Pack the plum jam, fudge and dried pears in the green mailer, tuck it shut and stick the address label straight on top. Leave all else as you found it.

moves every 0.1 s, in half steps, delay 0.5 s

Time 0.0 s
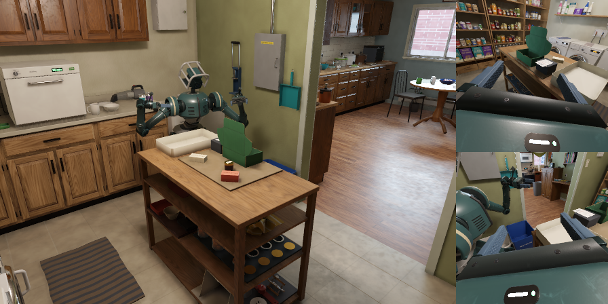C522 R389643849597511522524481405110e322701874 L522645877500507400401515501110e533712959

hold
R500496500 L500496500
R500486500e500486500 L500486500e500486500
R500472500e500472500 L500474500e498472501
R500460500e500462500 L500462500e500462500
R500452500e498454496 L500452500e505452496
R500452500e497452499 L500450500e505452496
R500456500e498456501 L500454500e501454497
R500458500e500458500 L500458500e500458500
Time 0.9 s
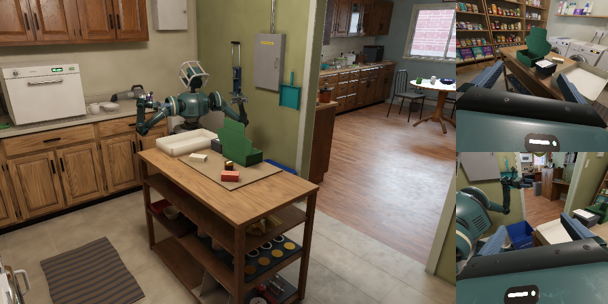C522 R389641849597511522524481405110e322700874 L522643877500507400401515501110e533710958

R500460500e500460500 L500460500e500460500
R500460500e500460500 L500460500e500460500
R500460500e500460500 L500460500e500460500
R500462500e502462499 L500462500e498462501
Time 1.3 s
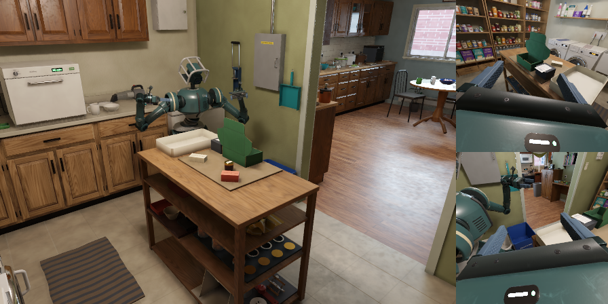C522 R389629849597512522524481405110e322688874 L522632877500507400401515501110e534698957

R500462500e500462500 L500462500e498462501
R500462500e500462500 L500462500e498462501
R500460500e500460500 L500460500e500460500
R500462500e501462502 L500462500e499462503
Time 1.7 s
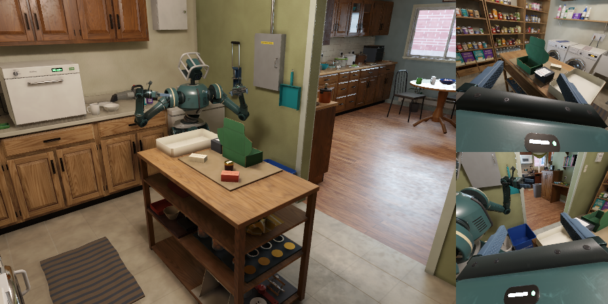C522 R389621849597511522524481405110e322681874 L522624877500507400401515501110e534691957

R500470500e504468505 L500470500e494468507
R500484500e504484505 L500484500e494482507
R500496500
hold
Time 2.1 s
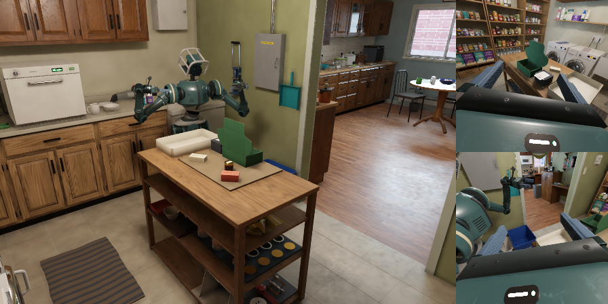C522 R389612849597511522524481405110e322670874 L522614877500507400401515501110e534681957

hold
hold
hold
R519512489502508505500 L496520491513502501500
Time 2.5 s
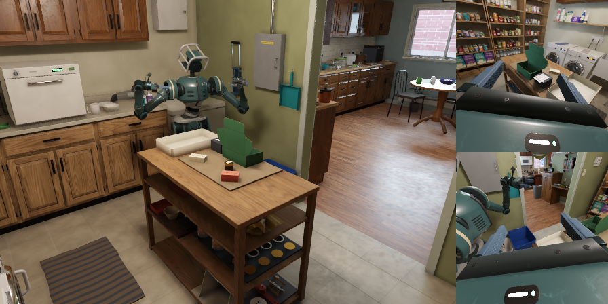C522 R388608849597511522524481405110e323666874 L522610877500507400401515501110e533676959

R540528478506514513500 L491540484525504502500
R558540468506520519500 L488548479532506503500
R566546462508526523500 L487550480535506504500
R570548460511528524500 L487552480534506502500
R572548459511528524500 L489554481534506502500
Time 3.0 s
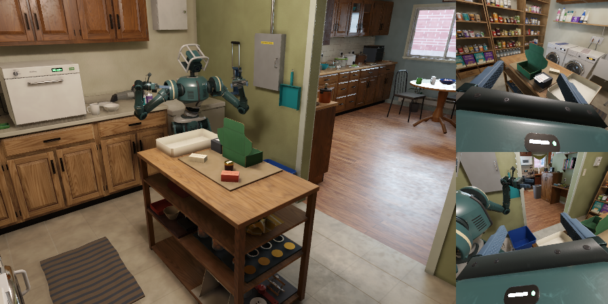C522 R389608849597511522524481405110e323666874 L522610877500507400401515501110e533676959

R572548459509526525500 L489552481537506503500
R572550459508526523500e492436477 L487550482537504503500e501480467
R570550460508528523500e520462461 L486550482534506502500
R570550460509528525500e545488445 L487550482534506502500
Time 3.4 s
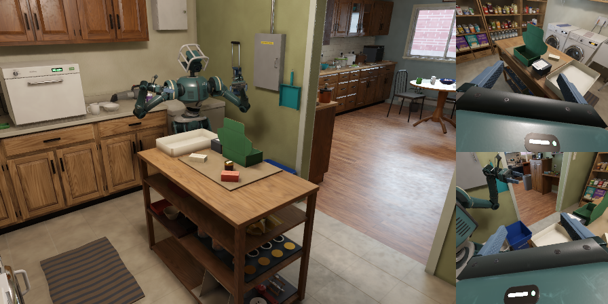C522 R400616843597523509512488401110e320663875 L520620872496529404401512508110e536672957

R571548462511528524500e568506437 L490546483532504503500
R571548462510528522500 L489538485526504504500e503480483
R569548463508528523500 L492522492516504502500e506484495
R567546464508526523500
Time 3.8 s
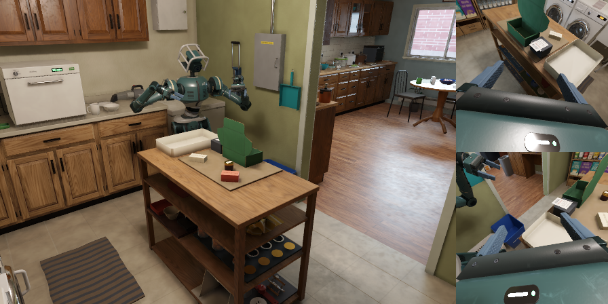C522 R416627834591541493494496400110e316650872 L517631868491553415401507514110e537667952

R555538471506522519500
R539528480505516515500
R521514488503510507500
L500500500
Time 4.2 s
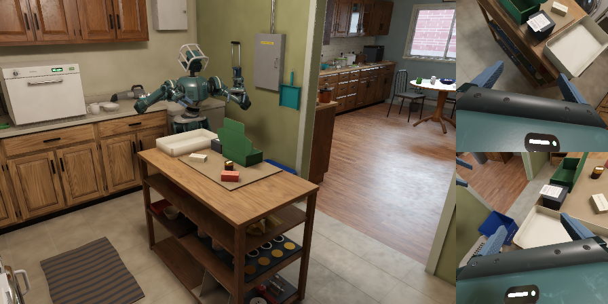C522 R431638826580557479474500403110e330650859 L514641864487570430402500519110e537663946

hold
hold
hold
B501498496
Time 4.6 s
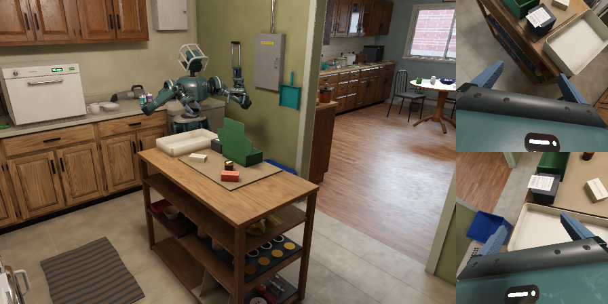C522 R442646820566569470459500409110e346651851 L514642864486572432402500520110e538662946

B503493489
B506488480
B508484472
B510480465
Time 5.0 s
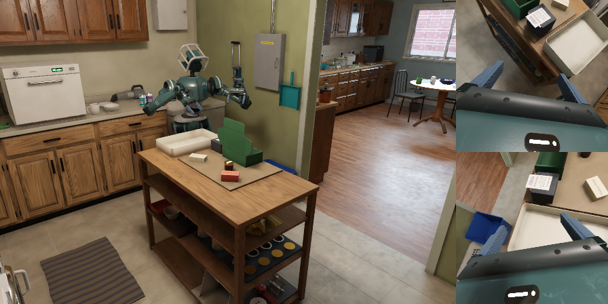C522 R443647819565569469457500410110e347651850 L514642864486572432402500520110e538662946

B512476459
B513472452
B514469447
B515466443
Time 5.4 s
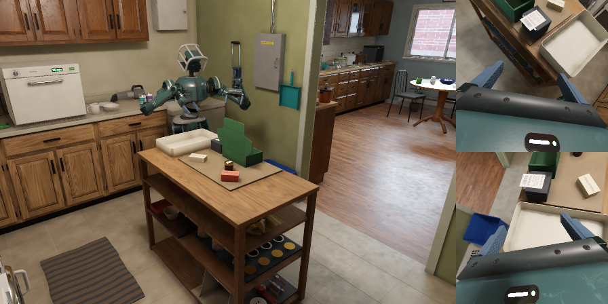C522 R435647815564569466453500412110e342651850 L508642857483572433403500524110e535662940

B516464439
B517463436
B517462435
B517462435
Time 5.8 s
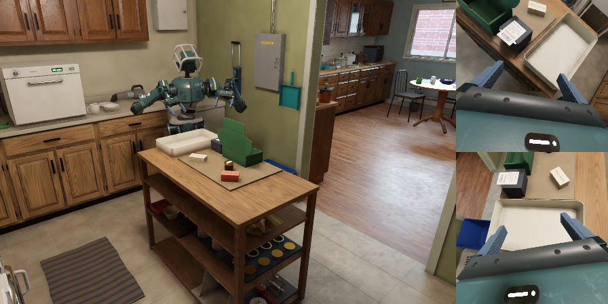C522 R409647804559569458442500418110e323651851 L486642836474572436407500537110e526662916

B517462436
B516463437
B516464439
B515467443
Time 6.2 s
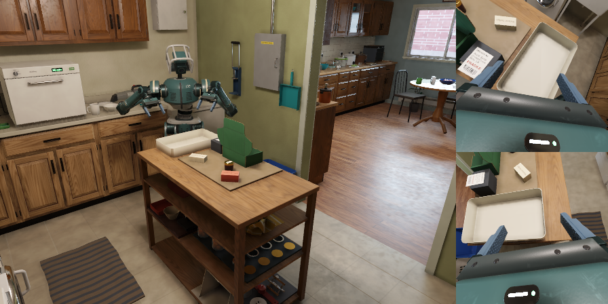C522 R369647795550569448428500431110e294651857 L451642812463572442415500553110e505662884

B514470448
R503500501501500502500 B512473453
B511476459
B510480466
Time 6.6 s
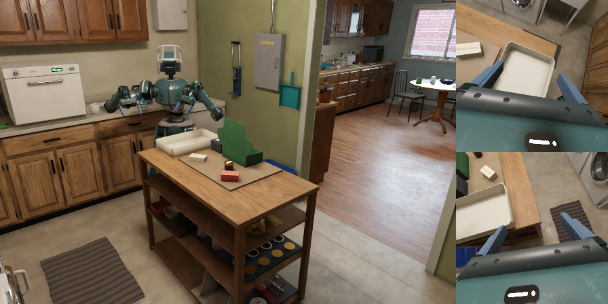C522 R322647794538569438415500448110e259651873 L406642793451572451429500570110e470662848

B508485474
B505489481
B503494489
B502497496
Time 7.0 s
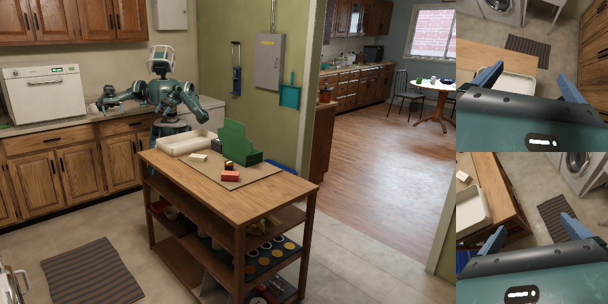C522 R294647799529569434409500459110e243651883 L377642787445572458439500579110e451662834

B507497499
B515493499
B525487497
B534482496
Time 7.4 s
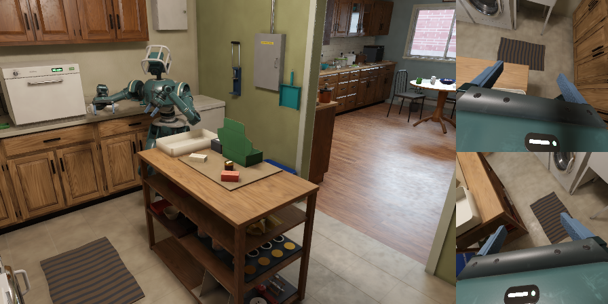C522 R278647803524569432406500466110e233651892 L360642785442572462445500583110e435662826

B542478494
B548475493
B552472493
B556470493
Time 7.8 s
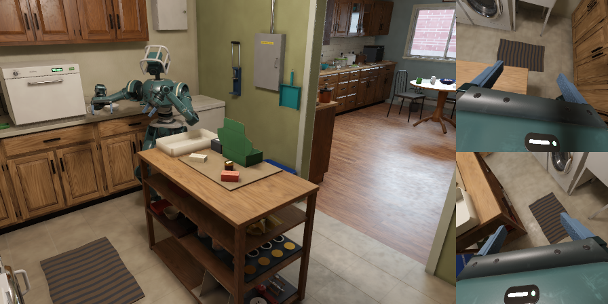C522 R275646800523569432406499467110e230651891 L356642781442572462445500584110e432662823

B559469492
B560468492
B559469492
B556470493
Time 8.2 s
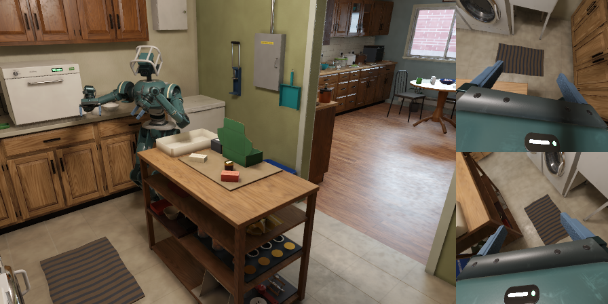C522 R257647786522570432405500469110e216651879 L339642766441572463447500585110e417662807

B553472493
B549474494
B543477494
B536481495
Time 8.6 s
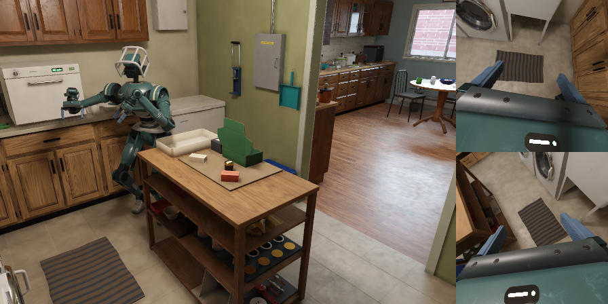C522 R234647768521570431404500471110e195651862 L314642745440572465449500586110e394662786

B528485496
B519490498
B510495499
B504498501
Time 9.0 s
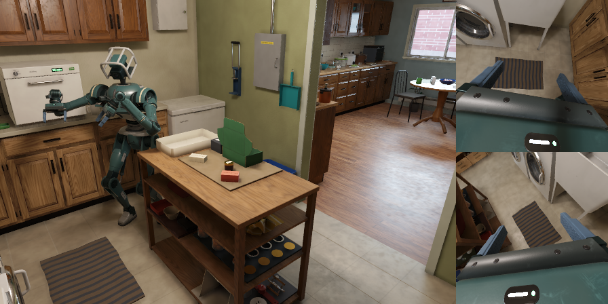C522 R210647750519570431404500473110e171651843 L290642726440572466451500587110e368662762

B504498506
B508496513
B514492520
B519489527
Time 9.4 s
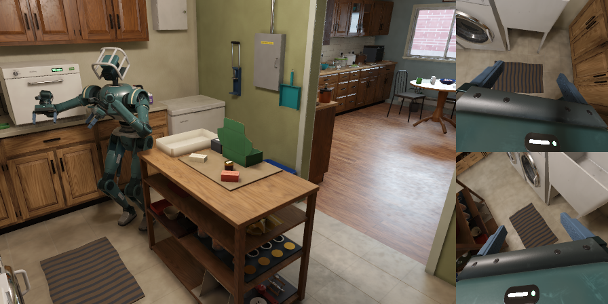C522 R202647744519570431404500474110e164651838 L282642720440572467451500587110e360662755

B523487533
B528486539
B532484545
B536481551
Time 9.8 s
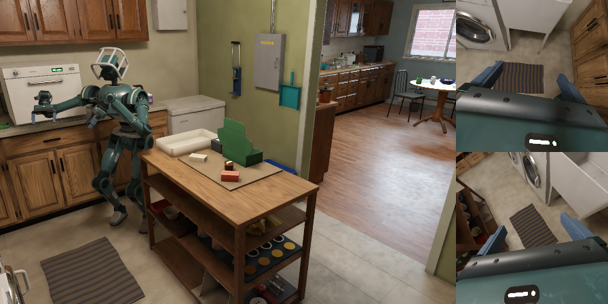C522 R203647741520569431404500471110e162651834 L284642718440572465449500586110e360662755

B540479557
B543478562
B546477566
B549476570
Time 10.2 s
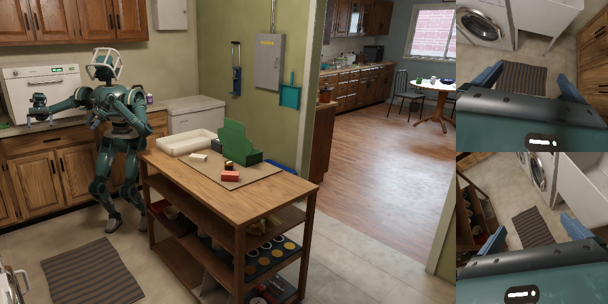C522 R207647724528569434408500461110e156651814 L289642710444572459440500580110e361662755

B552475573
B554474576
B556473579
B558473582
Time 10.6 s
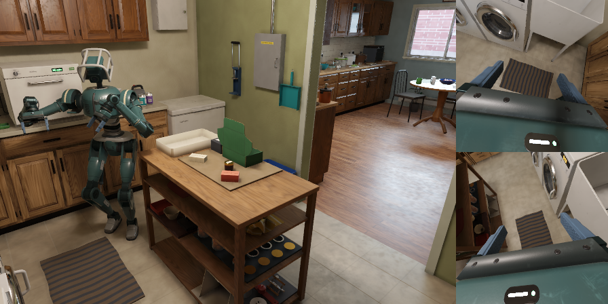C522 R216647697539570440416500446110e151651778 L300642698453572449427500568110e363662755

B559472583
B560472584
B560471585
B559472584
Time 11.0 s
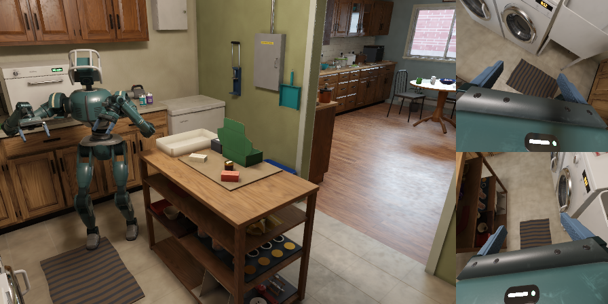C522 R236647666552570450431500428110e154651732 L317642685465572440414500550110e366662755

B559472583
B558472582
B557473581
B555474578
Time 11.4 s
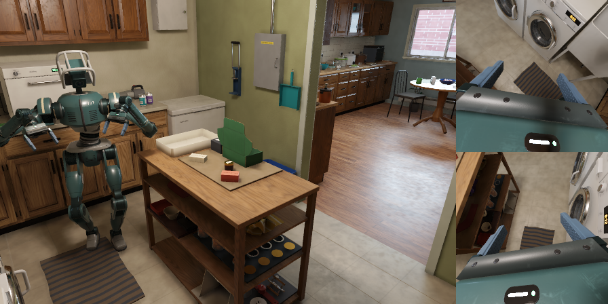C522 R266647637563570465451500413110e170651681 L339642677481572433404500527110e369662756

B553474575
B550475571
B547477567
B544478563
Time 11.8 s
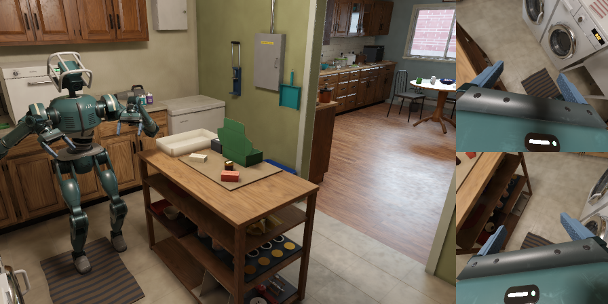C522 R306647615570570484477500403110e206651625 L366642674501572431400500499110e372662759

B541479559
B537481553
B533483547
B529485542
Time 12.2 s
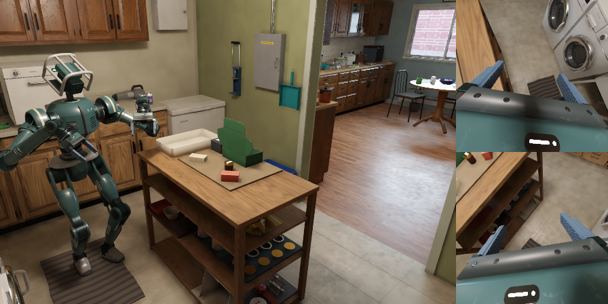C522 R337647607572570497497500400110e232651601 L384642676514572432402500479110e373662761

B525487536
B520489529
B515491522
B511494516
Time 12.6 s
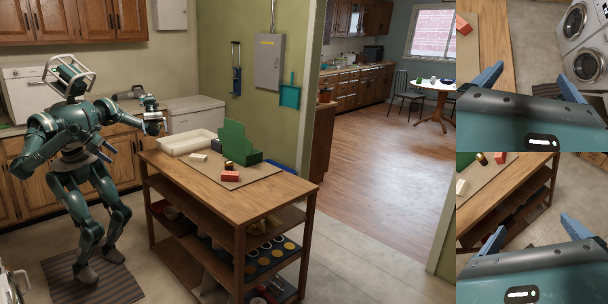C522 R368647605571570511516500401110e271651577 L401642682527572436408500461110e374662763

B506497509
hold
hold
hold
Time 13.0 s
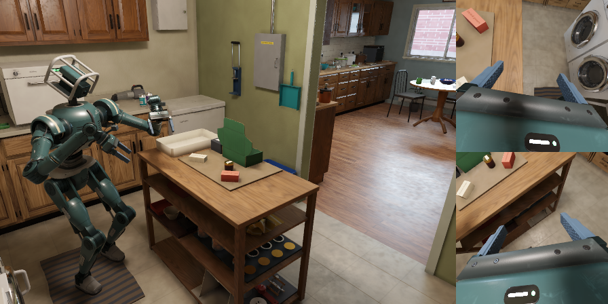C522 R382647606570570517524500403110e286651570 L408642686532572439411500454110e375662764

hold
hold
hold
B501499501
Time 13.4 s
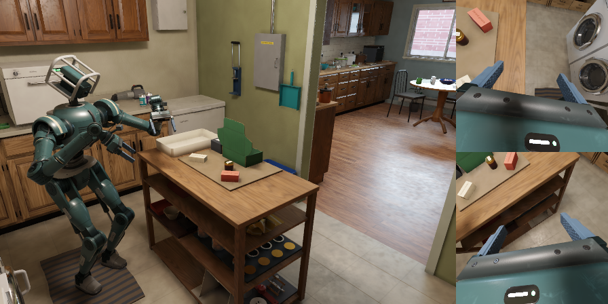C522 R385647607569570519526500403110e292651568 L410642687534572439413500452110e375662764

B503497506
B507492515
B512487524
B517483533
B521479540
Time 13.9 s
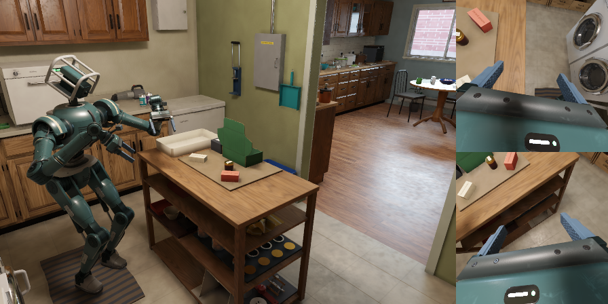C522 R385647607569570519526500403110e292651568 L410642687534572439413500452110e375662764

B525475547
B528472553
B531470559
B533468563
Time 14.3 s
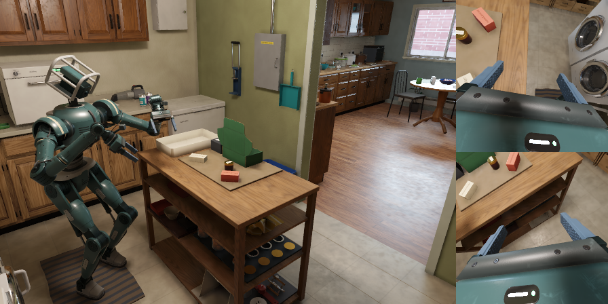C522 R392647608568570522531500405110e304651563 L412642689537572441415500447110e373662765

B535467566
B536466568
B536465569
B536465569
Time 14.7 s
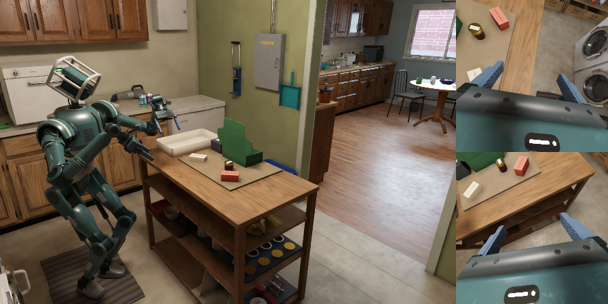C522 R411647612564570532545500411110e332651554 L418642695545572447424500435110e368662764

B535466567
B534468564
B532469560
B529471555
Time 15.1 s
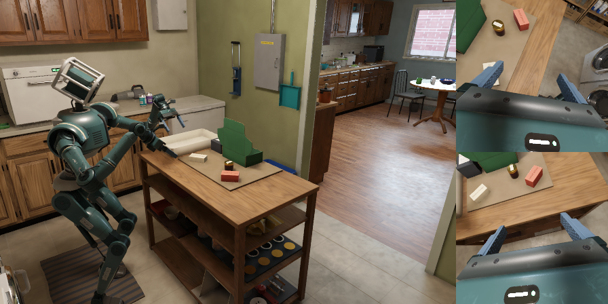C522 R432647621558570543560500420110e360651550 L425642704554572456437500423110e364662763

B526475549
B522478543
B518482536
B514486527
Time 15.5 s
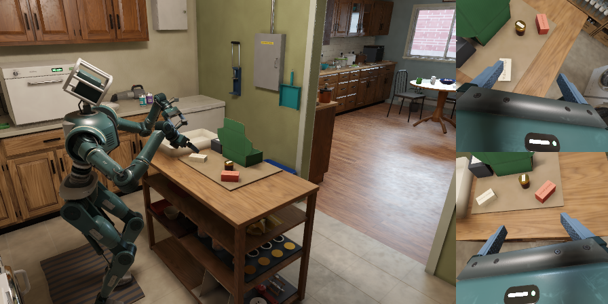C522 R454647635548570554575500434110e398651551 L430642715561572468454500411110e358662761

B509490518
B505494510
hold
hold
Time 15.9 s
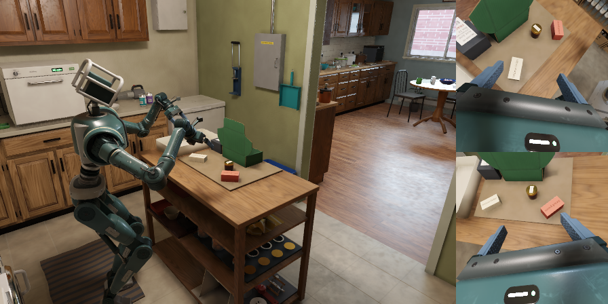C522 R468647649539570560584500446110e426651557 L433642724566572478468500405110e355662758

hold
R508514514502502499492 L505518502499500498489
R519532529502506499477 L513540505498502496473
R529548546504508498500 L518558507
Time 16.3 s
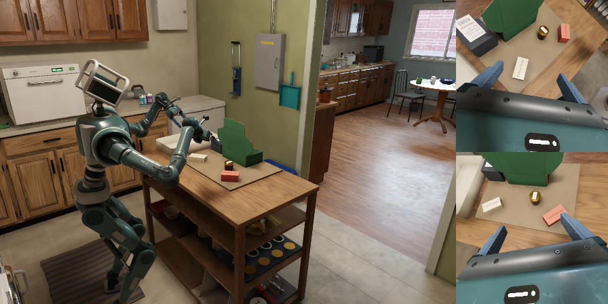C522 R474647655535570563587500452110e436651561 L433642728567572482474500403110e353662757

R534558557503510497486 L519566509500502500484
R538564562501510497500 L521574508502502504500
R538566562500512500500 L522582510504502509500
R538568562498512501500 L520584511506502519500
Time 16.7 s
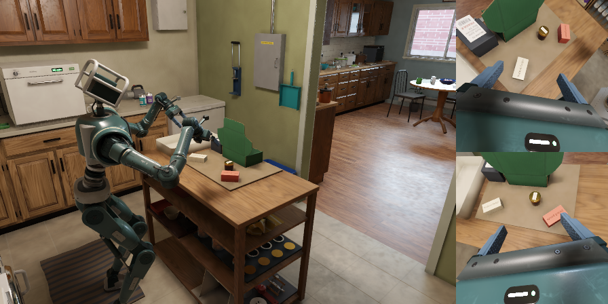C522 R474648655536569563587500451108e436652562 L434643728567572482474500403108e352663757

R538568562496512502500 L518582512507502525500e518504487
R538566560494510505500 L514570511509502529500e529498487
R533562555492510506500 L509558511511502530500
R526548543494508505500 L508546508510502528500
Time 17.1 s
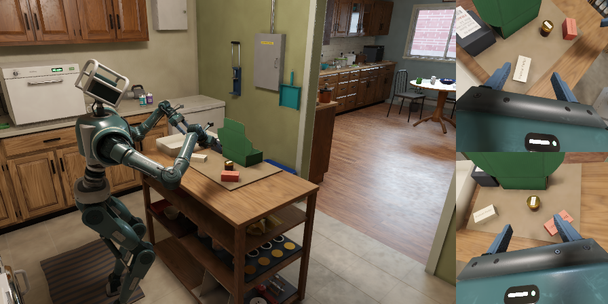C522 R481660667541568561584500445085e438657571 L438657730567572481472500404083e347670755

R518532529495506504500 L504536505509502525500
R508516514496504502500 L501518502
R503504503498502501500 L499504503502500504500
L498500501
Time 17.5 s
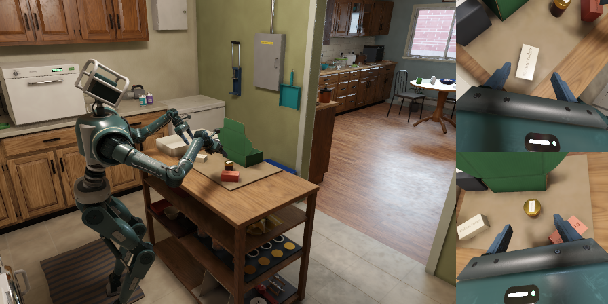C522 R490675681544571556579500438085e439662585 L442675732553583483470500404083e350671753

hold
R503502501500500500497 L502504499500500500497
R510516507 L510520498
R515532515500500500497 L517540494500500500497
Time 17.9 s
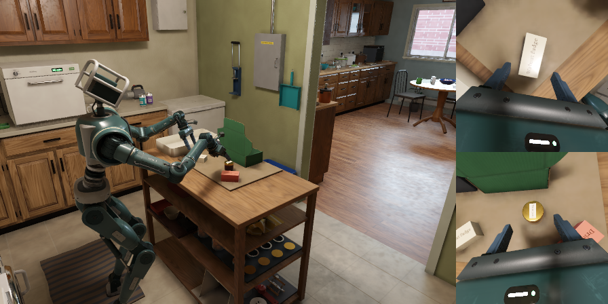C522 R494682687544574551576500435085e439662595 L443683733538592488469500405083e356669751

R520540520500500500497 L521548493500500500497
R521538521500500500497 L519548494
R520534520500500500497 L517544494500500500497
R518532520500500500497 L517540494
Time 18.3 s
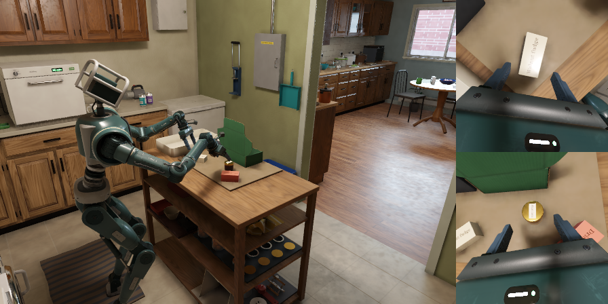C522 R494683688544574550576500435082e439662595 L443683733537592488469500405080e356669751

R517530519500500500497 L515536495500500500497
R514526518502500499497 L512532497
R509514511502500499497 L507520497500500500497
R503506503499500498497
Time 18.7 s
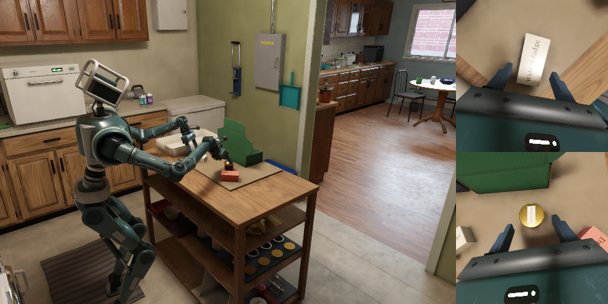C522 R498690691544575550576500434077e438663600 L447692732537592488469500405077e357671749

R500500500499500498497 L500500500499500498497
R497500499500500500497
R499500498500500500497 L500500500500500500497
R500500500500500500497
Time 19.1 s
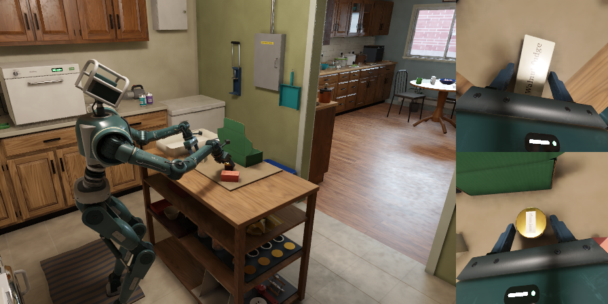C522 R502697696544574551576500435070e437663606 L451701731537592488469500405068e358673746

R500500500500500500497 L500498500500500500497
R500500500500500500497
R500500500500500500497 L500500500500500500497
R500500500500500500497
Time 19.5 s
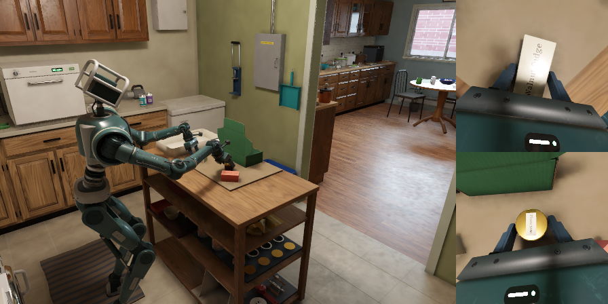C522 R502697696544574551576500435065e437663606 L451701731537592488469500405065e358674746

R500500500500500500497 L500500500500500500497
hold
R500500500500500500497 L500500500500500500497
L500500500500500500497
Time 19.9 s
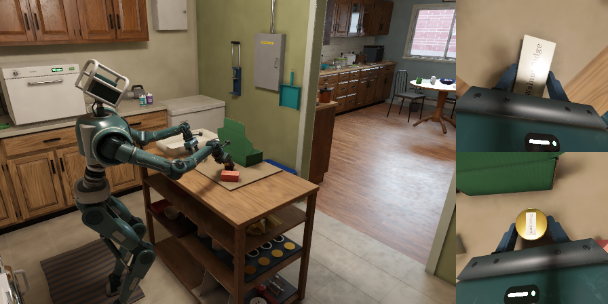C522 R502697696544574551576500435059e437663606 L451701731537592488469500405059e358673746

R500500500500500500497 L500500500500500500497
L500500500500500500497
L500500500500500500497
hold
L500500500500500500497
hold
R500496500 L500496500
R500476500 L500478500
R494452496 L496454500e506490504
R472444477500496500500 L475438494499498492500e487498510
R451450454500494500500 L453432484496498486500
R436454439500492500500 L436432480495496485500
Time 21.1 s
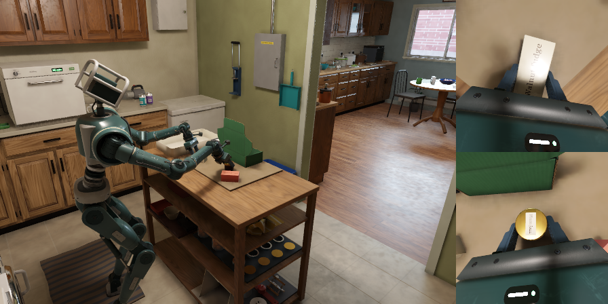C522 R502697696544574551576500435057e437663606 L451701731537592488469500405054e358673746

R427458434501490502500 L428430477494494481500
R423460431501490502500 L424430477494494481500
R423460431500490500500 L424432477494496481500
R423460431500490500500 L428434475494496481500e449506514
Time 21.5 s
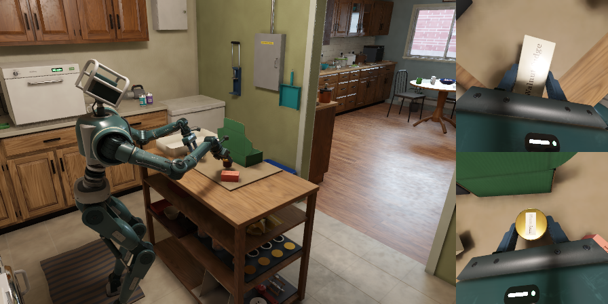C522 R498688693543574551577500436057e438662602 L447691730541591488470500405054e357672747

R423460431500488500500 L431436478494494481500
R423460429500488500500 L444448483495496485500
R423460431501490502500 L462464488498498490500
R426460432501490502500 L482482493
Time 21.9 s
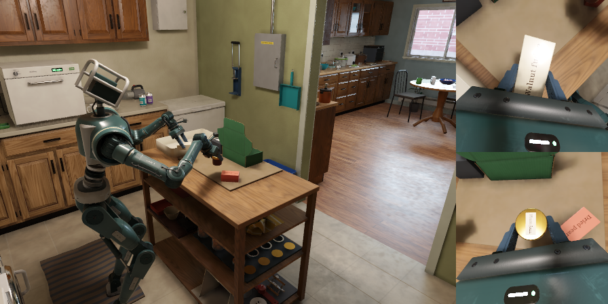C522 R482679678539574554581500441057e438663584 L432676725554583486474501404054e345674753

R430462437500490500500 L495494498
R442470449500492500500
R460480463500494500500
R478490481
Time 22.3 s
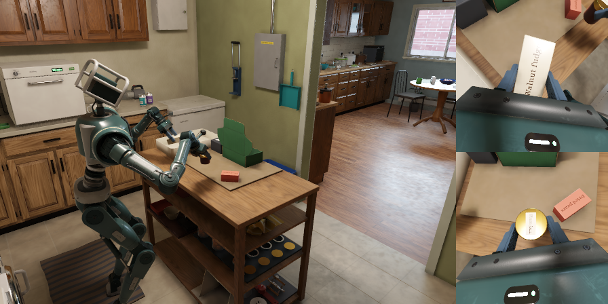C522 R466671663535574557586499448057e435661566 L419664721564575485477501403054e335675756

hold
hold
hold
L500498500499500498500
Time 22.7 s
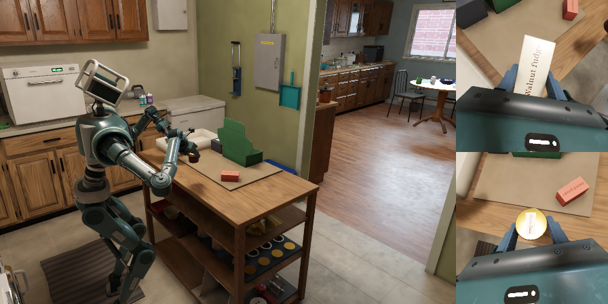C522 R452664651531574559589499454057e430656552 L417663721565575485477500403054e334674756

hold
B501499500
B502497498
B503494495
L499500498 B504491492
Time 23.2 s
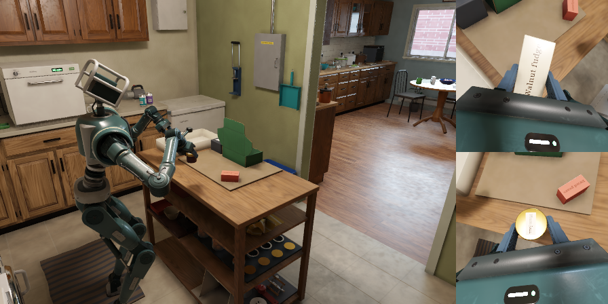C522 R450663649531574560589500454057e428654549 L417663721565575485477500403054e334674756

B505489489
B507486486
B508483483
B509480481
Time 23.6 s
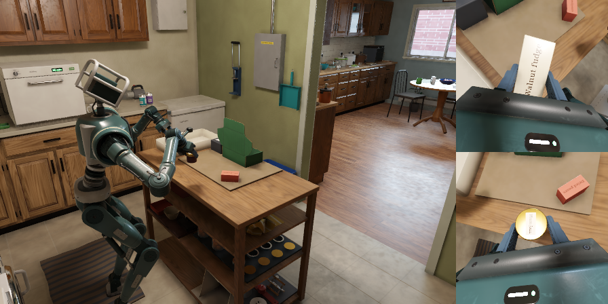C522 R451663648531574559589500454057e429654548 L418663720565574485477500403054e335674756

B511477478
B512475476
B513473474
B513471472
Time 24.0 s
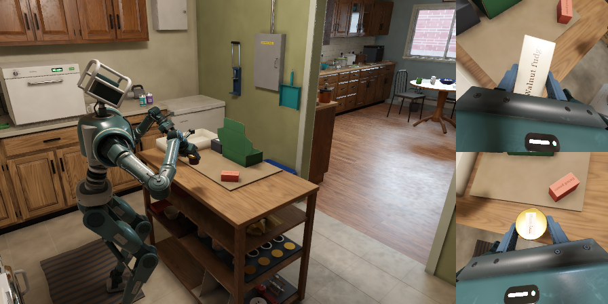C522 R456663640533574558587499451057e430654540 L426663713565574482473500404054e345674751

B514469470
B515467469
B516465467
B517464465
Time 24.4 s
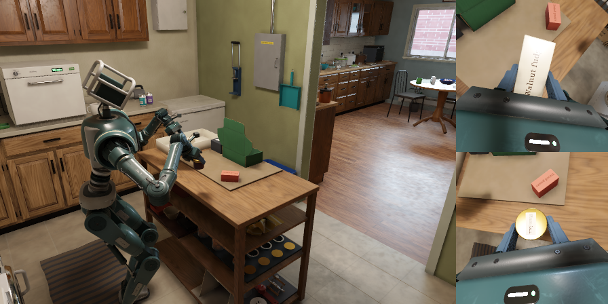C522 R465663625537574556584500445057e432654525 L439663699563574478467500406054e362674742

B517463464
B517461464
B518460463
B518460462
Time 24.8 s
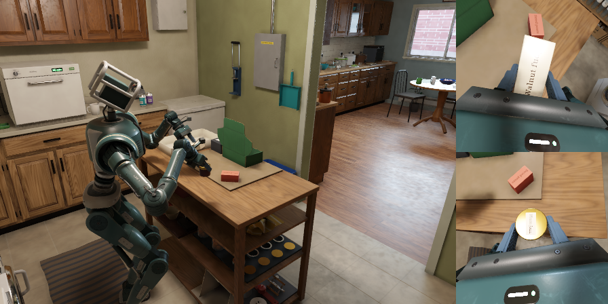C522 R474663602542574552578500438057e433654506 L456663679561574472458500409054e384674729

B518460462
B518460462
B518460462
B518461462
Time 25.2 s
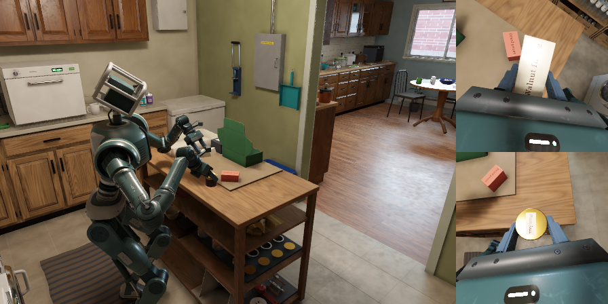C522 R482663579547574548572500430057e432654489 L471663657558574466450500414054e401674715

B518461462
B517462463
B517462464
B516464466
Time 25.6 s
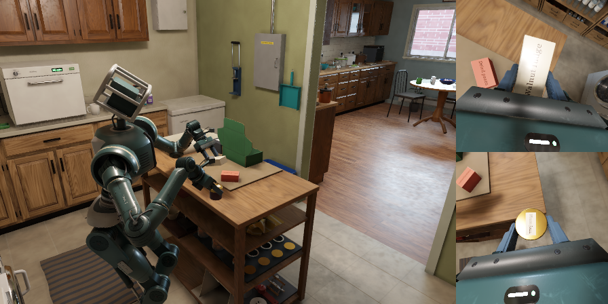C522 R488663549552574542563500423057e428654466 L487663627554574460440500420054e424674694

B516465467
B515467468
B514469470
B514471472
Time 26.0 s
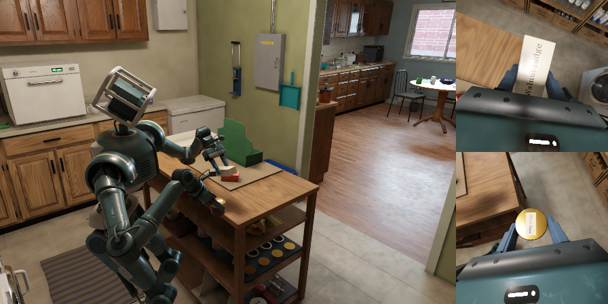C522 R491663515557574535553500415057e420654438 L500663594548574453430500428054e448674665

B513473474
B512475476
B510478479
B509480481
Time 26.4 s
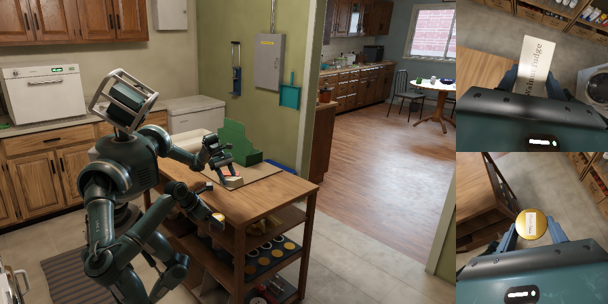C522 R491663492560574530545500411057e414654424 L506663569544574449424500435054e459674648

B508483484
B507486486
B506489489
B504491492
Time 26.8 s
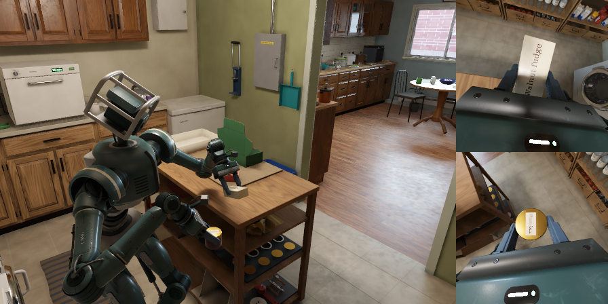C522 R489663471562574525538500407057e407654410 L510663547540574446419500441054e470674629

B503494495
hold
B501499500
B504498503
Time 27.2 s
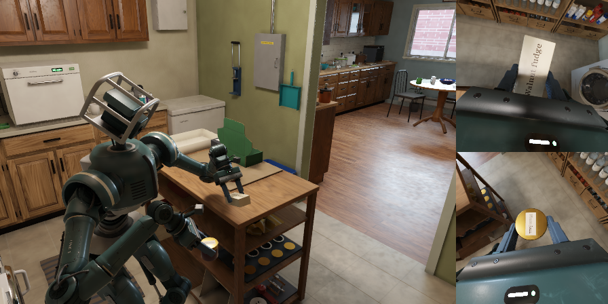C522 R486663458563574522533500406057e401654401 L512663532537574444416500445054e476674616

B508496506
B512494510
B516492513
B520489516
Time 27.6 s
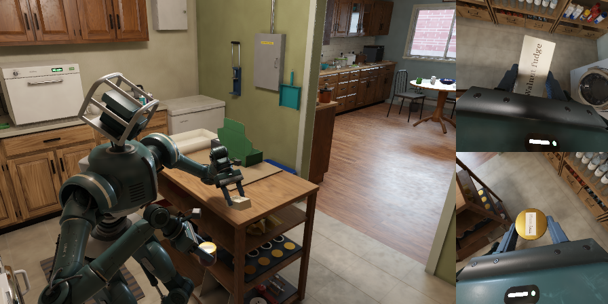C522 R486663453564574521531500405057e399654398 L512663527536574443415500447054e478674612

B524487519
B528486522
B531485525
B534483528
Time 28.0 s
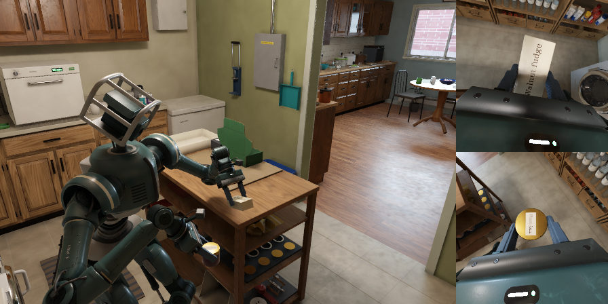C522 R489663453563574522533500406057e404654395 L514663527537574444416500445054e478674611

B537482531
B541480533
B544479535
B547477538
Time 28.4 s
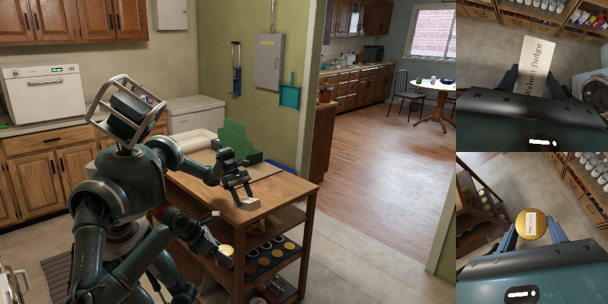C522 R501663450562574525538500408057e419654388 L522663526540574446419500441054e481674607

B550476540
B553475542
B555474544
B557473546
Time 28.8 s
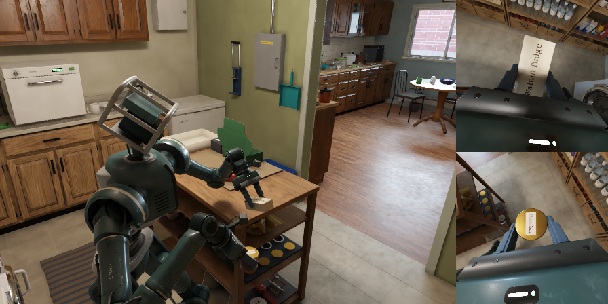C522 R520663447559574531547500411057e445654378 L534663525545574450425500434054e486674602

B559472548
B561471549
B563470550
B565470552
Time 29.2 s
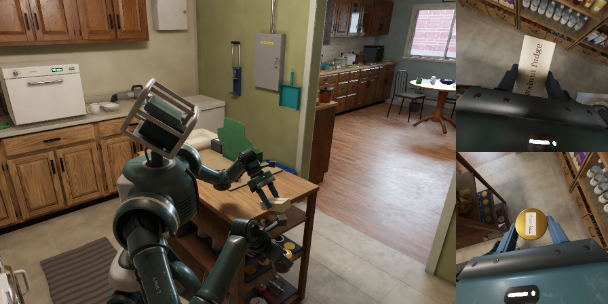C522 R550663447555574539558500419057e490654367 L553663525551574457435500424054e496674595

B566470553
B566469553
B567469554
B568468555
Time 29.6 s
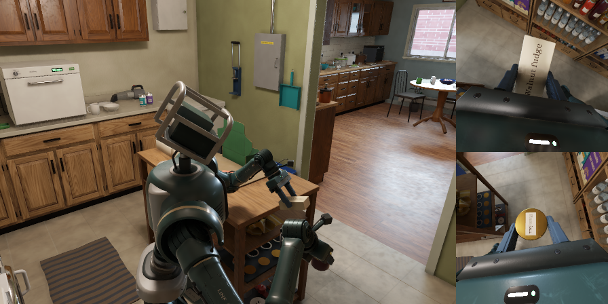C522 R577663450549574545568500427057e523654363 L571663528556574464445500416054e504674591

B569468555
B568468554
B568469554
B568469554
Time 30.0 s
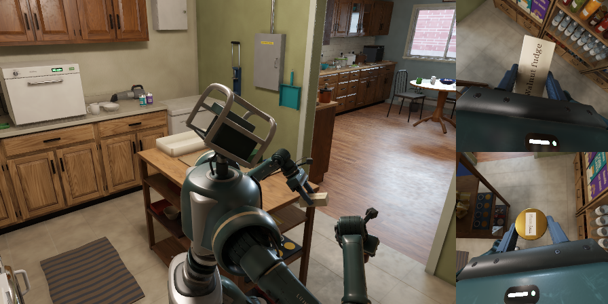C522 R615663460540574554580500440057e583654366 L594663536562574474461500408054e519674585

B567469554
B566469553
B565469553
B564470552
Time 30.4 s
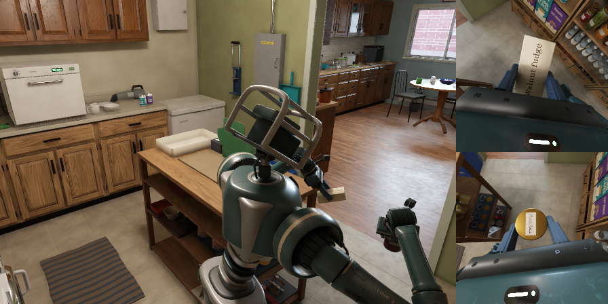C522 R647663475531574559589500454057e631654377 L614663547565574485477500403054e532674582

B563471550
B561471548
B558472547
B556473546
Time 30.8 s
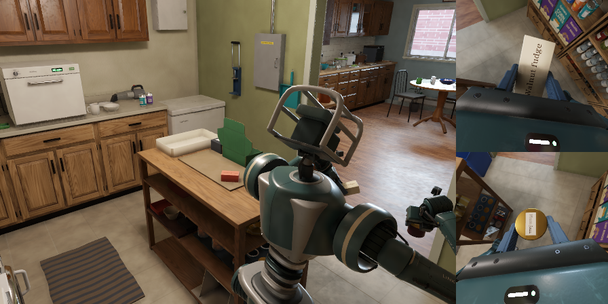C522 R676663495521574564595500470057e676654396 L632663561567574496493500400054e545674582

B554474544
B552475541
B549477539
B546478537
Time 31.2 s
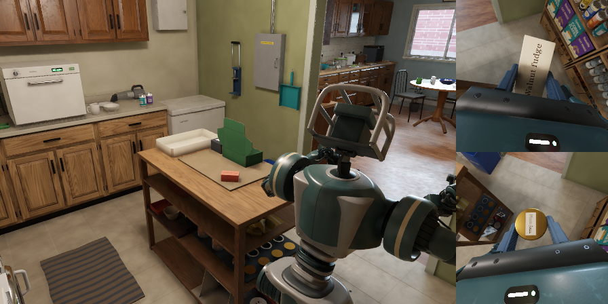C522 R700663518511574566599500484057e714654419 L646663576567574506509500400054e556674584

B543479535
B540480532
B536482529
B533484527
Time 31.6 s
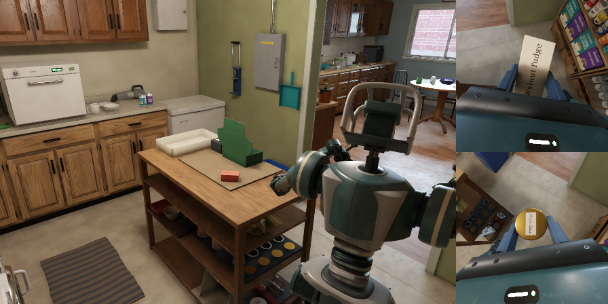C522 R715663538503574567600500496057e737654438 L655663589566574514520500402054e564674586

B530486524
B526487521
B522488518
B518490515
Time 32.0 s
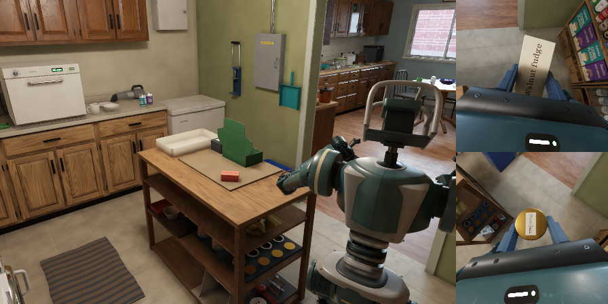C522 R728663557496574567600500507057e760654460 L662663602564574521530500405054e572674589

B515493512
B511495509
B507496506
hold
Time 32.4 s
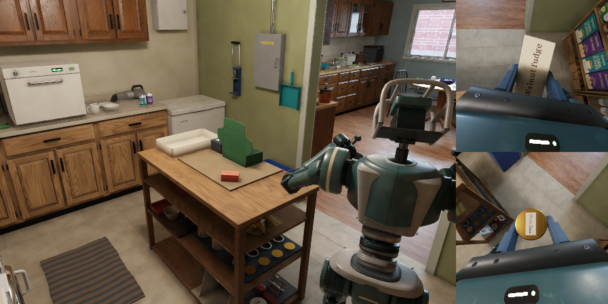C522 R735663572491574566599500514057e774654477 L667663611562574525537500407054e577674592

B502499502
B505498504
B509495508
B513492512
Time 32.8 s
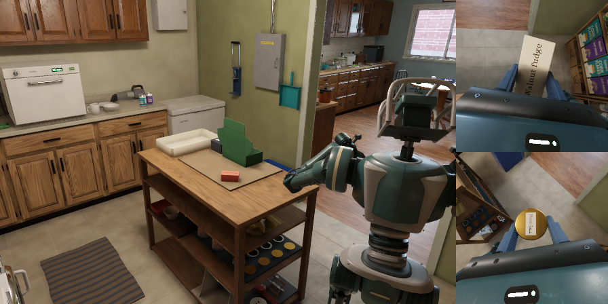C522 R738663580488574566598500518057e781654486 L668663616561574528541500409054e580674593

B516490516
B520489519
B524487523
B528484526
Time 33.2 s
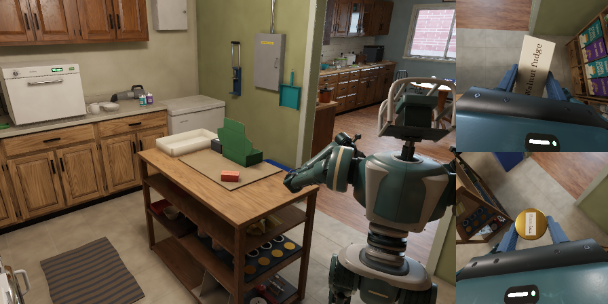C522 R739663582488574566598499519057e784654490 L668663617561574528542500409054e581674594

B531482529
B534481532
B538479536
B541478539
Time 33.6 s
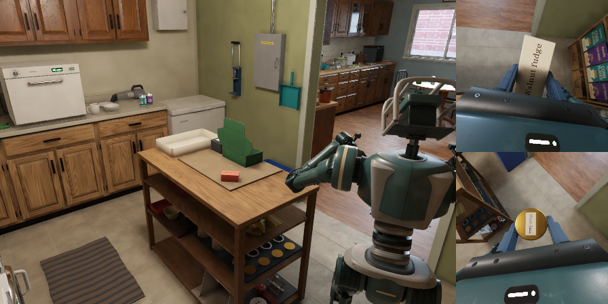C522 R741663589485574565597500523057e790654499 L670663622559574531546500411054e583674594

B544476542
B547475544
B550473547
B553472549
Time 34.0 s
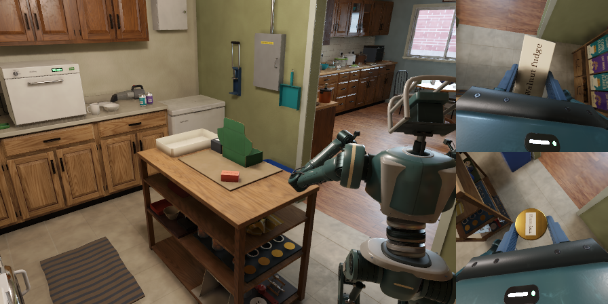C522 R746663605479574564595500532057e802654519 L672663631556574536554500416054e587674597

B555471551
B557470553
B559469555
B560468557
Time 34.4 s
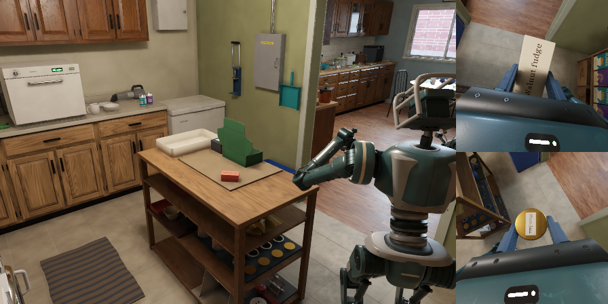C522 R749663629471574561590500543057e816654551 L672663645552574543564500423054e593674600

B562467558
B564467560
B565466561
B565466561
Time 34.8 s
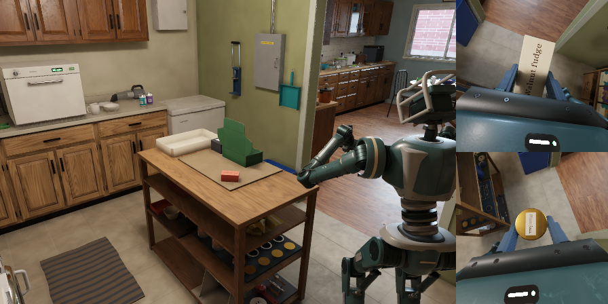C522 R750663658462574555582500557057e828654592 L671663663544574550575500434054e600674606

B566465561
B567465562
B567465562
B566466562
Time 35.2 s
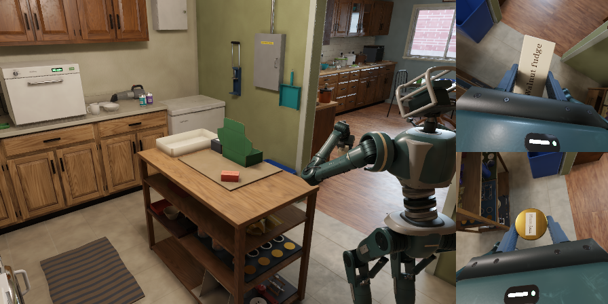C522 R745663691453574548571500570057e833654639 L667663682535574557585500448054e607674613

B566466562
B566466562
B565466561
B564467559
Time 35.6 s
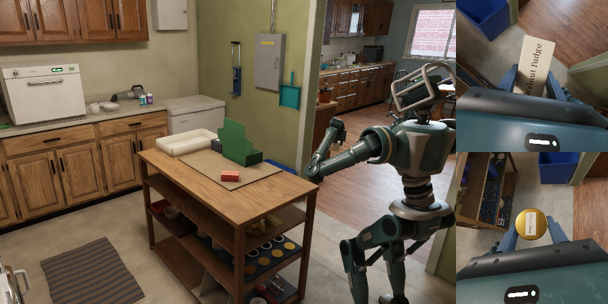C522 R734663725445574538557500582057e830654691 L658663701523574563594500465054e612674623

B562467558
B561468557
B559469555
B557470553
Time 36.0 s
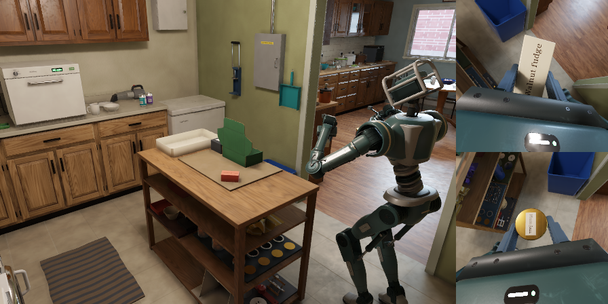C522 R713663760438574526538500593057e812654752 L645663721509574566599500486054e616674635

B555471552
B552472550
B550473547
B547474544
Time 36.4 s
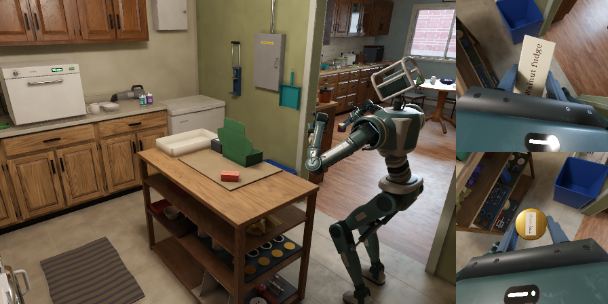C522 R693663782435574516523500597057e796654784 L632663733499574567600500501054e617674643

B544476541
B541477539
B538479536
B535481533
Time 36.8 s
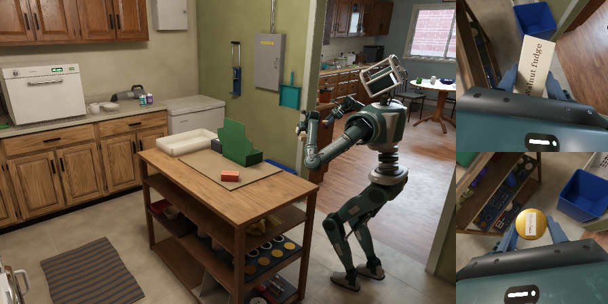C522 R670663801433574505507500600057e771654820 L617663743489574566599500517054e617674652

B531483530
B528484526
B524486523
B520488519
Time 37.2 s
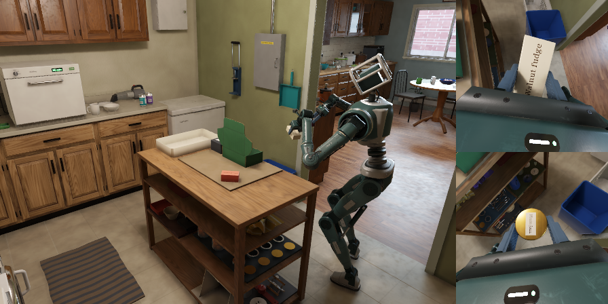C522 R650663814433574497495500600057e747654845 L605663749480574564596500529054e616674659

B516491516
B513493512
B509495509
B505497505
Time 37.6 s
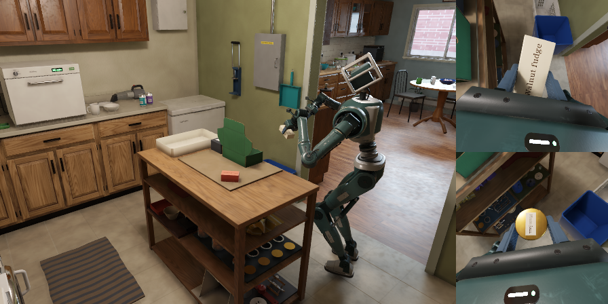C522 R634663821434574490485500599057e728654862 L595663753474574562592500538054e615674664

hold
hold
hold
hold
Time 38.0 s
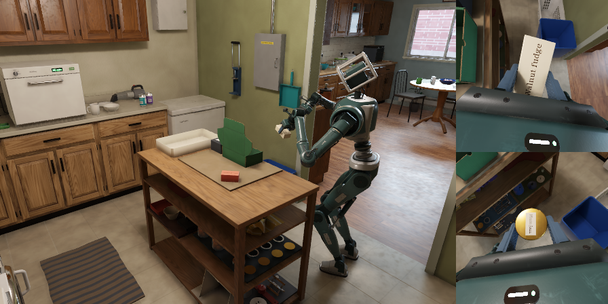C522 R625663825434574487480500598057e717654870 L589663754471574560590500543054e614674666

hold
B502499504
B506496512
B511492522
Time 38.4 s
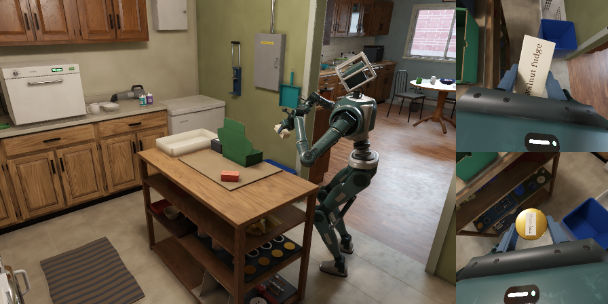C522 R623663825434574487479500598057e715654871 L589663755471574560590500543054e613674667

B515489532
B520487541
B524484549
B528481557
B531480564
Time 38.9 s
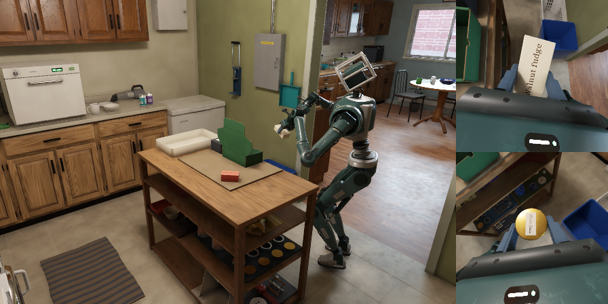C522 R620663825435574485477499597057e712654872 L587663753469574560589500546054e614674667

B534478570
B537477574
B538476577
B539476579
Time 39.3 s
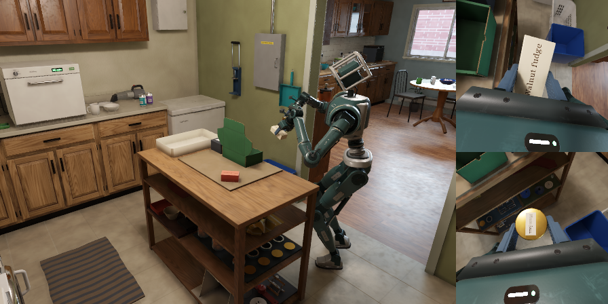C522 R604663822437574477465500594057e692654881 L581663747462574555582500557054e618674665

B540475580
B540476580
B538476578
B536477574
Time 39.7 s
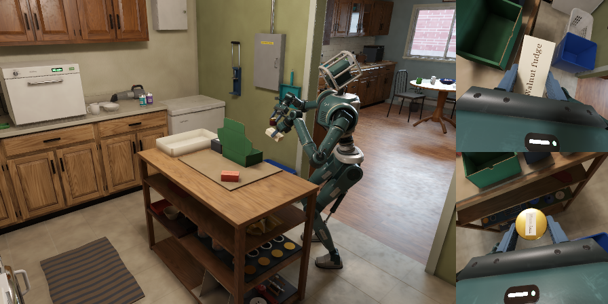C522 R576663812445574462443500582057e642654890 L572663734449574544566500575054e629674663

B534478570
B532480565
B529482558
B525484551
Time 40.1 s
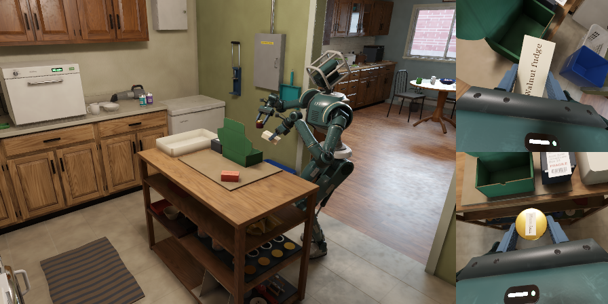C522 R551663795456574450425500566057e597654887 L566663718440574531546500589054e639674663

B520486543
B516489533
B511492524
B506495514
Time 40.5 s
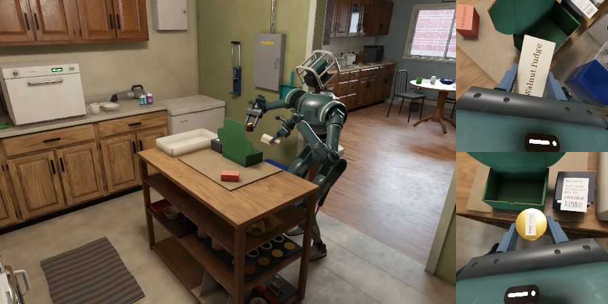C522 R534663777467574442413500550057e561654876 L564663704436574518527500596054e646674665

hold
hold
hold
hold
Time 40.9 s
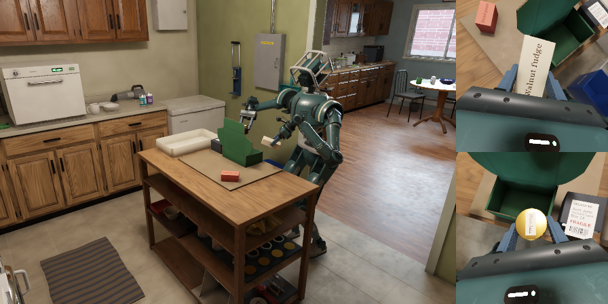C522 R526663766473574439408500540057e542654868 L564663697434574511517500599054e650674667

R496506482500502500500
R492512462500504500500
R487518440500506500500
R483524427500508500500
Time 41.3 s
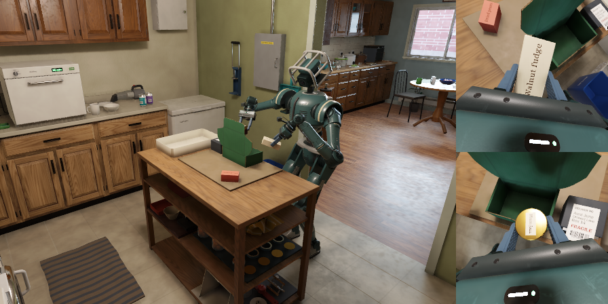C522 R526663766473574438408500539057e541654867 L564663697434574511516500599054e650674667

R481526419500510500500
R480528417500510500500
R481526419498510501500
R483524427498510501500
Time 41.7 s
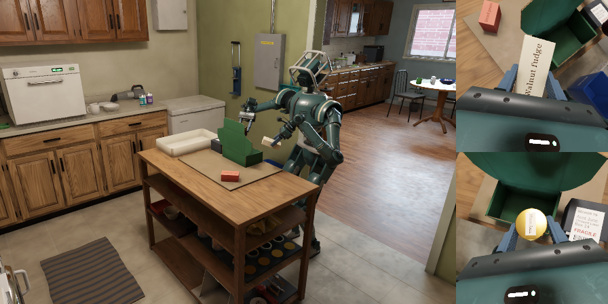C522 R524666758472574439409500542057e538658859 L564663697434574511516500599054e650674667

R485518443
R491512460500504500500
R496506480
hold
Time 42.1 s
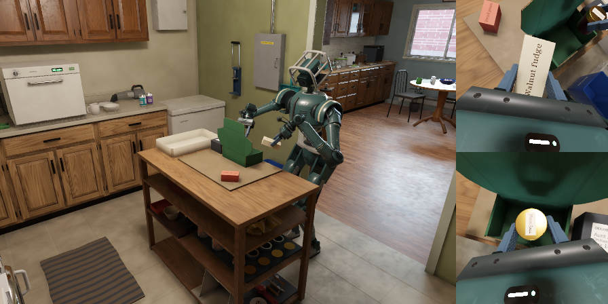C522 R521671742468575441412500547057e535662844 L564663697434574510516500599054e650674667

hold
hold
hold
R495516498
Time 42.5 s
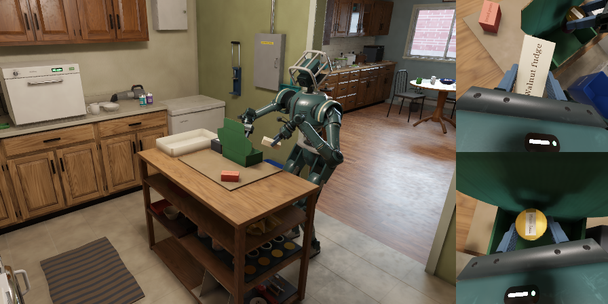C522 R518675731466575443414500551057e535665831 L564663697434574511516500599054e650674667

R492534497
R495548498
R498550501
R501552502
R500550500
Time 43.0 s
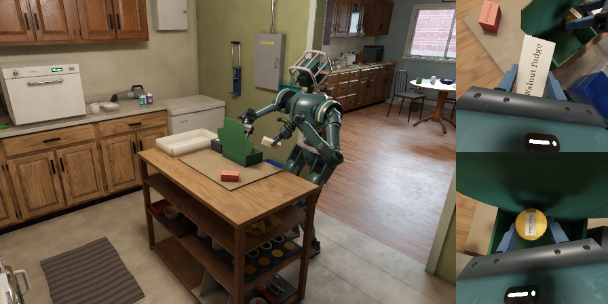C522 R518675731466574443414500551057e535665831 L564663697434574511516500599054e650674667

R500542500
R501532502
R501524502
R502520499
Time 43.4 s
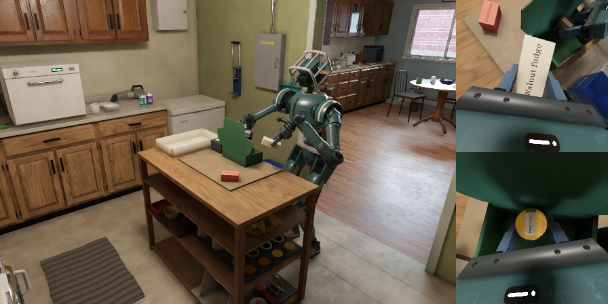C522 R517686730466574443414500551057e537668832 L564663697434574511516500599054e650674667

R500510500
R500502500
hold
hold
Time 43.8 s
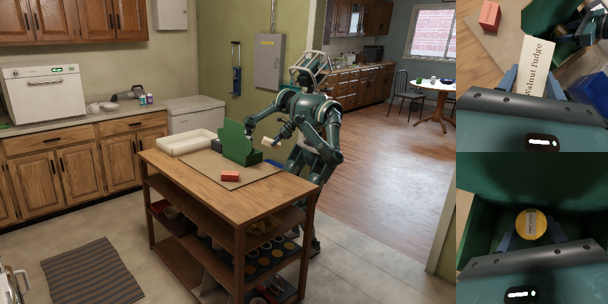C522 R516695731466574443414500552057e540672834 L564663697434574511516500599054e650674667

R500500500500500500507
hold
hold
hold
R500488500 L493502510499496498500
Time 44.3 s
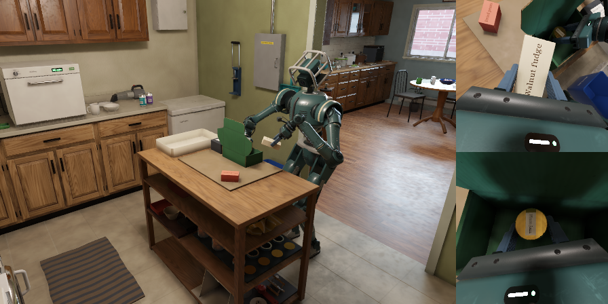C522 R517697730466574443414500551057e541673835 L564663697434574511516500599054e650674667

R500466500 L480506524500490496500
R501446502 L462508543499482494500
R503436503 L448512560500476489500e404480516
R497432519498498501500 L441514570501472487500e396458512
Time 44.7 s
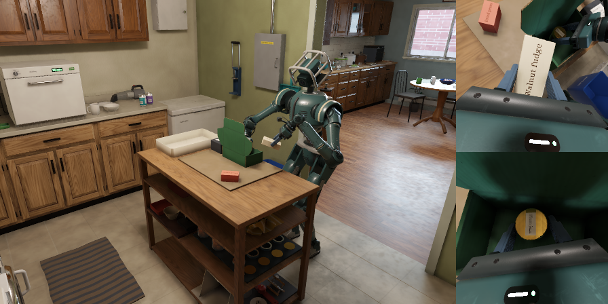C522 R516697730466574443414500551064e541673834 L564663697434574511516500599054e650674667

R487436545496494502500 L439516573501470488500e395446516
R474448569495492502500 L438516576501468488500e394442528
R462460583496488502500 L438516576502468486500e396436538
R455468590500486500500 L437516574505470487500e405434547
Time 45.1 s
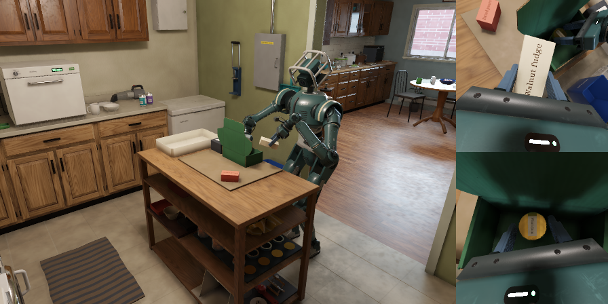C522 R517688731466574443414500551064e538670833 L558665704436577504506500600054e636673670

R453472591505486498500 L436518572505470487500e413432554
R453474591513486494500 L433518571505470487500e417430565
R454474593520486491500 L430520569506470489500e426434575
R457476589528486490500 L427520563506470489500e438458587
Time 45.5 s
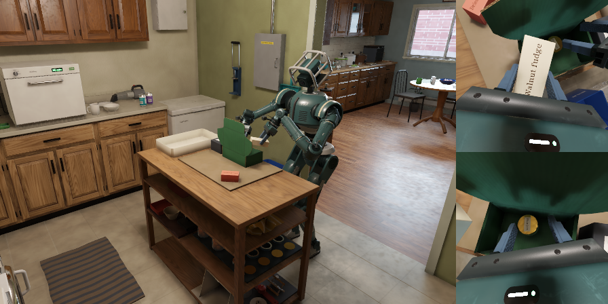C522 R514677739467572440412500548064e536665842 L546668718443582492486500599054e619664673

R463482580532488488500 L424522556507472490500e450480595
R470486566532490488500 L433524545508478492500
R478488554528492490500 L448520532506484495500
R487490534521494493500 L470512520505490498500
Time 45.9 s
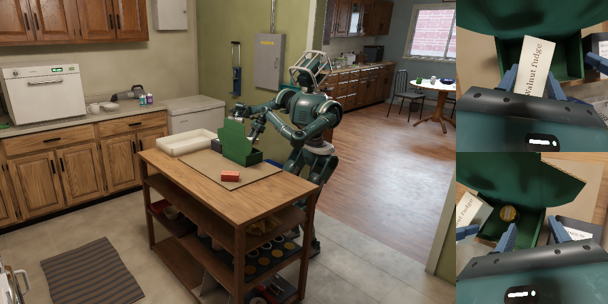C522 R504670759474575439408500539064e538657859 L532672733455587482463501593054e599649685

R494496516512498497500 L487504510
hold
L500500500
hold
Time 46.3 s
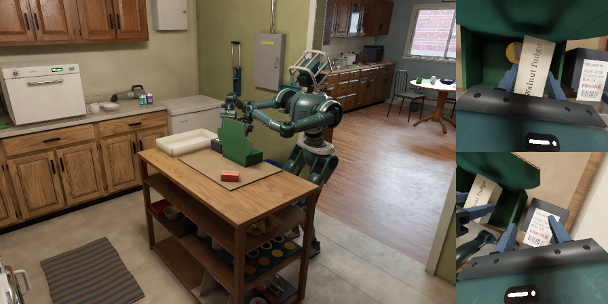C522 R495666776486588455405500530064e536648861 L516677745466591476445501584054e587643705

L498510501
L496526500
L496542500
L499550498
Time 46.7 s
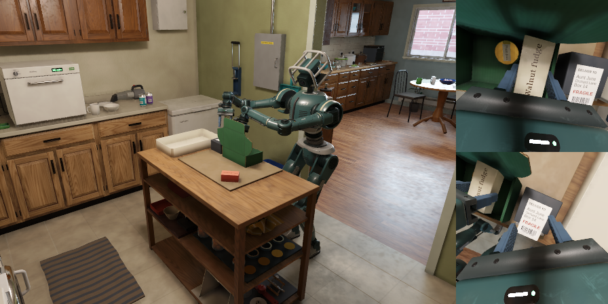C522 R494665781490593464404500528064e534646859 L512678748468592477441500581054e585642710

L500552500
L503554501
L501548502
L500536500
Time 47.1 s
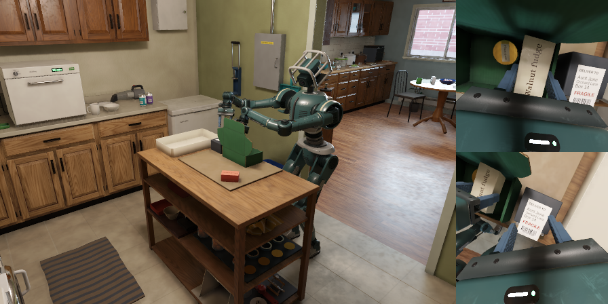C522 R494665781490593464404500528064e534646859 L512681747468592477441500581054e585643710

L500526500
L503522501
L503516501
L500508500
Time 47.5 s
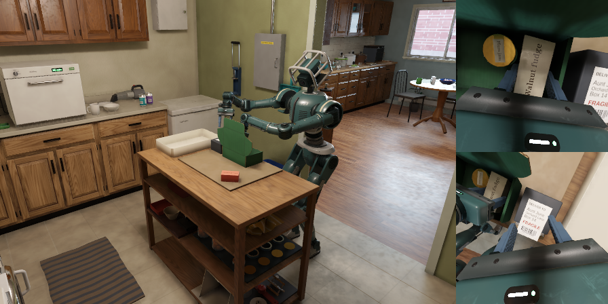C522 R494665781490593464404500528064e534646859 L511694747468592477441500581054e587650711

hold
hold
L500508500502500499507
hold
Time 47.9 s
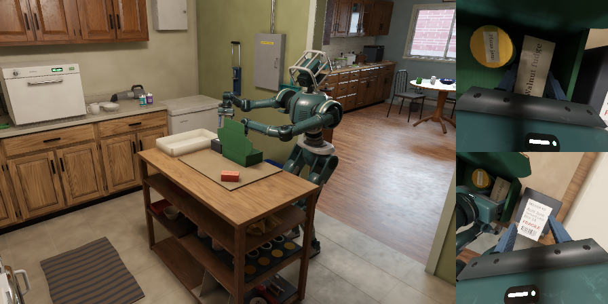C522 R494665781490593464404500528064e534646859 L511700747468592477441500581054e587652712

hold
L499500498500500500500
L500486500
L500466500
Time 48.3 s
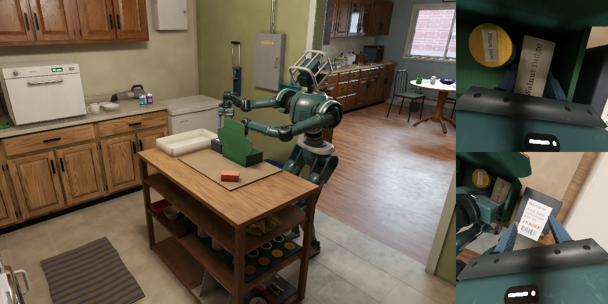C522 R494665781490593464404500528064e534646859 L511700747468592476441500581054e587652712

L500446500
L503432501
L511430491499502503504
L526434471494506507500
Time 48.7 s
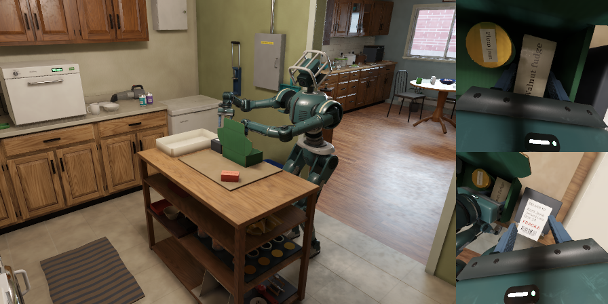C522 R494665781490593464404500528064e534646859 L511701747468592477441500581061e587653712

L542448446492510512508
L552472426489514516500
L558490413488516516507
L559498410489518516500
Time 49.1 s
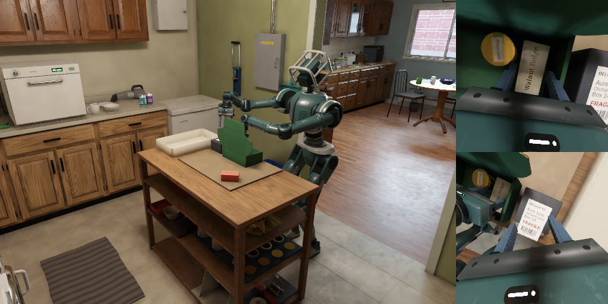C522 R494665781490593464404500528064e534646859 L512688748468592477442500581061e586646709

L556498409491518515508
L553500408493516514500
L551500407494516511500
L547500404495518509500
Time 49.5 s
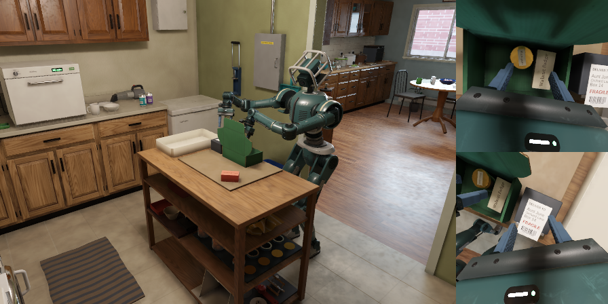C522 R494665781490593464404500528064e534646859 L520679737459587475447500585073e592645695

L540504403496518506500
L533510402498518505500
L521514401499518503500
L509518397497518499500
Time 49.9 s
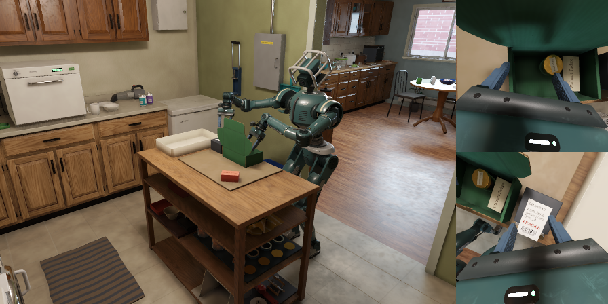C522 R494665781490593464404500528064e534646859 L533678715444579476460500592088e614647668

L488516400498518496500
L465516406502516495500
L440510419502512490500
L419502437503510488500
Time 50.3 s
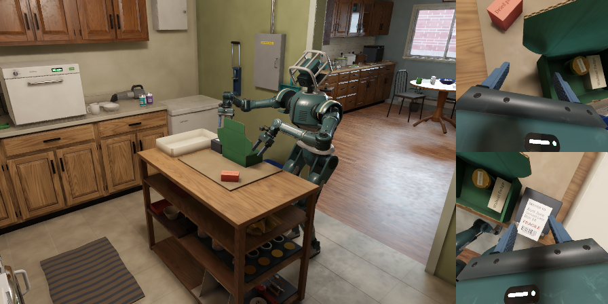C522 R494665781490593464404500528064e534646859 L541679696438576481472501596088e633646658

L407496454502506486500
L403494464502504484500
L414494475502504484500
L434494485501502488500
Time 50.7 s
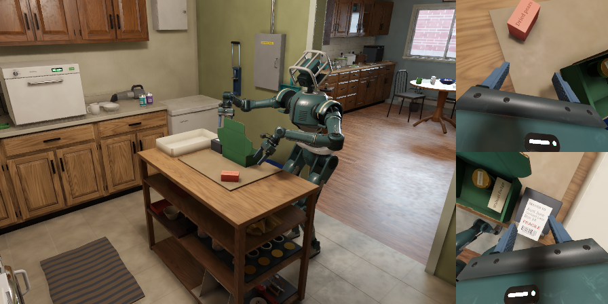C522 R494665781490593464404500528064e534646859 L539683675438578489485502599088e644644654

L459496492499500494500
L482498499498500496500
hold
hold
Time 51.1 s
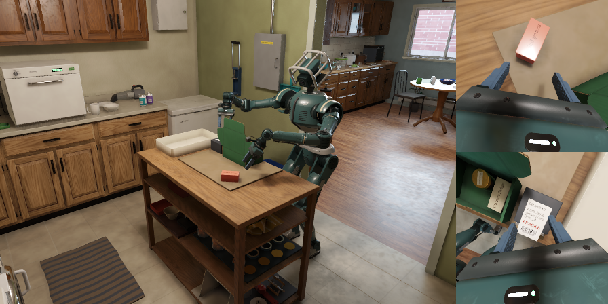C522 R494665781490593464404500528064e534646859 L521683663446584495491500600088e626642660

hold
L500500500
L496510500500502500497
L486528498500504500500
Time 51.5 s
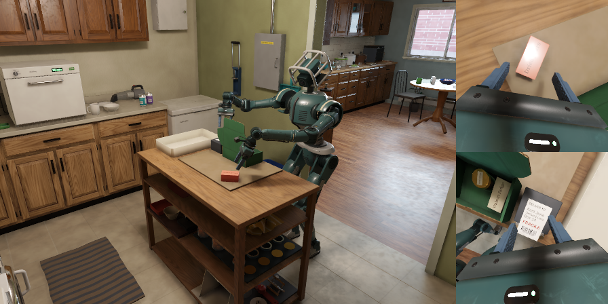C522 R494665781490593464404500528064e534646859 L511682661452587496492500600088e613640668

L478542499500506500500
L478544499500506500497
L478542499
L478538499500502500497
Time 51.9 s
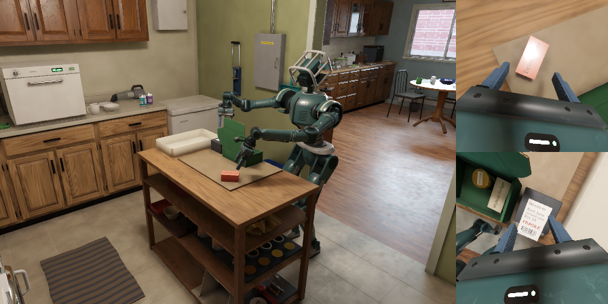C522 R494665781490593464404500528064e534646859 L511682661452587496492500600088e613640668

L480536500
L482532499498500501497
L487524499
L493510499500500500497
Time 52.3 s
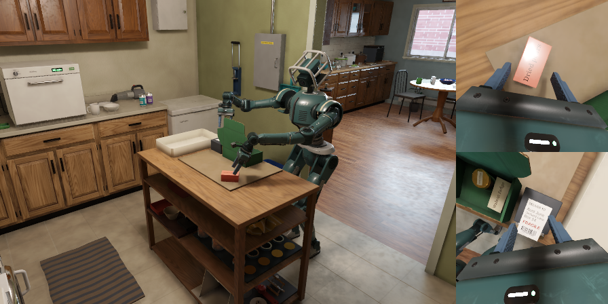C522 R494665781490593464404500528064e534646859 L507690661452588498496500600082e609643672

hold
L500500500500500500497
hold
L502500499500500500497
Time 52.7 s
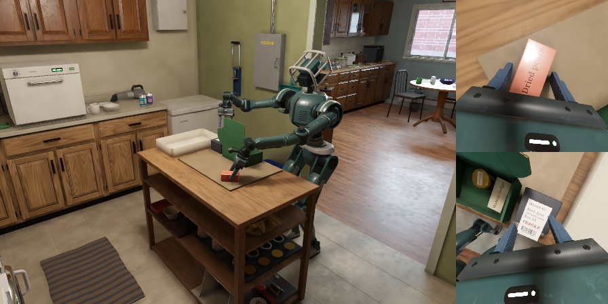C522 R494665781490593464404500528064e534646859 L503698660452588498497500600076e603645678

hold
L500500500500500500497
hold
L501500502500500500497
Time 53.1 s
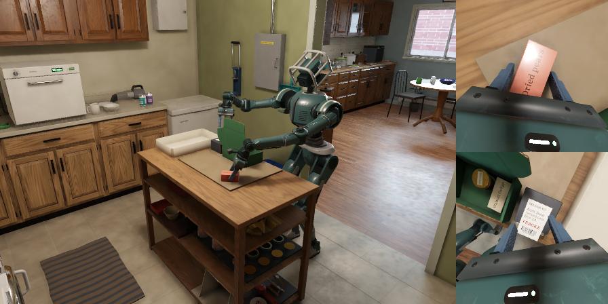C522 R494665781490593464404500528064e534646859 L502699660452588498497500600070e601645680

L500500500
L500500500500500500497
hold
L500500500500500500497
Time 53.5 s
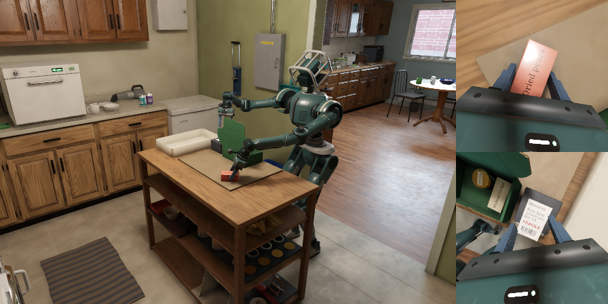C522 R494665781490593464404500528064e534646859 L502699660452588498497500600064e602645680

hold
L500502500500500500497
hold
L500502500500500500497
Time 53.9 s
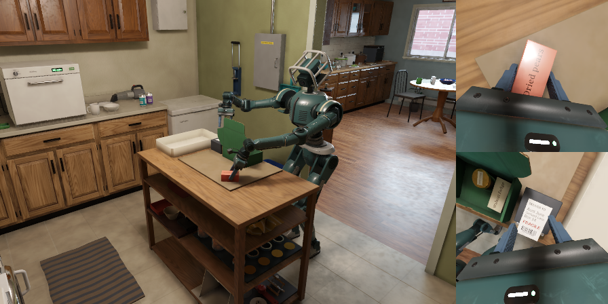C522 R494665781490593464404500528064e534646859 L502699660452588498497500600059e602645680

L500502500500500500497
L500502500500500500497
L500502500500500500497
hold
L500502500500500500497
R498494495500494500497 L500488500
R494486483498480501500 L500468500
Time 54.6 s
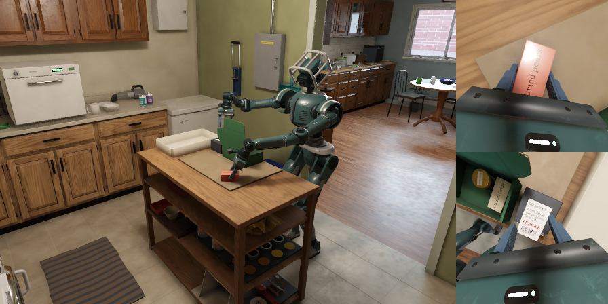C522 R494665781490593464404500528064e534646859 L502699660451587499497500600056e602646680

R492478473500470500497 L511448500498498501500
R492476468502468499500 L532444503500494500497
R492476467502466499497 L558454507500492500500
R492476468503466501500 L582468512500488500500
R491476469504468500497 L596476519502486499500
R491478469507468501500 L602478522501486497500
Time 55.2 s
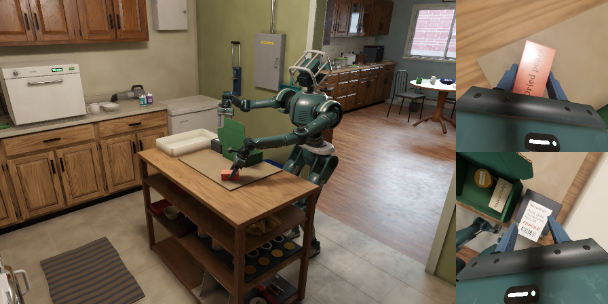C522 R493663779492593463402500521061e533645857 L502696661452588499497500600056e602644679

R492480468507466501497e487462447 L600478528501484497500
R492484468508466503500e490452454 L598476533502484499500
R492484468511468504497e495458450 L593476542502484499497
R494488468511468506500e495464445 L587476553500482500500e554486483
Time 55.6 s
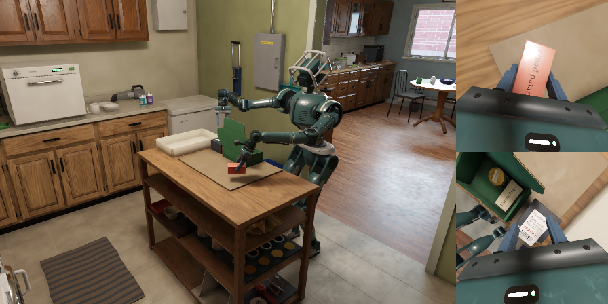C522 R491658772502593464400500496055e529642846 L514686662451587495491501600056e616642666

R496492467511468506497e502460445 L577476564499480498500e533486490
R495492469512470508500e502456446 L567474575501478497500e511484495
R493494470512472508497e506466445 L551480585501478497500
R494494472512474508500e509474446 L526478592502478499500
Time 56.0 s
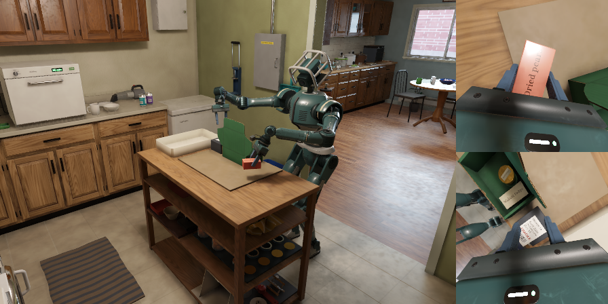C522 R489654766509595470404500471049e527633835 L535681668452587490479500598056e635640656

R497498479510480507496e507488457 L499482597502478499500
R498498490e504494480 L473486595499480498500
L453490591499480498500
L441494583500480500500
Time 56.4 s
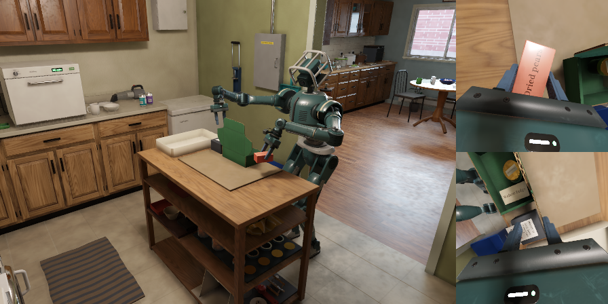C522 R488652759511598481414500449043e527625823 L552676681454587482465500594056e643637654

R500502500500500500500 L435504575500482500500
L432514568500484500500
R500500500 L437520555500486500500
L449520538500488500500
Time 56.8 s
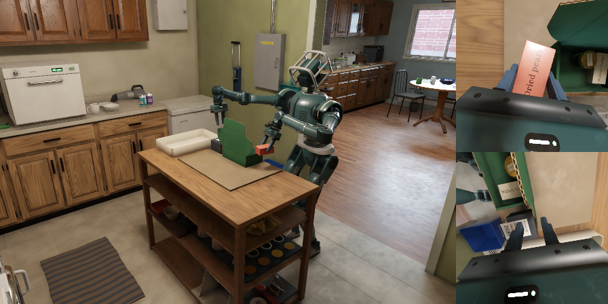C522 R487651754509599490422500437036e528621814 L553672701458587476450500587056e626637659

L468516521501492502500
L486508508
hold
L500498500
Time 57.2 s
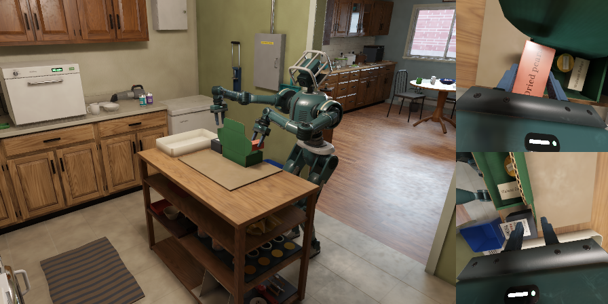C522 R487651754509599489422500437036e528621814 L539673718462587470438501579056e604637675

hold
L497506499500498500500
L493522494500490500500
L491538495500486500500
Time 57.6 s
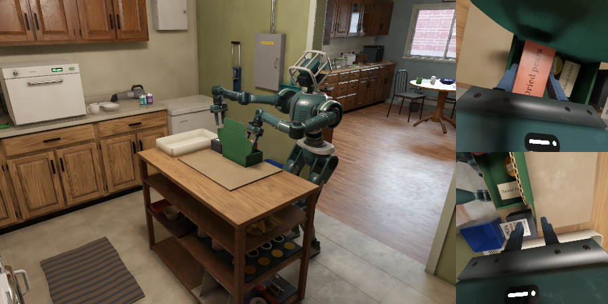C522 R487651754509599489422500437036e528621814 L531676724464587467433500574056e598638683

L497548497
L500554500
L502556499
L501550502
L501538502
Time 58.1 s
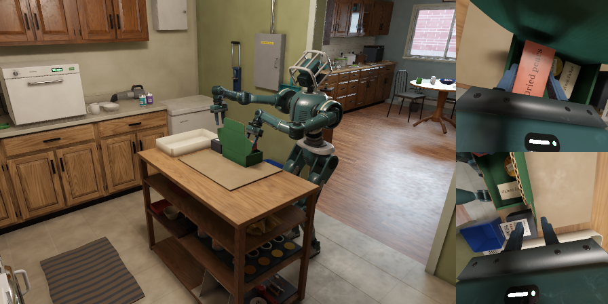C522 R487651754509599489422500437036e528621814 L531678723465587466431500572056e598639683

L503538501
L500526500
L500518500
hold
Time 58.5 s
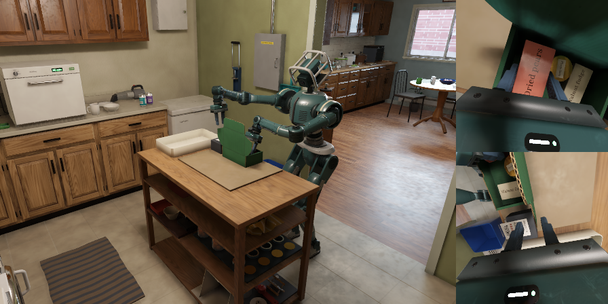C522 R487651754509599489422500437036e528621814 L530691723466587465428500570056e598646684

hold
L502502499501500497497
hold
hold
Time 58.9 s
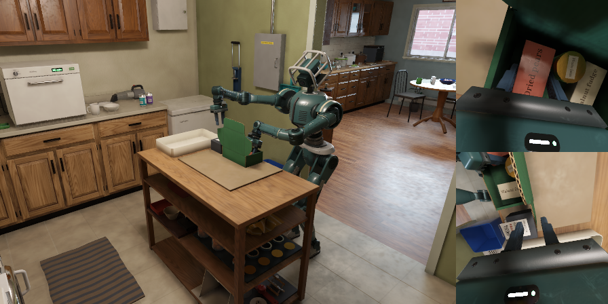C522 R487651754509599489422500437036e528621814 L530697723466587465429500570056e599649685

L500502500500500500497
hold
hold
L500502500499498498507
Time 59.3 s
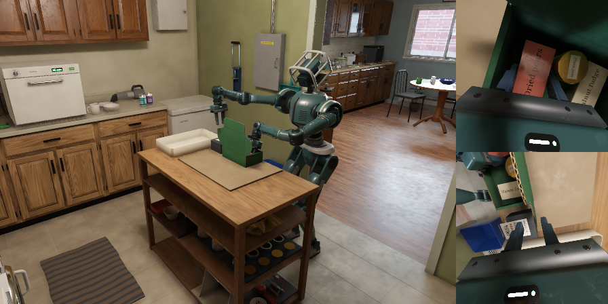C522 R487651754509599489422500437036e528621814 L530698723466587465429500570056e599649685

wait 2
L500500500
L500490500
L500470500
L500448500
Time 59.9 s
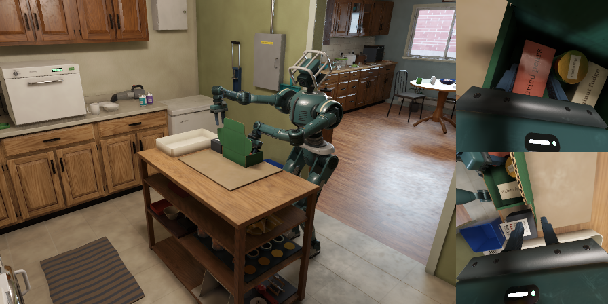C522 R487651754509599489422500437036e528621814 L530698723466587465428500570061e599649685

L500434500
L504430500500506500497
L508432499502514499500
L508438494502524499500
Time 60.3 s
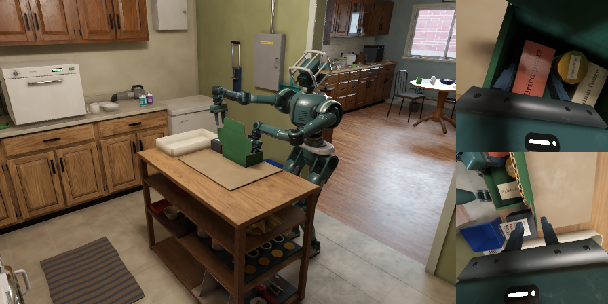C522 R487651754509599489422500437036e528621814 L530696723466587465428500569063e598648685

L509450490501532497500
L509458490501536497497
L508462488503536497500
L510464487503536497497
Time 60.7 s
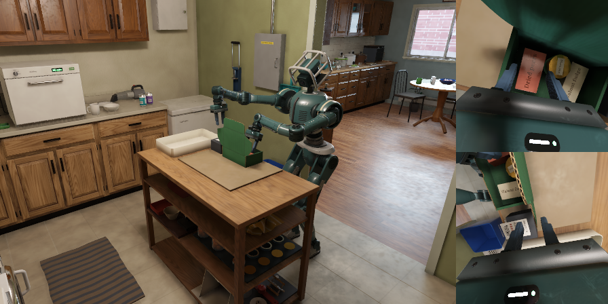C522 R487651754509599489422500437036e528621814 L531681723465588467432500573060e598641683

L509464485503536497500
L507462486503536497497
L507464486502536495500
L509466485502536495497
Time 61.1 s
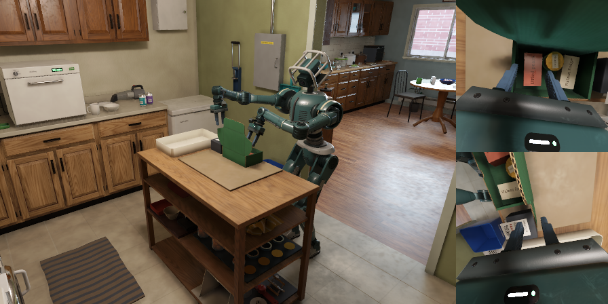C522 R487651754509599489422500437036e528621814 L533671721460589478452500588057e603636676

L508466483500536496500
L505468482499536494497
L505470482499536492500
L504474480499536492497
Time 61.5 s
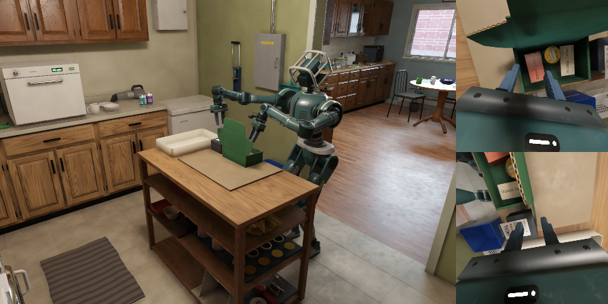C522 R487651754509599489422500437036e528621814 L535663718459591491478500598051e609633670

L503474481499536494500
L499478478499536492497
L496482476499536492500
L493486475497536493497
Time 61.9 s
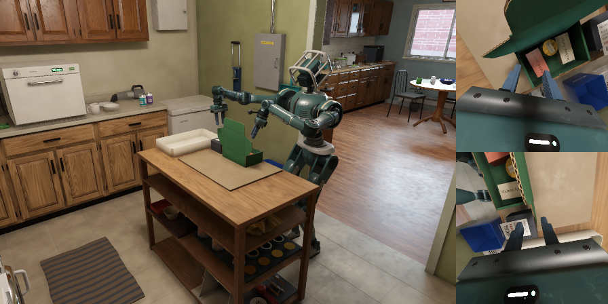C522 R487651754509599489422500437036e528621814 L536657715462592500502500600045e612630668

L492492473496534491500
L490496472494534492500
L485498472494536492500
L482500471494536492500
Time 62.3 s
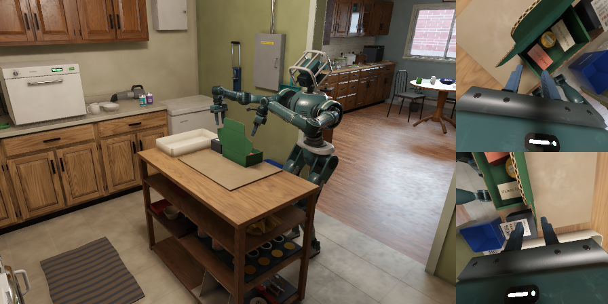C522 R487651754509599489422500437036e528621814 L537652710469595509529500596039e613628667

L484502470491534491500
L484504468490534493500
L482504471491532495500
L488504477493522494500
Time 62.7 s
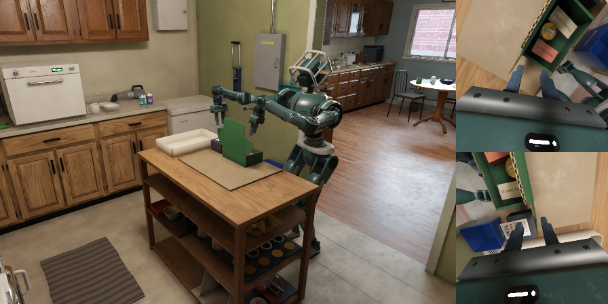C522 R487651754509599489422500437036e528621814 L535650704478597513553500585036e611626668

L493502490497510497500
hold
hold
R501516497 L500514500500500500500
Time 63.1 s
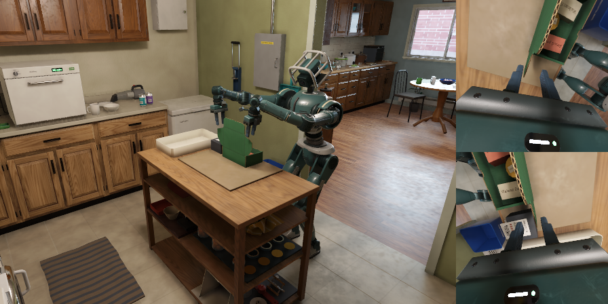C522 R487651754509599489422500437036e528621814 L532650698489599512573500568036e607623672

R500532496500500500493 L500528500500502500493
R498540496500502500500 L502534499
R498538496500502500493 L503532501500500500493
R501536497500502500493 L503532501500500500493
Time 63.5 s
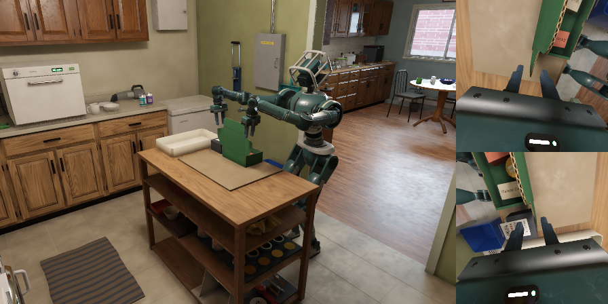C522 R487651754509599489422500437036e528621814 L530650696491599511578500563036e605622674

R499532498500500500493 L502528499500502500493
R499518498500500500493 L500516500500502500493
R499506498500500500494 L500504500500500500495
hold
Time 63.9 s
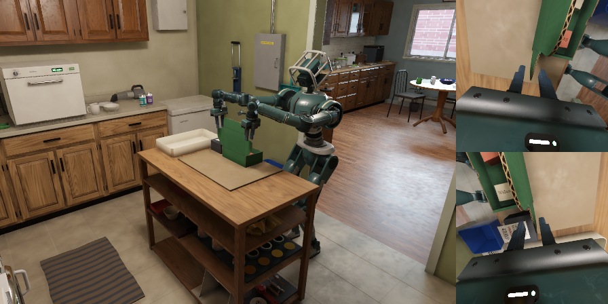C522 R487657753509599489421500438026e528624815 L530656695491599511579500562025e605625673

R500500500500500500495 L500500500500500500495
L500500500
R500500500500500500497 L500500500500500500497
hold
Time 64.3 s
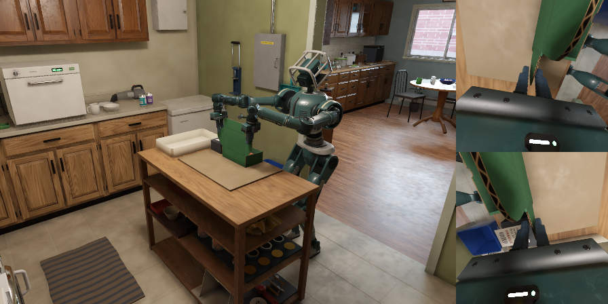C522 R487663753509599489421500438012e528627815 L531661695492599511579500561013e606628672

R501498502500502500500 L500500500500498500500
R503498503500514500500 L502500504500486500500
R508498503498526501500 L504500505500474500500
R509498505498532501500 L508500508500466500500
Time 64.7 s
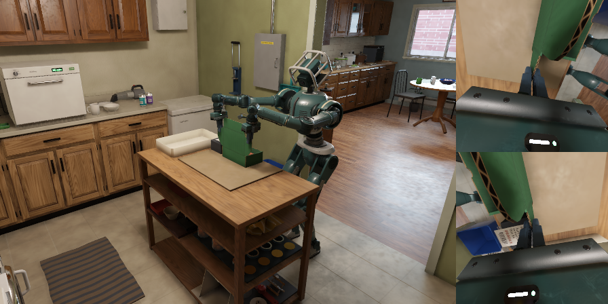C522 R487663753509599489421500438003e528627815 L531661696492599511579500561003e606628672

R510498502498534501500 L508500508500464500500
R510500502498536501500 L506500508502464499500
R512500501498536501500 L506500508500464500500
R512500501496536502500 L507500510501462502500
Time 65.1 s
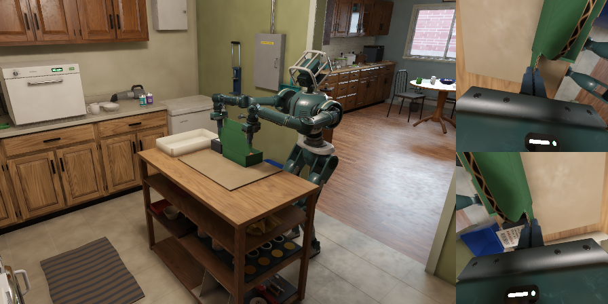C522 R488663753508599489415500447002e527628817 L531661696490599510573500569002e607628672

R512500501496536502500 L507500510501462502500
R513500501495536502500 L505500511499464503500
R513500501495536504500 L505500511499464503500
R513500501495536504500 L506500513500462504500
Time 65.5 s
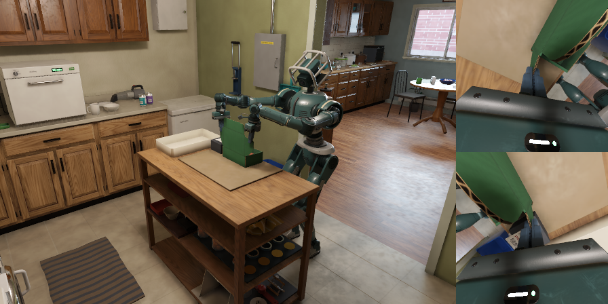C522 R490663754504599487404500471002e527630822 L533661698487599506552501585002e608628670

R514500502494536505500 L508502512500462504500
R514502502494536505500 L506502513500464504500
R514502502491536504500 L506502513498464505500
R513502501491536504500 L506502513499464507500
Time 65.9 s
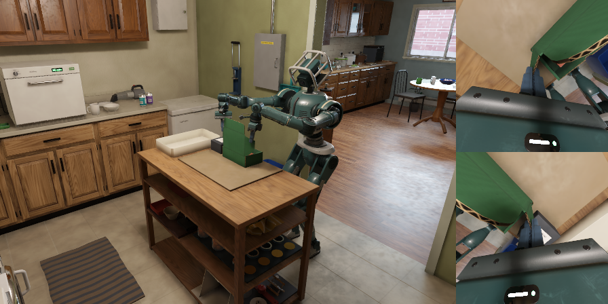C522 R493663755498599485400498498002e526631827 L534661700484599501527503596002e609628670

R513502501490536507500 L506502513499464507500
R513502501490536507500 L506504513500464509500
R514504502487534506500 L508504514500464509500
R514504502485534507500 L508504514499464512500
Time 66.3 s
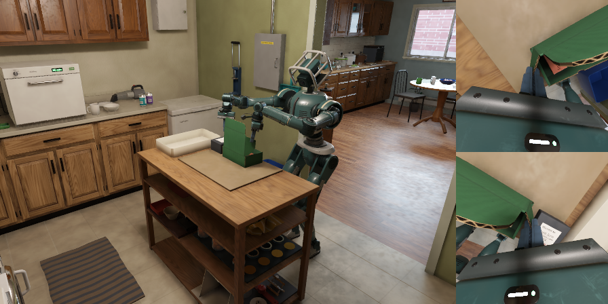C522 R495663755492598483402496521002e526633830 L535661703480598496504505600002e610629669

R514506502486534508500 L508506512499464513500
R515508504484534509500 L508508514498466514500
R516510506483532510500 L510510513497468517500
R517510508482530513500 L513512514496470520500
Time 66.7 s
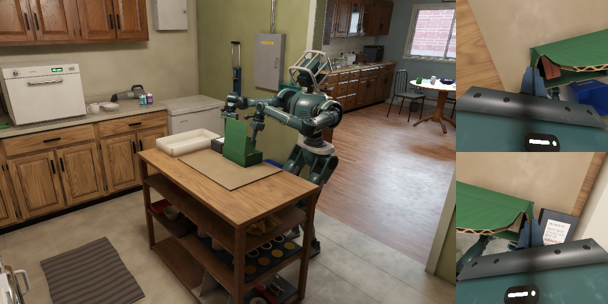C522 R499664755483596479413495549002e527635835 L536662707474596487474506597002e609629670

R515514509480528513500 L513514514494472520500
R516518511477524517500 L515518513493476523500
R515522513476520520500 L516520512490480526500e500508500
R515524515475512522500 L520522511485486526500e497508503
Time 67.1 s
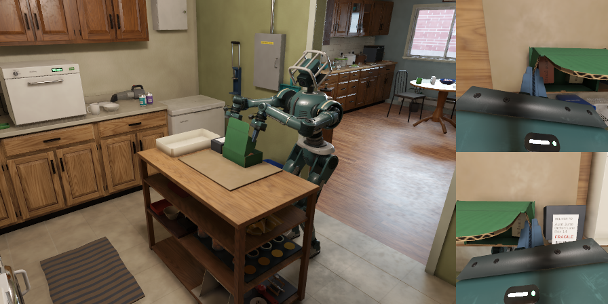C522 R503665755473593474425496566002e527638839 L537664710467592479454504589002e609630670

R514526518476508526500 L520524511484492527500e495498504
R513530518477506528500 L519528509484494527500
R510532517477504528500 L518528507481496526500
R507530516480504524500 L518526505482496523500e483476516
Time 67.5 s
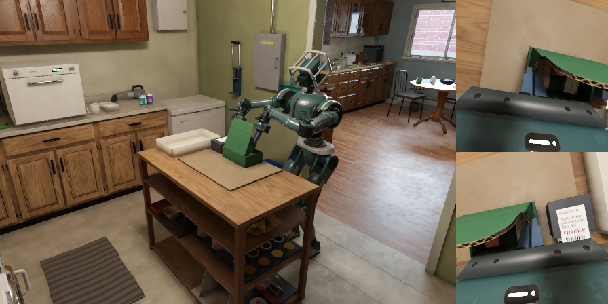C522 R507669757455582465439501579002e530643848 L540668714454581464438499579002e607632671

R507526515483504521500 L515522504487498521500e478462519
R501518513490502513500e515516515 L509514500492498512500e488480512
Re509508509
hold
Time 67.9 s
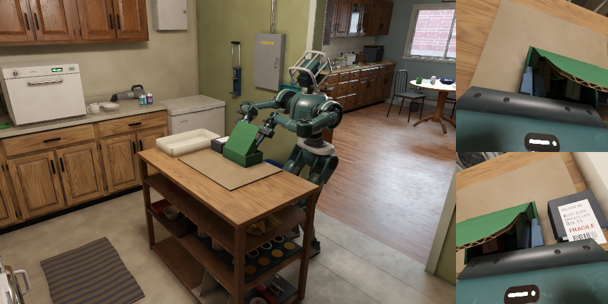C522 R511674759441566454441503580002e534649856 L542672716441566453436497577002e606633673

R494504507499504498500
hold
L505500496502498499520
hold
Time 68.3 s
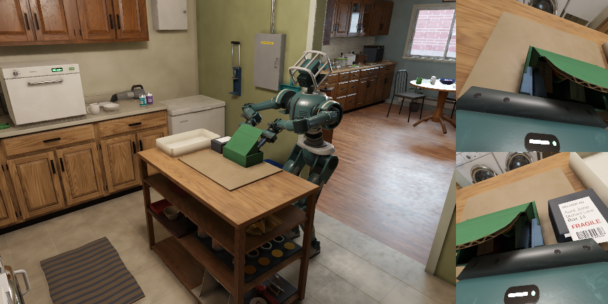C522 R513678760433553447440504580002e538654863 L544676718433552447437497577002e602629677

hold
hold
hold
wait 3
L501498502
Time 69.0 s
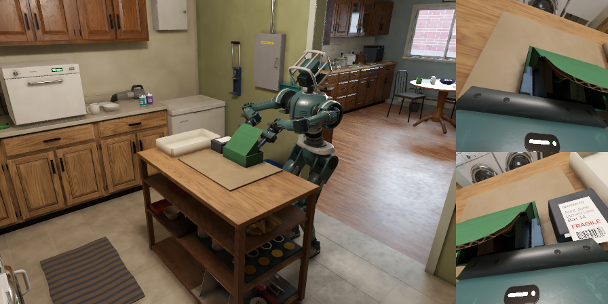C522 R513677760433553447440504580002e539654863 L544676718433553448437497577002e602629677

L514486511e494482507
L530474517501500502500e491458510
L538466496507502501500e518440487
L537464466517502499500e559446450
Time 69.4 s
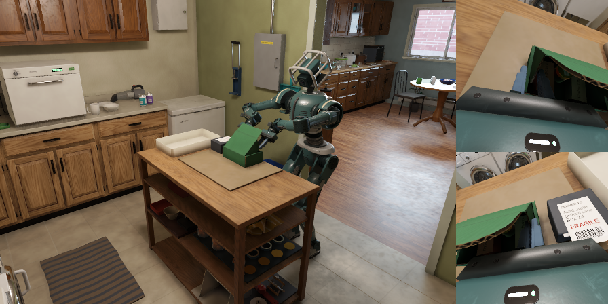C522 R512677761433553448441504581002e539654863 L545676717434553447436496577022e602629676

L530470445525502498500e590468427
L521474445529504500500e608486419
L514484463531506501500e600502435
L509492485536506502500e583508456
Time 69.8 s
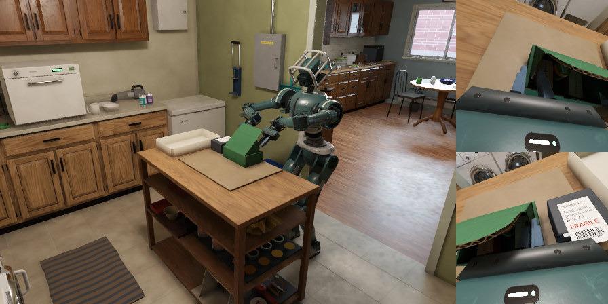C522 R512677761433553448441504580002e539654863 L550671719433554449437494577022e603621676

L504498500536506502500
L501498506536506502503
L500498509537506499500
L500496509537506499500
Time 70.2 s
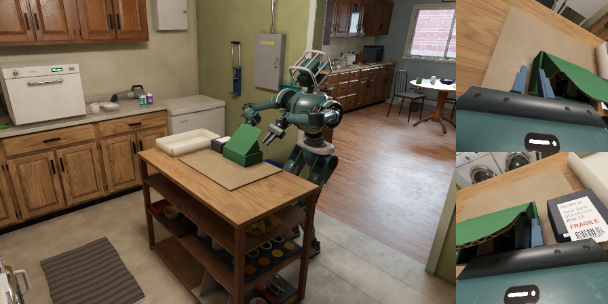C522 R512677761433553448441504581002e539654863 L555666709432562461439480577022e619617664

L502496510536504502500
L502498510536504502500
L501496508536506502500
L501494508536506502503
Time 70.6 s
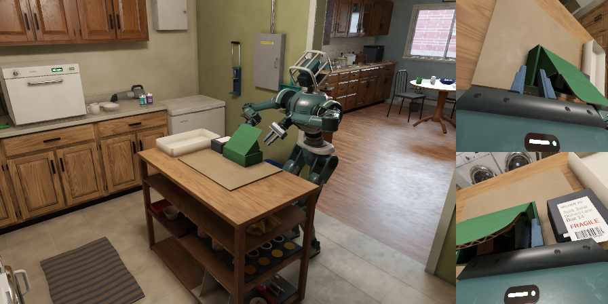C522 R512677761433553448441504581002e539654863 L556666708430569483443459571025e635619656

L501494508538506501500
L501494508538506501500e539504498
L501494508536506502500e536508497
Re501496502 L502494510536506502500e530512498
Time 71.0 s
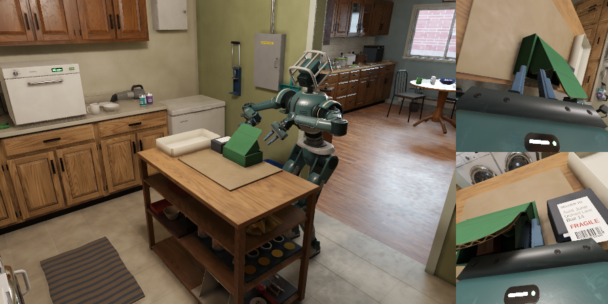C522 R512677761433553448441504581002e539654863 L557665710429570505446441560025e646623653

L501494508537506499500
L501492506537506499500
L501490506536506502500
L502492505536504502503
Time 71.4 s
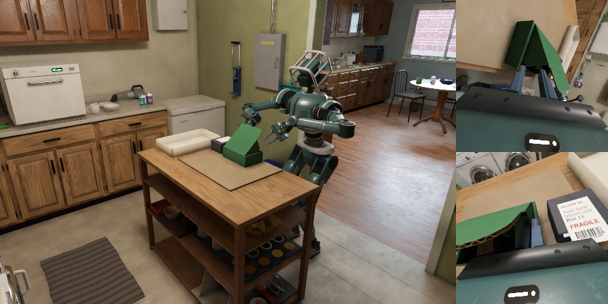C522 R512677761433553448441504581002e539654863 L557664712429565527449426544028e655626652

L502492505536504502500
L500492504536506502500
L501492506535506500500
L502492505537506499500
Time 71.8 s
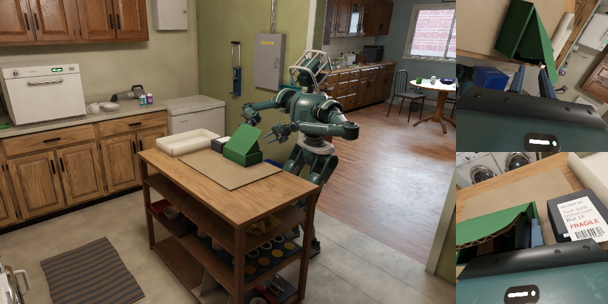C522 R512677761433553448441504581002e539653863 L557663714431554547451416525028e661628651

L502490505538506501500
L502490505536506502500
L502490505536506502503
L502490504536506502500
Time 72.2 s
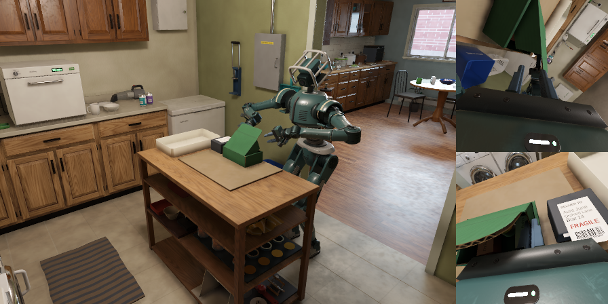C522 R512677761433553448441504581002e539653863 L558661715433539563453412503031e665634652

L503490503533506501500
L503490501529504500500
L500494500518502501500
hold
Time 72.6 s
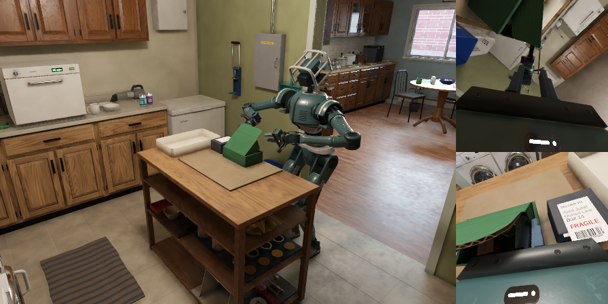C522 R512677761433553448441504581002e539653863 L559659716436516575453415479034e666644653

hold
hold
hold
hold
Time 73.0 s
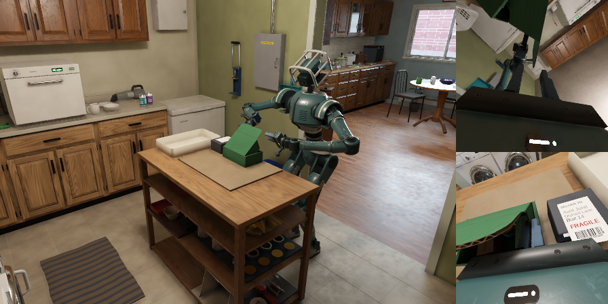C522 R512677761433553448441504581002e539653863 L559657716438500579453420463034e667651655

L499500503
hold
L501500502
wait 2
L488500516
L475500533500500500479
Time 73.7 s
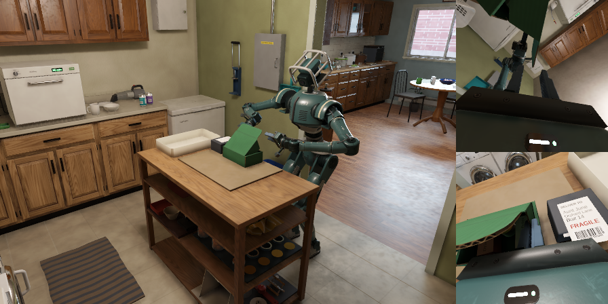C522 R512677761433553448441504581002e539653863 L559657717439500579453420463034e666651655

L470500540
L471500537
L472502535
L474500531
L485500520
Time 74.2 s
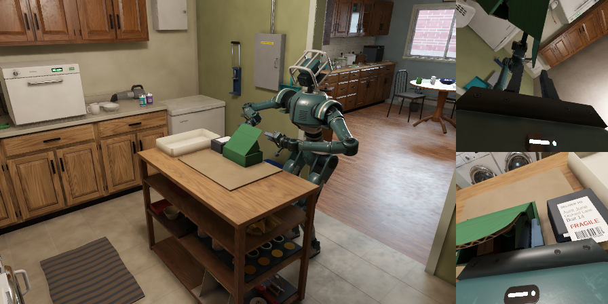C522 R512677761433553448441504581002e539653863 L558657719439500579453420463034e665651655

hold
R506504495503498501520 L495504509500500500487
hold
hold
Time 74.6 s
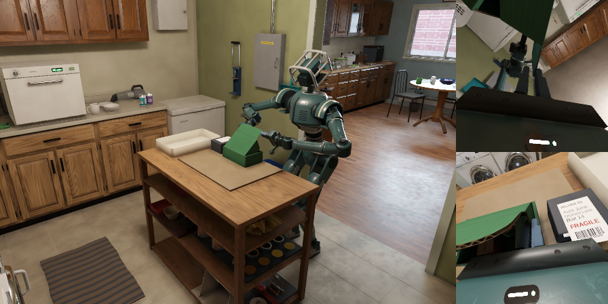C522 R512677761432553448441504581002e539653863 L551657727439500579453420463013e657654656

hold
hold
hold
R508494508
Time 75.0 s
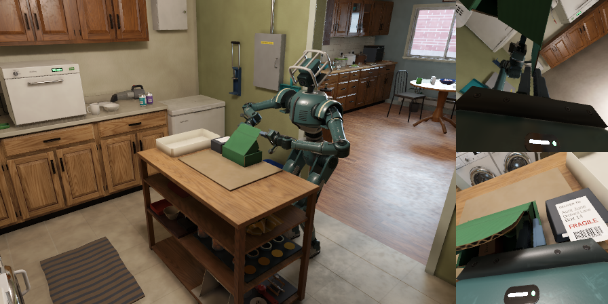C522 R512678761432552448442505581011e539653864 L551657728438499579453420463004e655655656

R523482518
R516470530502494499500
R490464542504486500500
R463464545507478501500
R450466540507472501500
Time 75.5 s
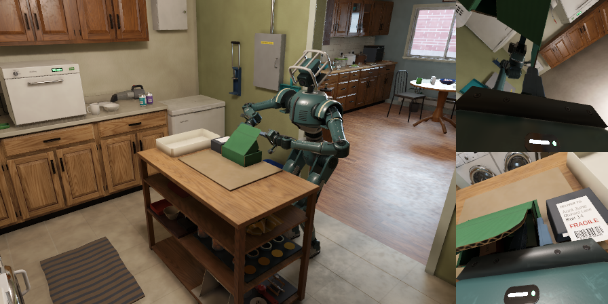C522 R512678761432553449441504581022e539654863 L550657728438500579453420463000e654655656

R452466530509468500505 L501504502495500504500
R471466518509466500500 L502508504487500515500
R488464508510466502506 L504512505480500524500
R500464500510466502500 L504514505477500528500
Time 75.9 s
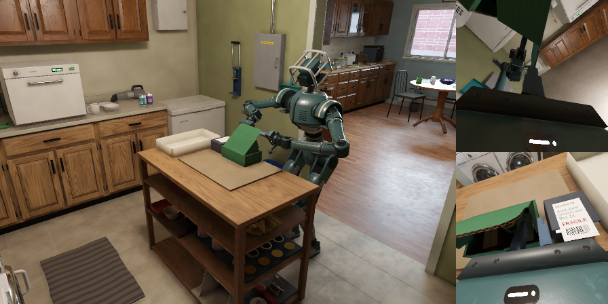C522 R513671768436554445436502577022e543645875 L550657728438500579453420463000e654655656

R505468498510464502504 L504514505476500530500
R508470494509464500500 L503514503476500530500
R511474491509464500506 L503512501478500529500
R513480485510464502500 L503512501478500529500
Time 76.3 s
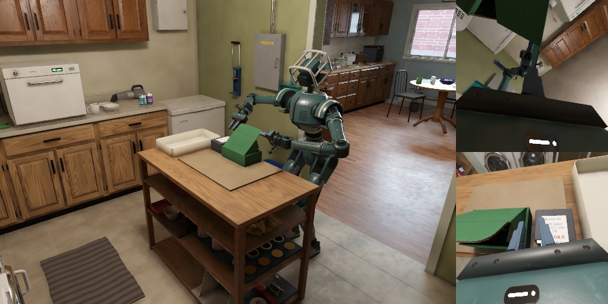C522 R505664773448557436421498562027e548637882 L550657729438500579457416466000e655656657

R516488482510464502508 L503514501476500530500
R520494476510464502500 L502514499476500530500
R525500472508464503508 L500516500478500529500
R527506466507464501500 L498514501478500529500e500512504
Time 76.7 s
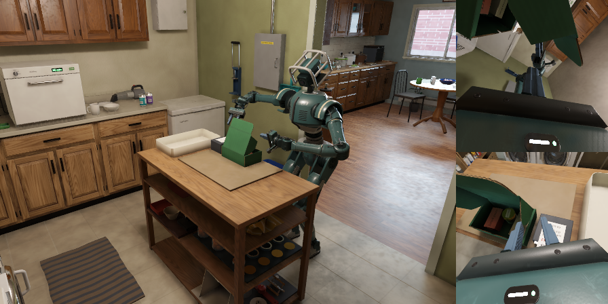C522 R506657773465560428408493539036e548634883 L551660730438500579477404482000e656660658

R528510464509466500508 L498512501477500528500e499510503
R528510464510466502500e470506452 L498512496477500528500
R528512464510464502509e472502451 L498514496476500530500
R526512464510464502500e473504449 L497514497476500530500
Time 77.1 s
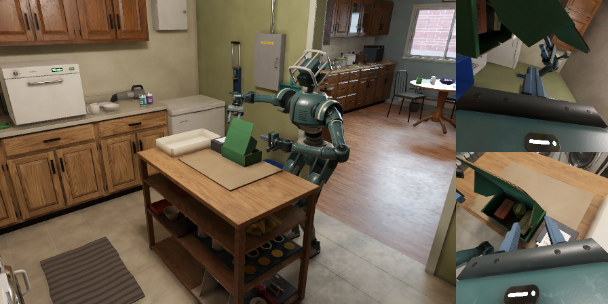C522 R510654768486566426401489509054e543635876 L552664730438500579502400502000e657665661

R527512466510466502508e474506446 L495514498478500529500
R528512465509466500500e475502443 L494512496478500529500
R531514462509464500510 L495512494478500529500
R530518460510466502500 L493510494478500529500
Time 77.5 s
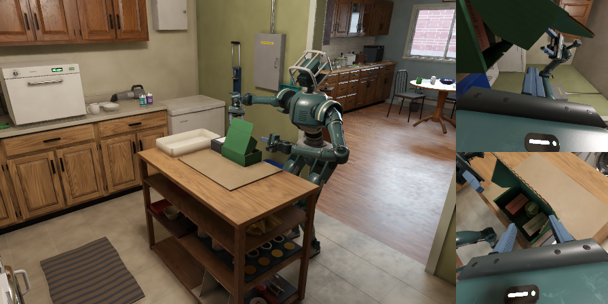C522 R515655762503570428402489485066e538636869 L551666730438500579521404516000e657667662

R526522464508472503496 L493510494477500528500
R521526469505480502500 L493510494478500525500
R518530472503490501488 L497508497487500519500
R517532475500496500500 L497502499495500509500
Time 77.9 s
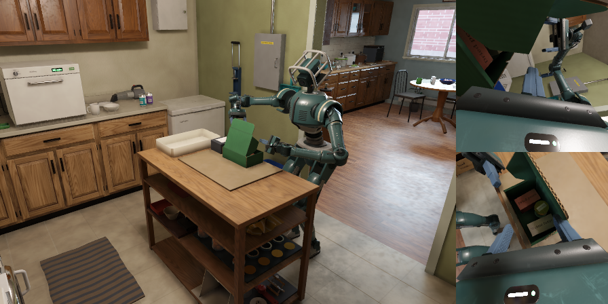C522 R521658755520575436409489459083e532637858 L550669729438500579542415533000e657671664

R514532478500498500494
R513532479 L500500500
R508524483
hold
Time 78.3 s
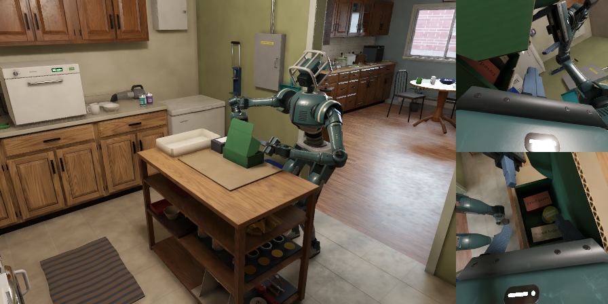C522 R526662747531578446420491440088e529638846 L549672728439500579558432545000e657674666

R502502499
hold
R500500500
hold
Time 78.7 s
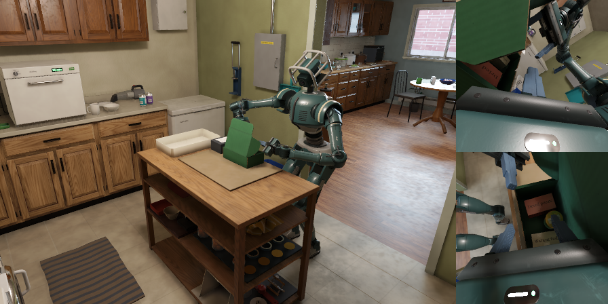C522 R530669742532579447422491438075e528641842 L549672727439500579561436547000e657675667

hold
L499500498
hold
hold
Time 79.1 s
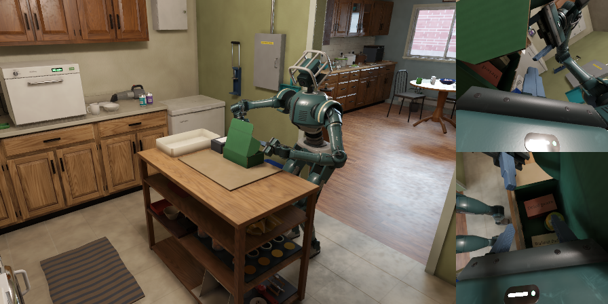C522 R530671741532579447422491439075e528642841 L549672727439500579560436547000e657675667

hold
R499484513500504500491 L512488488491496495510
R498466529503508501478 L526474475485494491513
R494450540503516503500 L533466466479492487500
R486448543506522504487 L531464462475490483510
R476458539508528503500 L523466468472490482500
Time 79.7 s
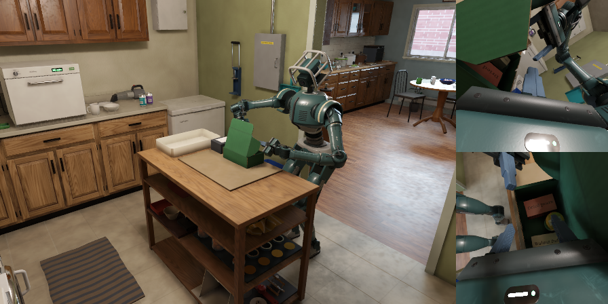C522 R530671741532579447422491439075e528642841 L549672727439500579560436547000e657675667

R466470531508530503495 L511472475472490482504
R461478526509532505500 L501476482472488482500
R462480523509532505495 L496480486474488481504
R464480523509532505500 L494482487474490481500
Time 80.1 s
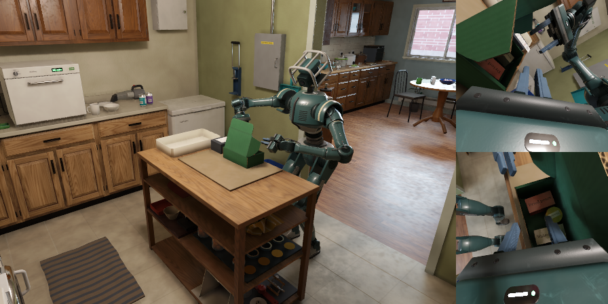C522 R529661748525581446415491447049e529637849 L555665720434518573551438560018e663659658

R463482521509532505497 L492482486472490482503
R464488518509532505500 L492480486472488482500
R466492513510534507500 L493480485473488484504
R470498507510534507500 L493482485473488484500
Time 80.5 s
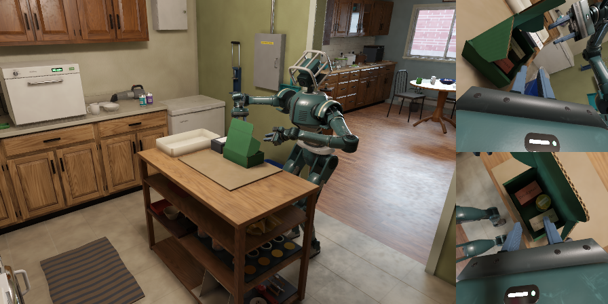C522 R522656754511584447407491465040e530633852 L556660716432538563539446575026e664647654

R472502501507532506500e498484490 L492484486472488482503
R473510499507532506500e496486486 L490488487472488482500
R472510497509532505500 L488490488472488482500
R476510495509530505500 L487496490472488482500
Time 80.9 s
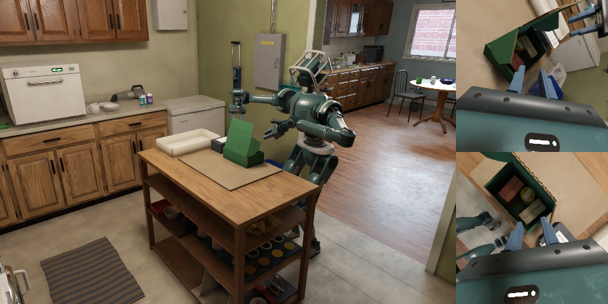C522 R513653758494588453401488492036e530629854 L554655712434561545523460589033e656637652

R480508496506524504500 L486500493472490482500
R488506499503514503500 L484504494472490482500e439460521
L482506495472488482500e437460526
L482508495472488482500
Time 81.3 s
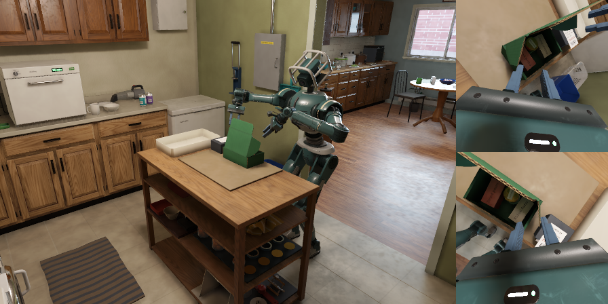C522 R508654758481590460402485512036e530626852 L553652710439575527511475596036e647632652

L483508497473488484500
L483506497474490485500
L486504498478492486500
L493504499488494492500
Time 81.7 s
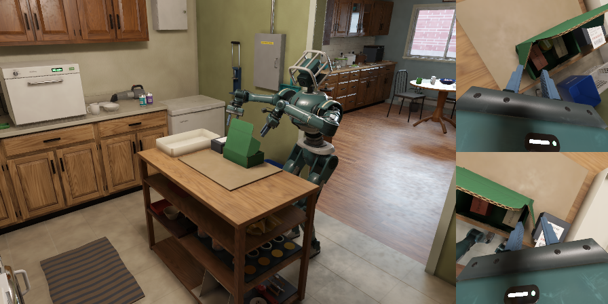C522 R505656758473591467405482526036e528625847 L549652708451587502499497600036e630623657

hold
hold
hold
R496514495 L494514496
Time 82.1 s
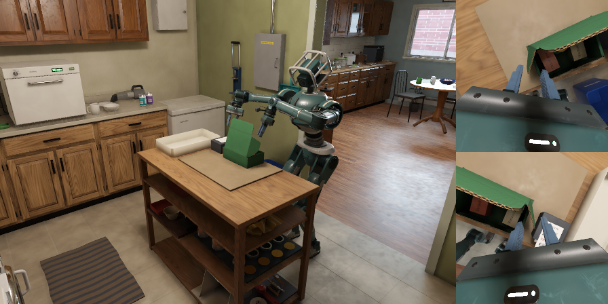C522 R505656758473591467405482526036e528625847 L546654707461590484492515599036e621618662

R494526492500500500493 L488528492498502501493
R492532488 L487536490
R491532489499498503493 L487534490498502501493
R491532491 L490532491498500501493
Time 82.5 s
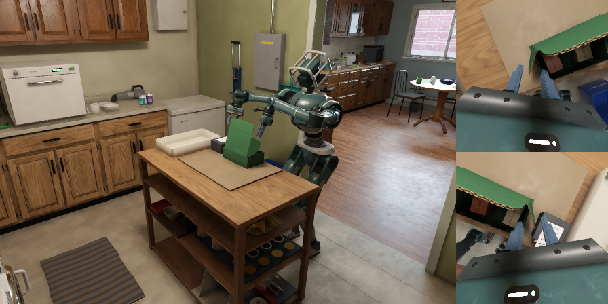C522 R505656758474591467405482526036e528625847 L545654707463591480491518598036e618617665

R494528492498500501493 L490528491501500502493
R498516495498500501500 L493518494501500502493
R499504498500500500496 L497506497500500500495
R500500500500500500500
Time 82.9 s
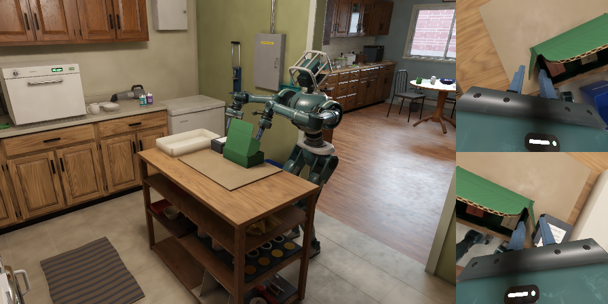C522 R503661756473591467405482526025e528627846 L543660706462590479492519598026e617619664

R500500500500500500495 L501498502500500500495
hold
R500500500500500500497 L500500500500500500497
hold
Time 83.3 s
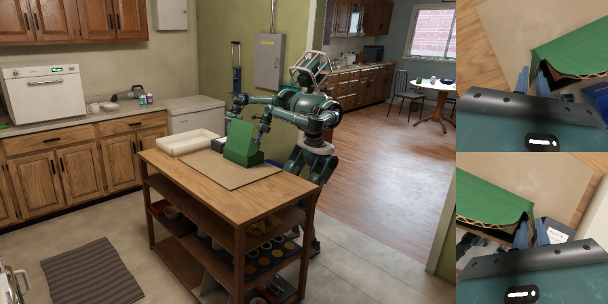C522 R502666754473590466405481526013e528630846 L541665704462590479492519598013e617623664

R502500499
hold
R502500499500502500497 L500500500501498502497
R505500496497510499500 L499500503503488503500
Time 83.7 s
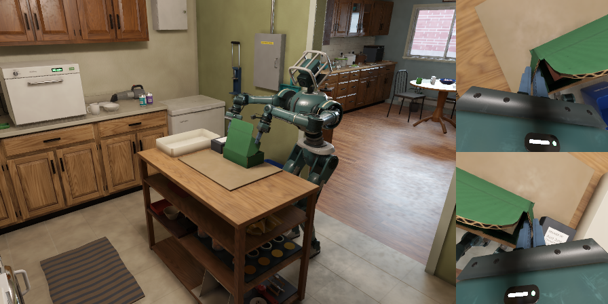C522 R502666754473590466405481526003e528630846 L541665704462590479492519598003e617622664

R506500495494522496500 L498502505507478506500
R508502494491528495500 L499502507510470507500
R508502494491530495500 L498502510510468507500
R508502494489532496500e499494498 L498502510510468507500
R511502495489532496500e502496499 L498502510509470509500
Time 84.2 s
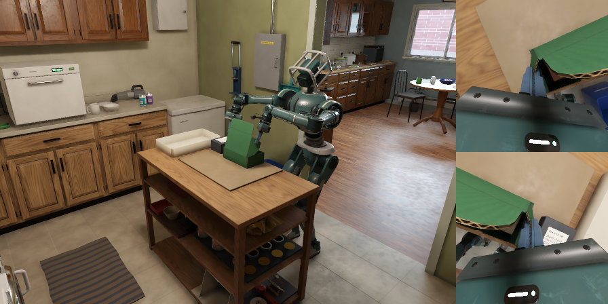C522 R502666754473590466406482527002e528630845 L541665705462590478490520598002e616622665

R511502495488532497500 L498504510507470510500
R511504495486532498500 L499504512508468512500
R512504497483530501500 L501506513505470515500
R513508499482528504500 L504508514503472516500
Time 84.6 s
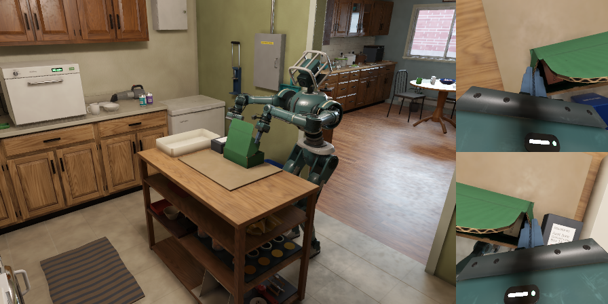C522 R504666754470590467411487545002e528631845 L541665706462589475471514595002e614623666

R514512502480524509500 L507514515498476521500
R514516507478518514500 L511518515493482523500
R515520509476510520500 L513522514489490525500
R514522511477506523500 L515524513485496524500
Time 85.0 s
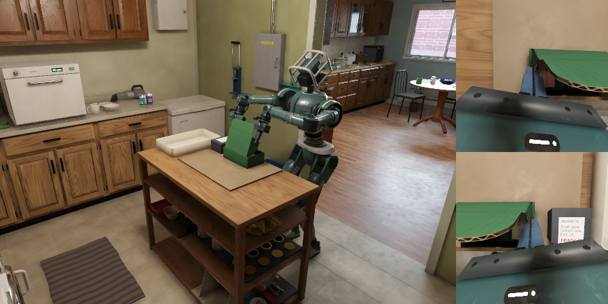C522 R506667753465588468425494566002e528631844 L540666708461587470449506586002e612624668

R512524512478502525500 L516528512482498523500e485512511
R511526510478500525500 L514528511482498523500e481500515
R509524509481500522500 L513528510485500520500e481490517
R508520508486500517500 L512524508488500516500e481484517
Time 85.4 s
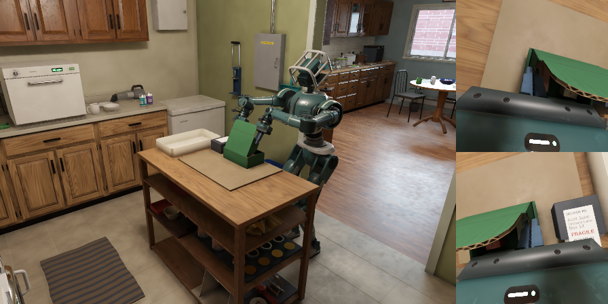C522 R510670754452578460438502579002e530636850 L542669711452578459433499575002e608627670

R504512505491500510500 L509516505493500510500e487492515
hold
hold
hold
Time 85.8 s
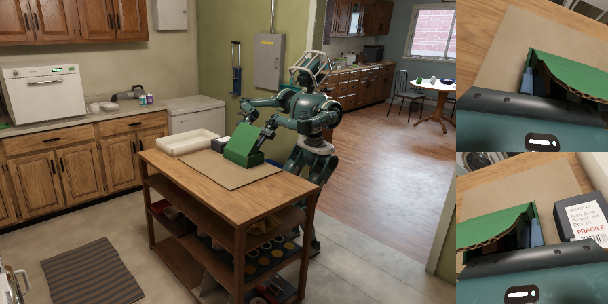C522 R512675756440562450439504579002e532642857 L544673714440561448433497574002e605628673

L503504501503500497520
hold
hold
hold
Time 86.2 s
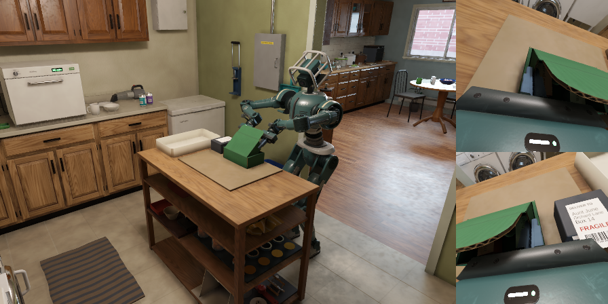C522 R513678756434552446438504579002e534646860 L545676715435551444433496574002e602626676

hold
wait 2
L500498500
L503496501
L515486513e493478510
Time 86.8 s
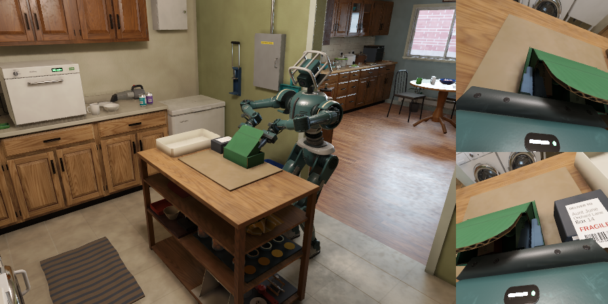C522 R513677756435553446438504579002e534646859 L545677715435552445433496574009e602626676

Re500494500 L528474518e492458512
L538466496507502501500e520440487
L540466467518502501500e559442452
L534470448524502500500e590468427
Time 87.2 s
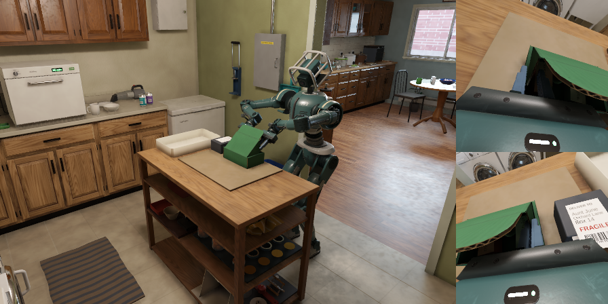C522 R513677756435553446438504579002e534646859 L546676715435553445433496574022e603626676

L524476446529504500500e608488423
L514484463533506501500
L509492485536506502503
L504496498537506503500
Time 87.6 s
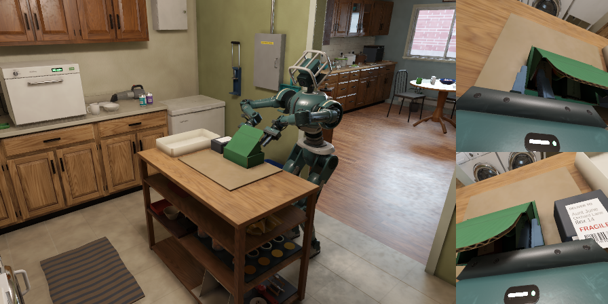C522 R513677756435553446438504578002e534645859 L552671715434555448434492575022e603618676

L502498505537506503500
L500498509536504502500
L500498511536504502500
L500496509536506502500e554512484
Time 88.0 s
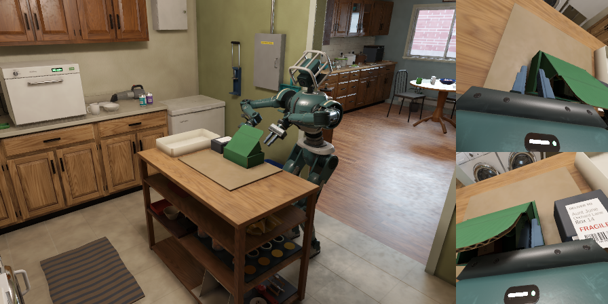C522 R513677756435553446438504579002e534645859 L557666706432565467438472573025e629615659

L501496508537506503500e554510489
L501496508537506503500
L502496510536506502503
L501494508536506502500
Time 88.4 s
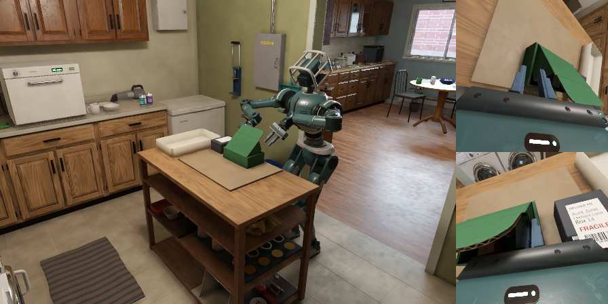C522 R513677756435553446438504579002e534645859 L557666707430570488441452565025e642619654

L501494508536506502500
L501494508537506503500
L501492508537506503500
L501492508536506502500
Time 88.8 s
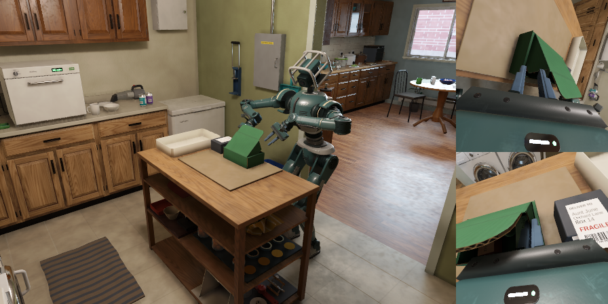C522 R513677756435553446438504579002e534645859 L558665708429569508445437554025e650621652

L501492506536504502500
L501492506536504502503
L502492505536506502500
L502492505537506503500
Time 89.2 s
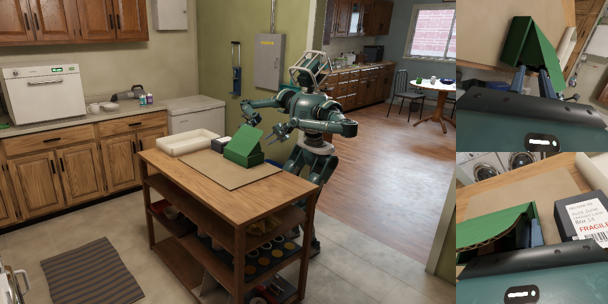C522 R513677756435553446438504579002e534645859 L558664710428563530449423538028e659625652

L502492505537506503500
L502492504536506502500
L501490506536506502500
L502490505536506502500
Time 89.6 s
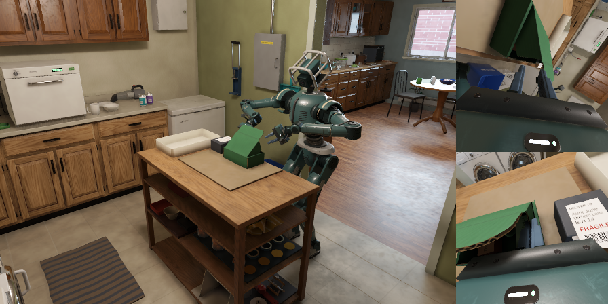C522 R513677756435553446438504579002e534645859 L558663712429551549451415518031e664628652

L502490505536506502503
L502490505536506502500
L502490505537506503500
L503490503534504502500
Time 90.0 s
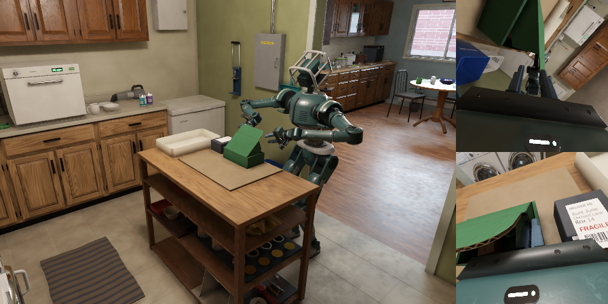C522 R513677756435553446438504579002e534645859 L559661713431532565453412493031e668637652

L503490501529504502500
hold
L500498500504502500500
hold
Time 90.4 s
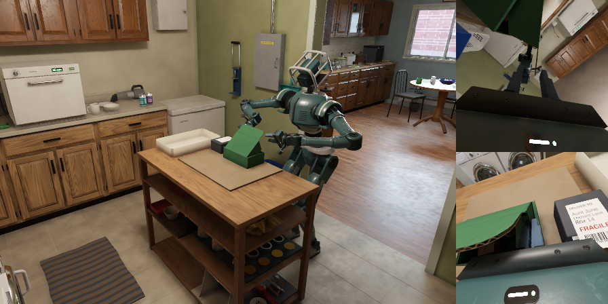C522 R513677756435553446438504579002e534645859 L559659714434514574453415474034e668643653

hold
L489500514
L478500525
L476498530502500499500
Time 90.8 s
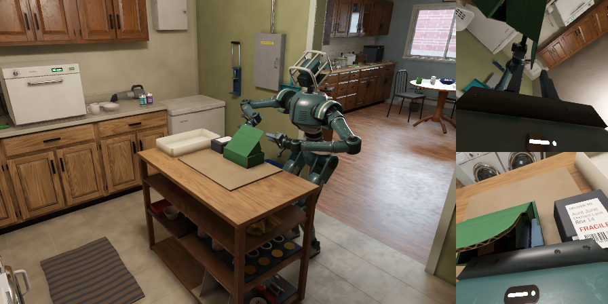C522 R513677756435553446438504579002e534645859 L560657714436500577454420462034e669649655

L476498530502498499479
L475498533
L475498533499500498500
L476498530501500497500
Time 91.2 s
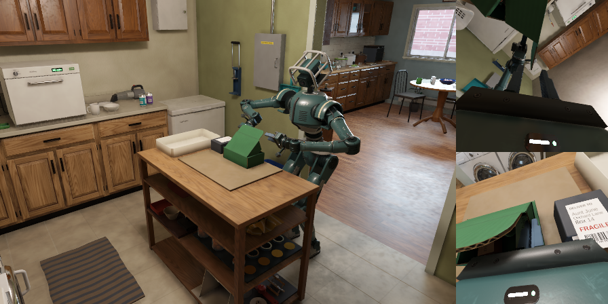C522 R513677756435553446438504579002e534645859 L558657716436500577454420462034e667650655

L480498524
L489498514
hold
hold
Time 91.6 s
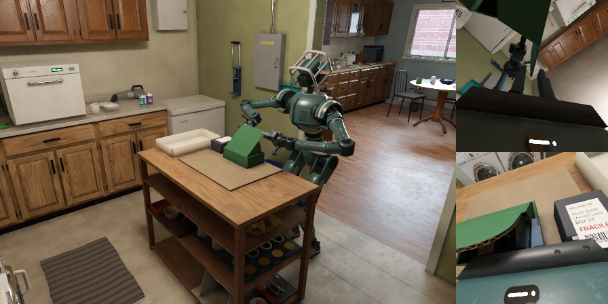C522 R513677756435553446438504579002e534645859 L553657723436500577453421461020e660652655

L500500500500500500487
hold
hold
hold
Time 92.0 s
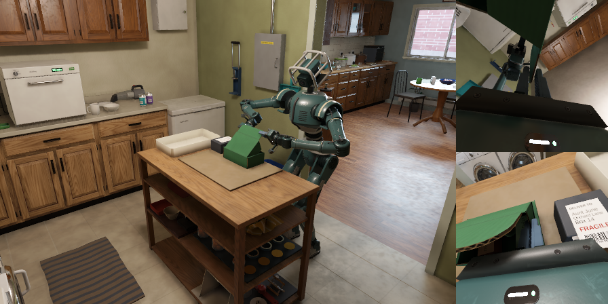C522 R513677756435553446438504579002e534645859 L550656727436500577453421461013e655653655

hold
hold
hold
hold
R501502502500500500520
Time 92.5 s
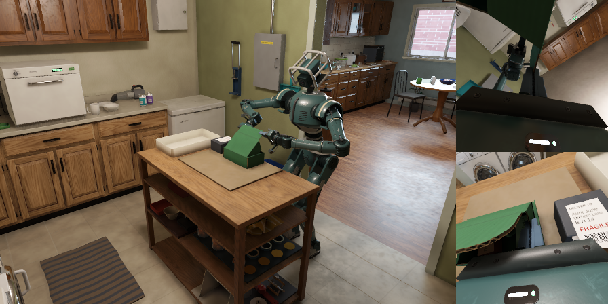C522 R513677756435553446438504579002e534645859 L550656727436500577453421461002e655653655

hold
R500500500
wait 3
R510492507
R523482518
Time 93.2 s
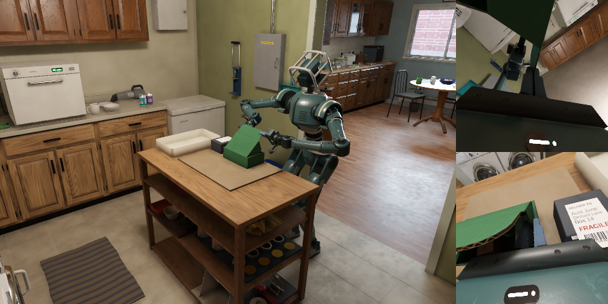C522 R513678757435553446438504579013e534646860 L550656727436501577452421461002e654653655

R516472532500496500500
R487464541504488500500
R462462543507478501500
R449464538507472501500
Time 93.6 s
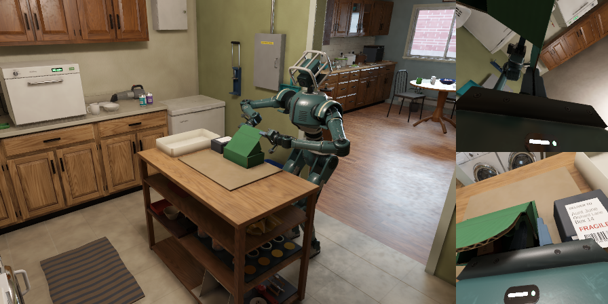C522 R513677757435553446438504579022e534646860 L550656727436501577452421461002e654653655

R455466527510468502505 L500502500496500506500
R472464515510466502500 L503506501489500516500
R489464505510464502509 L503510503482500523500
R498466501510464502500 L503512503479500527500
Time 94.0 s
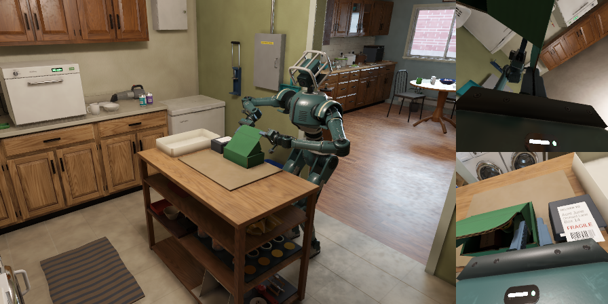C522 R514671764438554443433502575022e537641867 L550656727436501577452421461002e654653655

R505468498510464502505 L503512503479500527500
R508470494509464500500e497482499 L503512503477500528500
R511474491509464500505e490486493 L503514501478500529500
R514482487510464502500e487492486 L501514502478500529500
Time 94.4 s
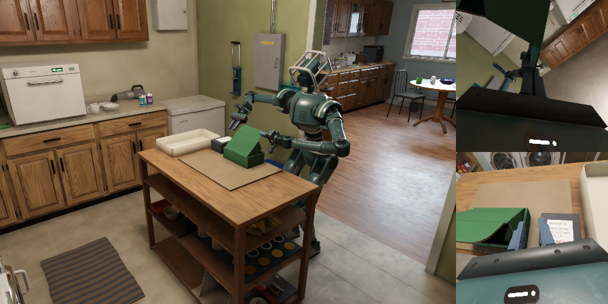C522 R506663769452557433418497556031e544633879 L550657728436501577458416466002e655654656

R514488487508472503500e490494487 L500514500478500529500
R508494492503486501500 L499512498478500529500
L497512499475500528500
L497512499477500528500e500512504
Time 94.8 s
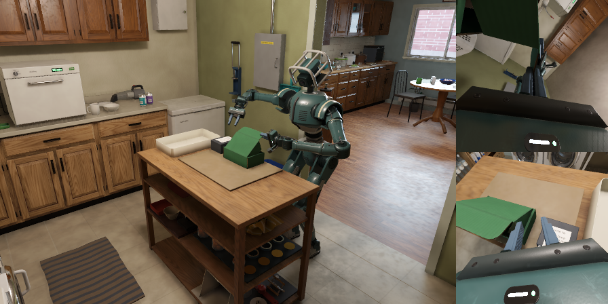C522 R507656768470561427406493532040e545629880 L551660729436501577476405480002e656657657

L497512499478500529500e501514506
L497512499478500529500
L497512497477500528500
L497512497477500528500
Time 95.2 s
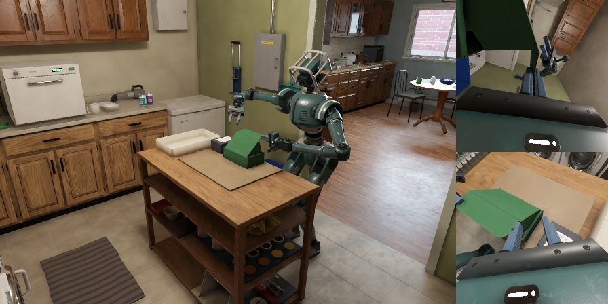C522 R509653766482564425402491516041e543628878 L552663729436500577496400497002e657661658

L495512498478500529500
L495512498476500530500
L495510498477498528500
L494510496477500528500
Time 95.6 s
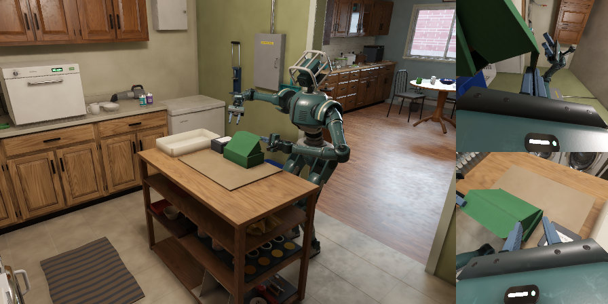C522 R509653766482563425402491516041e543628878 L551666728436500577518403516002e658664660

L494510496478500529500
L494510496477500528500
L494508496479498527500
L494506496480500524500
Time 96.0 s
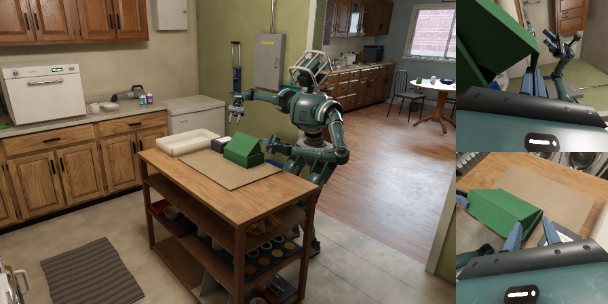C522 R509653766482564425402491516041e543628878 L550668728436500577535411530002e658668662

R500500500 L495504498484500518500
L498502501493500510500
hold
L501500502
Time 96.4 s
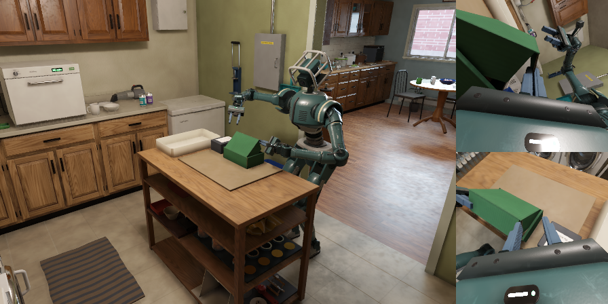C522 R509653766482564425402491516041e543628878 L549671727436500577551426543002e658671664

hold
R506502493503494501508
R515504480505480502500
R524506470507470501516
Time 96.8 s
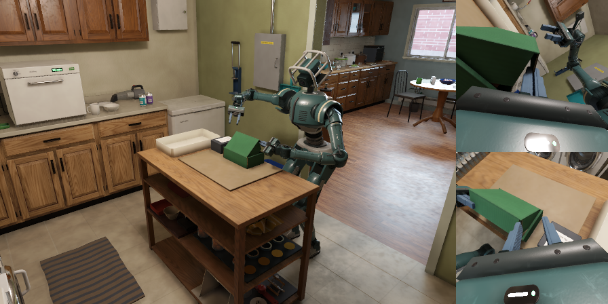C522 R509653766482564425402491516041e543628878 L548672726436500577558435549002e657673666

R528510465509466500500
R528510465510464502508
R527508466508464503500
R527508468508466503509
R527510468510466502500
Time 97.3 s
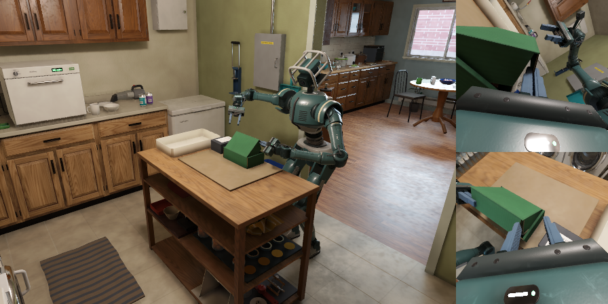C522 R510654764486565425401490510049e542628876 L548672726436500577558435549002e657673666

R529510467509464500508
R527508468509464500500
R527510468510466502511
R528514465508466503500
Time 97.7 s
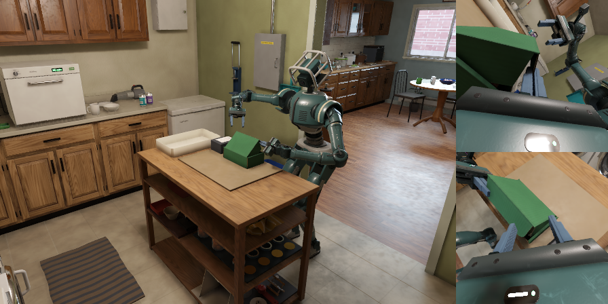C522 R516656757505570428402488483066e536629867 L548672726436500577558435549002e657673666

R527520466507470501497e484496446
R524526470505480502500
R520528471503490501493
R517532475503496501500
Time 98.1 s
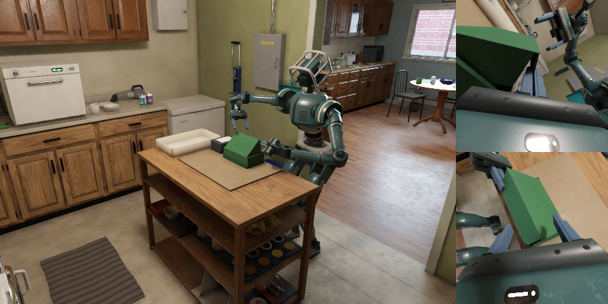C522 R523658750522574437411489456082e531629856 L548672726436500577558435549002e658673666

R514532478500498500494
R513532481
R509524485
R506510493
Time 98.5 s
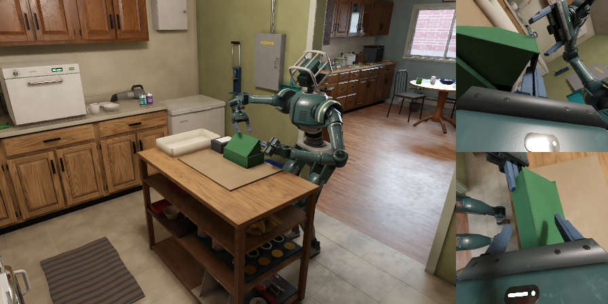C522 R529663742533578447423491437084e527630842 L548672726436500577558435549002e657673666

hold
R500500500
hold
R501500497502500499493 L500500500498500501511
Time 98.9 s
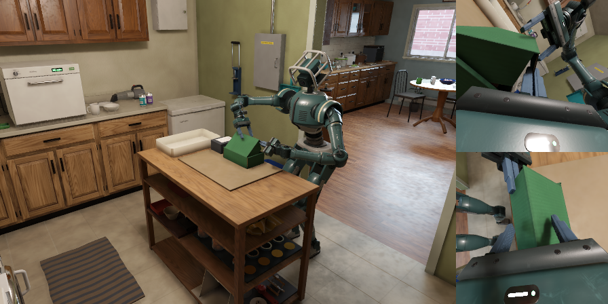C522 R532669738534578448424491436075e527632839 L548672726436500577558435549002e658673666

R504502494503500497500
R505502491503500497500 L506498493
R504504494 L517500479
L528502464
L535500456
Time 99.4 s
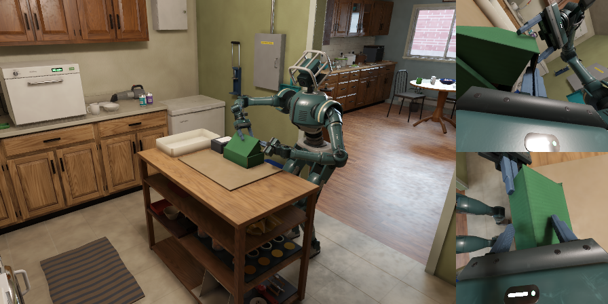C522 R532670737534578448424491436075e527633838 L548672726436500577558435549002e658673666

R499504498497500503494 L535500456
R498508496490500511500 L528500465
R496510495486500517493 L518500477
R493508494485500520494 L509500490
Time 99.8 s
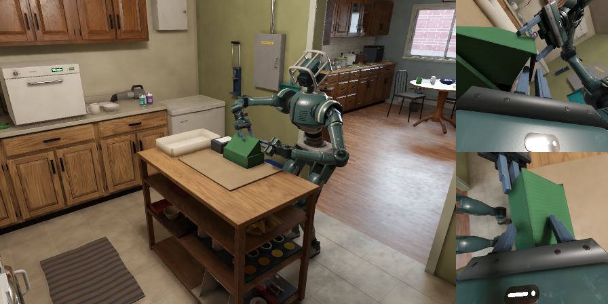C522 R533670736536579449424493436069e527633837 L550671724436500577558436549013e660673665

R494510496483500521493
R496510495483500521500
R497514497483502521497
R497518499481502522500
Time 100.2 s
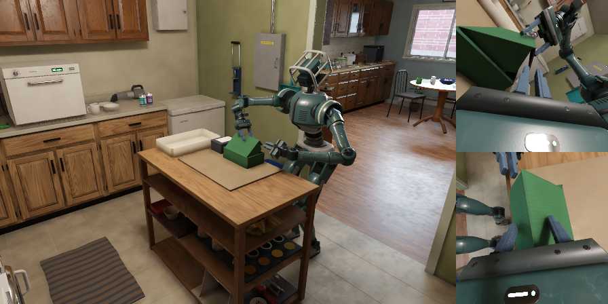C522 R533671735533578447424489436063e527633838 L557672716436500576558436550013e668670664

R502524504481500522500
R505528506483500521500
R508528508484500518505
R509528509489500514500
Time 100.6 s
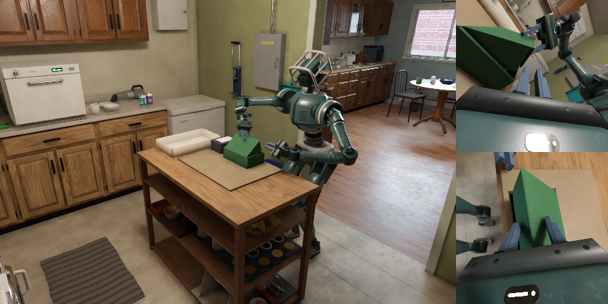C522 R532672735520575437428468439050e528635844 L559671714436500576558436549013e670669664

R508524508495500509500
hold
R501506502500500500500
hold
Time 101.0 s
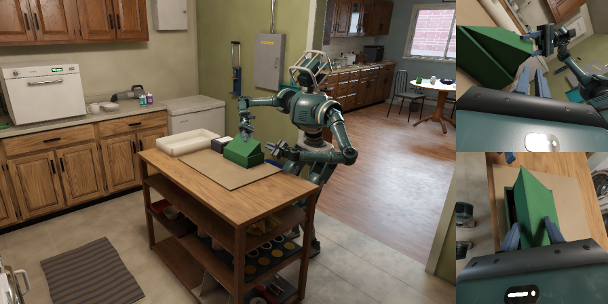C522 R533676735510569428433451444050e529638849 L559671714436500576558436549013e669669664

hold
hold
hold
R507512506503500497513
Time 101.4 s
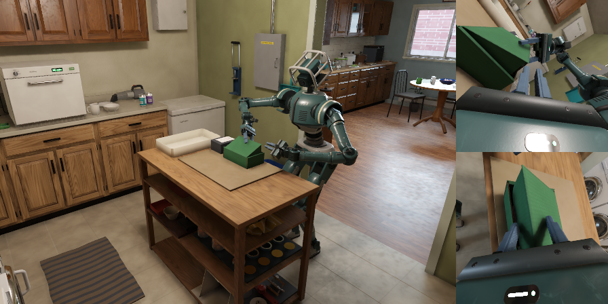C522 R534680737506565424437443447056e531640853 L559672714436500576558436549013e669669664

R512520512506500495518
R515526513506500493500e501498502
R511530510506502493500
R508534508508502492500
R505534506508500492500
R504530505506500493500
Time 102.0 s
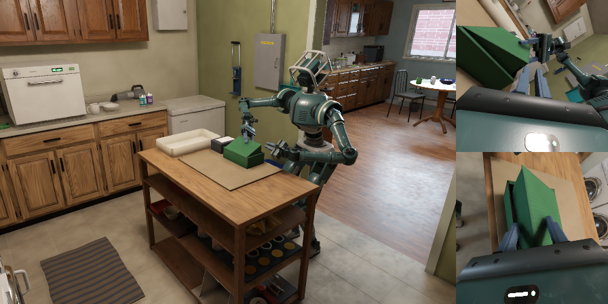C522 R535681737506565424437444447058e531640853 L558672714436500576558436549013e669669664

R502528504505500496500
hold
R501508502
hold
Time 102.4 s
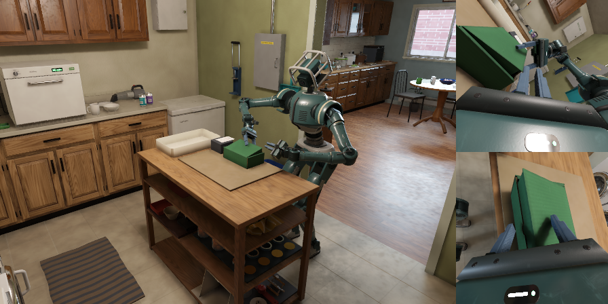C522 R537686739509568427434449445074e531641853 L559672714436500576558436549013e669669664

R501506502503500497500
hold
hold
R499482503 L490500498488498499500
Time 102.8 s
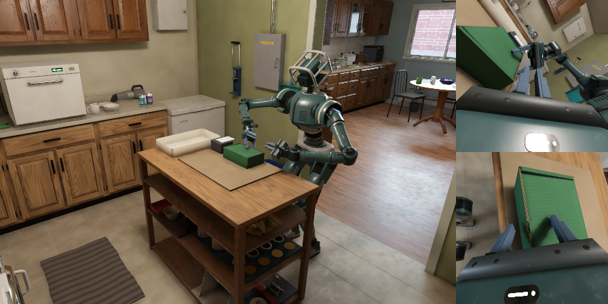C522 R538690739511569428433452444074e531642853 L559671714436500576558436549013e669669664

R497458508502504495496 L480498494476496495497
R488452523498510486500 L474496492470494496500
R479466540496514476496 L476496491469492494497
R473480552495516469500 L476496491469492494500
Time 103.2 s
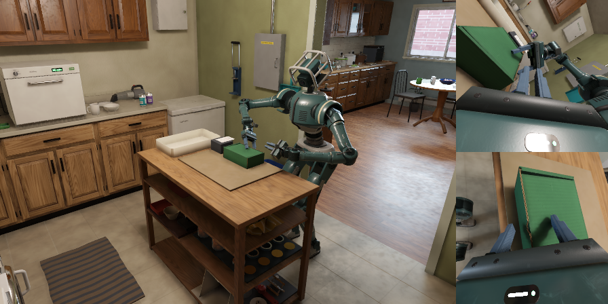C522 R538690739511569428433452444074e531643853 L559671714436500576558436549013e669669664

R472488554495518469496 L476496491467492495500
R473492553497520469500 L476498491467492495500
R471494552496520467495 L476496491467492495500
R471494552494518468500 L475496489469492494503
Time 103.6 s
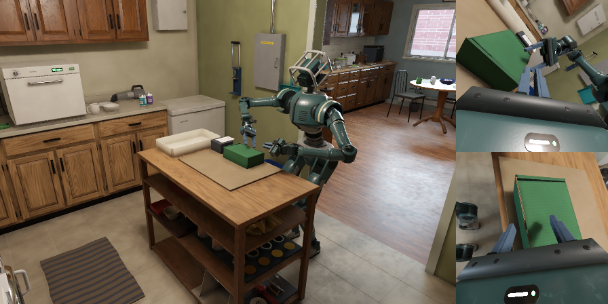C522 R535682744514567427425459448066e533640859 L554671713433518572554445564009e665662659

R471494552495518469496 L475496489469492494503
R472494554495520469500 L477496488467492495495
R472492554495520469496 L477496488467492495488
R471492552495518469500 L475496489467492495500e462472497
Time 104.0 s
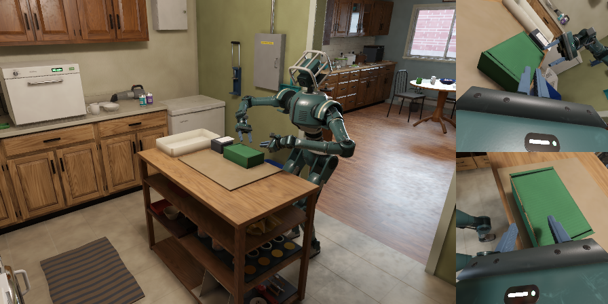C522 R530680755518562423412475460058e537640868 L549670711430535562548459577009e661654656

R471494552494518468496 L475496489469492494500e459476501
R471494552494520468500 L478494486472492495500
R471494552495518469496 L482496488476494495500
R471492552495518469500 L489498494486496498500
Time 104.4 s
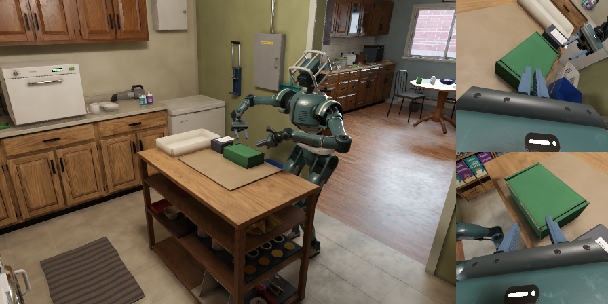C522 R523678768520553418403499476049e545639879 L543669708428553545541480589000e652646654

R469492553495520469496
R472494554496520467500
R471494552496518467496
R469494553495518469500
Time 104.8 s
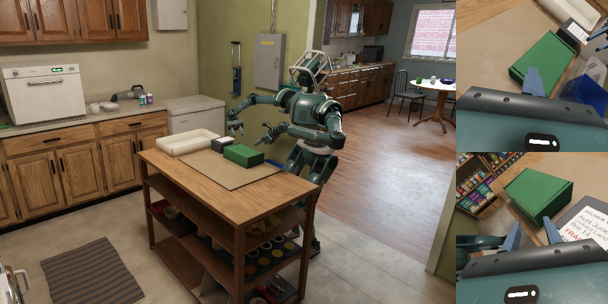C522 R517677778520546413403519488042e549638884 L539667705428562530535496593000e646642654

R469494553495518469497
R471494548497518473500
R476494539497514477500
R486496524498508486500
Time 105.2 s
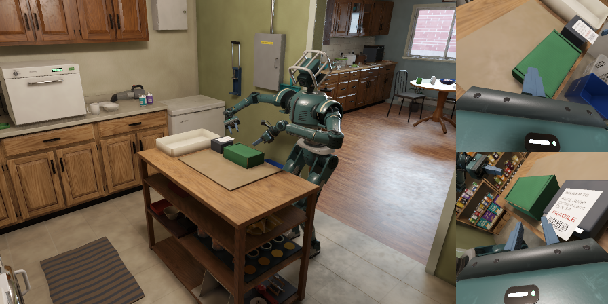C522 R510675790517538409409542501034e554636888 L538667705428564526534500594000e643642654

R496500506
hold
hold
hold
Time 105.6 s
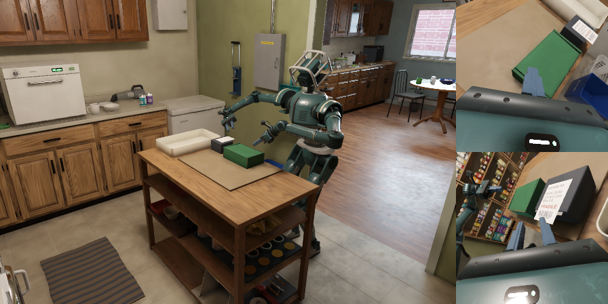C522 R504674800513532406421560510030e557635891 L538667705428564526534500594000e643642654

hold
R503504497496506491500
R504510494491514480500
R503514492489516474500
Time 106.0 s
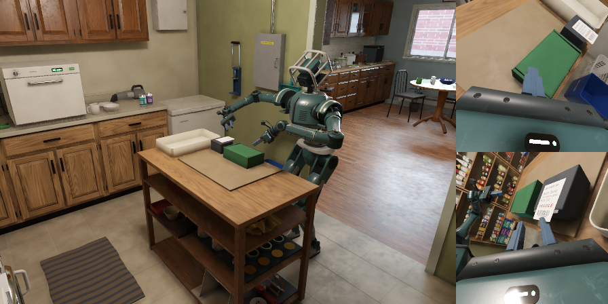C522 R503674802512531406424564511030e557634891 L538667705428564526534500594000e643642654

R505514491486518473500
R505514491486518473500
R503514492488518473500
R503516492488518473500
R505516491488518473500
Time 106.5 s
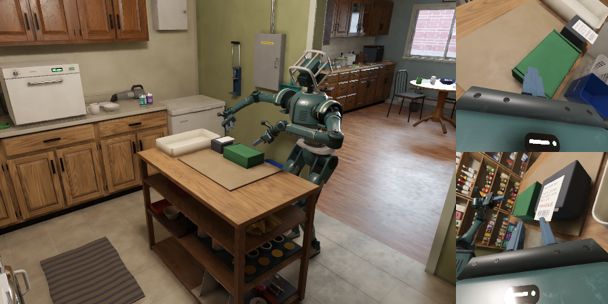C522 R503675801509526404431571513030e558634891 L538667705428564527534500594000e643642654

R505514491489518474500
R503514492489516474500
R504514494488516473500
R504516494486518473500
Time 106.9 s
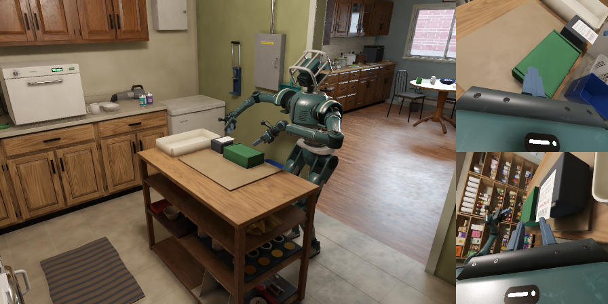C522 R504678799500515401449585513030e558635892 L538667705428564527534500594000e643642654

R504516494486518473500
R503516492488518473500
R501514487489516474500
R498512481490514478500
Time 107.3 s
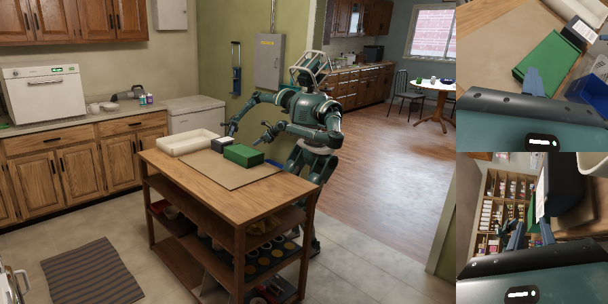C522 R505682798489508401470595511030e559636892 L538667705428564527534500594000e643642654

R495508474493510485500
R492504468498504495488e483510486
R490500467e482512484
R490498472
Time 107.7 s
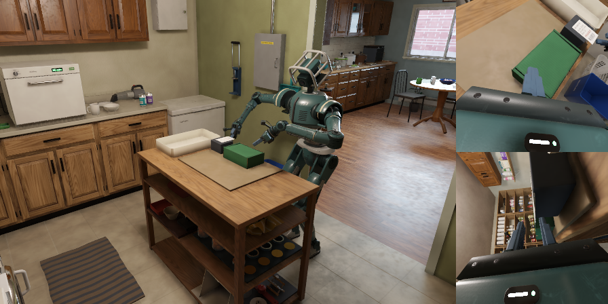C522 R505685796476501403493600503030e559638892 L538667705428564527534500594000e643642654

R495502485
hold
hold
R500500500500500500482
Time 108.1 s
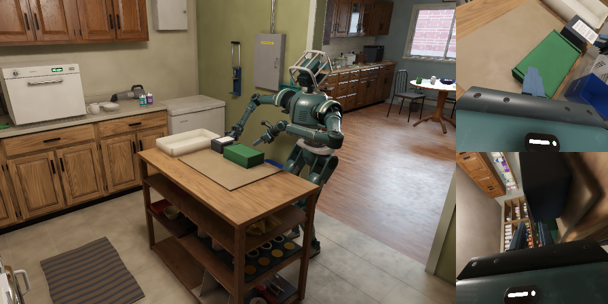C522 R504687790471500404500600500021e557641890 L538667705428564526534500594000e643642654

hold
hold
hold
hold
hold
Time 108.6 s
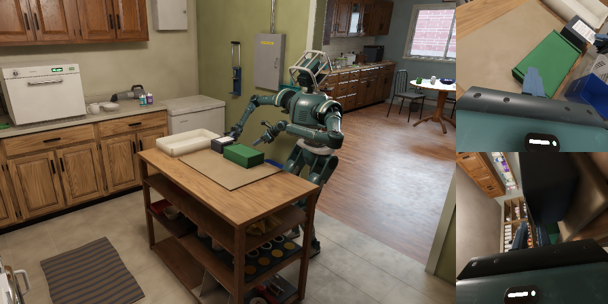C522 R503687787472500404500600500018e555643888 L538667705428564527534500594000e643642654

hold
hold
R503482501
R503464501
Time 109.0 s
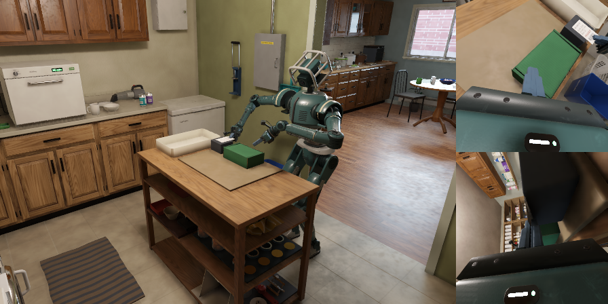C522 R503686787472500404500600500000e555643888 L538667705428564527534500594000e643642654

R505452502
R506452499
R513462479
R521472460
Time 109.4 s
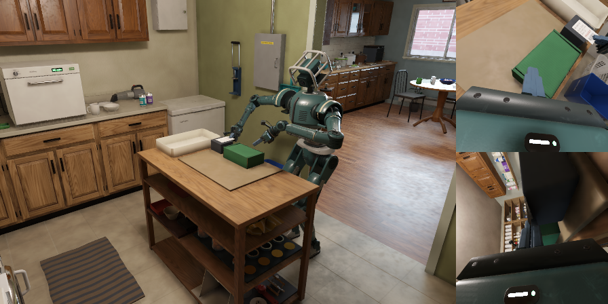C522 R503686787472500404500600500000e555643888 L538667705428564526534500594000e643642654

R530486440
R538498428
R540502423
R540500423e476544465
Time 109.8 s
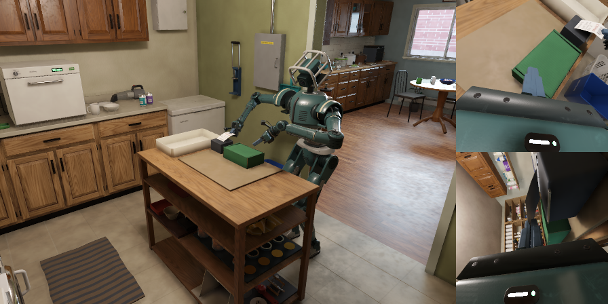C522 R505677787471500404500600500000e558638891 L538667705428564527534500594000e643642654

R540502423e477548464
R540502423e482558460
R540502423e484560455
R540500423498500501500e476548447
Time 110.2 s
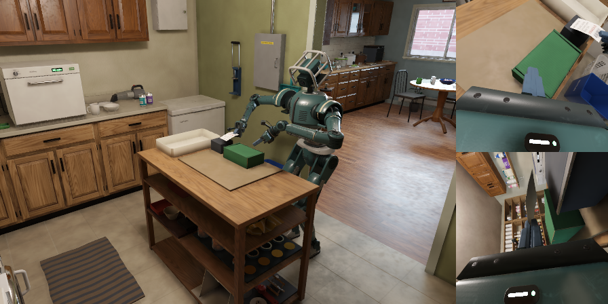C522 R512674773472500404500600500000e555641888 L538667705428564526534500594000e643642654

R538500424
R537502426
R532504440
R523504454
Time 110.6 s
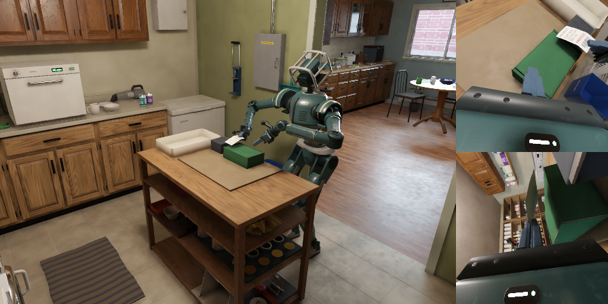C522 R521675756472500404500600500000e551652881 L538667705428564526534500594000e643642654

R512502477502498499500
R504500494
hold
hold
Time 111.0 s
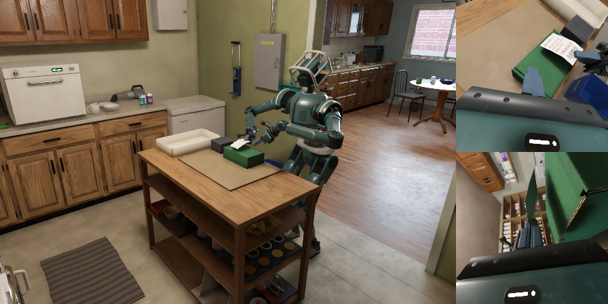C522 R529675740473499404500600499000e545661868 L538667705428564526534500594000e643642654

R500508500 L483508512
R500516500 L466516526
R498522501 L455522536
R500520500 L449522538498502501500
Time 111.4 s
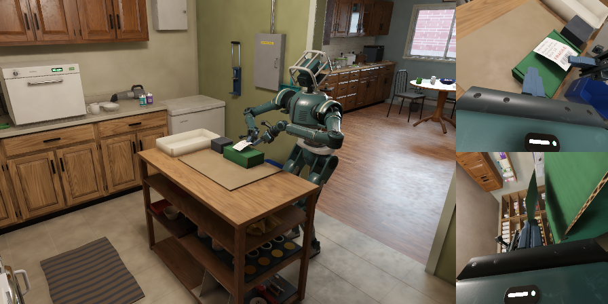C522 R532675736473500404500600500000e542662862 L538667705428564526534500594000e643642654

R500520500 L447524539
R500520500 L448524541
R500512500 L450524540e444512532
L451524537500500500500e448510532
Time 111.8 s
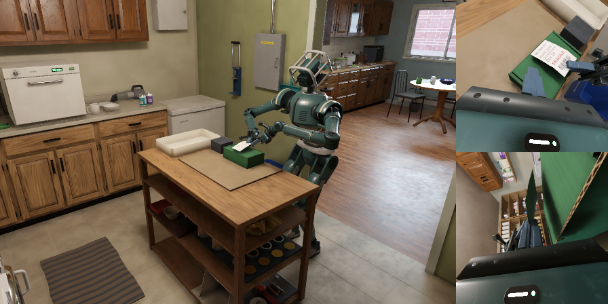C522 R532678736473500404500600500000e542663862 L533670709428564527534499594000e639643655

L460524529e459508527
L474524520
L485522511
L494526505
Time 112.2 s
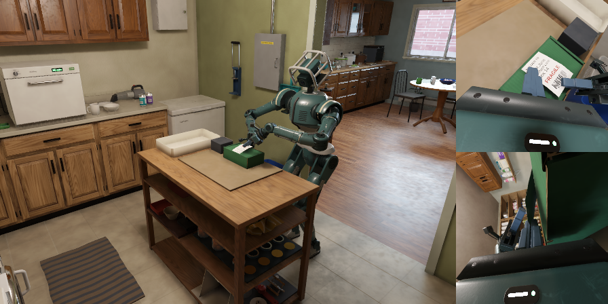C522 R532682736473500404500600500000e544666862 L521675717428564527535500594000e626647661

L498526501
L500524500
hold
L502514499
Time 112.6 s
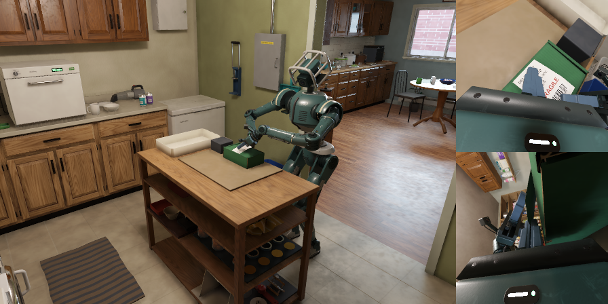C522 R532682736473500404500600500000e544666862 L514680723428564527535500594000e617649667

hold
hold
R500500500500500500510 L502510499
L502508499500500496500
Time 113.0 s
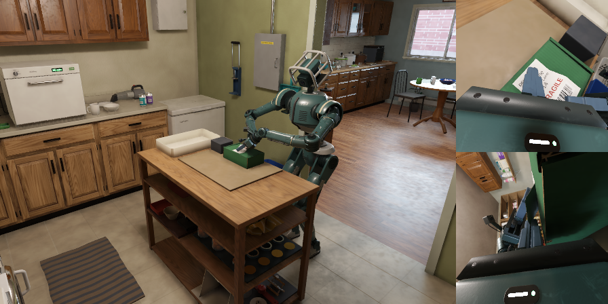C522 R532682736473500404500600500000e544666862 L513684724428563527535501593000e617652668

R500496500 L502506499
R501494502
R514494511
R525496526500500500505
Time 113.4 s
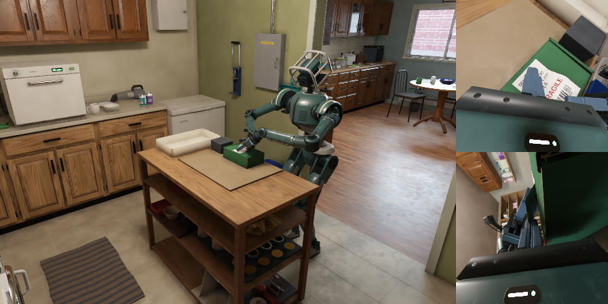C522 R532682736473500404500600500000e544666862 L513684724427563527535501593000e617652668

R519494542
R500488555500500500510
R470480566 L512506508
R450474570500500500512 L523508516
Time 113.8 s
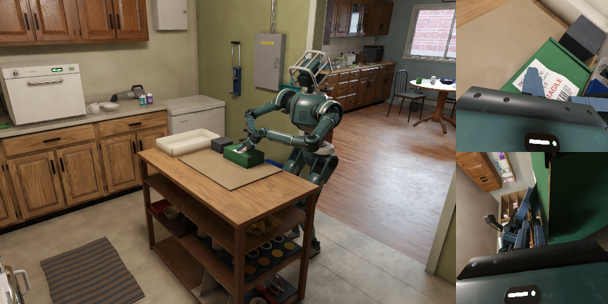C522 R533681737473500404500600500010e544665863 L513684723428564527536500593000e617652668

R442472572 L529508520
R447474568500500500506 L529506520
R458482554 L529506520
R470486535 L529506522
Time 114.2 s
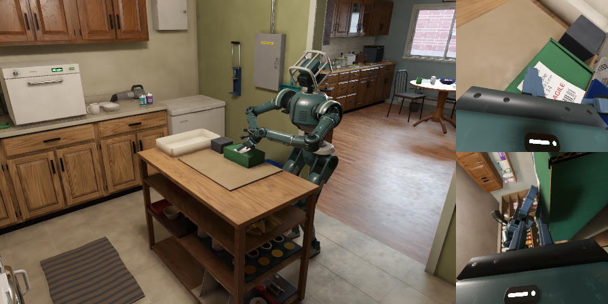C522 R532678748473500404500600500026e548660873 L514684724428564527536500593000e617652668

R484492518 L529506522
L527508521
L527508521
L529506520
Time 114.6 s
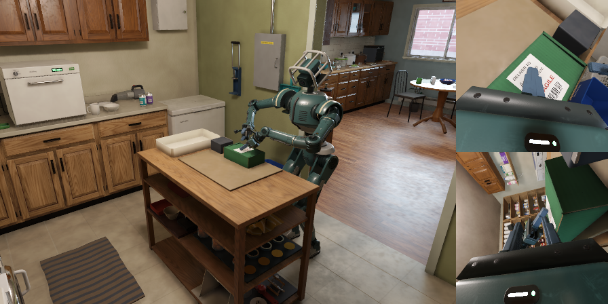C522 R522673761472501404500600501040e552651882 L519684728428564527536500593000e619653667

L529506520e504502498
R500500500500498500500 L526506519
L516506511
L505504502
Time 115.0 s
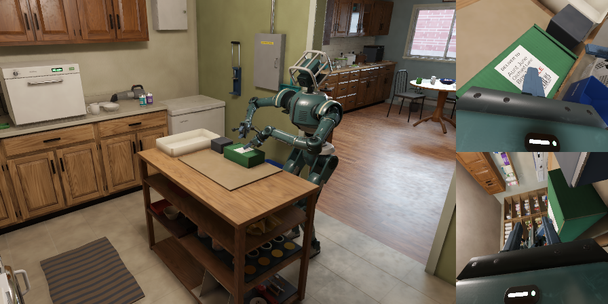C522 R519672765473500404500600500040e553647885 L525684733428564527535500594000e620655667

hold
hold
L502484499
L505464496499500498510
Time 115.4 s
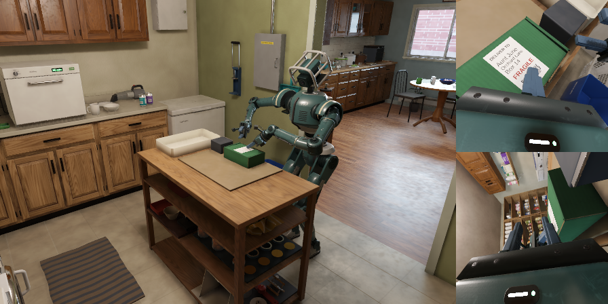C522 R519672765473500404500600500040e553647885 L530685737428564527535500594000e621656667

L520448482
L541444469500500500521
L554444458
L560450453500500500515
L561452451e571458462
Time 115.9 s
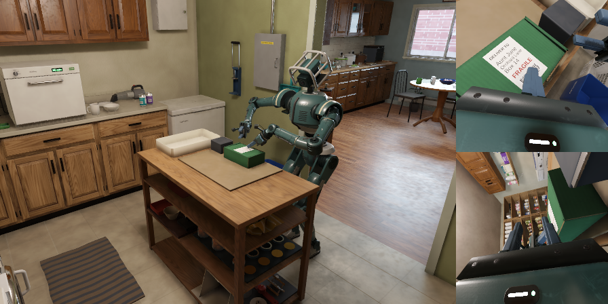C522 R519672765473500404500600500040e553646885 L531681737428564527535500594001e621654667

L561454451500500500514
L560456453
L556458458499502498508
L542466466
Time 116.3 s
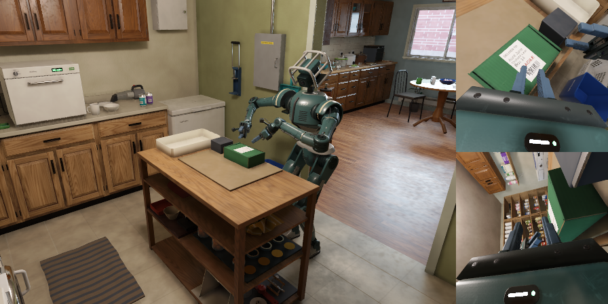C522 R519672764473500404500600500040e553646885 L540670730428564527535500594026e628649661

L529478476500500500500
L515490489
hold
L500500500
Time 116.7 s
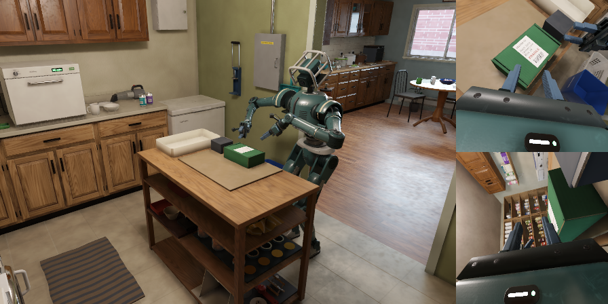C522 R519672764473500404500600500040e553646885 L555659719428564527535500594050e648640653

hold
hold
hold
hold
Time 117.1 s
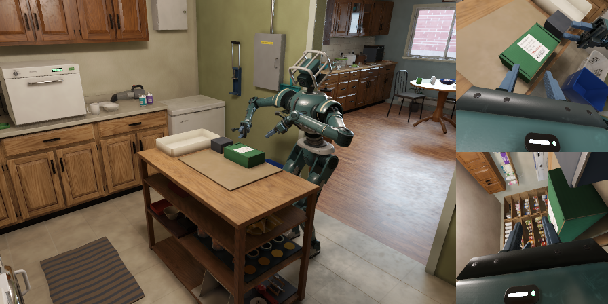C522 R519672764473500404500600500040e553646885 L559656716428564527535500594050e654637652

hold
hold
hold
hold
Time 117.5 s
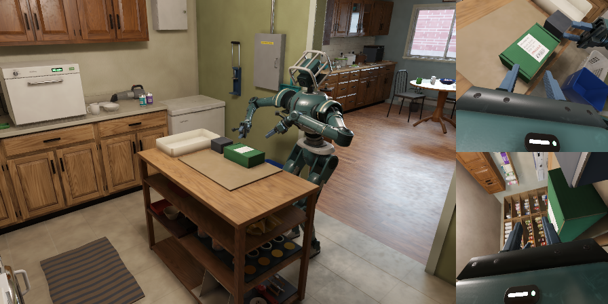C522 R519672764473500404500600500040e553646885 L559656716428564527535500594050e654637652

hold
hold
hold
hold
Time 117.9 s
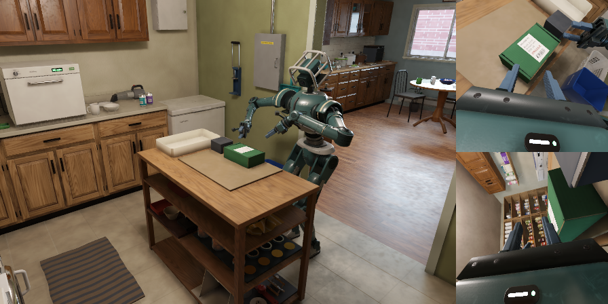C522 R519672765473500404500600500040e553646885 L559656716428564527535500594050e654637652

done
